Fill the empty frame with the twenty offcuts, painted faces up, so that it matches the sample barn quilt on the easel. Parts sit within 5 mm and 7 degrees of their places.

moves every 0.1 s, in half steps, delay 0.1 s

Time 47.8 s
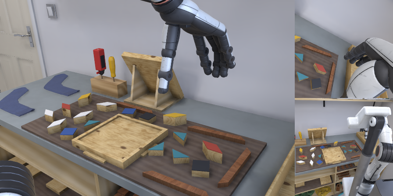C523 R517557416499600499577501564136t521485675i530648677m506649678r482650673l460647646e403506348

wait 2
Ri501500500m501500500r500485502l500497502
Ri503500500m502500500r501441491l502469509
Ri503500500m503500500r502417458l509424494
Rr503432425l510415454
Rr502470436l506448436
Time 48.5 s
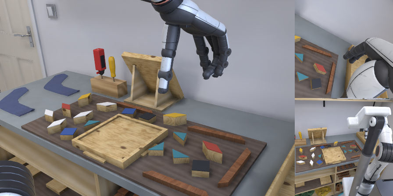C523 R517557416499600499577501564136t521485675i533648677m508649678r484571645l467585649e403506348

Rl501487452
R500500500r501500492l500501482
Ri501498501r501501497l501502492
R500500500t500506501i501491501m500494500
R498500502502500502500t500511502i500486501m500488500r500500499
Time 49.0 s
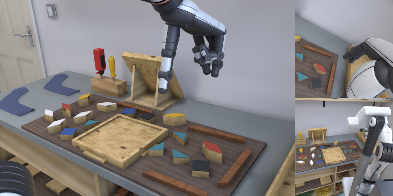C523 R517557416499600499577501564136t521484675i534647678m509649678r486557594l470555586e403506348

R494504515505504509500t500512501i500489500m500488500
R490510533510508517500t500512500i500490500m500488500
R485514556518514528500t500510500i500489500m500488500
R477516575523520540500t500511500i500489500m500488500
R472514588524524547500t500511500i500490500m500488500
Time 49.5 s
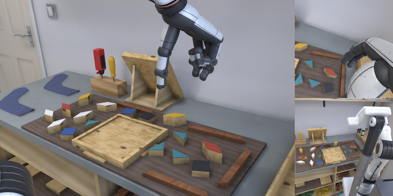C523 R513559427483598510581508558102t521503677i534626678m509628678r486557594l470556585e407505350

R469512596524526551500t500510500i500489500m500488500
R470506600523528554500t500510500i500489500m500488500
R472502600521528556500t500510500i500489500m500488500
R476498600519528556500t500510500i500488500m500488500
R480494599515526557500t500510500i500487500m500488500
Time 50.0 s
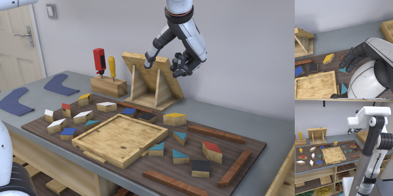C523 R503560455444574537582541540067t521520677i534608678m509609678r486557594l470556585e423503358

R482490603511526559500t500510500i500487500m500488500
R487486604509526559500t500510500i500494500m500494500
R489484606505526560500t500511500i500495500m500495500
R493484606501524560500t500502499i500496499m500498499
R499484607499522559500t501511497i499492498m500491498r500501497l500500497
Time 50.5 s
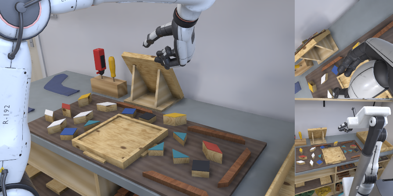C523 R498555486425534557556579526037t522536677i534594678m509595678r486557594l470556585e441506372

R503484608497520557500t500504500i500500499m500498500r499500500l500499500
R507484608495518555500t500509498i500497499m500498499r500500499l500500499
R511486607494516551500t501517496i499493499m500494498r500501497l501501497
R514486599493512543500t500498501i500503501m500501501r500500501l501500501
R514490585494508531500t500503500i500501500m500498500r500500499l501500500
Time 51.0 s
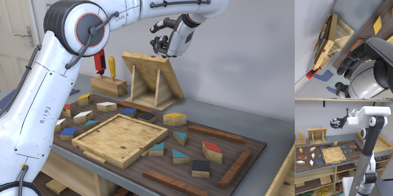C523 R499550517427501568513598512014t523551673i533585676m509587676r486558591l470556582e461520392

R515490571497506525500t499489503i501507501m500505502r500500503l500500502
R512492553500504516500l500500501
R512494535501504508500r500500502
R508494517
hold
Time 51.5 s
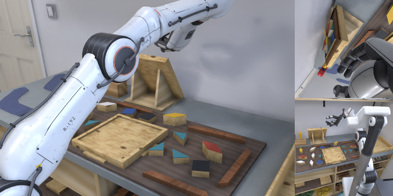C523 R503548533430493571498600507031t521540676i534593678m509592678r486557594l470556584e473539408

R502496498
hold
hold
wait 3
R499496494
hold
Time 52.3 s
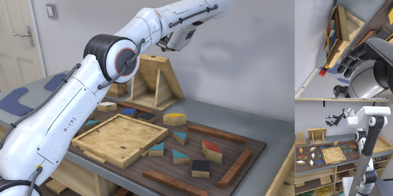C523 R503548533430492571498600508031t521540677i534593678m509592678r486557594l470556585e474540409

hold
hold
R498498496
R497496490
R491492475
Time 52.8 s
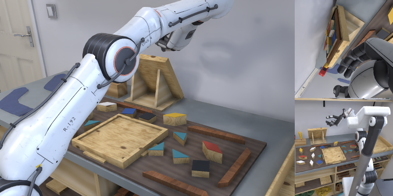C523 R503548533430492571497600508031t521540677i534593678m509592678r486557594l470556585e473539408

R485490458502498496500
R477496440505496489500
R473506431506494483500
R470516423505492475500
R469534413507486461500
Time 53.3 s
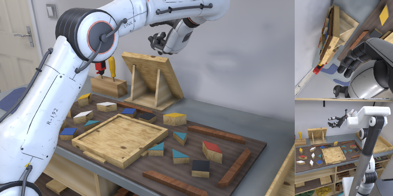C523 R498549519428495569506599513031t521540677i534593678m509592678r486557594l470556585e465524397

R475546410510480450500
R488552419509476442500
R504552433507472441500
R517550443505470439500
R528544452505470439500
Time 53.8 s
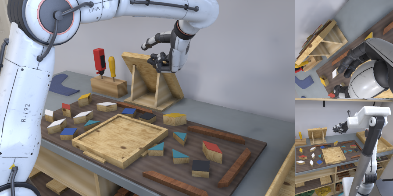C523 R494564497420527554547583529031t521540677i534593678m509592678r486557594l470556585e451511382

R537536459503468439500
R546532464501466441500
R555526469501466441500
R561520474499468444500
R570516477497466442500
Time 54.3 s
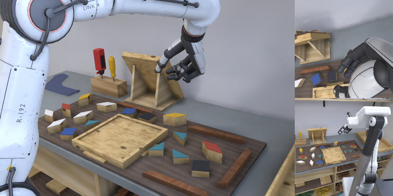C523 R508576485433568531572547552031t521540677i534593678m509592678r486557594l470556585e448509379

R578510480495466442500
R583504484493466444500
R587498485491466445500
R587492487489468445500
R581488490490472451500
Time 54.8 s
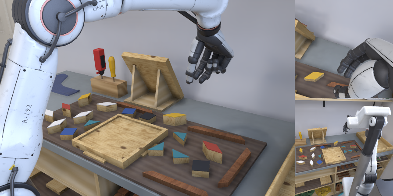C523 R533579480471595508565514575031t521540677i534593678m509592678r486557594l470556585e452511381

R568488494491478461500
R548490496495484472500
R524492499498492484500
R510494499499498492500
hold
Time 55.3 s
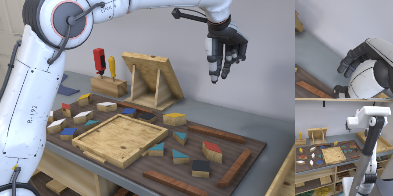C523 R548578478497600499554502584031t521540677i534593678m509592678r486557594l470556585e455513383

hold
hold
hold
R498498500
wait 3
R498504498
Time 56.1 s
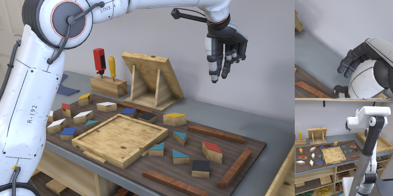C523 R548578478498600499554502584031t521540677i534593678m509592678r486557594l470556585e455513383

R498516498
R500542498
R500570498
R500596498
R500610498
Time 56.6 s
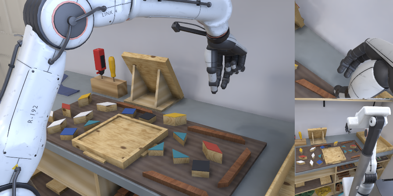C523 R548590478498600499554502584031t521540677i534593678m509592678r486557594l470556585e456514384

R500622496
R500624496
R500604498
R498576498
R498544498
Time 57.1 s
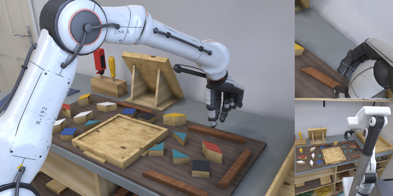C523 R548620478497600498554503584031t521540677i534593678m509592678r486557594l470556585e461517388

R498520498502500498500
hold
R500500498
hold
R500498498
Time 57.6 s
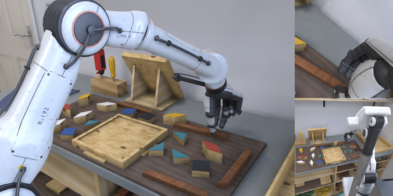C523 R548625478498600499554502584031t521540677i534593678m509592678r486557594l470556585e462518389

R498496498
R488494503
R475492509
R454494518
R437498526500502500500
R444504523
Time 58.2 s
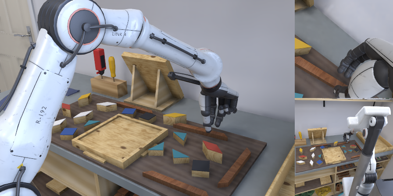C523 R543624480498600499554501584031t521540677i534593678m509592678r486557594l470556585e459517388

R465508512
R486506504
hold
hold
hold
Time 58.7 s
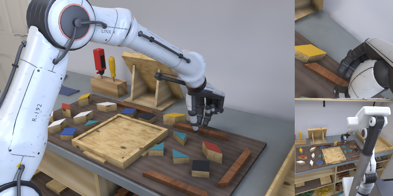C523 R534626484499600499555502584031t521540677i534593678m509592678r486557594l470556585e455515389

hold
R504500500500498502500
R506502501
R504506500
R500508498
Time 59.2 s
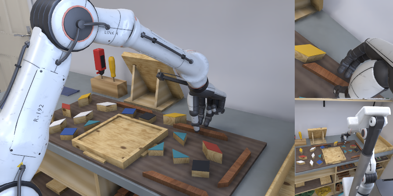C523 R535626485497600499554502584031t521540677i534593678m509592678r486557594l470556585e456516390

R500514498
R500518498
R500514498
hold
hold
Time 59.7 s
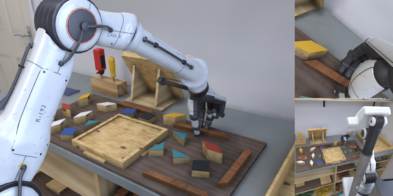C523 R536630485497600499554502584031t521540677i534593678m509592678r486557594l470556585e458517391

Rt500504500i500499500m500497500
Rt500506500i500496500m500495500
Rm500495500
Rt500505500i500496500m500495500
Rt500504500i500496500m500495500
Rt500499500i500496500m500499500
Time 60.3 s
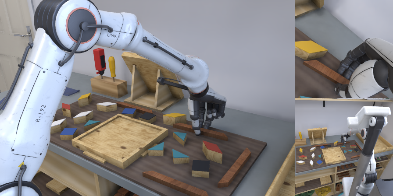C523 R536630485498600499554502584021t522546677i534589678m509587678r486557594l470556585e458517391

Ri500496500
Rt500502499i500501500m500498499
Rt500508499i499500500m500496499r500500498l500500498
Rr500500496l501500496
R498496498t500506499r500500496
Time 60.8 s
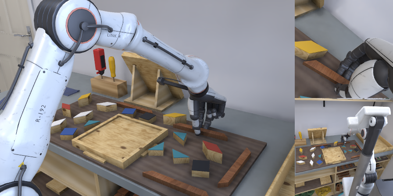C523 R536630485498600499554502584019t522546677i533587678m509586678r486557593l470556584e458517391

R498486498500498500500i500498499r500500496l501501496
R494472497500496500500m500496498r500501496
R483456490500486498500l500501497
R468450484500476500500
R451464480500462500500r499501498
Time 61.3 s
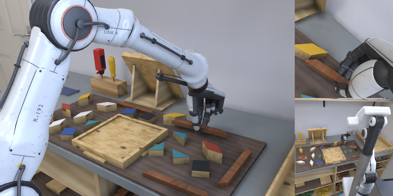C523 R534625484498600499549502587018t522547677i533586678m509585678r486558587l470557578e455515388

R438484473500452502500
R430498468500444502500
R423498465500440502500
R419498466500438502500
R419498466500438504500
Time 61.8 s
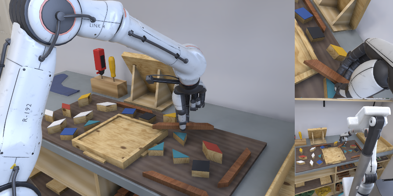C523 R517620477500600499505501600018t522547677i533586678m509585678r486558585l470557577e450511382

R419500466498436504500
R419500466498436504500
R417500466498438504500
R419500466498438504500
R428502469497444504500
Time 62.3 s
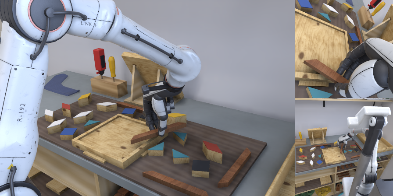C523 R495620468501600500448501586018t522547677i533586678m509585678r486558585l470557577e447509380

R440504473497454504500
R460506483497468504500
R479508491497484504500
R491506495498494504500
hold
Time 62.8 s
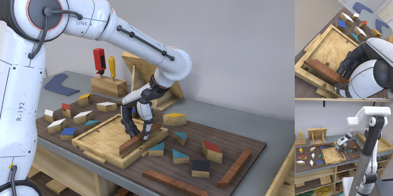C523 R481621462501600499421501561018t522547677i533586678m509585678r486558585l470557577e446509381

hold
hold
hold
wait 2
R500500496
hold
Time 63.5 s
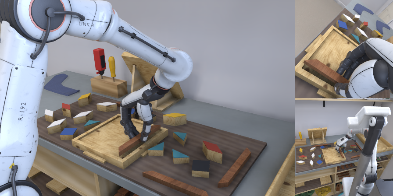C523 R481622462499600499420500561018t522547677i533586678m509585678r486558585l470557577e447510381

R500498498
hold
hold
R504500500498496498500
R508502503495494495500
R508502503
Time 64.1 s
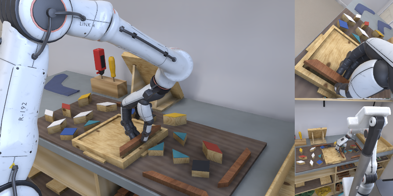C523 R482622462500600498419502559018t522547677i533586678m509585678r486558585l470557577e447510382

hold
R500502498
R498506498
R500506498500498500500
R503500496
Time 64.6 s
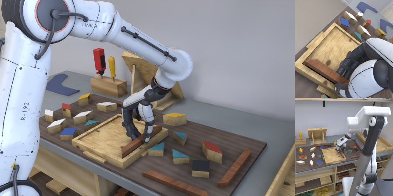C523 R482623462502600496419503558018t522547677i533586678m509585678r486558585l470557577e448511383

hold
hold
hold
Rt500503499i500499500m500498499
Rt500501500i500499500m500499500
Rt500499500i500501500m500501500
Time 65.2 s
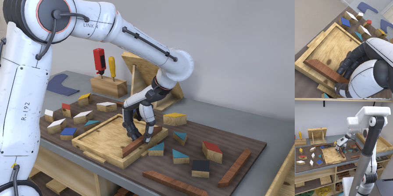C523 R483623462502600496418503558018t522546677i533587678m509586678r486558585l470557577e448511384

Rt500499500i500502500m500502500
Rt500498500i500503500m500502500
Rt500497500i500503500m500503500
Rt500494500i500505500m500506500r500499503l500499502
Rt500496500i500503500r500498504
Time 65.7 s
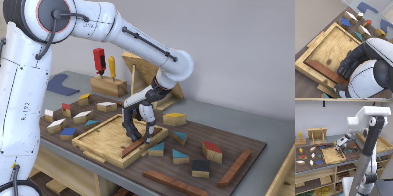C523 R483623462502600496418503558025t522543677i533590678m509589678r486558585l470557577e448511384

Rr500499506l500500502
Rr500501504l501500502
R502498496r500500503l501500502
R507498493r500500503l501500502
R509498491r500500502l500500502
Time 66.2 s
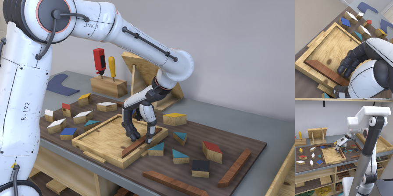C523 R483623462502600496418503558032t521540677i533593678m509593678r486557592l470556581e448511384

R505500493l500500503
R502498496t500500499
R498496498l501499502
R496492500m500499499
R496484500
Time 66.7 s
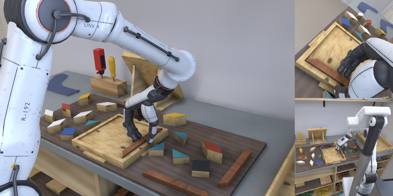C523 R484623461502600497418503558032t522540676i533593678m509593678r486557594l470555585e449511383

R505476495
R520474485
R539480473500502502500
R561490458500502502500
R580498448
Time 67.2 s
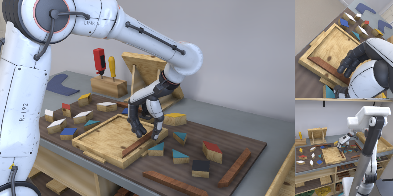C523 R490618457501600497419503558031t522540676i533593678m509592677r486557594l470555585e449510381

R592500442500502502500
R595500440500502502500
R597502440500500502500
R597502440
R597502438500502500500
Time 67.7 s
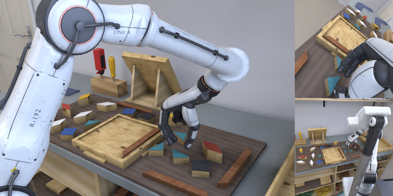C523 R516618442499600499419499559031t522540676i533593678m509592677r486557594l470555585e461515380

R595500440500502500500
R595500440
R590508443498502500500
R579522450
R560534462500500500500
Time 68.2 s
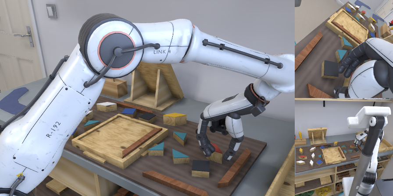C523 R542619427497600500420497560031t522540676i533593678m509592677r486557594l470555585e478525378

R534534478
R515526490
R504512498
hold
hold
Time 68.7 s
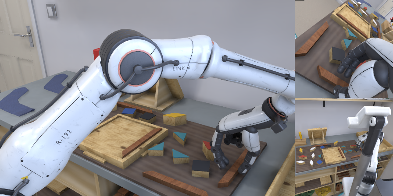C523 R549626422496600501420497560031t522540676i533593678m509592677r486557594l470555585e486533377

hold
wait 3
R498502502500502500500
R501508506
R500512504
R500514500
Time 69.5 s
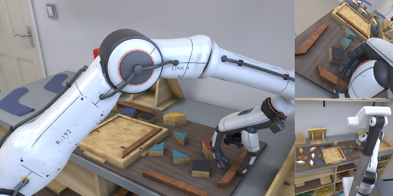C523 R549627423497600500421497561031t522540676i533593678m509592677r486557594l470555585e486533377

R498514498
R498512498
hold
hold
hold
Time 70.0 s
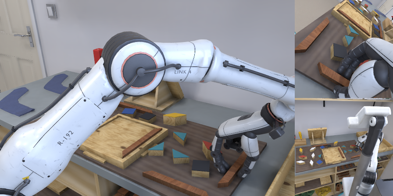C523 R549630423497600500421497561031t522540676i533593678m509592677r486557594l470555585e487534377

Rt500504500i500496500m500496500
hold
Rt500499500i500495500m500496500
Ri500495500m500496500
Ri500495500m500496500
Ri500495500m500496500
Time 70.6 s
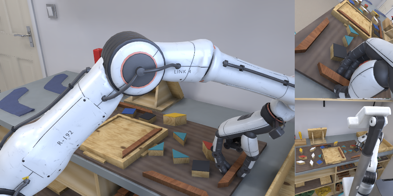C523 R549630423497600500421497561025t521541676i533587678m509587678r486557594l470555585e487534377

Ri500495500m500496500
Ri500495500m500496500
Ri500495500m500496500
Ri500494500m500496500
Ri500500499m500495500
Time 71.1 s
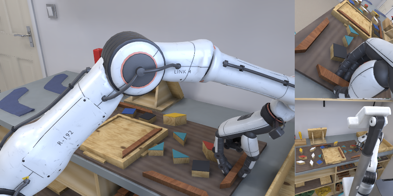C523 R549630423497600500421497561020t521539676i534580678m509581678r486557594l470555585e487534377

Ri500501499m500495500
Rt500505500i500497500m500500499
Rt501509499i499494500m500499499r500500497l500501497
R500492500i499494499r500500496l501500496
R500480500t501509498i499494498m499496498r500500496l501501496
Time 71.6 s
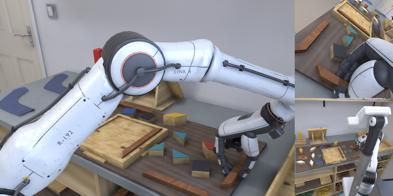C523 R549630423497600500421497561018t521539677i534577679m509579678r486557593l470555584e487534377

R496458500500502500500m499495498r500500496l501501496
R491434505500506500500r500500496
R478436519500518500500r500501496l500501497
R460462539500532500500r500501496l500501497
R441486558500546500500
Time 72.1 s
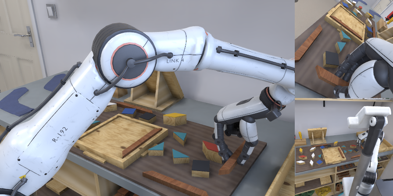C523 R547618425497600501425497566017t521539677i534577679m509578678r486557586l470557578e482529376

R426494571500558498500r499501497l500501497
R417496579502562498500
R413496583504562498500
R413496583504560498500r500502499
R411496583504558498500
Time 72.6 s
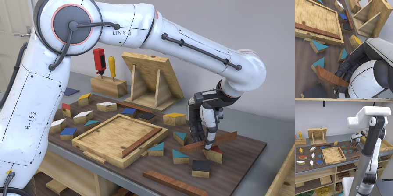C523 R528617445497600500468499595017t521539677i534577679m509578678r486558582l469558574e459513374

R413498583504554498500
R415498581504550498500
R420498574504544498500
R431496565504534498500
R441496558504528498500
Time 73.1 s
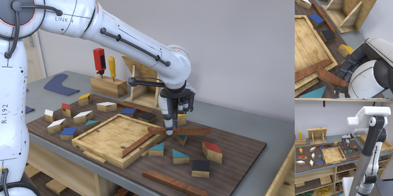C523 R505617467498600500517500598017t521539677i534577679m509578678r486560582l469558574e438505371

R446498551502526498500
R449498546502522498500
R453498544502518500500
R455498542502518500500
R457498542502518500500
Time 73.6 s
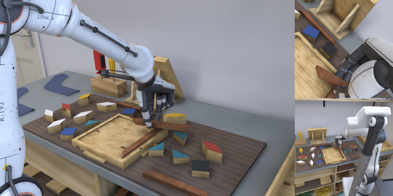C523 R491617481500600501540499592017t521539677i534577679m509578678r486560582l469558574e432505372

R455496544502516500500
R455498544502516500500
R453500544502516500500
R451504546502516500500
R457508542500514500500
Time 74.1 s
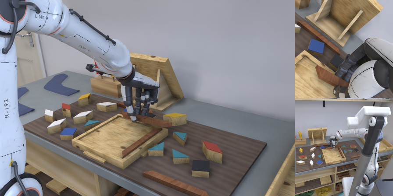C523 R479617494501600502554498584017t521539677i534577679m509578678r486560582l469558574e430505377

R471514528500510500500
R485514512
hold
R500500498
hold
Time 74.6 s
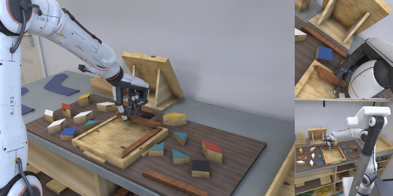C523 R472620501501600501560498580017t521539677i534577679m509578678r486560582l469558574e430507383

Ri498494498m500497499
hold
hold
R502496496
hold
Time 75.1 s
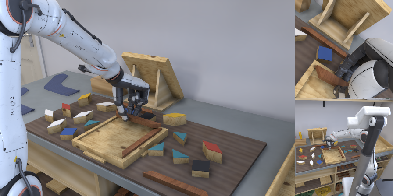C523 R472620501501600502560498580017t521539677i534577679m509578678r486560582l469558574e430507383

R502498496
hold
hold
R504498503500506498500
R509498509500510496500
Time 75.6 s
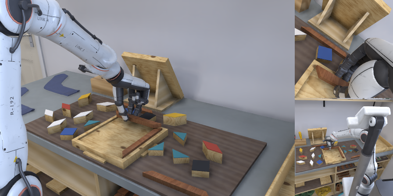C523 R472620500501600502561498579017t521539677i534577679m509578678r486560582l469558574e430507382

R507500507500506496500
R502502500
R500504496
R500506498
R500512498
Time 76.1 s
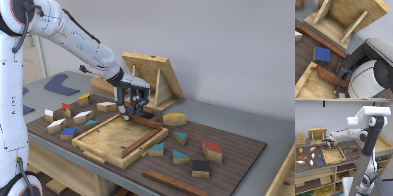C523 R474621502503600501564497577017t521539677i534577679m509578678r486560582l469558574e430508385

R500514498
hold
R502500498
R502498498500502500500
hold
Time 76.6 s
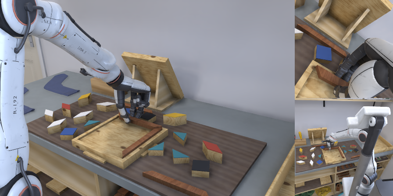C523 R474624502503600501564497577017t521539677i534577679m509578678r486560582l469558574e431508386

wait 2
Rt501505499i499497499m500498499
Rt500499500i500499500m500499500
Ri500501500m500501500
Rt500499500i500502500m500502500
Rt500499500i500503500m500503500
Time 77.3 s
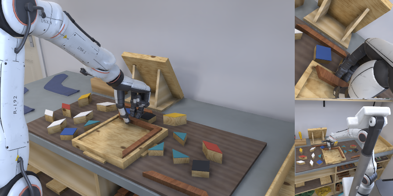C523 R474624502503600501565497576020t521537677i534577679m509579678r486560582l469558574e431508386

Rt500497500i500503500m500503500
Rt500494500i500513500m500512500r500498503l501498503
Rt501497500i500515500r500496505l500498505
Rt501501500i500510500r500498509
Rt500505500
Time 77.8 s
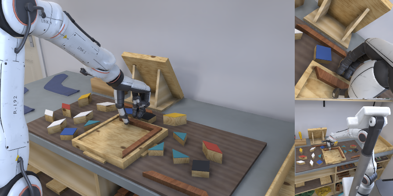C523 R474624502503600501565497576038t521533677i534592679m509591678r486557586l469556578e431508386

Rt500505499i500500499r500501505l501500502
R502496500t500505499r500500503l501500502
Rt500503500l501500502
R502498500l500500502
Rr500500501l500500502
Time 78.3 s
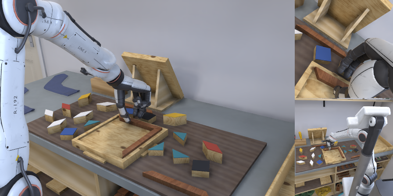C523 R474623502503600501565497576032t521539677i534593678m509592678r486557593l470556581e431508386

R500496496t500502500l500500502
R497490494l501500502
R497480494l501499502
R499474506
R497474527500498500500
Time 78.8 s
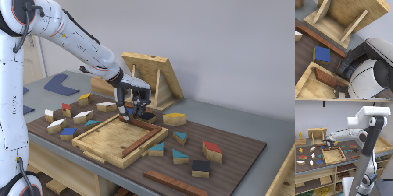C523 R474621502503600501565497576031t521540677i534593678m509592678r486557594l470556584e430508385

R492484553500498502500
R488492582498498504500
R487498604498496504500
R484498617500496502500
R485504611500496502500
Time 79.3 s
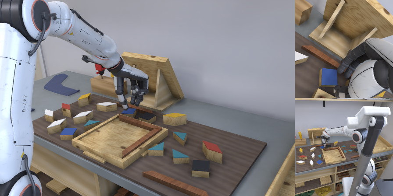C523 R471618523501600499563500578031t521541677i534593678m509592678r486557594l470555585e432513398

R488516596502496502500
R491528572504498502500
R495532541504500502500
R498522516
R500508502
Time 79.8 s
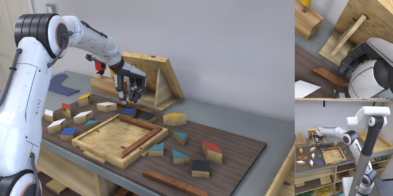C523 R468625543498600498561503579031t521541677i534593678m509592678r486557594l470555585e434527418

hold
hold
R502504498502498500500
R502512500
R502520498
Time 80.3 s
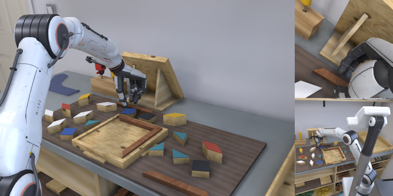C523 R468627544499600499560501580031t521541677i534593678m509592678r486557594l470555585e434528418

R500520498
hold
R500502498
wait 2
Rt500503500i500498500m500497500
Rt500505500i500496500m500494500
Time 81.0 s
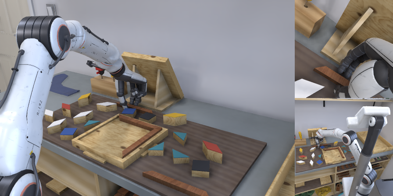C523 R468630544499600500560501580031t521541677i534593678m509592678r486557594l470555585e435529419

Rt500505500i500496500
Rt500505500i500496500m500494500
Rt500505500i500496500m500494500
Rt500500499i500496500m500499499
Rt500500499i500495500m500500499
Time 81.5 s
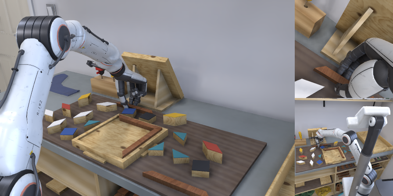C523 R468630544499600500560501580019t522546677i534587678m509585679r486557594l470555585e435529419

Ri500495500
Rt500506499i499500499m500497499r500500499l500500499
Rt501510498i499499499m500495499r500500496l500500497
R500494498l501500496
R500482498t501507499r500500496l501501496
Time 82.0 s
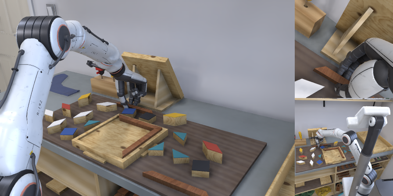C523 R468630544499600500560501580018t521546677i533585678m509585678r486557593l470555583e435529419

R500468496500502500500r500500496l501501496
R497448488500508500500r500500496
R491438479500518500500t500507498r500501496l500501497
R483454462500534500500r500501496l500501497
R477480444500550500500
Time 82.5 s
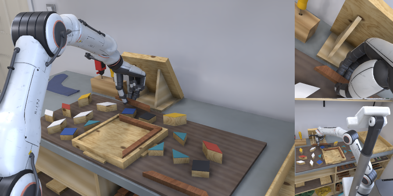C523 R467621542499600500566501575018t522546677i534586678m509585678r486557586l470557577e433525416

R474496433498562500500r499501497l500501498
R473498429496566498500
R471500427496568498500r499502499
R471500427496568500500
R471498427496568500500
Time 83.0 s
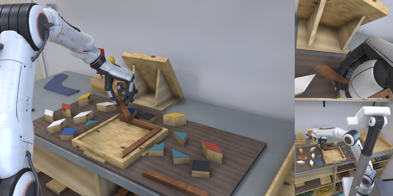C523 R461618525499600502596500527017t522547677i534586678m509585678r486559582l469558574e426521411

R471500425496568500500
R471500427494566501500
R473500429494566503500
R474500437496560502500t499506499m499495498r500501499
R479504444496552500500
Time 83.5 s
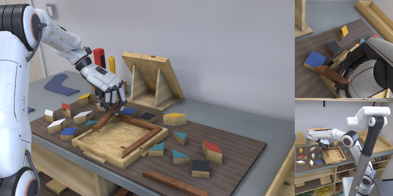C523 R453618506500600503593501464017t522547677i534586678m509585678r485559582l469558574e422521412

R487508461494534501500
R493510479496518500500
hold
hold
R500498496498500502500
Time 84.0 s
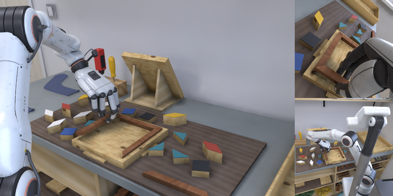C523 R450619497501600502580501440018t521546677i533586678m509584678r486560582l469558574e422522413

hold
R502498498
R502500498498496500500
R502502498496492500500
R500502498
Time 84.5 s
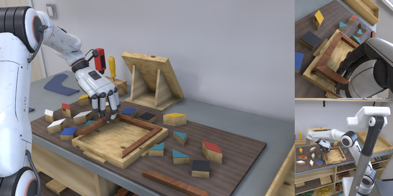C523 R450620497500600501581500441018t521546677i533586678m509584678r486560582l469558574e422523414

R500502498
R500504496
R500508496
R500510498
R500512498
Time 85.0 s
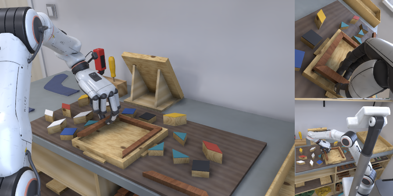C523 R450621497500600500582500443018t521546677i533586678m509584678r486560582l469558574e422523414

R500508498
hold
R500498498
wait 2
R500498498t500503499i500499500m500497499
Rt500499500i500499500m500499500
Ri500501500m500501500
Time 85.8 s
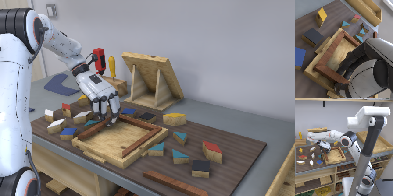C523 R450623497500600500582500443018t521546677i534586678m509585678r486560582l469558574e422524415

Rt500499500i500502500m500502500
Rt500498500i500503500m500503500
Rt500497500i500503500m500503500
Rt500495500i500506500m500507500r500498503l501498503
Ri500504500r500496505l501497504
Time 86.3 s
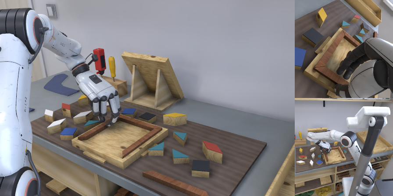C523 R450623497500600500582500443024t521543677i534589678m509588679r486560582l469558574e422524415

Rt500498499m500503499r501496505l501497505
Rt500500499r500500507l500499506
Rl500501504
Rr500501505l500501504
R496498500r500500503
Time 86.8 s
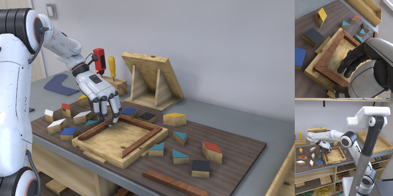C523 R450623497500600500582500443032t521540676i534593678m509593678r486557591l469555582e422524415

R490498503
R489498505
hold
hold
R503496496
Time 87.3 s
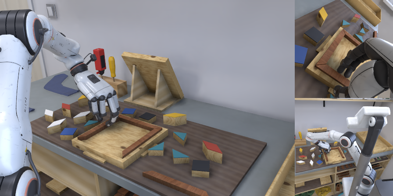C523 R448623498500600499582500443032t521540676i534593678m509593678r486557594l469556584e421525416

R505490493
R505480491500502500500
R512474480500510500500
R525476461500520500500
R543484438500530500500
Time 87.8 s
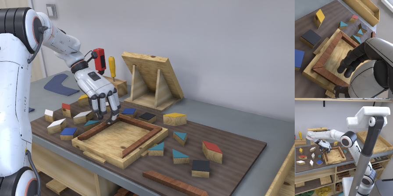C523 R450620496500600500580500440032t521540676i534593678m509593678r486557594l469556584e422523414

R553492419498540500500
R560498410498546500500
R563500408498548500500
R563500406496550498500
R563498406496550498500
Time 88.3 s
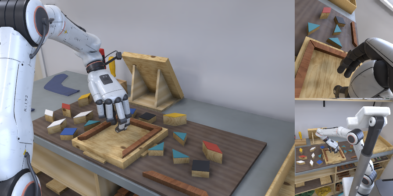C523 R464618475500600500552501415032t521540676i534593678m509593678r486557594l469556584e429517405

R563498406496548500500
R565498403496548500500
R563500404496548498500
R563500404494550499500
R563500406494550499500
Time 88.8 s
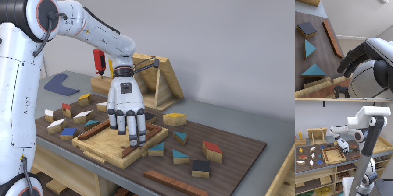C523 R482618450500600499508499400032t521540676i534593678m509593678r486557594l469556584e438513395

R565500405496548500500
R565498403498548500500
R563498406496548498500
R558508412496544498500
R550524427496536500500
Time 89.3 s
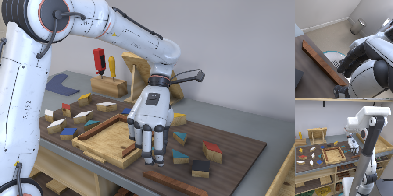C523 R499618424499600497462497407032t521540676i534593678m509593678r486557594l469556584e447511386

R536532445498526500500
R520530469498516498500
R508520487
R502508496
hold
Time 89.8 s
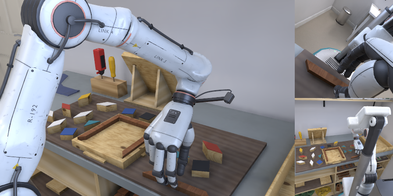C523 R508625412498600496443496418032t521540676i534593678m509593678r486557594l470556584e455514385

hold
hold
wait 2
R498500500
hold
hold
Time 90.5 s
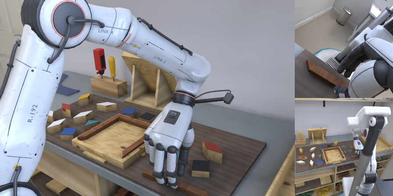C523 R508625412498600496443496418032t521540676i534593678m509593678r486557594l470556584e454514385

hold
R500506498500502500500
R502514498502502498500
R502518498
R498518498
R498512498
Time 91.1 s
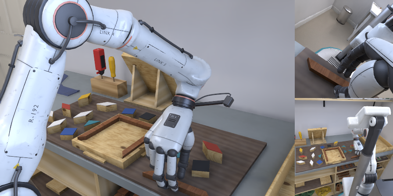C523 R508628412499600496443496418032t521540676i534593678m509593678r486557594l470556584e455514386

hold
hold
Rt500504500i500494500m500495500
hold
Rt500504500i500494500m500495500
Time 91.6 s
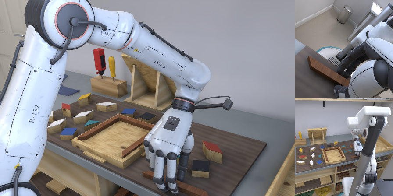C523 R508629412499600497443497418027t521542676i534590678m509590678r486557594l470556584e456514386

Rt500503500i500494499m500495500
Rt500503500i500494499m500495500
Rt500500501i500497500m500495500
Rt500501500i499500500m500500499
Rt500505499i499499499m500499499r500500498l501500498
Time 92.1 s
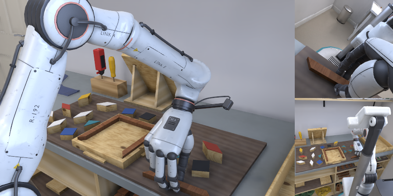C523 R508629412499600497443497418019t521544677i534584678m509584678r486557594l470556584e456514386

R498492500r500500496l501500496
R496478500t501506499i500497500m500497500r500500496
R483460512i500496500r500500496l500500496
R461442529t500504499i500496499m500497499r500501496l500501497
R437446548500502500500
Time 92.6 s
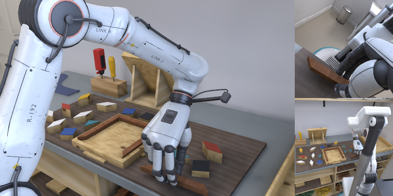C523 R505623414499600497443497418018t521545677i534584679m509584678r486557588l470556579e453513385

R419472562
R408492570498502502500i500498499r499501498l500501499
R404498572
R402500574500504502500
R404500574
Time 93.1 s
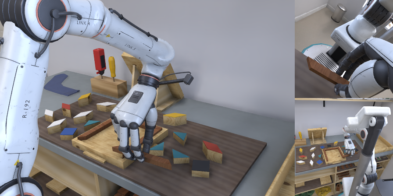C523 R482618432500600495441496419018t521544677i534583678m509584678r486558585l469558577e445511387

R404500574
R402500572504502503500
R408500568
R421500560502502502500
R441502545
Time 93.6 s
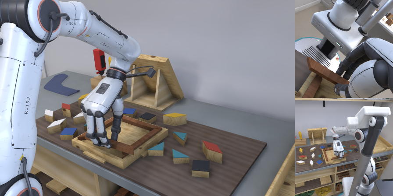C523 R456618452500600495440496420018t521544677i534583678m509584678r486558585l469558577e438513396

R467508524
R487508508504502503500
R496504502t501506499i499498500
hold
R500498498
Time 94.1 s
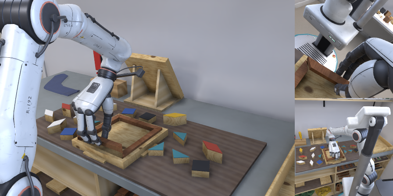C523 R449619458499600496439496421018t521545677i534584678m509584678r486558585l469558577e437515400

hold
hold
hold
R502498496
hold
hold
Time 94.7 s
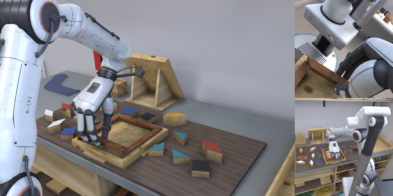C523 R450619457499600496439497421018t521545677i534584678m509584678r486558585l469558577e437515399

hold
R500502498
R500504496500500498500
hold
R500500496
R500504498
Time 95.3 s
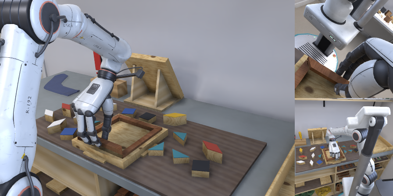C523 R450620457500600496439497421018t521545677i534584678m509584678r486558585l469558577e437515399

R500508498
R500512498
R500514498
hold
R498500496
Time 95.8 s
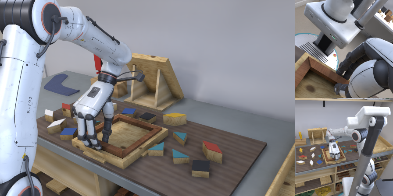C523 R450623457500600496439497421018t521545677i534584678m509584678r486558585l469558577e437515401

hold
hold
hold
Rt500503499i500499499m500499499
Rt500499500i500499500m500499500
Ri500501500m500501500
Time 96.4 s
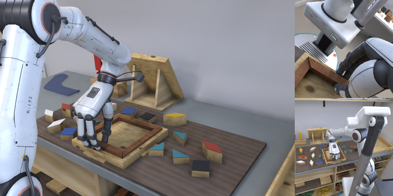C523 R449623457500600496439497421018t521545677i534584678m509584678r486558585l469558577e437515400

Rt500499500i500502500m500502500
Rt500498500i500503500m500503500
Rt500497500i500503500m500503500
Ri500506500m500505500r500500503l500500502
Rt500500499i500504500r500501504
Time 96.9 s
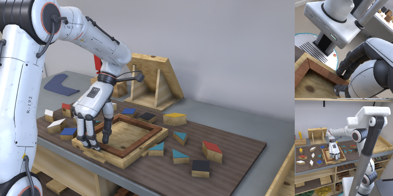C523 R449623457500600496439497421024t521542677i534587678m509587678r486558585l469558577e437515400

Rm500502500r500501505l500499502
Rt500501500r500500503l500500502
R500498496r500500503l500500502
R497498494r500499502l501500502
R497498494r500499502l501500502
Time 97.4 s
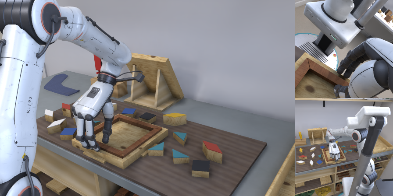C523 R449623457500600496439497421028t521542677i534591678m509591678r486559591l468558580e437515400

Rr500499502
Rr500499502l500499502
R502496500
R502490500l501499501
R502482500l501499501
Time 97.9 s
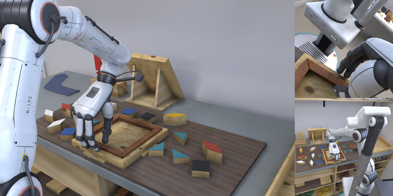C523 R449623457500600496439497421028t521542677i534591678m509591678r486557594l469556584e437515400

R500482498
hold
hold
hold
R496492502500498500500t500495500i500505500m500505500
R487484510500494500500t500490500i500510500m500511500
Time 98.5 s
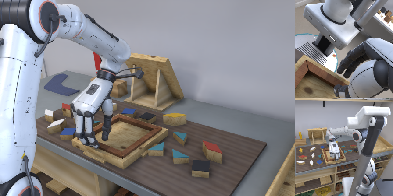C523 R449620457500600496439497421028t521542677i534591678m509591678r486557594l469556584e436514399

R467486526500484500500t500485500i500515500m500515500
R449492545500476500500
R431496561502468500500
R420498568502462500500
R416498571502460500500
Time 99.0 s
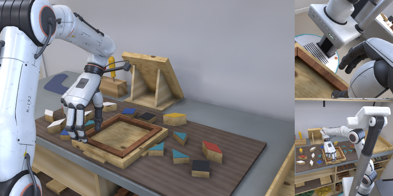C523 R438618467500600497454497411059t521526677i534607678m509607678r486557594l469556584e432518406

R416500573502462500500
R427508563502466500500
R440516552502472502500
R462520533502482502500
R482522516502492502500
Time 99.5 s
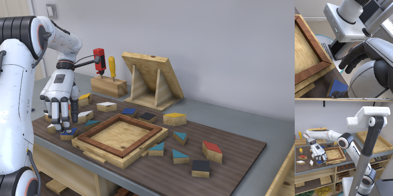C523 R418620485501600496486497401060t521526677i534607678m509607678r486557594l469556584e420530421

R497514504
hold
R502496498502500500500
hold
hold
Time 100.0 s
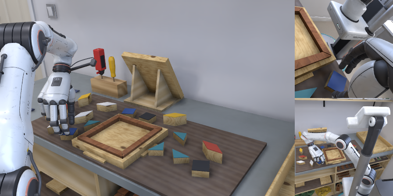C523 R415623488501600497490497401060t521526677i534607678m509607678r486557594l469556584e419532424

R500508496502500500500
R500516496
R500520496502500500500
R500522498
R502514498
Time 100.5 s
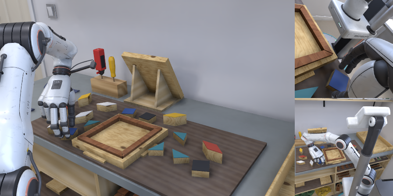C523 R415626488502600498490498400060t521526677i534607678m509607678r486557594l469556584e419532424

hold
hold
hold
Rt500506500i500496500m500497500
Rt500508500i500494500m500495500
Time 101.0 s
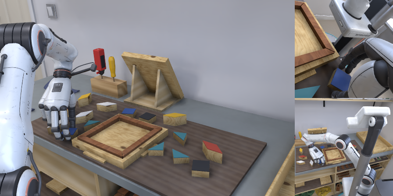C523 R415628488502600498490499400059t521526677i534607678m509607678r486557594l469556584e419533424

Ri500494500m500495500
Rt500505500i500494500m500495500
Rt500500499i500498500m500495500
Rt500501499i500498499m500499499
Rt501506499i499497499m500499499r500500498l501500499
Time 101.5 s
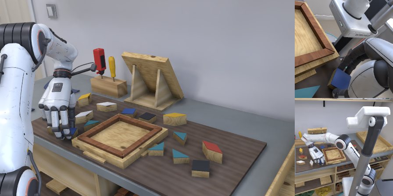C523 R415628488502600498490499400047t521532677i534600679m509600678r486557594l469556584e419533424

Rt501508499r500500496l501501496
R500496498r500500496
R500486498t500505499r500500496l501501496
R502472496500498500500i500496499r500500496l500501497
R509452491500494500500r500500496l500501497
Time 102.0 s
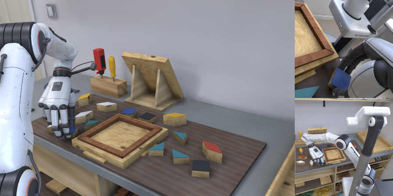C523 R415626488501600498491499400046t521533676i533600678m509601678r486557589l470557579e419532424

R522440483500488500500
R547456470500476500500i500497500m500498500r500501497l500500498
R569480457500462500500
R586494445498452498500
R595498438498448496500r500502499
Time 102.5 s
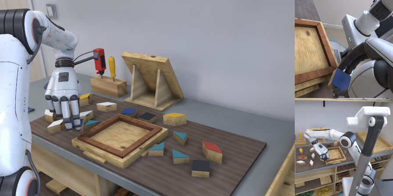C523 R427616481500600500514500401046t521533676i534600678m509601678r486558584l469557576e420524415

R597498438498446496500
R599498438498446498500
R597498438500446496500
R597498438500446496500
R584498445498452496500
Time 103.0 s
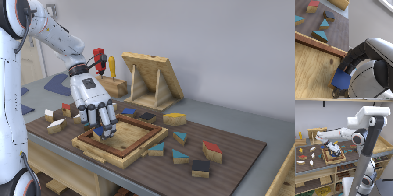C523 R454616464500600501561500421046t521533676i534600678m509601678r486559584l469557576e424511395

R569500455498462496500
R545506470500476496500
R524508483500488496500
hold
hold
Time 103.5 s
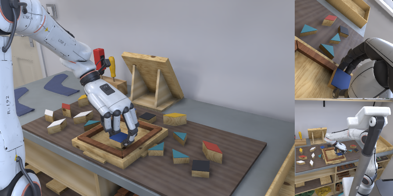C523 R467618456501600500580500440046t521533676i534600678m509601678r486559584l469557576e426506381

hold
R502502498498502496500
R502506500496504497500
R502510500
R502510498t502505499
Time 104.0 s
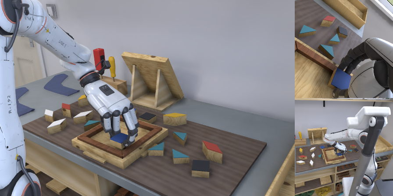C523 R467619456503600498579496438046t521533676i534600678m509601678r486559584l469557576e426507383

R502508498
R502504498
R502504496
R501506492
hold
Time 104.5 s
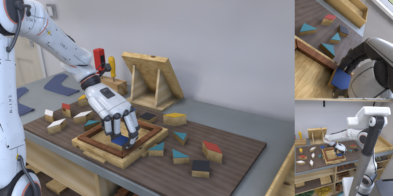C523 R468621456503600498579496438046t522533676i534600678m509601678r486559584l469557576e426507384

hold
hold
Rt500503500i500498500m500499500
Rt500499500i500499500m500499500
Ri500501500m500501500
Rt500499500i500502500m500502500
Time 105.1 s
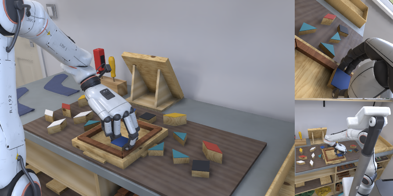C523 R468621455503600498579496438047t522532677i534600679m509600678r486559584l469557576e426507384

Rt500498500i500503500m500503500
Rt500497500i500503500m500503500
Rt500495500i500506500m500505500r500499503l500499502
Rt500497500r499501505
Rt500498500i499503499r499500505l500500502
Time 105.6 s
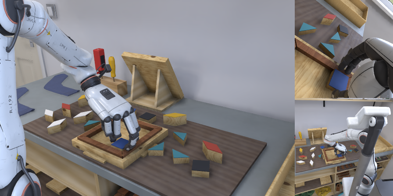C523 R468621455503600498578496438055t522528676i534605679m509605678r486559584l469557576e426507384

Ri499500499r500501504l501500502
R503498496r500500503l501500502
R507500491r500500502l500500502
R509500489r500499502l500500502
R505498489l500500502
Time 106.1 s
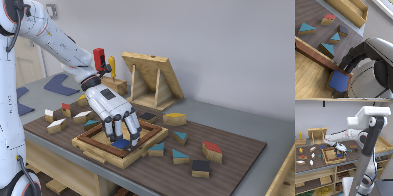C523 R468621455503600498579496438059t521526676i533607678m509607678r486560591l469557580e426507384

R499498494l501500502
R496496498r500499501l501500502
R496490500r500499501
R500480498r500499501l500499502
R507476495r500499501
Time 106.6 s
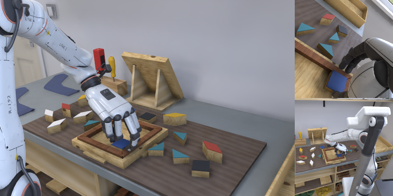C523 R468621454503600498579496438060t522526677i533607678m509607678r486558593l470556583e426507382

R519476490500496500500
R540482481500490500500l501500500
R569492467500484500500l501500500
R591498457500480500500
R605498451502478500500
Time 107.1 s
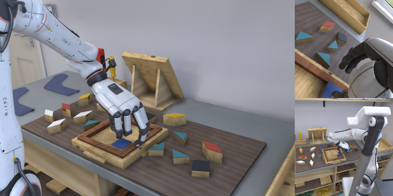C523 R477616450503600498583497444060t522526677i533607678m509607678r486557594l470555584e426505376

R609498448502476498500
R609498448500476496500
R609498448500476496500
R609498448502476496500
R601506451502480496500
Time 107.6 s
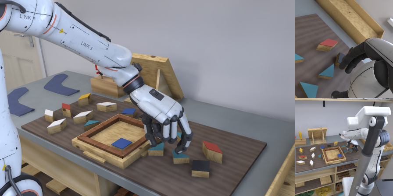C523 R506616437501600498593499464060t522526677i533607678m509607678r486557594l470555584e427503366

R589522457502482496500
R567532468502486496500
R538530481499492494500
R515522492
R504510498
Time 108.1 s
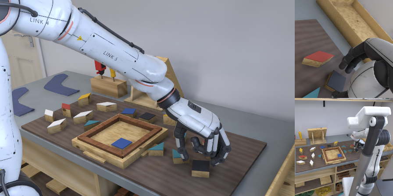C523 R527622428501600499598499480060t522526677i533607678m509607678r486557594l470555584e431504367

R500502498502500498500
hold
hold
R498506500500502500500
R498514500
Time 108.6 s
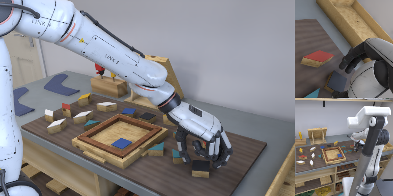C523 R528624427502600500598498480060t522526677i533607678m509607678r486557594l470555584e432504367

R500520500
R500520500
R500512500
hold
hold
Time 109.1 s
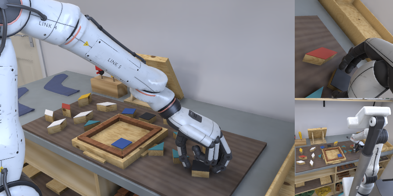C523 R528628428502600500598498479060t522526677i533607678m509607678r486557594l470555584e434504369

Rt500503500i500498500m500497499
Rt500505500i500496500m500494499
Rm500495500
Rt500504500i500496500m500496500
Rt500504500i500496500m500496500
Ri500496500m500495500
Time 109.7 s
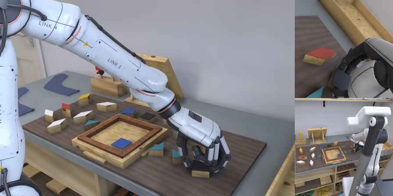C523 R527628428502600500598498479049t522531677i533602678m509601678r486557594l470555584e434504369

Rt499499500i500496500m500501500
Rt500502500i500501500m499500500
Rt500506499i500501500m500498499r500501496l500501497
Rr500500496l501500496
R500496498i500497500r500500496l501501496
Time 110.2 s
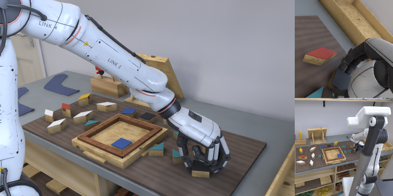C523 R528628428502600500598498479047t522533677i533601678m509600678r486558592l470556583e434504369

R500486498m500497499r500500496l501501496
R498470500r500500496
R489450509500494502500r500501496l500501497
R479440523500484502500
R461456547500470500500
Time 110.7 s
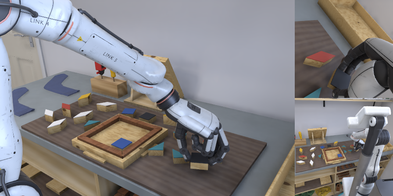C523 R526620429502600500598498482046t522533677i534600678m509600678r486558586l470557577e431504366

R442480572500456500500r499502498l500500499
R430496583500446500500
R424498590500442502500
R423500592500442502500
R423500594502440502500
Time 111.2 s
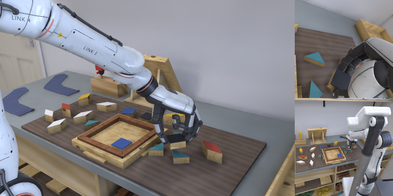C523 R509616450502600499596498528046t522533677i534600678m509600678r485560584l469558576e426503362

R423500594502440504500
R425500592504442503500
R433500581504448503500
R444500569504456503500
R463506545504472502500
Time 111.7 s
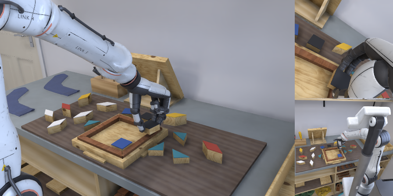C523 R489617475501600499569500573046t522533677i534600678m509600678r485560584l469558576e427503366

R481508523504486502500
R493506507502494504500
hold
R500500498502500502500
hold
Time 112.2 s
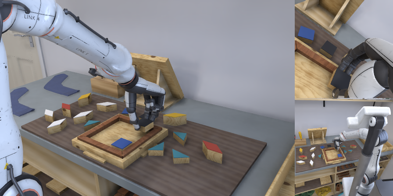C523 R485618480500600500561500579046t522533677i534600678m509600678r485560584l469558576e428504369

hold
R500500496504500502500t501505499
R498504496508500501500
R500508496
R500510498
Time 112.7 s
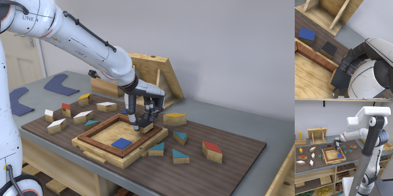C523 R484619480500600504561497579046t522533676i534600678m509600678r485560584l469558576e428504368

R500508498
R500506498
R504506498
R506508497
hold
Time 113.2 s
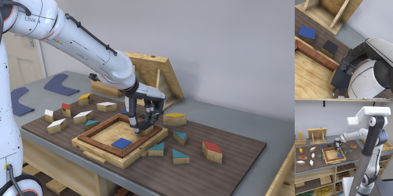C523 R485622480500600504561497579046t522533676i534600678m509600678r485560584l469558576e429504369

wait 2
Rt500502500i500499500m500499500
Rt500501500i500499500m500499500
Rt500499500i500501500m500501500
Rt500498500i500502500m500502500
Rt500498500i500503500m500503500
Rt500497500i500503500m500503500
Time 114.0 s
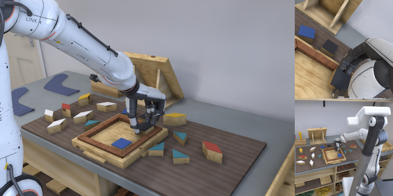C523 R485622480500600504561497579049t522531677i534601678m509601678r485560584l469558576e429504370

Ri500503500r500498504l501498503
Rr500497505l501498506
Rm500501500r500498505
Rr500499504l501500505
R502498500r500500503
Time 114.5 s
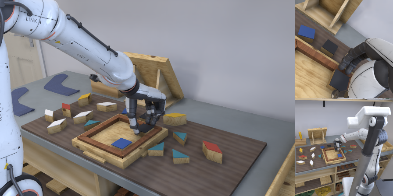C523 R485622480500600504561497579055t522528677i534605678m509604678r486557589l470556581e429504370

R504498503r500500503
R506498503t499500500r500500503l500500501
R506498499
hold
R501496494
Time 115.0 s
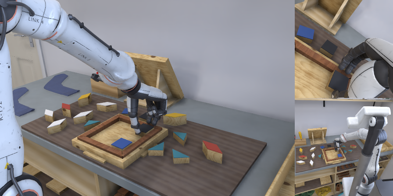C523 R486622480500600504561497579056t521528677i534605678m509605678r486557594l469556584e429504371

R499490494
R498482496
R498482498
hold
hold
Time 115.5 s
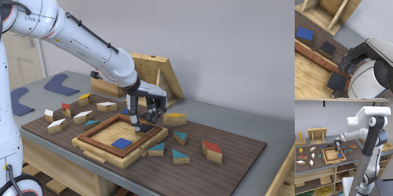C523 R486619480500600504561497579056t521528677i534605678m509605678r486557594l469556584e428504369

hold
R505490495500502500500t500505500i500494500m500495500
R513484494500506500500
R535484490498514502500t500505500i500494500m500495500
R560490483496524502500t500504500i500495500m500495500
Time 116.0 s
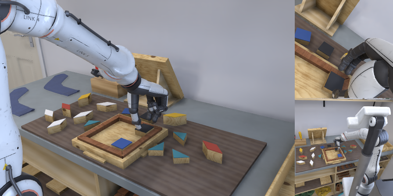C523 R487617479500600504562497578048t521532677i534600678m509601678r486557594l469556584e428504368

R586494477496536502500t500504500
R600500474496542500500t500501500m500499500
R598514474496540500500t501507499i499496499m499497499r500501498l501500499
R582528478496534500500t500502500i500499500m500499500r500501500l501500500
R553534486498522498500t500504499i500498499m500498499r500500499
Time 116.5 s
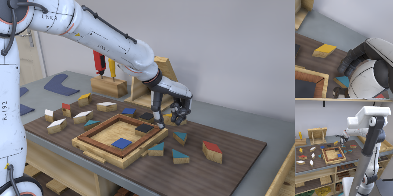C523 R510617474497600501584502554037t521537677i534595678m509596678r486557593l470556584e434505375

R525530493498512496500t499498500i500502500m500500501r500500501
R507516495
R502504498
hold
hold
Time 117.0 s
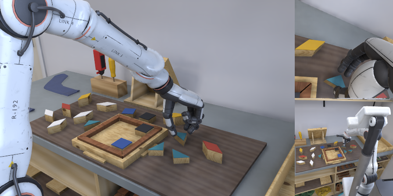C523 R517624472498600500590502544036t521538676i533595678m509595678r486557594l470556584e439507380

R500506498
R500512498
R500518498
R498518498
R498512498
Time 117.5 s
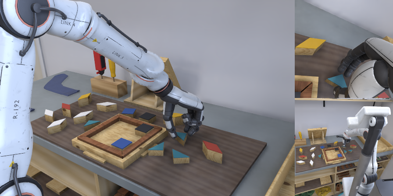C523 R518626472498600500590502545036t521538676i533595678m509595678r486557594l470556584e440508381

hold
hold
R500498498t500502500i500498500m500496499
Rt500504500i500496500m500494499
Ri500496500
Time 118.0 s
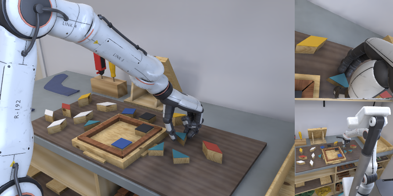C523 R517628472498600500589502545034t521539676i533594678m509593678r486557594l470556584e440508382

Rt500503500i500496500m500496500
Rt500503500i500496500m500496500
Rt500503500i500496500m500496500
Rt500499500i500495500m500496500
Rt500501500i500499500m500500499
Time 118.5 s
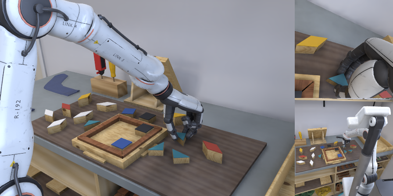C523 R517628472498600500589502545024t521542676i533588678m509587678r486557594l470556584e440508382

Rt500504499m500500499r500500497l500500498
R498486498500498500500r500500496l500500496
R494470497500492500500t500505499i500499499m500498500r500500496
R487446495500480498500i500498499r500501496l501501497
R479432494500468500500t500503500l500501497
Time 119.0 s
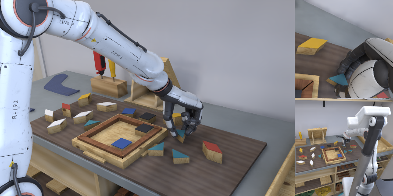C523 R516624472499600499587502549023t521543676i534588678m509587678r486557589l470556581e439507380

R475446493500464500500r500501497
R475470493500462500500
R473488495500462502500
R475494495500462502500
R475498493502462502500
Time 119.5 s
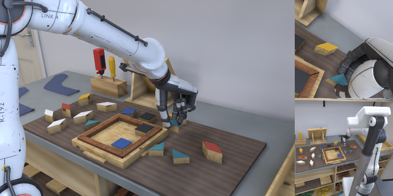C523 R509614471499600498565502576023t521543677i534588678m509587678r486558586l469557578e434505371

R475500493502462502500
R475500493500462502500
R471498493500458502500
R469498494500454502500
R465498492500448502500
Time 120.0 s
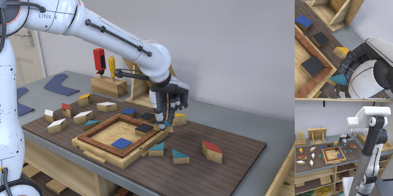C523 R502614470500600498532502595023t521543677i534588678m509587678r486558586l469557578e433504369

R461500493500442502500
R459500493500440502500
R457500493500438504500
R457500491498436504500
R459500491498436504500
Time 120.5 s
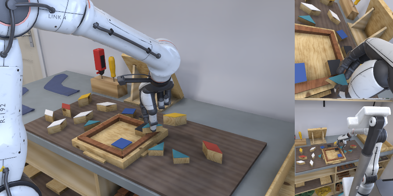C523 R491614468501600499476502597023t521543677i534588678m509587678r486558586l469557578e436505371

R457500491498436504500
R457500491498438504500
R461502493498446504500
R469504494497456504500
R479508496496470502500
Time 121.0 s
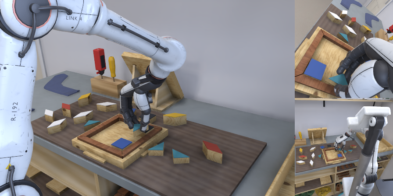C523 R480614466501600499428501569023t521543677i534588678m509587678r486558586l469557578e442507378

R490508497498484502500
R496506497
hold
Rt501504499
hold
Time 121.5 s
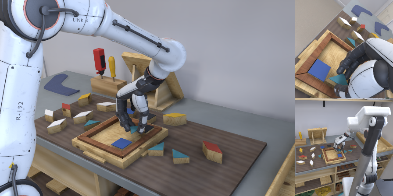C523 R478616466500600498420501561023t521543677i534588678m509587678r486558586l469557578e444509381

hold
R500500498
R498502500502500498500
R498502500
R500502498
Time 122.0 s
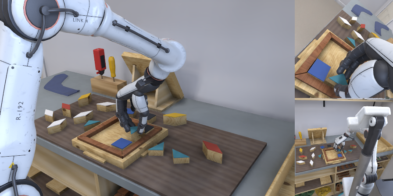C523 R478616466501600499421502561022t522544677i534588678m509587678r486558586l469557578e444509381

R500504498
R500508498
R500514498
R500518498
R502516496
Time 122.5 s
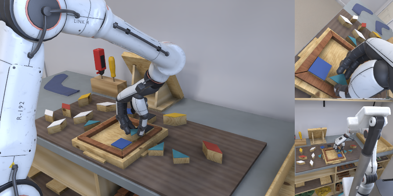C523 R478619466501600499421502561022t522544677i534588678m509587678r486558586l469557578e444509382

R501512494
hold
R500500496
hold
hold
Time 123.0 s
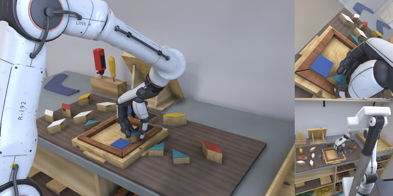C523 R478622466501600499421502561023t522544677i534588678m509587678r486558586l469557578e445510382

R500488498
R500476496
R500470496
R500474498
R500484500
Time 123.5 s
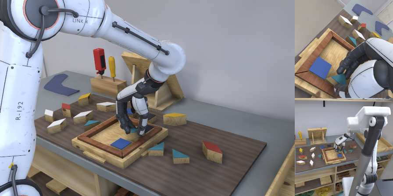C523 R478617466501600499421502561023t522544677i534588678m509587678r486558586l469557578e444509381

hold
hold
hold
R497498494513502494500
R497500490525502489500
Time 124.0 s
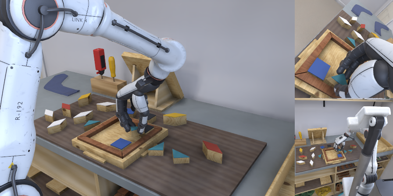C523 R478616466502600500421501561023t522544677i534588678m509587678r486558586l469557578e444509381

R497500488529500488500
R495500491527500489500
R497500494521502491500
R498498496511500495500
hold
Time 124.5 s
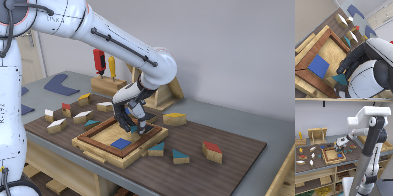C523 R477616466511597523421495561023t522544677i534588678m509587678r486558586l469557578e436505371

R500498498502500500500
hold
hold
R500502498500498502500
R500506500t499503499m500497499
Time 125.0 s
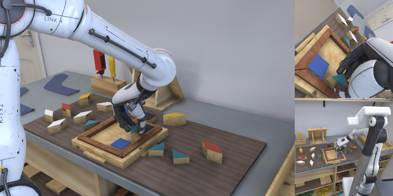C523 R477616466511596524421494561023t522544677i534588678m509587678r486558586l469557578e435505370

R500510500
R500512498
R500516498
R500518498
R502512496
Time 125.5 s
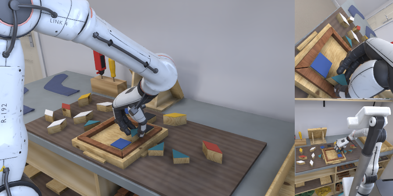C523 R477620466510597524421494560023t522543676i534588678m509586678r486558586l469557578e437505372

hold
R502498496
hold
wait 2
Rt500502500i500499500m500499500
Rt500501500i500500501m500499500
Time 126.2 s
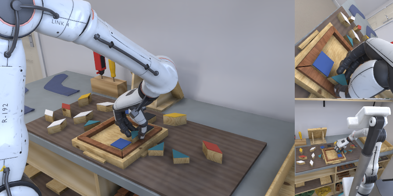C523 R478621465510597524421494560023t521543676i534588678m509587678r486558586l469557578e438506372

Rt500499500i500501500m500501500
Rt500498500i500502500m500502500
Rt500497500i500503500m500503500
Rt500497500i500503500m500503500
Rt500497500
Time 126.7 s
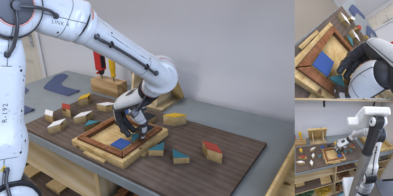C523 R478621465510597524421494560028t521541677i534591678m509589678r486558586l469557578e438506372

hold
Rt501498500
hold
R500498500492500503500
R502496504477500509500
R503498508467498514500t500501500m500503500r500500502l500499502
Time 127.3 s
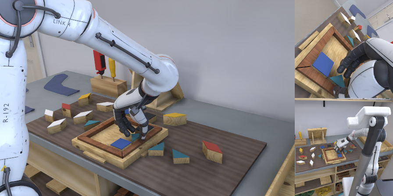C523 R478621465509598519421495561032t522538676i534592678m509591678r486558586l469557578e438506373

R503502508465498514500t499502500r500500503l500500502
R506504503473500511500i500501500r500501504l500500502
R507502495489500505500r500500503l501500502
R507500491r500500503l501500502
R505498493l501500502
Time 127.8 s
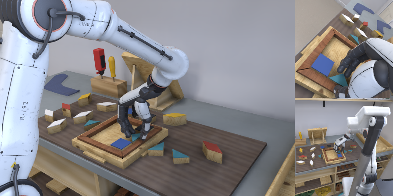C523 R479622465500600497420501560032t521540676i534593678m509594678r486558591l469556581e446510383

R500496498r500499502l500500502
R496496500
R496490500m500499499l500499502
R498480498
R498478498r500500501
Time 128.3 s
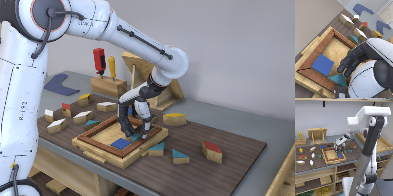C523 R479620465500600498420501560032t521540676i534593678m509593678r486557593l469556584e446510383

R500486498l501500500
R500496498
hold
hold
hold
R498494504500498500500t500497500i499503500m500503500
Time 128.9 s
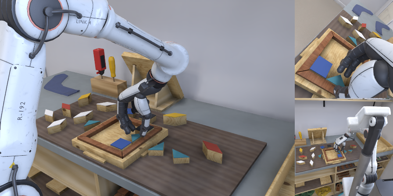C523 R479618465500600498420501560032t521540676i534593678m509593677r486557594l470555584e445509382

R496488517500496500500t500491500i499508500m500509500
R491490543500490500500t500487500i500513500m500513500
R487494572500484500500
R483498595500480502500
R481498609502478502500
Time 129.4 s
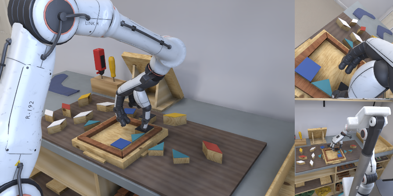C523 R477616477500600497415501552058t521527676i534606678m509606677r486557594l470555584e448512388

R480498613502478502500
R477498612502478502500
R480500599504480500500
R484500585504482500500
R487500578504484502500
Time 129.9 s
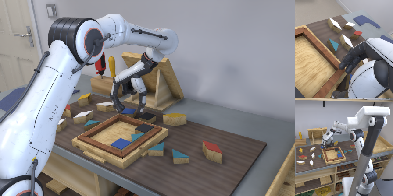C523 R471616507499600497406500534059t521526676i534607678m509607677r486557594l470555584e455530413

R488512568504486502500
R489520560504488500500
R494524547502490500500
R495528529502494500500
R499524512
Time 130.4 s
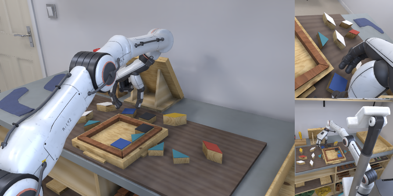C523 R468621524498600497402499522059t521526676i534607678m509607677r486557594l470555584e458554430

R500508502
hold
hold
hold
R502506498
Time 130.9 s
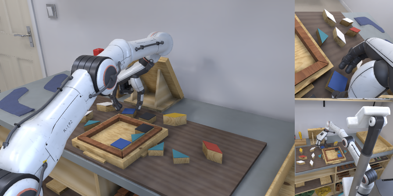C523 R468624525498600498402499522059t521526676i534607678m509607677r486557594l470555584e458557431

R502512500502498500500
R500518500
R500518498
R500510496
hold
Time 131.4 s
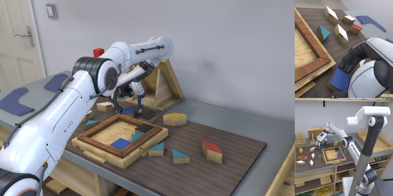C523 R468628526498600498402499521059t521526676i534607678m509607677r486557594l470555584e459558431

R500496498
hold
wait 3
R498496496
hold
hold
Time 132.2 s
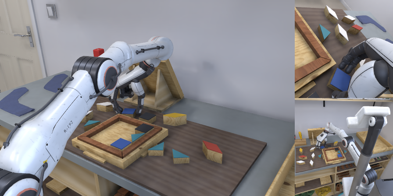C523 R468628526499600499402499521059t521526676i534607678m509607677r486557594l470555584e458557431

hold
Rt500504500i500497500m500498500
Rt500506500i500495500m500496500
Ri500495500
Rt500504500i500495500m500496500
Rt500504500i500495500m500496500
Rt500499500i500499500m500496501
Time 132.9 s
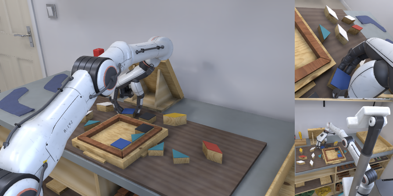C523 R468628526499600499402499521049t521532677i534601678m509603677r486557594l470555584e458557431

Rm500500501
Rt501504499i499497499m500500499r499500499l500500499
R500496498t501507499i499496499m500500499r499500496l500500497
R500488498t501506499m500499499r500500496l501500496
R500474496r500500496l501501496
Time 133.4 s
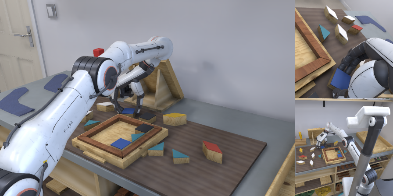C523 R468628526498600499402499521046t521533676i534600678m509601677r486557591l470555582e458557431

R499452492500502500500r500500496l501501496
R498440486500506500500t500504500r500501496
R495454474500510500500r500501497l500501497
R492478465500514500500
R489490457500518500500r499502498
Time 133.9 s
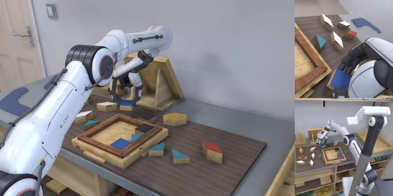C523 R467617522499600499404499526046t521533677i533600678m509601677r486557586l470557577e457549427

R488492449500522502500
R485494441500524502500
R484496435500526500500
R484498431500528500500
R484498431500530500500
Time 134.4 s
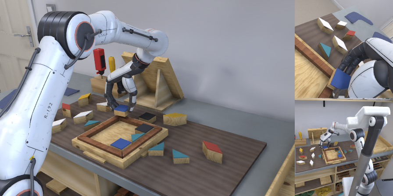C523 R463616507498600499412499548046t521533677i533600678m509601677r486559584l469557576e451526410

R485502445500522500500
R490504467500512500500
R496506484
hold
hold
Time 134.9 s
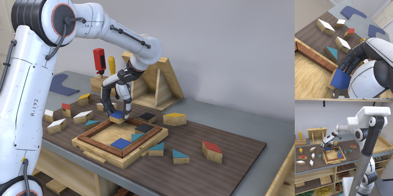C523 R461618497498600500420499560046t521533677i533600678m509601677r486559584l469557576e445516398

R502498498498500500500
R500500498
R500504500496502498500
R500508498
R500510498
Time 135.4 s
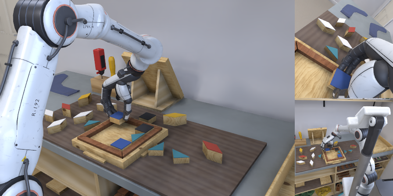C523 R461619498499600497421501561046t521533677i533600678m509601677r486559584l469557576e445516399

R500506496
R500502498
R500504500
R498504502
R498502500
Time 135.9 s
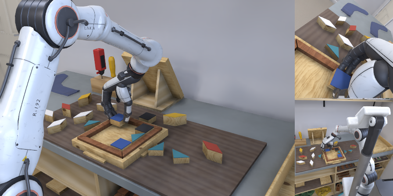C523 R461621498499600497421501561046t521533677i533600678m509601677r486559584l469557576e446517400

R500498498
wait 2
Rt500502500i500499500
Rt499500500i500499500m500499500
Rt500499500i500501500m500501500
Rt500498500i500502500m500502500
Rt500498500i500503500m500503500
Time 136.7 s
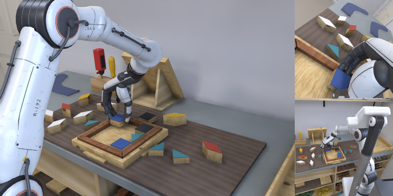C523 R461621498499600497421501561048t520531677i534600678m509601677r486559584l469557576e446517400

Rt500496500i500504500m500504500r500500501l500500501
Rt501495500i500505500m500504500r500500503l500499502
Rr500501505
Rr500501505l500500502
Rr500500503l501500502
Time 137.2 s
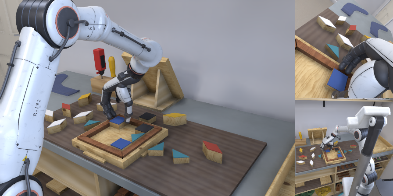C523 R461621498499600497421501561059t521526677i534606678m509606677r486559587l469557578e446517400

R496498500r500500503l501500502
R492498503r500499502l500500502
R493498505r500499502l500500502
R497496504l500500502
R500496502r500499501l501500502
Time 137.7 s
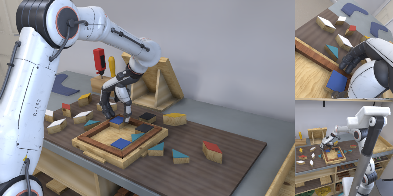C523 R460622499499600497421501561060t521526677i534607678m509607677r486559592l469557581e446518401

R504496498t500501500r500499501
R508490497r500499501l501499502
R510482499
R523478507
R543478519
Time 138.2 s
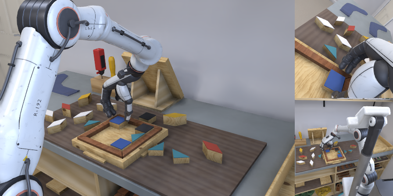C523 R461620500499600497421501561059t521526677i534607678m509607677r486557594l470556584e446518401

R566484528
R583492536502502502500
R583508536
R574524531
R551532522
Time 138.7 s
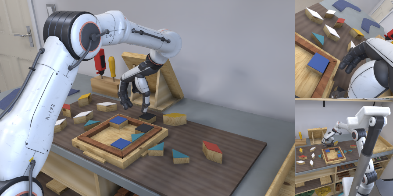C523 R479617509498600498421499561059t521526677i534607678m509607677r486557594l470556584e456528409

R530530512
R511518505
R504506500
hold
R500498496502500500500
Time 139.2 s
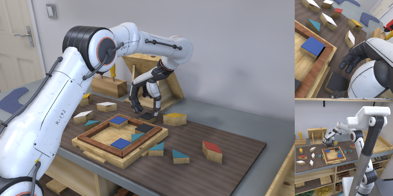C523 R487624513498600498421499562059t521526677i534607678m509607677r486557594l470556584e461535414

hold
hold
R498506498
R498514498502500500500
R498520498
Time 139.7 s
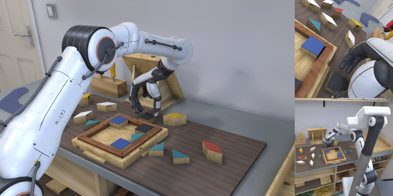C523 R487624513498600499421499562059t521526677i534607678m509607677r486557594l470556584e461535414

R500518498
R500512498
hold
hold
hold
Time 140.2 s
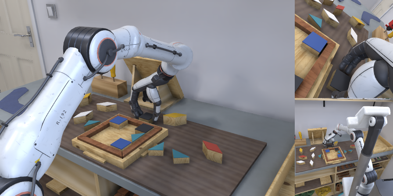C523 R487628513498600499421499562059t521526677i534607678m509607677r486557594l470556584e462536414

Rt500506500i500495500m500496501
hold
Rt500506500i500495500m500495500
Rt500505500i500495500m500494500
Rt500505500i500495500m500494500
Rt500501500i500499500m500499500
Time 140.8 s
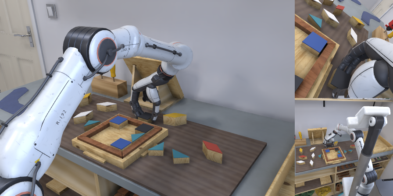C523 R487628513498600499421499562047t522532677i534601678m509601678r486557594l470556584e462536414

Rt500506499i500499500m500499499r500500498l500500499
Rt500507498i500499499r500500496l501500496
R500492496t500508498i500496499m500496499r500500496
R500482496r500500496l501501496
R493462491m500495499r500500496l500501497
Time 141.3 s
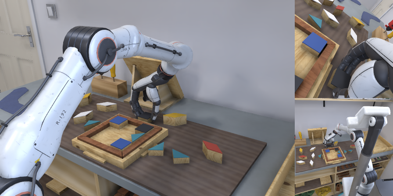C523 R487627513498600499421499562045t521534677i534600678m509601678r486557590l470556581e462536414

R484438482r500501496l500501497
R466434468
R446454452t501507499r500502498l500501498
R430478440
R423490431r499502498
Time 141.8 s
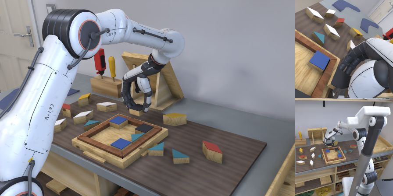C523 R477615504498600500421499562045t521533677i534600678m509600678r486558585l469557577e455525406

R421496427
R418498425
R419496427
R421496427498498500500
R426500435
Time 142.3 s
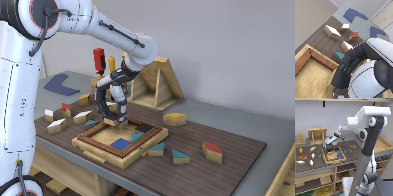C523 R455614485499600500421499562045t522533677i534600678m509600678r485560584l469558576e440510388

R439506445498498502500
R457512459
R477516477
R491512491
R498504496
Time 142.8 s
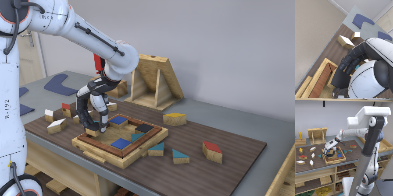C523 R443617474499600500421499561045t522533677i534600678m509600678r485560584l469558576e432505376

hold
hold
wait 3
R502500500
hold
hold
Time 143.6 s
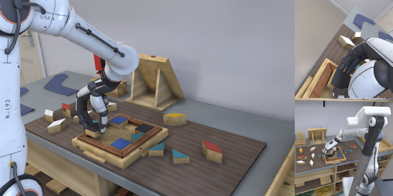C523 R443618474498600499421499561045t522533677i534600678m509600678r485560584l469558576e432506377

hold
R502502496504500500500
R501504494506498499500
R501508494
R502508498
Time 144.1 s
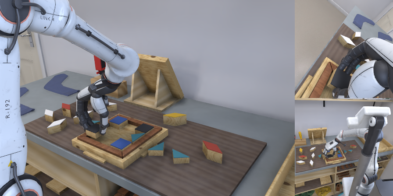C523 R443619474498600502420498560045t522533677i534600678m509600678r485560584l469558576e432506376

R502508498
R500506498
R498504498
R496504497
R496504497
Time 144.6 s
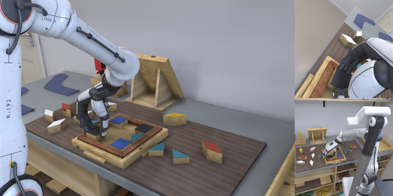C523 R443621474499600502420498560045t522533677i534600678m509600678r485560584l469558576e433506377

hold
R500498498
hold
Rt501505499i499497500m500497499
Rt500502500i500499500m500499500
Rt500499500i500501500m500501500
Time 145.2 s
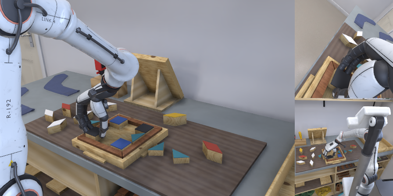C523 R442622474499600502420498560045t522533677i534600678m509600678r485560584l469558576e433506377

Rt500499500m500502500
Rt500498500i500502500m500502500
Rt500498500i500503500m500503500
Rt500496500i500504500m500504500r500499502l500499501
Rt500497500l500499502
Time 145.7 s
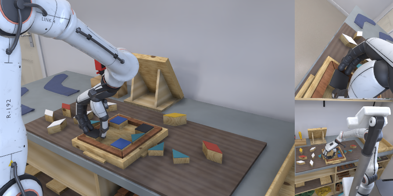C523 R442622474499600502420498560051t522530677i534602678m509602678r485560584l469558576e433506377

Rr500500503
Rr500500503l501500502
R500498498m500499500l501500502
R496498500r500500503l501500502
R494498503r500500503l500500502
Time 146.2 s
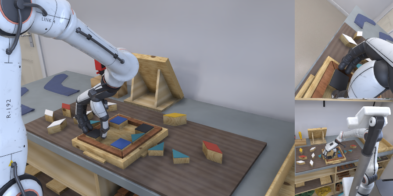C523 R442622474498600502420498560056t522528677i534605678m509605678r486559588l469557579e433506377

R494498499r500500503l500500502
R494498497r500500503l500500502
R497496494r500499502l501500502
R503494494t500501500r500499502
R505486495l501499501
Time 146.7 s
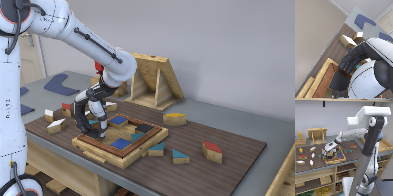C523 R441621474499600502420498560056t522527677i534605678m509605678r486558592l469557583e432506377

R502480496r500499501l500499501
R500486498
Rl501500501
Rl501500501
hold
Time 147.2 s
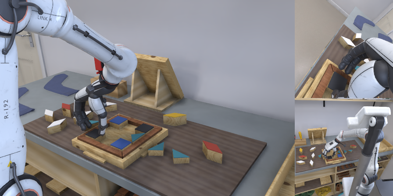C523 R441619473499600502420498560055t522528677i534605678m509605678r486557594l469556584e432505376

R500496498t500504500i500496500m500496500
R498490502500502500500t500509500i500491500m500494500
R497484510500506500500t500506500i500494500m500494500
R490486531500516500500t499505500i499494500m500494500
R481490557498526498500t500502499i499498499m500498499
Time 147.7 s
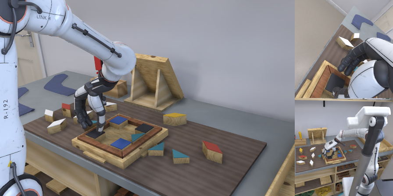C523 R441617476499600502422498563041t522535677i534598678m509598678r486557594l470556585e431505375

R474494582496538498500t501513497i499493499m500494498r500501497l500500498
R469498596498546498500t500502500i500499500m500498500r500501500l501500500
R471514590500542498500t500509498i500495499m500494499r500500498l500500498
R475526574502534500500t499496502i501501501m500501501r500500501l500500501
R484530548504524500500t499496501
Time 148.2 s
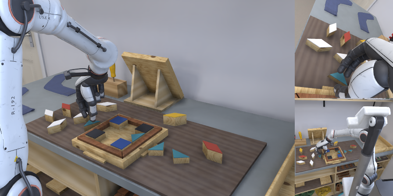C523 R434619498500600496449503586026t522544675i533592677m509592677r486557592l470556583e430507384

R493526523504512500500i500502501
R497514506t500498500r500500501
R500504500504502500500
hold
hold
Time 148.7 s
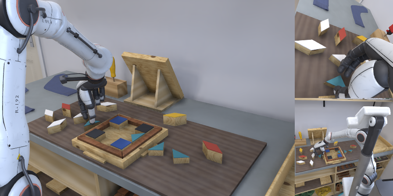C523 R432624504500600497457503590033t521539677i533594678m509594678r486557594l469556585e430509389

R498504498
R498512498
R500520498
R502520498
R500512498
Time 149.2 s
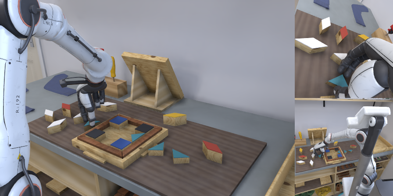C523 R432627504500600497457502590033t521539677i533594678m509594678r486557594l469556585e430510390

hold
R500498496
hold
Rt500503500i500496500m500497500
Rt500505500i500494500m500495500
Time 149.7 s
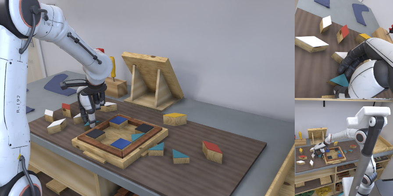C523 R432628503500600498457502590033t521539677i533594678m509594678r486557594l469556585e431510391

Rt500505500i500494500m500494500
Rt500504500i500494500m500494500
Rt500499500i500493500m500499500
Rt500503499i500498499m500498499r500500499
R500496498t501505499r500500496l501500497
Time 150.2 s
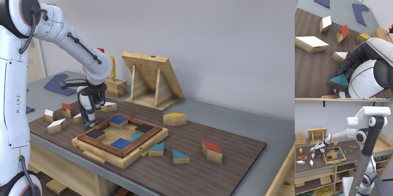C523 R432628503500600498457502590024t521542677i534585679m509588679r486557594l469556585e431510391

R502486498t501507499i500499499m500497499
R502468496500502500500r500500496l501501496
R508446483500512500500t500505499r500501496l500501497
R516432468500526500500
R524446451500540500500
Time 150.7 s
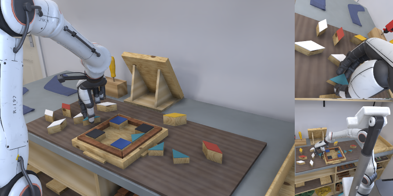C523 R433620501500600498463502593022t522544677i534586678m509589678r486558588l470557580e430508386

R529472438500548500500
R529490438500548500500
R527496444498546498500
R526500448498542498500
R524500451498540498500
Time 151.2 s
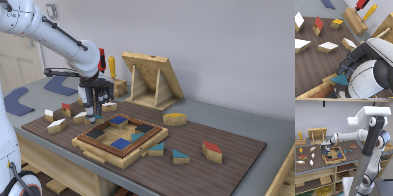C523 R441614486498600499507501600022t522544677i534586678m509589678r486558587l470557579e424503365

R526498450498540498500r500501499l501500499
R526500448498540498500
R526500448498540498500
R526500446498542498500
R527500444498544498500
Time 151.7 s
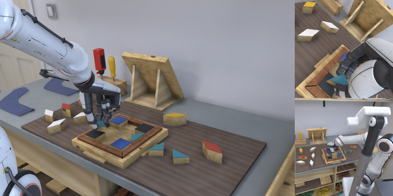C523 R448614473497600500544501590022t522544677i534586678m509589678r486559586l470557578e421503352

R528504446496544498500
R521506461496532497500
R512508480498518496500
R505506491
R502504496
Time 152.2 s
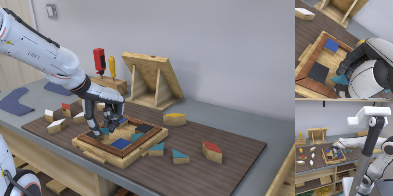C523 R453615463498600500569501573022t522544677i534586678m509589678r486559586l470557578e420504344

hold
hold
R500504500496496498500
R500508500494494497500
R500510500
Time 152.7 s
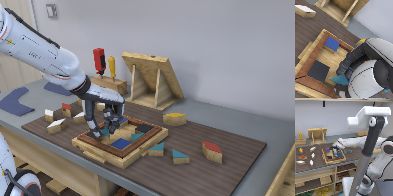C523 R453616463499600497567502574022t522544677i534586678m509589678r486559586l470557578e420504345

R500512500
R502516500
R502518498
R500516496
R499510494
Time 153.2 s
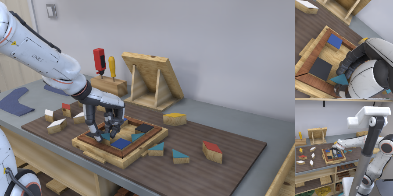C523 R453621463500600496567503575022t522544677i534586678m509589678r486559586l470557578e421503349

R500504496
hold
hold
Rt500502499i499499499m500498499
Rt501500500i500499500m500499500
Rt500499500i500501500m500501500
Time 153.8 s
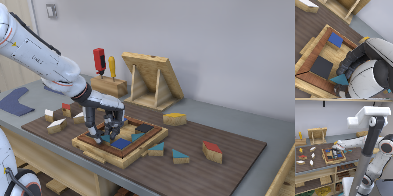C523 R453622463500600497566502575023t521543677i534586678m509589678r486559586l470557578e421503349

Rt500499500i500502500m500502500
Rt500498500i500503500m500503500
Rt500497500i500503500m500503500
Rt500495500i500506500m500504500r500499503l500499502
Rt500497500m500502500l500499503
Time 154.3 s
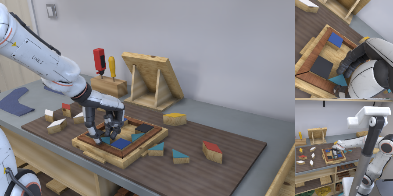C523 R453622463500600497567502575029t521540677i534589678m509592679r486559586l470557578e421503349

Rl500498504
Rt500501500r499500503l500500502
R500498496l501500503
R495498493r500500503
R493500491t500501500
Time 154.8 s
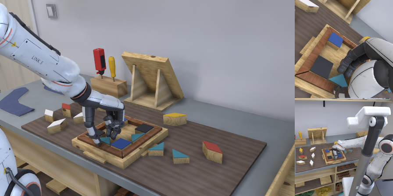C523 R453622462500600497567503575034t521539677i534594678m509594679r486558591l470555583e421503349

Rr500499502l500500501
R500498498
R504496502i499499500m500499499
R504492502
R502484500
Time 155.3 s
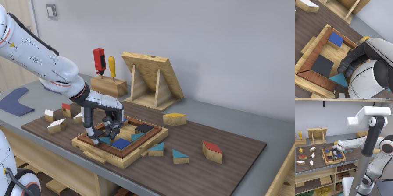C523 R452621462500600497567502575033t522539677i534594678m509594678r486557594l470555585e421504348

R500482498
hold
hold
hold
R502498500
R502496500t500498500i500503500m500503500
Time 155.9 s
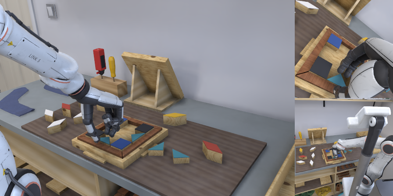C523 R452619462500600497566502575032t522539677i533593678m509593678r486557594l470555585e421504346

R503492506t500492500i500508500m500508500
R506486519502498500500t500487500i500513500m500513500
R514488547502496500500t500488500i500512500m500512500
R521494576502496502500i500507500
R526498600502494502500
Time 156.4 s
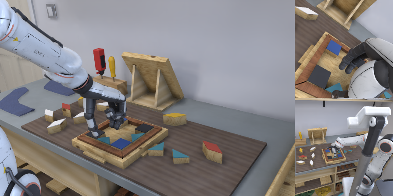C523 R454616470500600497565502576059t521526677i533607678m509607678r486557594l470555585e421503350

R529498609502494500500
R529498605504494500500
R525500588504494500500
R517500556
R509500527
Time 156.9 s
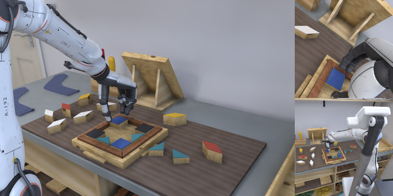C523 R461617497499600497561503580062t521525677i533608678m509609678r486557594l470555585e427505377

hold
R502498500504500500500
hold
hold
R500504496502500500500
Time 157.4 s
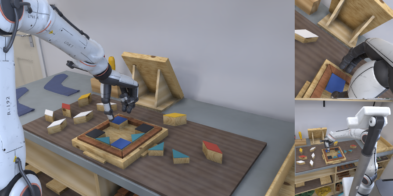C523 R462617499499600499561502580062t521525677i533608678m509609678r486557594l470555585e427506380

R499510494504500500500
R500514496
R502514498
R502512498
R502506498
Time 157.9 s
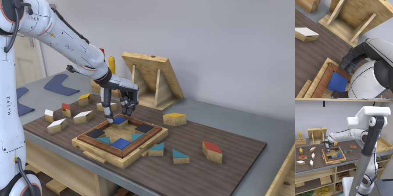C523 R462621499499600500561500580062t521525677i533608678m509609678r486557594l470555585e427506380

R502502500
R502500502
R504500503
R504500503
hold
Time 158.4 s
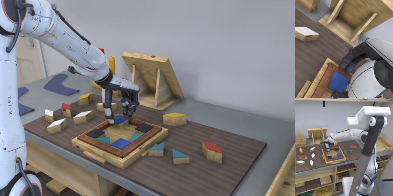C523 R462622500499600500561500580062t521525677i533608678m509609678r486557594l470555585e428506382

R502496500
R500492498
R500488496
R497484494
R498482496
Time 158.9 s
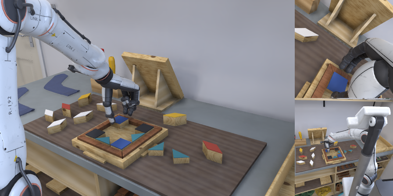C523 R462620500499600500561500579063t521524677i533608678m509609678r486557594l470555585e428506381

R500488496
R500494496
hold
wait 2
R503492496500504500500t500509500i500494500m500495500
R505486491500512500500t500513500i500488500m500489500
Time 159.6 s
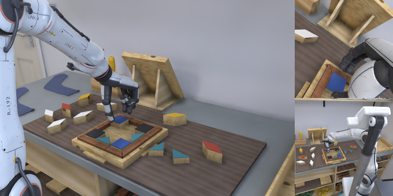C523 R462618499499600500561500580063t521524677i533608678m509609678r486557594l470555585e427506380

R512486482500526500500t500507500i500488500m500488500
R523492471500542500500t500505500i500494500m500495500
R530498464498554500500t500500499
R533500460498562500500t500508498i500497499m499498499r500501498l501500498
R535500457498566500500t500502500i500499500m500498500r500501500l501500500
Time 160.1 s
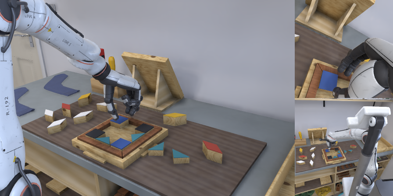C523 R467616494499600501582500557040t521536677i533596678m509598678r486557594l470555585e427506379

R535500457496566500500t500503500i500497500m500498500l500500499
R535500457496568498500t501509498i500495499m500495499r500500497l500501497
R535500457496568498500t500499500i500501500m500499500r500500501l500500501
R537500457496568500500m500501501
R537502457496566500500
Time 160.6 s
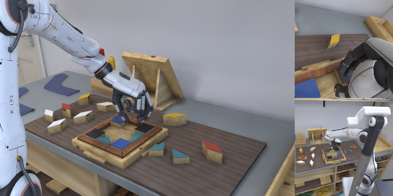C523 R476616483499600501600501497027t522544675i533591677m509593677r486557592l470556583e427508385

R535502457496566500500
R535500457496566500500
R537500457496566500500
R537500455498568500500
R537502455498568500500
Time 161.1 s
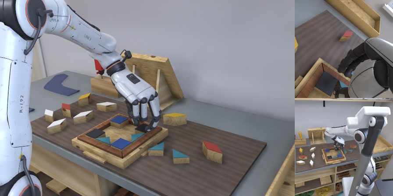C523 R486616472500600501578501438036t521538676i533595678m509595678r486558594l470555585e433512395

R537500457498566500500
R537500457498566500500
R535500457498568502500
R535502455498568502500
R537500455498566500500
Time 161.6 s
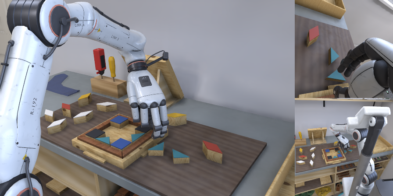C523 R496616461501600501525501403036t521538676i533595678m509595678r486558594l470555585e443517402

R537500455500566500500
R535500457500566502500
R535498457500566502500
R535500457500564500500
R531512460500556500500
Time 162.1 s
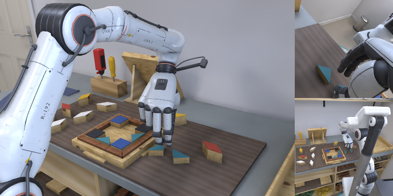C523 R506616449501600500461501408036t521538676i533595678m509595678r486558594l470555585e455522402

R526526467500548500500
R516530480500532500500
R507528489502516500500
R501516494
R502504496
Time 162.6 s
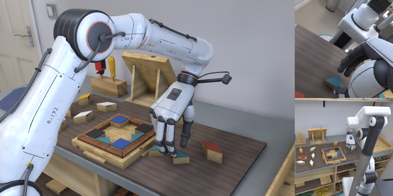C523 R512622443501600500429501429036t521538676i533595678m509595678r486558594l470555585e463525399

hold
hold
R500506498498500500500
R500514500
R498520500
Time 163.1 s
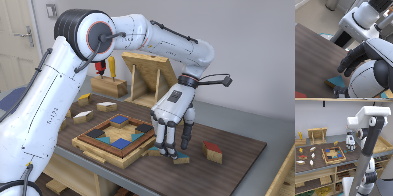C523 R512624442501600499429501429036t521538676i533595678m509595678r486558594l470555585e463525399

R498520498
R500512498
hold
hold
hold
Rt500504501i500495500m500494500
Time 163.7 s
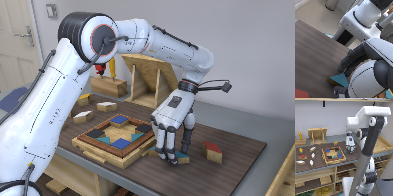C523 R512628443501600499429500429036t521538676i533595678m509595678r486558594l470555585e464526401

hold
Rt500505500i500495500m500494500
Rt500506500i500495500m500494500
Rt500505500i500495500m500494500
Rt500501500i500499500m500499500
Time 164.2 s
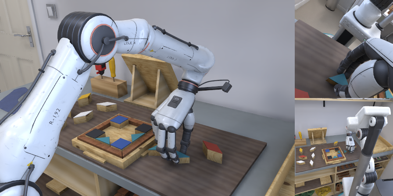C523 R512628443501600499429500429023t522543677i534588678m509588679r486558594l470555585e464526401

Rt500504498i500498499m500498498r500500498l501501498
Rt500505498r500500496l501500496
R498492500r500500496l501500496
R494478503500498500500t500504499r500500496l500500496
R482458518r500501496l500501497
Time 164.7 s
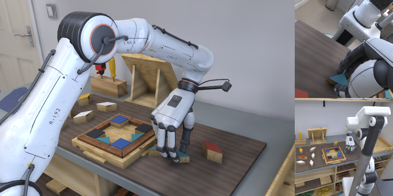C523 R512627443501600499430500429022t522544677i534588678m509587678r486557590l470556581e464526401

R465436541500496500500
R447440565500494500500
R436462582500494500500
R429486591498494500500
R425496594498494500500
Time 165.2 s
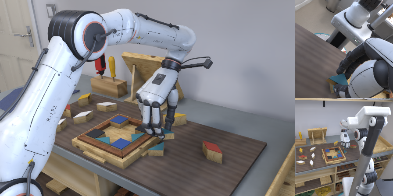C523 R499614459502600499433501426022t522544677i534588678m509587678r486558587l470556579e458525405

R425500594500492500500
R427500592502492502500
R432500587504494502500
R439500576504494500500
R454504556
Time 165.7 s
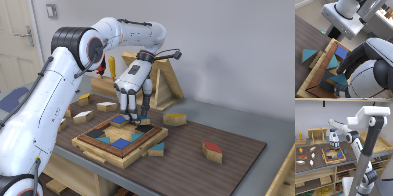C523 R480614484502600498438500422022t522544677i534588678m509587678r486558587l470556579e453536420

R474508533502496502500
R490506513
hold
hold
hold
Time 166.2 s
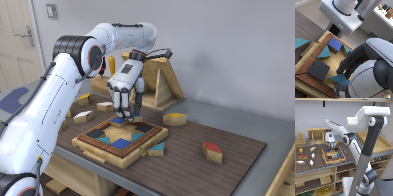C523 R475615491501600499440500420022t521544677i534588678m509587678r486558587l470556579e451542426

hold
R500502498500504498500
R500506498498506496500
R500508498
R500510498
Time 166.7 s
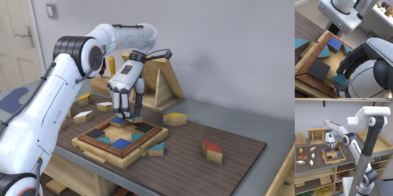C523 R475617491503600498438500422022t521544677i534588678m509587678r486558587l470556579e451543426

R500514498
R500518498502500500500
R502514498
R502508500
R502502500
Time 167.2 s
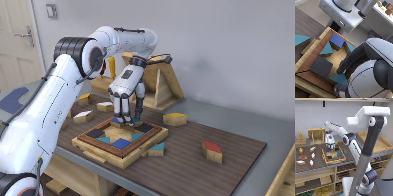C523 R475621491503600498437500422022t521544677i534588678m509587678r486558587l470556579e451543426

hold
hold
Rt501502500i499499500m500499500
Rt501500500i500500501m500499500
Rt500499500i500501500m500501500
Rt500498500i500501500m500502500
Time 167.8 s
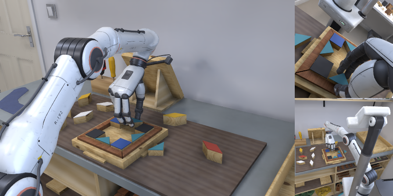C523 R475621491503600498437500422023t522544677i534589679m509588678r486558587l470556579e451544427

Rt500497500i500502499m500503500
Rt500497500i500503500m500503500
Rt500496500i500506500m500506500r500499503l500500502
Rr500500503
Rr500499504l501499504
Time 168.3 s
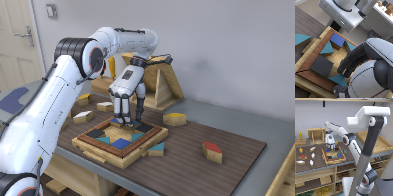C523 R475621491503600498437501422032t522539677i534593678m509592678r486558588l470556579e451544427

Rr500500503l501499503
R502498500r500500503
R507498505l500500502
R507498507
R505498505
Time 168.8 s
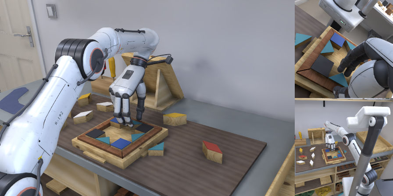C523 R476621492503600498437501422037t521538677i534596678m509596678r486558593l470555584e452545427

R502496500i500499500
R499496494r500499501
R497490492i499498499m500499499
R497480494
R503474490500492500500
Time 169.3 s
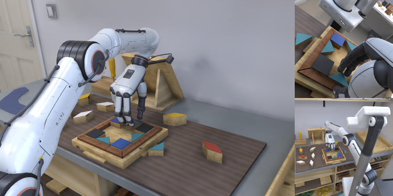C523 R476620493503600498437501422036t521538677i534595678m509596678r486557594l470555584e452546428

R509478479500482500500
R518486464500468500500
R528494446500450500500
R534498433500438500500
R536498429498434500500
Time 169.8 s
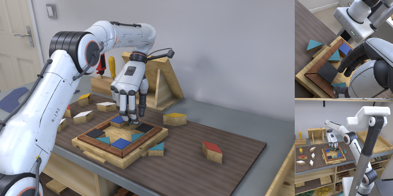C523 R480616486503600500459501409036t521538677i533595678m509595677r486557594l470555584e449538423

R537498427498434500500
R537498427498434498500
R538496429498434498500
R536496431496434498500
R534502433496438498500
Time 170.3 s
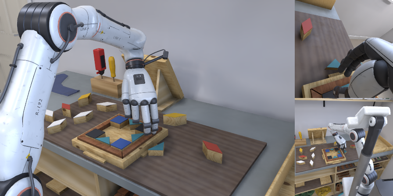C523 R491616467501600502522502402036t521538677i533595678m509595677r486557594l470555584e442519405

R531512440498444498500
R523520455500460498500
R513526474498478498500
R506522487498490498500
hold
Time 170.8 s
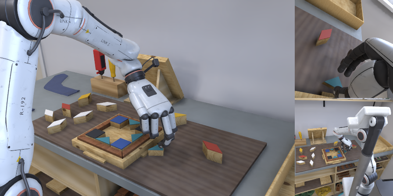C523 R498621454499600502562502421036t521538677i533595678m509595677r486557594l470555584e437511391

hold
hold
hold
R500506498500500498500
R500514498
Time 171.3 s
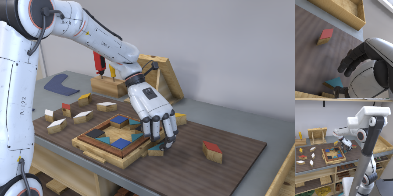C523 R498622453500600501563501422036t521538677i533595678m509595677r486557594l470555584e437511391

R498516498
R500514498
R500512498
R500508496
R503502492
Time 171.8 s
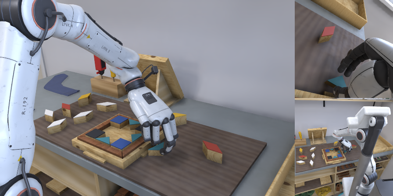C523 R498626453501600501563500422036t521538677i533595678m509595677r486557594l470555584e438511392

R507498489
R508498487
R509498489
R507498489
R505498491
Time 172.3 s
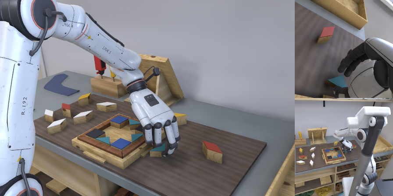C523 R500627451501600501563500422036t521538677i533595678m509595677r486557594l470555584e438511391

R503498492
R503498494
R500494498
R498488500
R496482502
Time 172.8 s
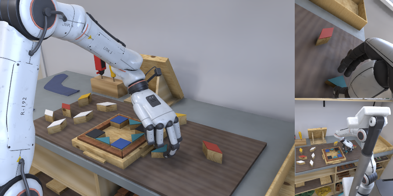C523 R501626450501600501563500422036t521538677i533595678m509595677r486557594l470555584e438511391

R496482502
R496488502
R496496502
hold
hold
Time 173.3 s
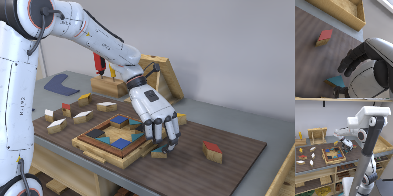C523 R500623451501600501563500422036t521538677i533595678m509595677r486557594l470555584e437510390

R500498498
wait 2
R502502496500502500500
R501508494500504500500
R501514494
R502516496
R500514498
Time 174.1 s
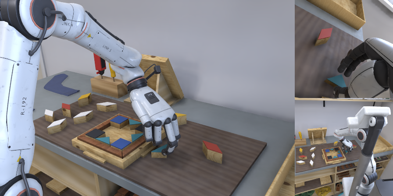C523 R500625451501600501561500421036t521538677i533595678m509595677r486557594l470555584e438511391

R500512498
hold
hold
hold
Rt500505500i500496501m500496501
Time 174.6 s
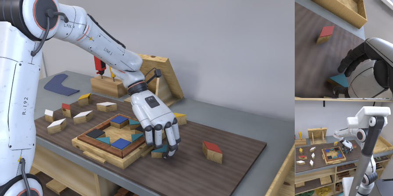C523 R500628451501600501561500421036t521538677i533595678m509595677r486557594l470555584e438511392

hold
Rt500505500i500495500m500495500
Rt500504500i500493500m500494500
Rt500504500i500493500m500494500
Rt499500500i500498500m500499500
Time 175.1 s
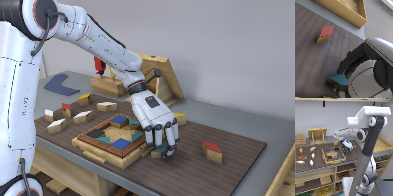C523 R500628451501600501561500421024t522543677i533588679m509589678r486557594l470555584e438511392

Rt500504499i500499499m500499499r499501498l500500499
Rr500500496l501501497
R498494498t501507499i500497499m500497499r500500496l501500496
R498482498r500500496l501501496
R492462503t500505499r500501497l500501497
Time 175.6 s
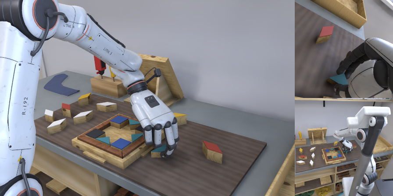C523 R500627451501600501561500421022t522544677i534587678m509588678r486557590l470556581e438511392

R479440513500498500500r500501497
R461438527500494500500
R439458544500490500500
R422478556500488500500
R413492561500488500500
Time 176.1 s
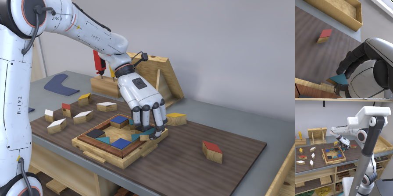C523 R489614459501600501565500424022t521544677i534587678m509588678r486558587l470557579e434509389

R409500565500486502500
R409502565500486502500
R411500563500486502500
R409500563500486502500
R416502559502486502500
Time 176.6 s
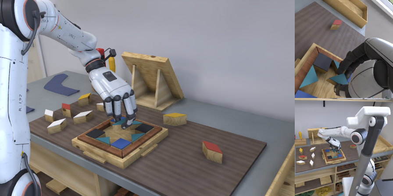C523 R465614477502600500574498433022t521544677i534587678m509588678r486558587l470557579e427513398

R430502551502488504500
R450504536502492504500t501505499i499497499r499501499l500500499
R472508520
R489506505502498502500
R498502500
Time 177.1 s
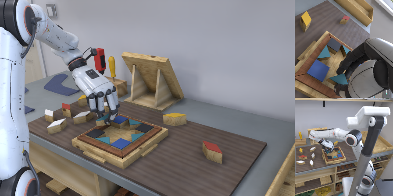C523 R450615487501600500579499439022t522544677i534587678m509588678r486558586l469557578e422517406

hold
hold
hold
R502502496500498504500
R503504496501498506500
R502508498
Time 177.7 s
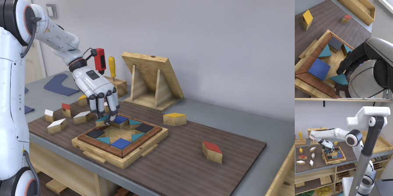C523 R450616487499600501580501440022t522544677i534587678m509588678r486558586l469557578e422517405

R500512498
R500516498
R500518498
R498514498
R498508500
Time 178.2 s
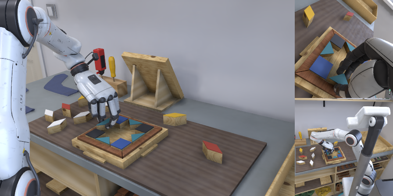C523 R450621487498600501580502440022t522544677i534587678m509588678r486558586l469557578e423517406

R498502500
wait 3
Rt501503500i500498500m500499500
Rt500501500i500499500m500499500
Rt500499500i500501500m500501500
Rt500498500i500502500m500502500
Rt500497500i500503500m500503500
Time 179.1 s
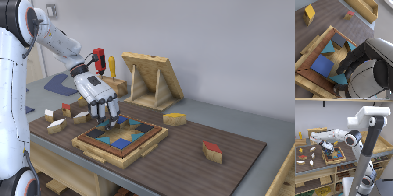C523 R450621488498600501580502440024t522543677i534588679m509589679r486558586l469557578e422518407

Rt500497500i500503500m500503500
Rt500495499i500504499m500504499r500500503l500500502
Rr500498504
Rt500498500m500501500r500498504l500500502
Rt500501500r500500503l501500502
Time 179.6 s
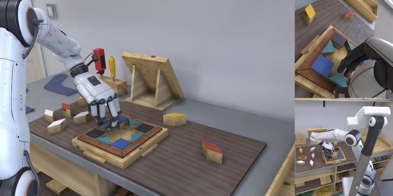C523 R450621488498600501580502440034t522538676i534593678m509594678r486557589l469557580e422518407

R498498498r500500503l501500502
R494498503r500500503l501500502
R492498503r500500502l500500502
R496498502l500499502
R500498498
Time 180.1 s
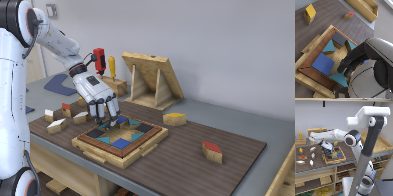C523 R449621489498600501580502440033t522539677i534594678m509594678r486557593l469557583e422518407

R503496496i499499500l501499501
R503490494l501499501
R502482496
R500478498
R500476498
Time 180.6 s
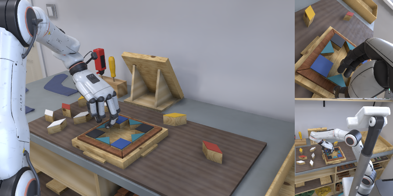C523 R449619488498600501580502440033t522539677i533593678m509594678r486557594l470555585e422518406

R500482498
R500490498
hold
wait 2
Rt499499500i500503501m500499499
Rt499488503i499517504m499489492
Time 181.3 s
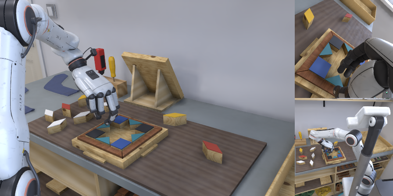C523 R449616488498600501580502440033t522539677i533593678m509594678r486557594l470555585e422517406

Rt499470503i496531503m498470466
Rt500455500i493540500m499470442
Rt502463497i491533496m501485449
Rt501475496i492523495m501500468
Rm501500486
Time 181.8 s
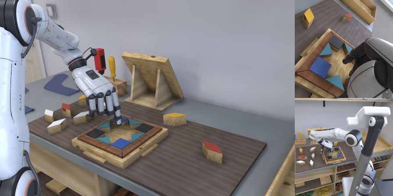C523 R449616488498600501580502440083t521495678i526639680m508561621r486557594l470555585e422517406

Ri498506498m500500492
hold
hold
hold
R494498499500498500500t500510502i500495502
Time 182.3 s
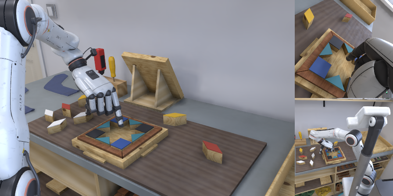C523 R449616488498600501580502440099t522485675i521649676m508562605r486557594l470555585e422517406

R480498502500496500500t500516502i500489502
R453498512500488498500t500516501i500488502
R424498519500482498500t500511500i500491500
R398498526500476498500t500510500i500497498
R389500530500474496500t500512500
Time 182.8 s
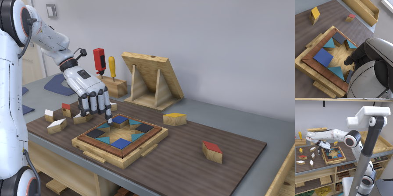C523 R439616491499600500585501447073t522503677i522632681m508562605r486557594l470555585e418518407

R383500530500472496500t500511500i500496499
R385500530500472498500t500509500i500490500
R396506527500474500500t500509500i500490500
R414516523500478500500t500509500i500490500
R443522513502486502500t500508500i500490500
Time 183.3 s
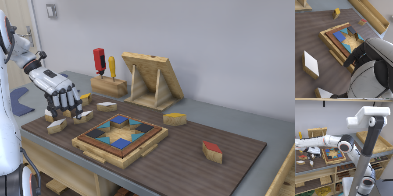C523 R408617500503600499595497470052t522519677i522621678m508562605r486557594l470555585e405523411

R472522505502494502500t500508500i500489500
R494514503t500509500i500488500
R500504500t500502500i500488500
Rt500506499i500491499m500500499r500500499l500500499
Rt500501500i500497500m500500501r500501500l501500500
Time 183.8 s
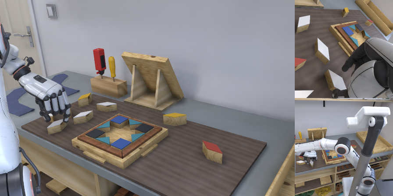C523 R400621502504600500597496476031t522531677i522604679m508562605r486557594l470555585e401526413

Rt500504499i500494499m501500500r500501500
Rt499500500i499499500m500500501r500500501l500500501
Rt500507499i500492499m500500499r500500499l500500499
Rt500499500i500501500m500500501r500499500l500500501
R500498498500498500500l501500500
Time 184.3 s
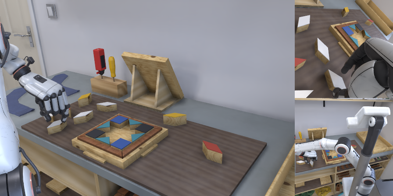C523 R400621502503600500597497476023t521535676i522598678m509562605r486557594l470555585e401526413

Rm500500501
Ri499501500r500501500
R502500498
R502506500
R502512500
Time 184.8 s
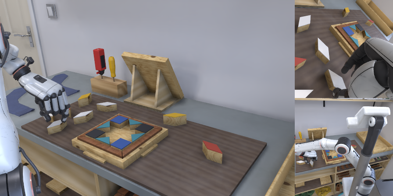C523 R400621502503600500597497477026t521533676i521599678m509562606r486557594l470555585e401526413

R502518498
R502518498
R502512498
hold
R500498498
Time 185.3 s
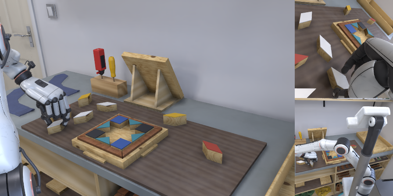C523 R400626502503600500597497477026t521533676i521599678m509562606r486557594l470555585e401527414

hold
Rt500502500i500498500
Rt500504500i500496500
Ri500496500
Rt500504500i500496500
Ri500496500
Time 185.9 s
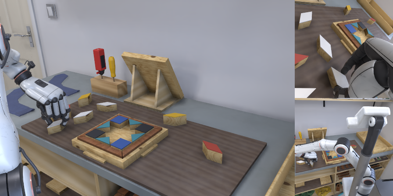C523 R400626502503600500597497477020t522537676i522596678m509561606r486557594l470555585e400527414

Rt500503500i500496500
Rt500503500i500495500
Rt500499500i500499500
Rt500502500i500496499m500500498r500500498l500500499
Ri500497499m500500496r500500496l500500497
R502496498t500505499i500496499m500499495r500500496l500500496
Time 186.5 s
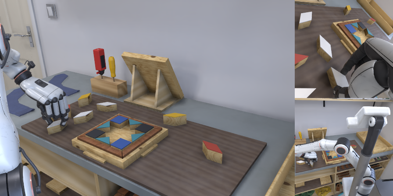C523 R400625502503600500597497477017t522539677i522592678m509562604r486557593l470555584e401527414

R502488498m500500495r500500496l501500496
R504474498m500500496r500501497l500501497
R514450496502494500500m500501497r500501497
R529434490500484500500
R558446481500468500500
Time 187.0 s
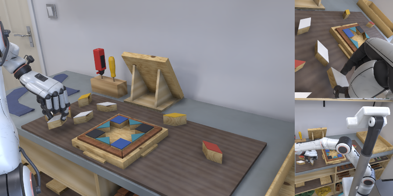C523 R402618502503600501598497481016t522539676i522592678m509562598r486558587l470556579e402524412

R584468476500454500500
R599484472500446500500
R607494471500440500500
R611498468502438500500
R609498467502440500500
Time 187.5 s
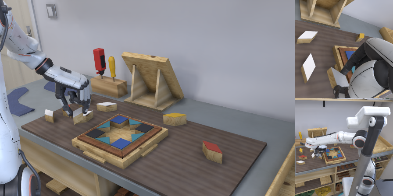C523 R427612495501600500596499529016t521539676i522592678m509562597r486558587l469556579e415509390

R609498467504440498500
R605498467504440498500
R591498471502450500500
R574500479504462500500
R549504486504476498500
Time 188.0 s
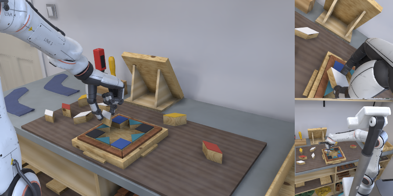C523 R454612488500600501567500574016t521539676i522592678m509562597r486558587l469556579e424503367

R525504491502488498500
hold
R504500498
hold
R502498498502502500500
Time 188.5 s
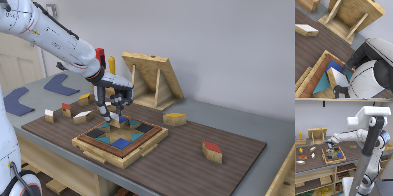C523 R459613486500600502560499580016t521539676i522592678m509562597r486558587l469556579e424503365

hold
hold
R500504500500498500500
R500508500
R502510498
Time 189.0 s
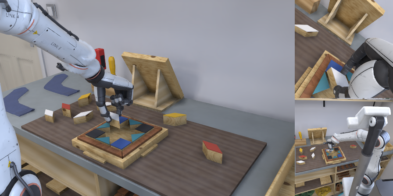C523 R459614487500600502560498580016t521539676i522592678m509562597r486558587l469556579e424503365

R502512498
R500516498
R500518498
R498516500
R497512504
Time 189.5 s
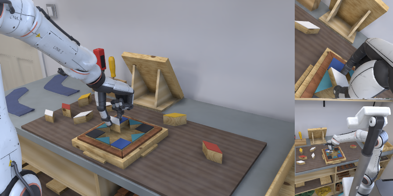C523 R459619487500600502560498580016t521539676i522592678m509562597r486558587l469556579e425504368

hold
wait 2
Rt500502500i500498500
Rt500499500i500499500
Ri500501500
Rt500499500i500502500
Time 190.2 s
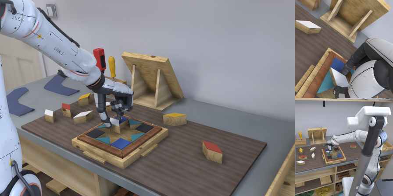C523 R458620488501600502560498580018t521538677i522592678m509562597r486558587l469556579e425504369

Rt500498500i500503500
Rt500497500i500504500
Rt500496500i499508500m500500503r500500503l500500502
Ri499508500m500499505
Ri499506500m500499505l500500502
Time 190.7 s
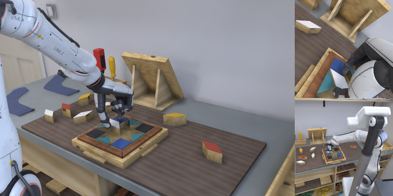C523 R458620488500600502560498580025t521534677i521598678m509562599r486558588l469556580e425504369

Ri500503500m499500503r499500503l500500502
R498492500m499501503l500500502
R492484503i500499500r500500503l501500502
R475476511500498500500i500497500m500500502l501500502
R451474524r500499502l501499501
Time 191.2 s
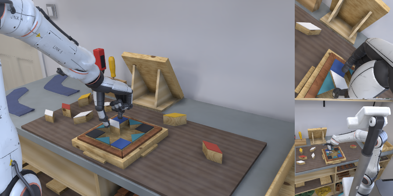C523 R457618488500600502560498580028t521533677i521602678m509562604r486558592l469556583e425504369

R428480537500498500500l501499501
R411492545498496500500
R401498550
R400500553500496502500
R401500550502496502500
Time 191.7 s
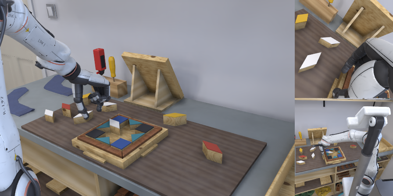C523 R434615500501600501558498581026t521533677i522600678m509561605r486557594l470555584e422505375

R401498550502496502500
R399498551500494502500
R399498551
R401498550500496500500
R401498550502496500500
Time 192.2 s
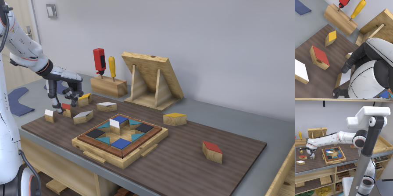C523 R406615515501600501555498583026t521533677i522600678m509561605r486557594l470555584e415509390

R409506547502496502500
R424520539502496502500
R445528529
R470528516
R489520505
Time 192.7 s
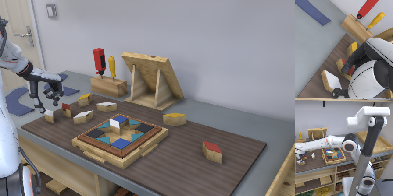C523 R385619526502600501553498585026t521533677i522600678m509561605r486557594l470555584e406517403

hold
R502500498
hold
hold
R502504498
R502512498
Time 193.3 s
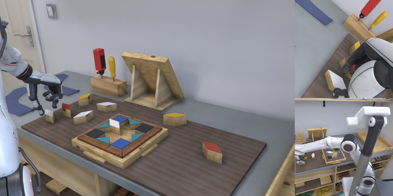C523 R385621527501600502553497585026t521533677i522600678m509561605r486557594l470555584e405518405

R500518498
R500520498
R502512496
R502502498
hold
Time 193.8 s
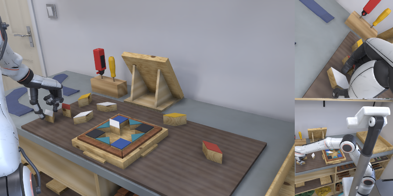C523 R385626526501600502553498585026t521533677i522600678m509561605r486557594l470555584e404519406

hold
Rt500502500i499497500
Rt500505500i499495500
Ri500495500
Rt500504500i500494500
Rt500504500i500494500
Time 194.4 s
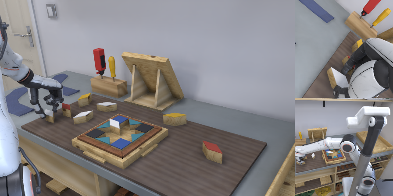C523 R385626526501600502553497585020t521538677i521596678m509561605r486557594l470555584e404519406

Rt500504500i500494500
Rt500499500i500498500
Rt500503499i500495498m500500498r500500498l500500499
R502496498m500500496r500500496l500501497
R505486495500496500500t500506499i500495499m500500495r500500496l501500496
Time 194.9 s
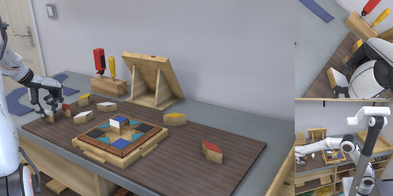C523 R385626526501600502553497585016t521539677i521591678m509562604r486557593l470555584e404519406

R511470489500492500500m500500495r500500496l501501496
R531442474500482502500t501505499m500500496r500501497l500501497
R551424457500470502500r500501497
R564436448500462500500
R568464445500460500500
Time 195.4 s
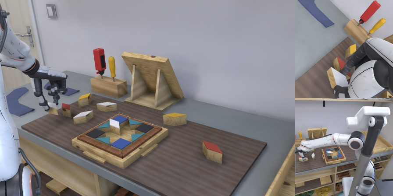C523 R393613520501600503537497593016t522539677i521591678m509562598r486557587l469557579e411512395

R566484450498462500500
R559492455498466502500
R553496457498470502500
R548498462500474500500
R546498464500474500500
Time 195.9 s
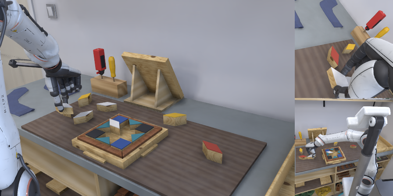C523 R409610507500600502504498600016t522539677i521591678m509562598r486558587l469557579e420505379

R544500466498476500500
R544498466498476500500
R542500465498474500500
R546500462498472500500
R550498462498472500500
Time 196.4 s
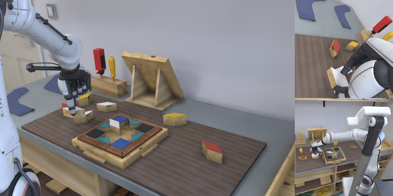C523 R420610498499600502479498598016t522539677i521591678m509562598r486558587l469557579e424504372

R555500457498468502500
R560500450498464502500
R566500448498460500500
R575500440498454500500
R581500436498452500500
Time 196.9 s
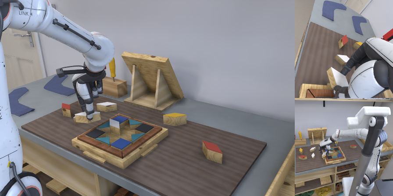C523 R436610485498600502448497585016t522539677i521591678m509562598r486558587l469557579e427504370

R579502436496454500500
R570504443494458501500
R549508460494470501500
R525510477494484501500
R509508489t499505499m500500499r500501499l501500499
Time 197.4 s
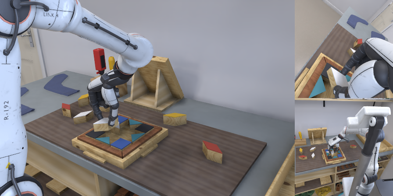C523 R453611472496600502421496562016t522539677i521591678m509562598r486557587l469557579e434505375

hold
hold
R500498498498500498500
hold
hold
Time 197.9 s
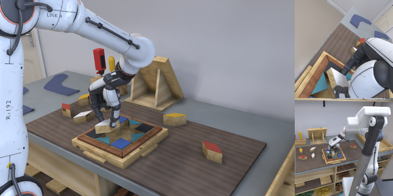C523 R454611471497600500420498561016t521539676i521591678m509562597r486558586l470557578e435506376

R502502498498502500500
R502504496
R500504496
R500502498500502500500
R500504498
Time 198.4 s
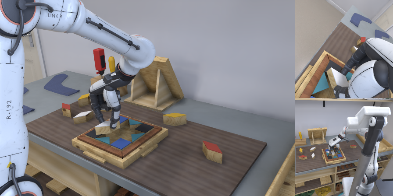C523 R454612471497600499421498561016t521539676i521591678m509562597r486558586l470557578e435506377

R500508498
R500514498
R500518498
R500520498
R500518496
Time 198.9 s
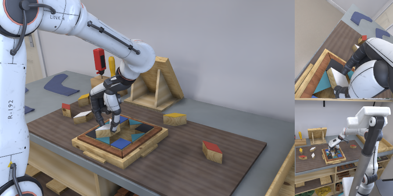C523 R454616471497600498422498562016t521539676i521591678m509562597r486558586l470557578e436506378

R497514494
R495510493500498500500
R495506495
Rt502505499
hold
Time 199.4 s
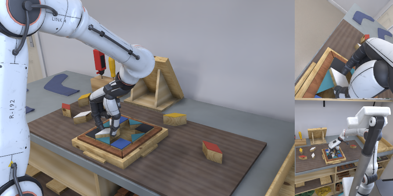C523 R453620471497600498421498561016t521539677i521591678m509562597r486558586l470557578e436507379

hold
Rt500503500i500498500
Rt499500500i500499500
Rt499499500i500501500
Rt500499500i500502500
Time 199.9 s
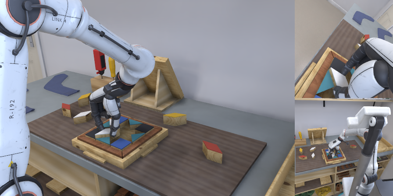C523 R453620471497600498421498561017t521538677i521591678m509562597r486558586l470557578e436507379

Rt500499500i500503500
Rt500498500i500504500
Rt500494500i499510500m500500503r500499503l500499502
R500498498t500496500i499510500r500498504l500498503
R500498498t500499500i499509500m500500503r500498504l500499505
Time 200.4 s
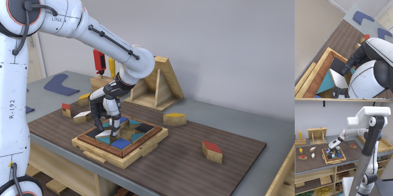C523 R453620470497600498421498561025t521533677i521597678m509562599r486557588l470556579e436507379

Ri500504500m500500503r500500503l500500502
R500494498i500499500m499500503r500500503l501500503
R500484498i500497500m499500503
R496476502502502500500m500500503r499501502
R491472511502504500500i500497500m500500503l500500501
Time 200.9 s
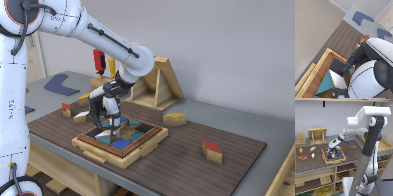C523 R453618471497600498421499561027t521533677i521602678m509561603r486556593l470555584e436506378

R479476529500510500500i500498500
R466486552500518500500
R454496570502524500500
R445500581502530500500
R440498588502532500500
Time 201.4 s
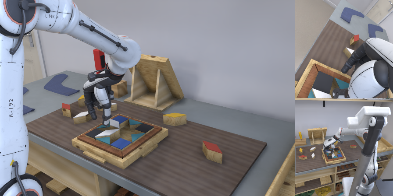C523 R445614484497600498432499573026t521533677i521600678m509561605r486557593l470555585e434506379

R438498590504532500500
R440496590506532499500
R440498588506532497500
R445504581506530497500
R454520568506524499500
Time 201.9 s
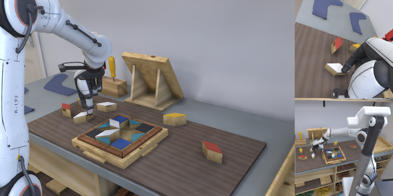C523 R428615509498600498457501590026t521533677i521600678m509561605r486557593l470555585e430509388

R466530551506518499500
R479530529506510499500
R489520511
R498508500504502500500
R500502498
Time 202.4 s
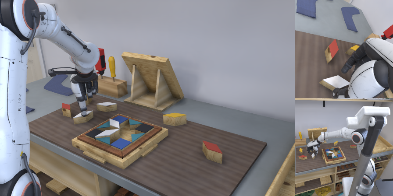C523 R422621519499600500467499594026t521533677i521600678m509561605r486557593l470555585e428512397

hold
hold
R500504498
R500512498502502502500
R500518498
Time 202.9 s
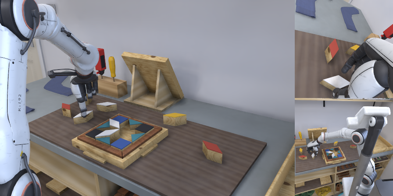C523 R422623519499600501468499595026t521533677i521600678m509561605r486557593l470555585e427512397

R502518498
R502512498
hold
hold
hold
Rt500506500i500494500
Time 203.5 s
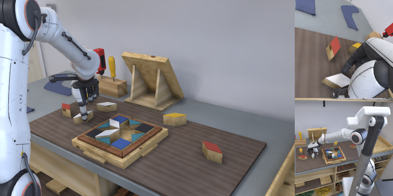C523 R422626519498600502468498595026t521533677i521600678m509561605r486557593l470555585e428513398

hold
Rt500506500i500494500
Rt500506500i500494500
Rt500505500i500494500
Rt500502499i500497499
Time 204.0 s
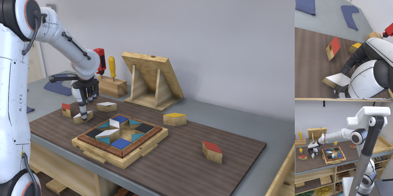C523 R422626519498600502468498595016t521541677i522594679m509561605r486557593l470555585e428513398

Rt500504498i500496498m500500497r500500498l501501498
Rm500500496r500500496l501501496
R502492496t500507499i500494499m500500495r500500496
R503482494t501506499m500500496r500501496l500500496
R514462486
R533438474500504500500m500500497r500501497l500501498
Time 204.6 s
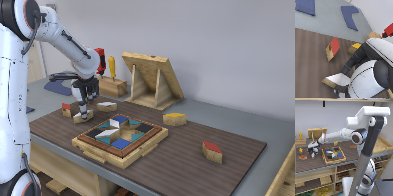C523 R422625519498600502468498595015t521541677i521593678m509562600r486557589l470556580e428512397

R555430459500506500500
R572444447500508500500
R583466439498510500500
R589484435498510500500
R589496437498510498500
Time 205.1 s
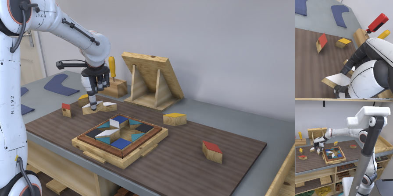C523 R438611508498600503474497597015t521541677i521592678m509562597r486558586l469557578e429507383

R589500437498510498500
R591500435498510498500
R590500433498510500500
R581500440496508500500
R569502451496506498500
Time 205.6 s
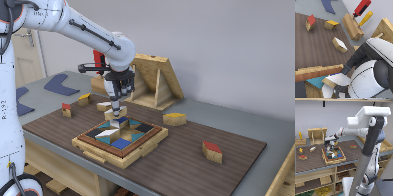C523 R462610491498600503484496599015t521541677i521592678m509562597r486558586l469557578e431505373

R548504464498506498500
R528508478
R513506488
R503502496498500498500
hold
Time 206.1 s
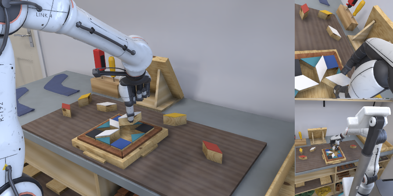C523 R473612483498600503488497599015t521541677i521592678m509562597r486558586l469557578e432504371

hold
R502502498498498500500t499506499
R502504496498496500500
R502504496
R500502498
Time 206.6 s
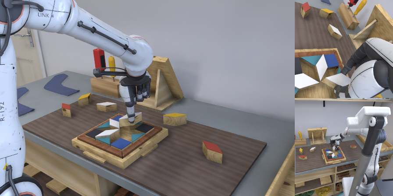C523 R474612482498600501486499599015t520541677i521592678m509562597r486558586l469557578e432505372

R500506498
R500508498
R500512498
R500516498
R500520498
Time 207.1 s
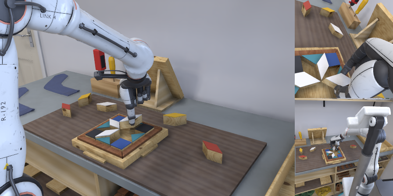C523 R474615482498600501486499599015t520541677i521592678m509562597r486558586l469557578e433505373

R502520498
R504516500502500500500
R506510501
hold
hold
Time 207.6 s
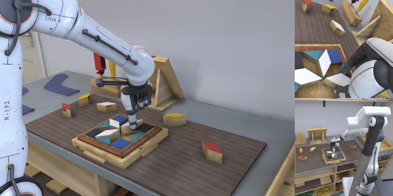C523 R474620483498600502486498599015t520540677i521592678m509562597r486558586l469557578e435506375

R502500498
hold
Rt501505499i501496499
Rt500502500i500499500
Rt500499500i500501500
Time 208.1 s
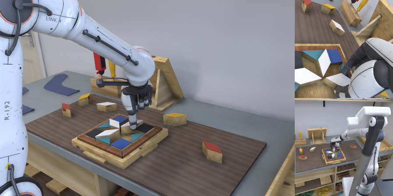C523 R474620483498600502486498599015t521540677i521592678m509562597r486558586l469557578e435506375

hold
Rt500498500i500502500
Rt500498500i500503500
Rt500495500i500507500m500500501r500500501l500500501
Rt500495499i499509500m500500503r500500503l500500502
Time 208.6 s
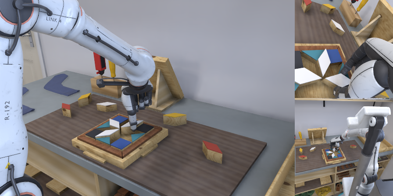C523 R475620483498600502486498599019t521537677i522593678m509562597r486558586l469557578e435506375

Ri499508500l500500502
Rt501499500i499505500m500500503r500500503l500500502
R500496498m500500503r500500503l500500502
R500484498m500500503r500500503l501500502
R498474502i500498500m500500503r500500503l501500502
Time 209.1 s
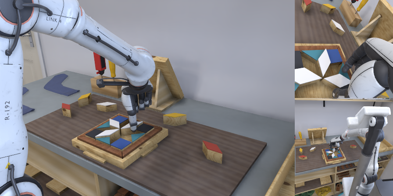C523 R474620483498600502486498599028t521533677i521603678m509562601r486558590l469557581e435506375

R490472515500504500500i500496500m500500503r500499502l501499501
R480476535500510500500l500499501
R467486560500518498500l500499501
R455494580500524498500i500499500l501499501
R452498584502526500500
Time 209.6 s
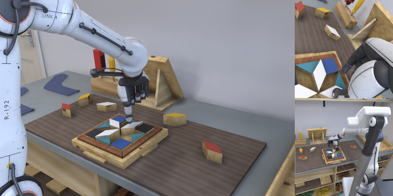C523 R470614491498600501494499600026t521533677i521600678m509561605r486557594l469556583e433506376

R455498580502524500500l501500501
R457496576502524498500
R457496574504524498500
R459496574504522498500
R459498576502522498500
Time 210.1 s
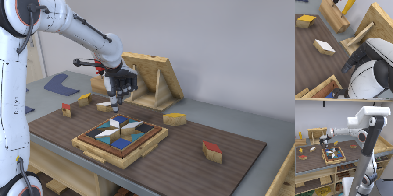C523 R458614513499600501518500598026t521533677i521600678m509561605r486557594l470556585e432509388

R455498578502524500500
R453502580504524498500
R455514580504524498500
R460528571502522498500
R475534545502514498500
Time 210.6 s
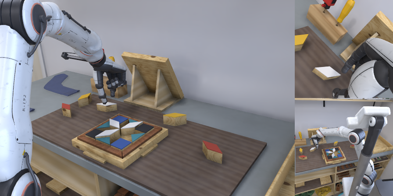C523 R446616535500600501540499592026t521533677i521600678m509561605r486557594l470556585e428517405

R489528522502508498500
R498514504
R498504498502500500500
hold
hold
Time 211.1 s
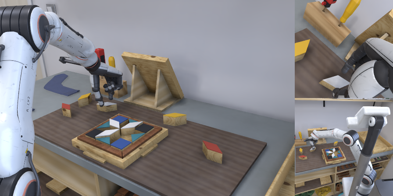C523 R443622542501600501546499589026t521533677i521600678m509561605r486557594l470556585e426522413

R500504498502500500500
R500510496502500502500
R500516496
R502518498
hold
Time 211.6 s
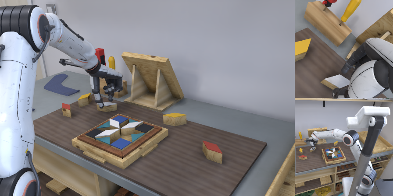C523 R443624542500600502546498589026t521533677i521600678m509561605r486557594l470556585e426522413

R500502498
hold
hold
Rt500506500i500495500
hold
Rt500506500i500494500
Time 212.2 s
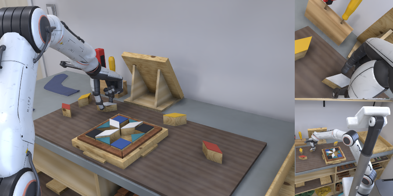C523 R443626542500600502546498589025t522534677i521599678m509561605r486557594l470556585e426523413

Rt500506500i500494500
Rt500505500i500494500
Rt500501499i500498499
Rt500504498i500496498m500500498r500500498l500500498
Rm500500496r500500496l500500496
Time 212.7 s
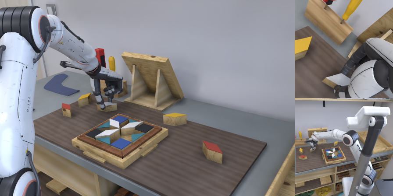C523 R443626542500600502546498589016t522540677i521593679m509561605r486557594l470556585e426523413

R501492494t500506499i500496499m500499495r500500496
R503480492502502500500m500500496r500500496l501501497
R507458477502508500500m500500496r500501497l500501497
R515432454500516500500
R524428429500524500500t500504499m499501498r500501498
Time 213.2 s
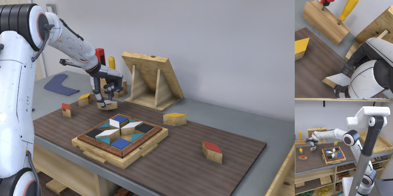C523 R444622540501600503549497587015t521541677i521593678m510562599r486557588l470557579e426520410

R531444410498532500500
R536470397498536500500
R537488393498538498500
R539498388496540498500
R539498390496540500500
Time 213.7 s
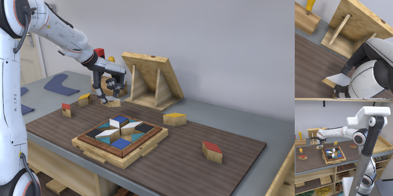C523 R452610516501600504572496569016t521541677i521593678m509562597r486558586l469557578e425509391

R539500390496538500500
R539500390496538498500
R537500393494538499500
R537500393494538501500
R536500399496536500500
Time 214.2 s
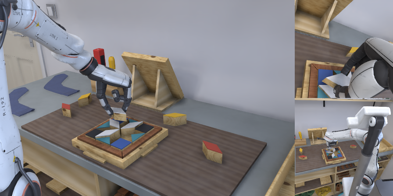C523 R463610487502600503592497539016t521541677i521593678m509562597r486558586l469557578e424504373

R532502412496532498500
R523506437496524498500
R514508464496514500500
R506506483
hold
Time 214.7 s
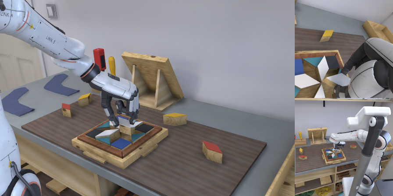C523 R470611467502600503599497515016t521541677i521593678m509562597r486558586l469557578e423503363

hold
hold
R502504500498502500500
R502508500498504502500
R502512498
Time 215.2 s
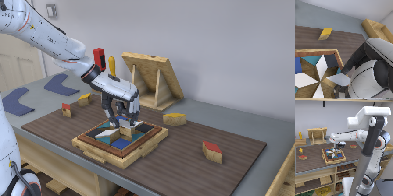C523 R470612467502600501599498514016t521541677i521593678m509562597r486558586l469557578e423503364

R502514498
R500518498
R500518498
R500518498502500500500
R502516498
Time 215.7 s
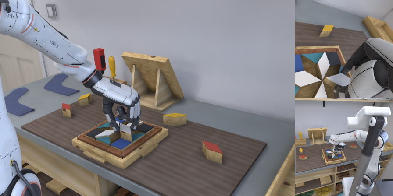C523 R470616467501600500599499512016t521541677i521593678m509562597r486558586l469557578e424503367

R502512496
R503508494
R503504494500498500500
hold
hold
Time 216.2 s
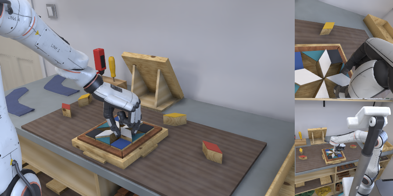C523 R470619466501600501599498513016t522541677i521593678m509562597r486558586l469557578e424504368

Rt500504500
Rt500501500i500499500
Rt500499500i500501500
Ri500502500
Rt500498500i500503500
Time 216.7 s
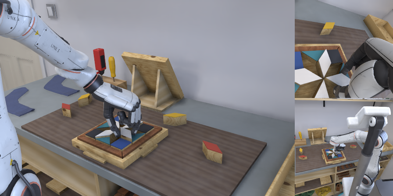C523 R470619466501600501599498513017t522539677i521593678m509562597r486558586l469557578e424504368

Rt500498500i500503500
Rt500495500i500506500m500500501r500500501l500500501
Ri499506500m500500503r500500503l500500502
Ri499506500m500498505l501498504
Ri500502501m500499505r500500503l501498504
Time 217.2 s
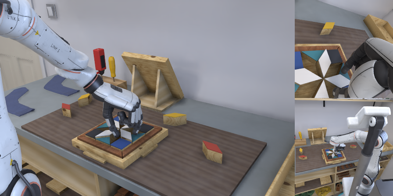C523 R471620466501600501599498513025t521535677i522599678m509562598r486558588l469557579e424504368

R500496498m500500503r500500503l501499503
R502488498m500501503r499500503l500500502
R504480498i500498500r499500503
R517474494500496500500r500499502
R535474488500488500500m500500501l501500501
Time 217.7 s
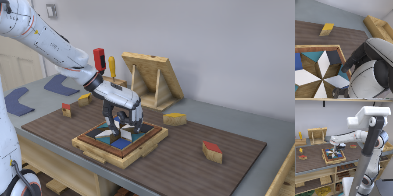C523 R471617466501600501599498513027t521534677i522602679m509562604r486558593l469555584e424503367

R560484479500480500500
R583494472500472500500
R601498468500468500500
R605498465502466498500
R595500468502470498500
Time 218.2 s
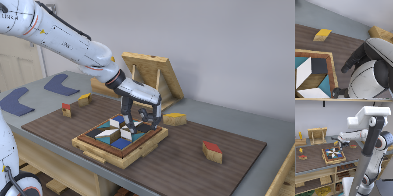C523 R489614461500600500594500534026t522534677i522601679m509561605r486557594l470555585e423503360

R587498469502472498500
R579496472502474498500
R570496475502478496500
R564498478502482496500
R560498479502482498500
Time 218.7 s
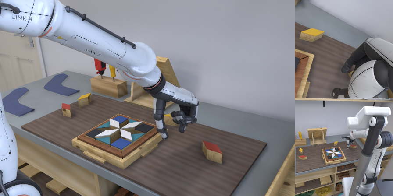C523 R511614454499600500581500558026t522534677i522601679m509561605r486557594l470555585e426503362

R560500479502482498500
R560498481502482498500
R560498481500482498500
R558502479500482498500
R558514479502480500500
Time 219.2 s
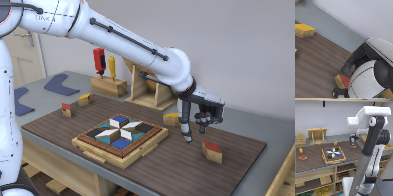C523 R528614449500600500569500572026t522534677i522601679m509561605r486557594l470555585e434504366

R550520482502482500500
R533522488500490498500
R513518494500496498500
hold
R500500498
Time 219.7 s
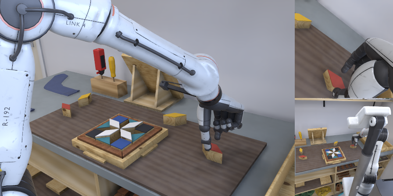C523 R539619446499600501560500580026t522534677i522601679m509561605r486557594l470555585e445507370

hold
hold
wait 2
R496498498
hold
hold
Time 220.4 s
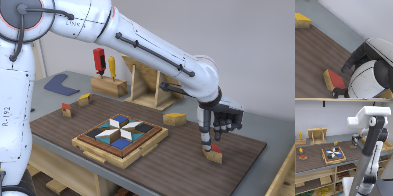C523 R539619446500600501560499580026t522534677i522601679m509561605r486557594l470555585e444507370

hold
R500506498
R500514500
R500520500
R498520498
R498512496
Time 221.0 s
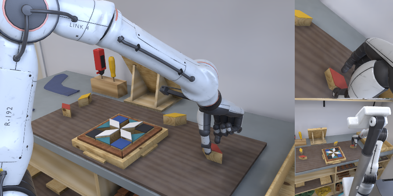C523 R539623446500600501560500580026t522534677i522601679m509561605r486557594l470555585e446507371

R500502498
hold
hold
Rt500504500i500495500
Rt500506500i500493500
Ri500493500
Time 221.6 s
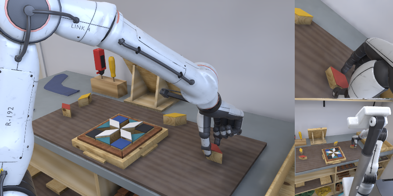C523 R539624446500600501560500580023t522536677i522598679m509561605r486557594l470555585e446507371

Rt500505500i500493500
Rt500505500i500493500
Rt500501499i500496499
R498500498t500504499i500494498m500500498r500501498l500501498
Rm500500496r500500496l500500497
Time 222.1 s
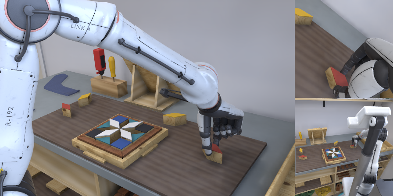C523 R539624446500600501560499580016t522539677i522592679m509562605r486557594l470555585e446507371

R498496498t500507499i500495499m500500495r500500496l501500496
R496486500500498500500t500506499m500500495r500500496l501501496
R489472505502494500500
R467444514502488500500i501494499m500500497r499501497l500501498
R442426523500480500500
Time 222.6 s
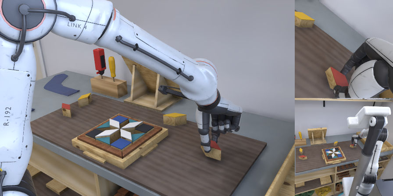C523 R537620447500600502557499582016t521540677i521592679m509562599r486557588l470557579e445507370

R418436534500472500500
R402462542498466502500
R395482547498464502500
R395494547500462502500
R395500545500462504500
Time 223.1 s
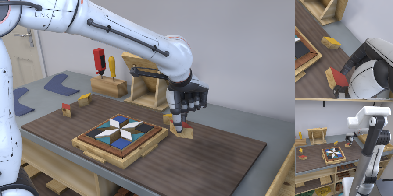C523 R513608457501600500531499595016t521540677i522591679m509562597r486558587l470557578e433504365

R395498547500462504500
R393500547502462504500
R395500545502464504500
R408500539500468504500
R425502531500474504500
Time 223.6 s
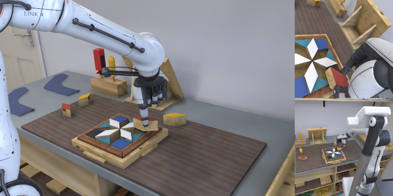C523 R484608470500600500497500600016t521540677i522591679m509562597r486558587l470557578e429503365

R452504520502482504500
R477506509
R490504503502498502500
hold
R500500498500500502500
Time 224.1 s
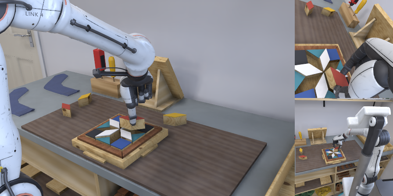C523 R475610474499600501486499599016t521540677i522591679m509562597r486558587l470557578e429504366

hold
hold
R502500498
R502504498500502502500
R502508498
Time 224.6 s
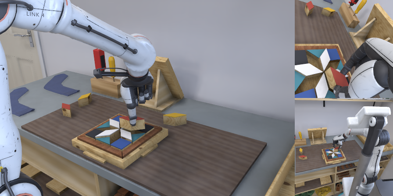C523 R476610474498600500486499599016t521540677i522591679m509562597r486558587l470557578e429504366

R500510498
R498508498
R496508498500500498500
R498512498
R500518498
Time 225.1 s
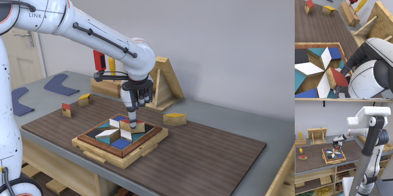C523 R475613474498600500487500599016t521540677i522591679m509562597r486558587l470557578e430504367

R500520498
R500518498
R500512498
hold
hold
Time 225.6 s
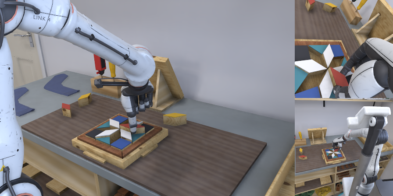C523 R475618474498600500487499599016t521539677i522591679m509562597r486558587l470557578e431504369

Rt501503499i500497499
Rt500499500i500499500
Ri500501500
Rt500499500i500502500
Rt500499500i500503500
R500500498t500498500i500504500
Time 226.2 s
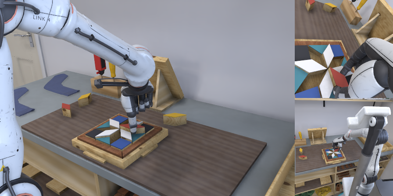C523 R475618474498600501487499599018t521537677i522591679m509562597r486558587l470557578e431504369

Rt500493500i499511500m500500503r500500503l500499502
Rt500496500i499511500
Ri499509499m500500503r500500503l500500502
Rt500501499m500500503r500500503l501500502
R500494498m500500503r500500503l501500502
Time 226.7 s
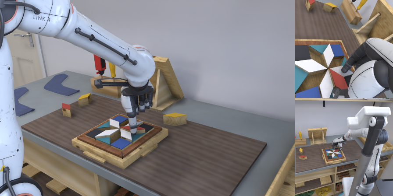C523 R475618474498600500487499599029t521532677i521602678m509562600r486557590l469556581e431504369

R502484498i500497501m500500503r500500503l501500502
R509476505500504500500i500496500m500500503l500500502
R522472515500510500500i500496500
R542478531500518500500r500500501
R562490545500528500500
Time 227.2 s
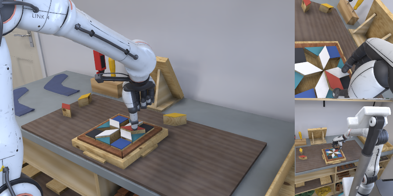C523 R478614476498600500491500600027t521533676i521601678m509562605r486557593l469556584e431504369

R575496555500534500500
R584498562502536498500
R584498564502536498500i500499500
R584498564502538498500
R577506557502536496500
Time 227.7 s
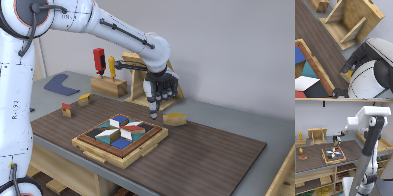C523 R498613491497600500521501598027t521533676i521600678m509562605r486557594l469556584e441508382

R566522548503530496500
R547530535503520496500
R525528519503512496500
R509518507
R502508498502502498500
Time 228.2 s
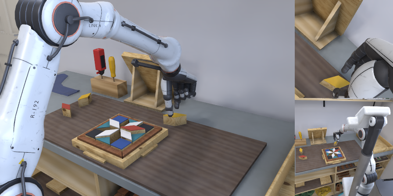C523 R513619503498600500544501590026t521533676i522600678m509562605r486557594l469556584e449515393

hold
hold
hold
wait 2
R502496498
hold
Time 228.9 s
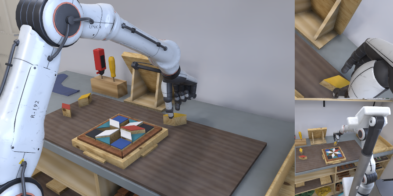C523 R514620504498600501545500590026t521533676i522600678m509562605r486557594l469556584e449515394

hold
hold
R498506498500500498500
R498512498
R498518498500500498500
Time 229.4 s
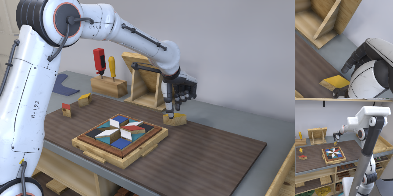C523 R514621504499600501545500590026t521533676i522600678m509562605r486557594l469556584e449515394

R500520498
R500514498
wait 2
Rt500502500i500498500
Rt500504500i500496500
Ri500496500
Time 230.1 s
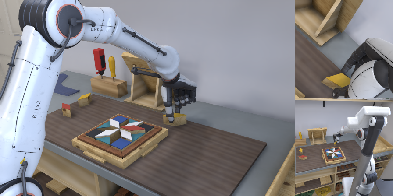C523 R514624504500600501545499590026t521533676i522600678m509562605r486557594l469556584e450516395

Rt500503500i500496500
Rt500503500i500496500
Rt500503500i500496500
Rt500503500i500496500
Rt500503500i500495500
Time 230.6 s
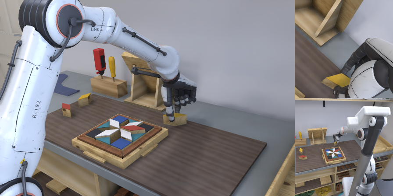C523 R514624504500600501545499590018t521539676i522594678m509562605r486557594l469556584e450516395

Rt500501500i500498500
Rt500502500i500497499m500500497r500500497l501500498
R498496496m500500496r500500496l501500496
R496486497500504500500t500505499i500495499m500500495r500500496
R494470497500508500500m500500496r500500496l500501497
R485442494500514500500m500500496r500501497l500501498
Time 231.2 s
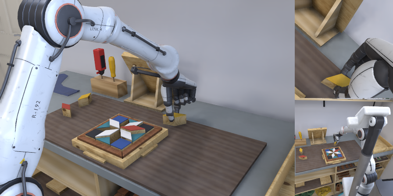C523 R513623504500600501546499589017t521539677i522592678m509562601r486557590l470556581e449515394

R477420491500522500500r500501497
R468428488500532500500
R464450486498536500500
R462474486498540498500
R460490487498542498500
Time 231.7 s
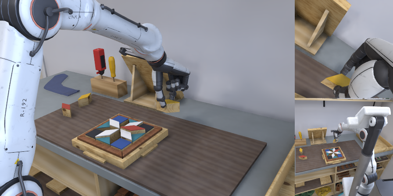C523 R507607501500600501566499575016t521540677i521592678m510562597r486558587l469557579e440510387

R456498485498546500500
R449500482498554500500
R441498479498562498500
R437496477496566498500
R437498479496568500500
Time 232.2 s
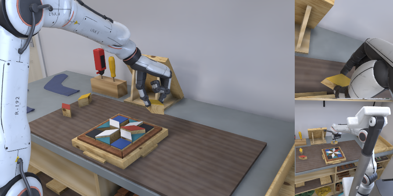C523 R494606497501600502594498535016t521540677i521592678m510562597r486558586l469557579e433508387

R437500479496568500500
R437502477496566500500
R437502479496564500500
R439502479496564502500
R445502480496558502500
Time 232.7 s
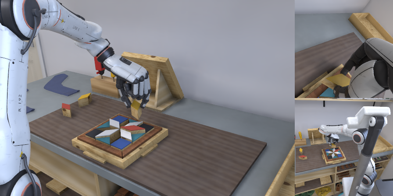C523 R477606492503600501596497472016t521540677i521592678m510562597r486558586l469557579e428512397

R458504483498546502500
R474508489498528502500
R487510494496514502500
hold
hold
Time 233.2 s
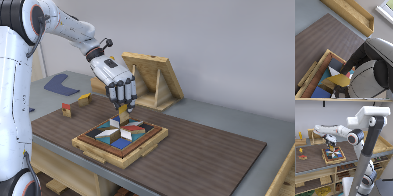C523 R468607488504600500580497440016t521540677i521592678m510562597r486558586l469557579e427517405

R500498498500500502500
R500498498500500502500
hold
hold
R500502496500498502500
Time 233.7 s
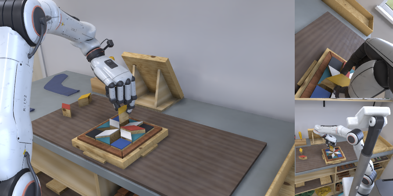C523 R468607488502600499579497439016t521540677i521592678m510562597r486558586l469557579e427517405

R500506496502498502500
R500508496
R500508498
R500508496
R500508496
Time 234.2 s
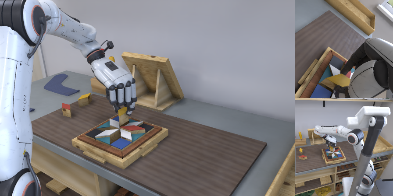C523 R467609488502600500580498440016t521540677i521592678m510562597r486558586l469557579e427517405

R500510496
R500516498
R500520498
R500520498
R500518498
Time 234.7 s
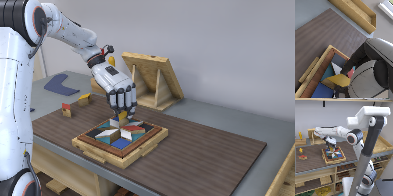C523 R467614488502600499580498440016t521540677i521592678m510562597r486558586l469557579e427518406

R500514496
R500508496
hold
hold
Rt500503499i501497499
Rt500501500i500499500
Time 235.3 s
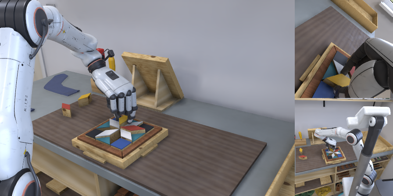C523 R467617488502600500580498440016t521540677i521592678m510562597r486558586l469557579e427518407

Rt500499500i500501500
R502498498t500499500i500502500
Rt500498500i500503500
Rt500498500i499503500
R500498498t500495500i499508500m500500502r500500502l500499502
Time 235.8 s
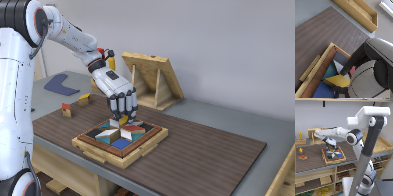C523 R467617488502600500580498440019t521538677i522593678m510562597r486558586l469557579e427518407

Rt500496500i499508500m500500503r500500503l500500502
Ri500506500m499499505r500498504l500500502
Ri500501500m499499505r500500503l501500502
R500494498i500498500m499500503r500500503l501500502
R500484498m500501503r500500503l501500502
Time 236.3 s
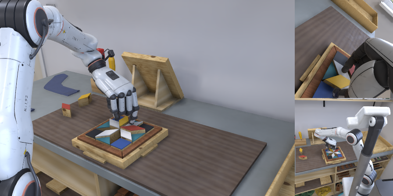C523 R467617488502600500580498440027t521533677i521602678m509561602r486557591l469557581e427518407

R494476501500498500500l500499502
R481476510500492500500
R463482525500486500500l500499501
R437490544500478500500l501500501
R416496559500470500500
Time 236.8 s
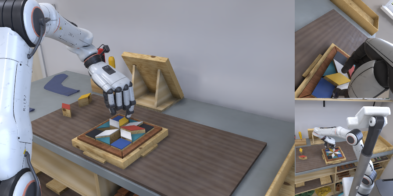C523 R463613491501600500583499445027t521533677i521600678m509562605r486557594l469555584e426518407

R405498566500464500500
R404498568502462500500
R402498568502462500500
R400500569502462502500
R402500570502464502500
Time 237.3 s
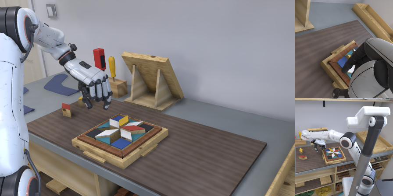C523 R438612510503600499597497475027t521533677i521600678m509562605r486557594l470556585e416523414

R402498570502462502500
R402498570504462502500
R406500568504464502500
R415514561504468502500
R433524548504474503500
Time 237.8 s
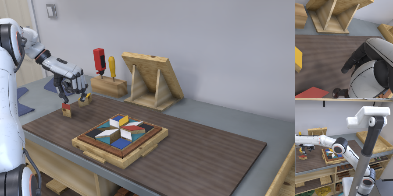C523 R410613529503600499600497509027t521533677i521600678m509562605r486557594l470556585e404534423

R457528529502482504500
R482524514
R495514505504496502500
hold
R500496498502500502500
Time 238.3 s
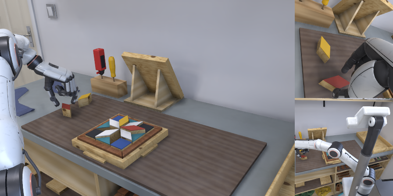C523 R400619537502600500597498523027t521533677i521600678m509562605r486557594l470556585e400540427

hold
hold
hold
R502504498
R504512498
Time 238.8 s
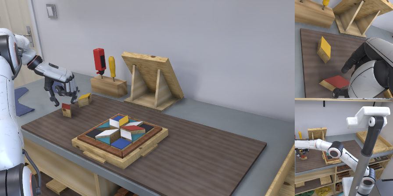C523 R400619537502600501597498523027t521533677i521600678m509562605r486557594l470556585e400540426

R504520498
R502520498
R500512498
hold
hold
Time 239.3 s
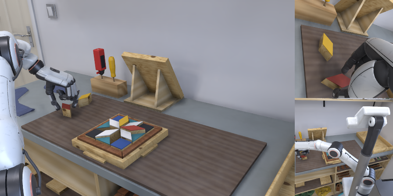C523 R400624537502600501597498523027t521533677i521600678m509562605r486557594l470556585e400541427

Rt500503500i500497500
Rt500505500i500494500
Rt500505500
Rt500505500i500494500
Rt500504500i500494500
Rt500504500i500494500
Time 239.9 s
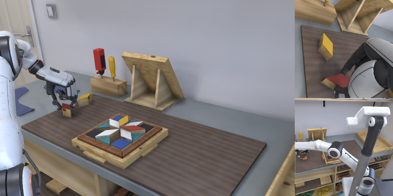C523 R400624537502600501597498523017t521539677i522594678m509562605r486557594l470556585e400541427

Rt500502499i500497499
Rt500504499i500496498m500500497r500501497l500500498
R502496496m500500495r500500496l500500496
R503488494t501506499i501495499r500500496
R509474489500498500500m500500496r500501496l501501497
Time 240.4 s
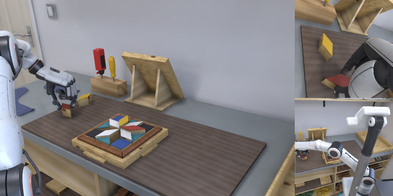C523 R400623537502600501597498523016t521539677i521592678m509562601r486557590l470556582e400541427

R523450475500492500500
R537430457500486500500t500505499i500495499m500500497r499501497l500501498
R553432441500482500500
R564450430500478500500
R569472423500476500500
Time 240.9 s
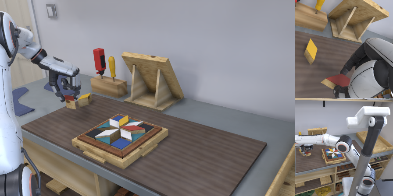C523 R410610527501600501594498535016t521540677i522592678m509562597r486558586l469557579e406525414

R573488419500474498500
R574498416498474498500
R574498416498474500500
R573498419500474500500
R574498416500474498500
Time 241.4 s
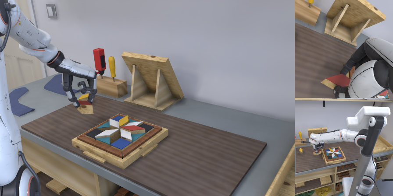C523 R430608505501600501581499558016t521540677i522592678m509562597r486558586l469557578e418508387

R574496416500474498500
R573496421500474500500
R566498428498478500500
R555498441498482498500
R538496461500488498500
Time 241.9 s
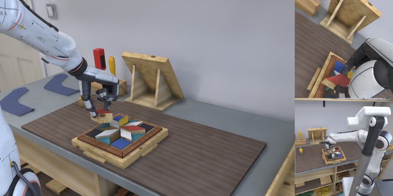C523 R449608484500600501565499576016t521540677i522592678m509562597r486558586l469557578e423503361

R519496477
R507498491
R502500498498500500500
hold
hold
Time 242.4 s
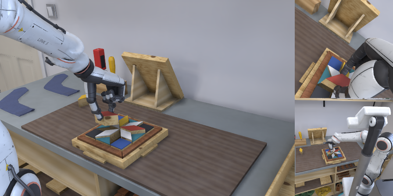C523 R453608480500600501562499579016t521540677i522592678m509562597r486558586l469557578e422503356

R498500498500500498500
R496504500
R498508500498500500500
R502510498
R504508498
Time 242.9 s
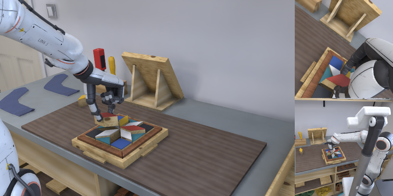C523 R452609480501600500562500579016t521540677i522592678m509562597r486558586l469557578e422503357

R506508497
R504512498
R502518498
R500520498
R500520498
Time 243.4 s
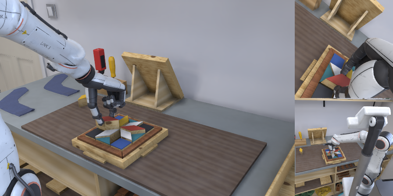C523 R453613480501600499562500579016t521540677i522592678m509562597r486558586l469557578e423503359

R500518498
R500518498
hold
R502502498
hold
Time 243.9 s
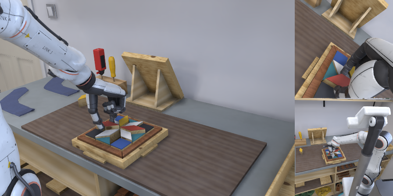C523 R453617480501600500562500579016t521540677i522592678m509562597r486558586l469557578e423503361

hold
Rt500504499i500496499
Rt500501500i500499500
Rt500499500i500501500
Rt500499500i500501500
Rt500498500i500502500
Rt500498500i500503500
Rt500495500i500507500m500500503r500500502l500499502
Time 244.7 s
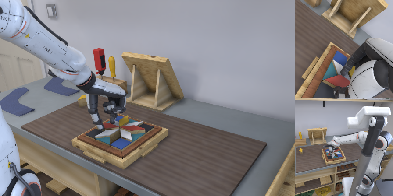C523 R453617480501600500562500579018t521538677i522593678m509562597r486558586l469557578e423503361

Rr500500503l500500502
Rm500500503l500500502
Rm500500503r500500503l501500502
R500496498t501500500m499500503r500500503l501500502
R500488500500498500500m499500503r500500503l501500502
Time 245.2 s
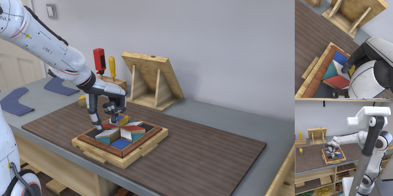C523 R453617480501600500562500579027t521533677i522600678m509562602r486558590l469557582e423503361

R498478504502496500500m500500503r500500503l500499502
R490474519502490500500
R481476539500482500500l501499501
R470486566500470500500
R462496587500460500500
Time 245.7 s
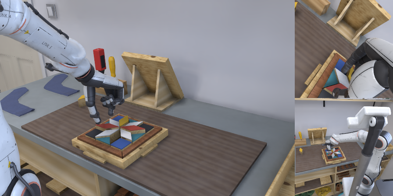C523 R450612487501600500552499585027t521533677i522600678m509562605r486558594l470556584e423503362

R457500596500456500500
R455498596502456502500
R455496596504456502500
R457496596504454502500
R456498598504454503500
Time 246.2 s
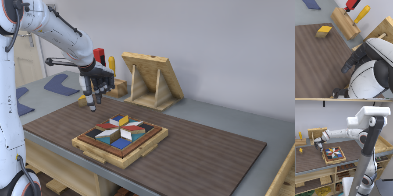C523 R437612513502600499513501599027t521533677i522600678m509562605r486558594l470555584e426507383

R454498600504454503500
R452498603504454503500
R452496603505454505500
R457498592503458506500
R463498579504462503500
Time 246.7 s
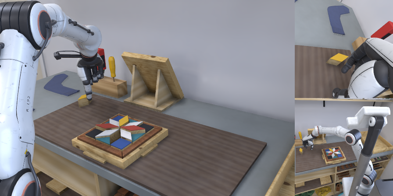C523 R424612541501600499469501595027t521533677i522600678m509562605r486558594l470555584e428520409

R467500573504466503500
R470510566502470504500
R473524558502474504500
R479530541502482504500
R489528522502490504500
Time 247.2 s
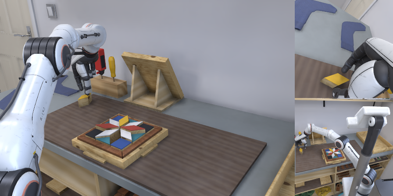C523 R416616560500600499442501582027t521533677i522600678m509562605r486558594l470555584e430543432

R495518509
hold
R502498498502500500500
hold
hold
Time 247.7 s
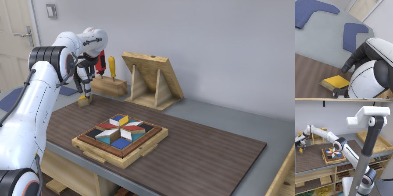C523 R415620562499600500440500580027t521533677i522600678m509562605r486558594l470555584e430550436

R500502498
R498508498
R498516496
R500518496
R500512498
R500504498
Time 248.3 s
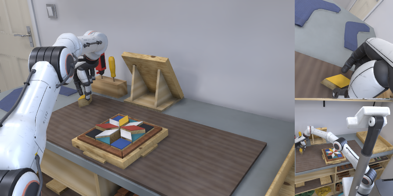C523 R414623562499600500440500580027t521533677i522600678m509562605r486558594l470555584e430550436

hold
hold
Rt500502500i500498500
Rt500506500i500494500
hold
Rt500505500i500494500
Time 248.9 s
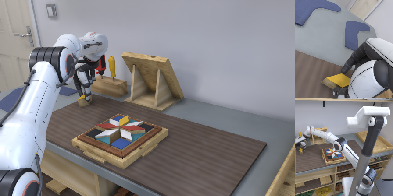C523 R414624562499600500440500580021t522537677i522597678m509562605r486558594l470555584e430551436

Rt500504500i500494500
Rt500504500i500494500
Rt500502499i500497499
R500498496500500502500t500504499i500495498m500500497r500500497l500500498
Rm500500496r500500496l500500496
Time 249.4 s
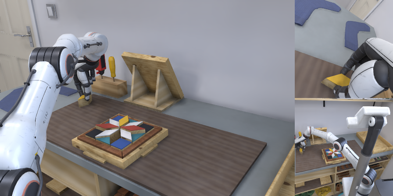C523 R414624562499600500440499580016t522540677i522592679m509562605r486558594l470555584e430551436

R501490494t500506499i500494499m500500495r500500496
R503478490m500500496r500501496l501501497
R513452472
R524426449500496500500m500500497r500501497l500501498
R535420425500494500500
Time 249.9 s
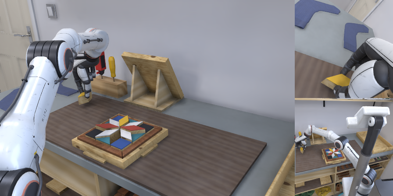C523 R416617558498600500440499580016t521540677i521592678m509562599r486558588l470557579e431546433

R543438406500492500500
R548464395498492500500
R549484393496492500500
R549496393496490498500
R549500393496490498500
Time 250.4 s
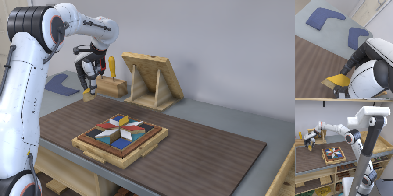C523 R429606532498600502434497575016t521540677i521592678m509562597r486558586l469557578e434523413

R549498393496490500500
R549498393496492500500
R549498393496492500500
R549500393496490500500
R547500393494490501500
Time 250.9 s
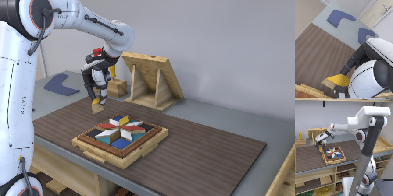C523 R442606504498600503428497570016t521540677i521592678m509562597r486558586l469557578e436511393

R547498393494490499500
R549498393494490499500
R550500395496492500500
R545502404496492500500
R538502417494492501500
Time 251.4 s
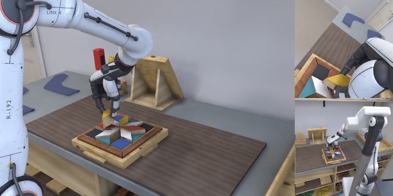C523 R456606476498600502423497564016t521540677i521592678m509562597r486558586l469557578e434506377

R527504442
R516508468
R506506487496498498500
hold
hold
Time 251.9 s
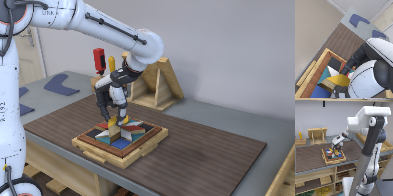C523 R461607465498600501421498562016t521540677i521592678m509562597r486558586l469557578e434505372

R498502496496498498500
R497506494
R498510496498498498500
R500512498
R500510500
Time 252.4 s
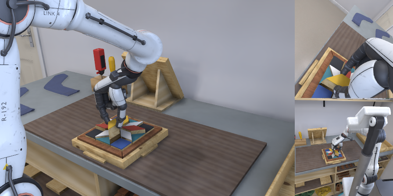C523 R460609465499600498420501560016t521540677i521592678m509562597r486558586l469557578e434505373

R502506502
R502510502
R500516500
R500520498
R500520498
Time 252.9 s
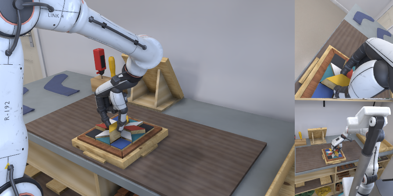C523 R460613465499600498420501560016t521540677i521592678m509562597r486558586l469557578e435506375

R500520498
R500518498502500500500
R500510498
hold
hold
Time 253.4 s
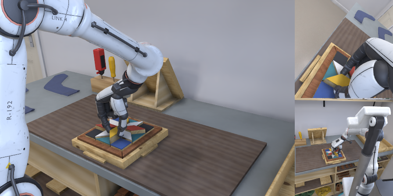C523 R460617465499600499420500560016t521540677i521591678m509562597r486558586l469557578e437506376

Rt500503499i501498499
Rt500501500i500499500
Rt500499500i500501500
Rt500498500i499502500
Rt500498500i499503500
Rt500498500i499504500
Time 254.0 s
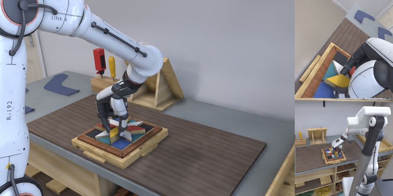C523 R460617465499600499420500560019t521537677i521592678m509562597r486558586l469557578e437506376

Rt500493500i500511500m500500503r500500503l500500502
Rt500488500i500518500m500499505r500498504
Rt500485499i500524499r500498504l500500502
Rt501484499i501526498m499500505r500500503l501500502
Rt501488500i501519499r500500503l501500502
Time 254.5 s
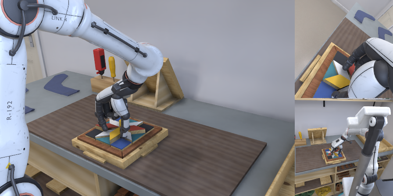C523 R460618465499600498420500560044t521523677i521615678m509561602r486556590l469557580e437506376

Rt500493500i500503500l500500502
Ri499494501m500500501r500500502l500499502
Ri499492501
R500496496l501499501
R500492496l501500501
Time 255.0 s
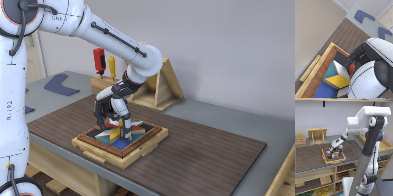C523 R460618465499600498420500560056t521513676i521620678m509561605r486557594l469556584e437506376

R494476485l501500501
R486456467
R477430446
R471406427
R466392422
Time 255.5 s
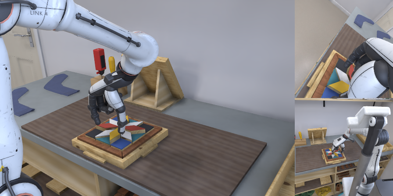C523 R457606457499600499420500560056t521513676i521619678m509561605r486557594l470556584e430504368

R469388429
R477400446
R488422469
R496448486
R500474496
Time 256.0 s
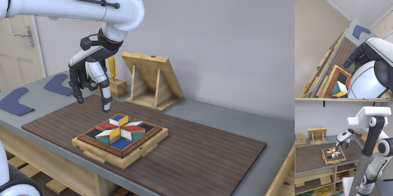C523 R451580442500600500420500561056t521513676i521619678m509561605r486557594l470556584e415504348

R500488500
hold
hold
hold
hold
hold
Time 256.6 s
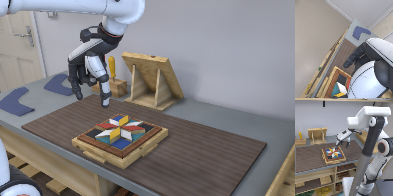C523 R451578442499600498420500560056t521513676i521619678m509561605r486557594l470556584e415504349

R502500500
hold
hold
hold
R500500498
hold
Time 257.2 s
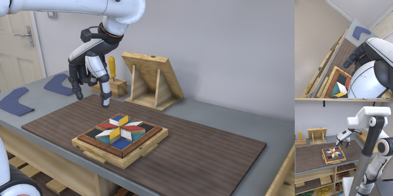C523 R451578443499600498420500560056t521513676i521619678m509561605r486557594l470556584e415504349

hold
hold
hold
hold
hold
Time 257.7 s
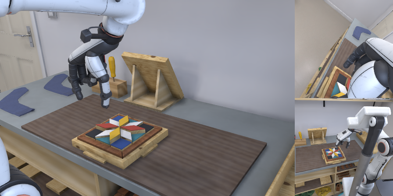C523 R451578442499600498420500560056t521513676i521619678m509561605r486557594l470556584e415504349

done
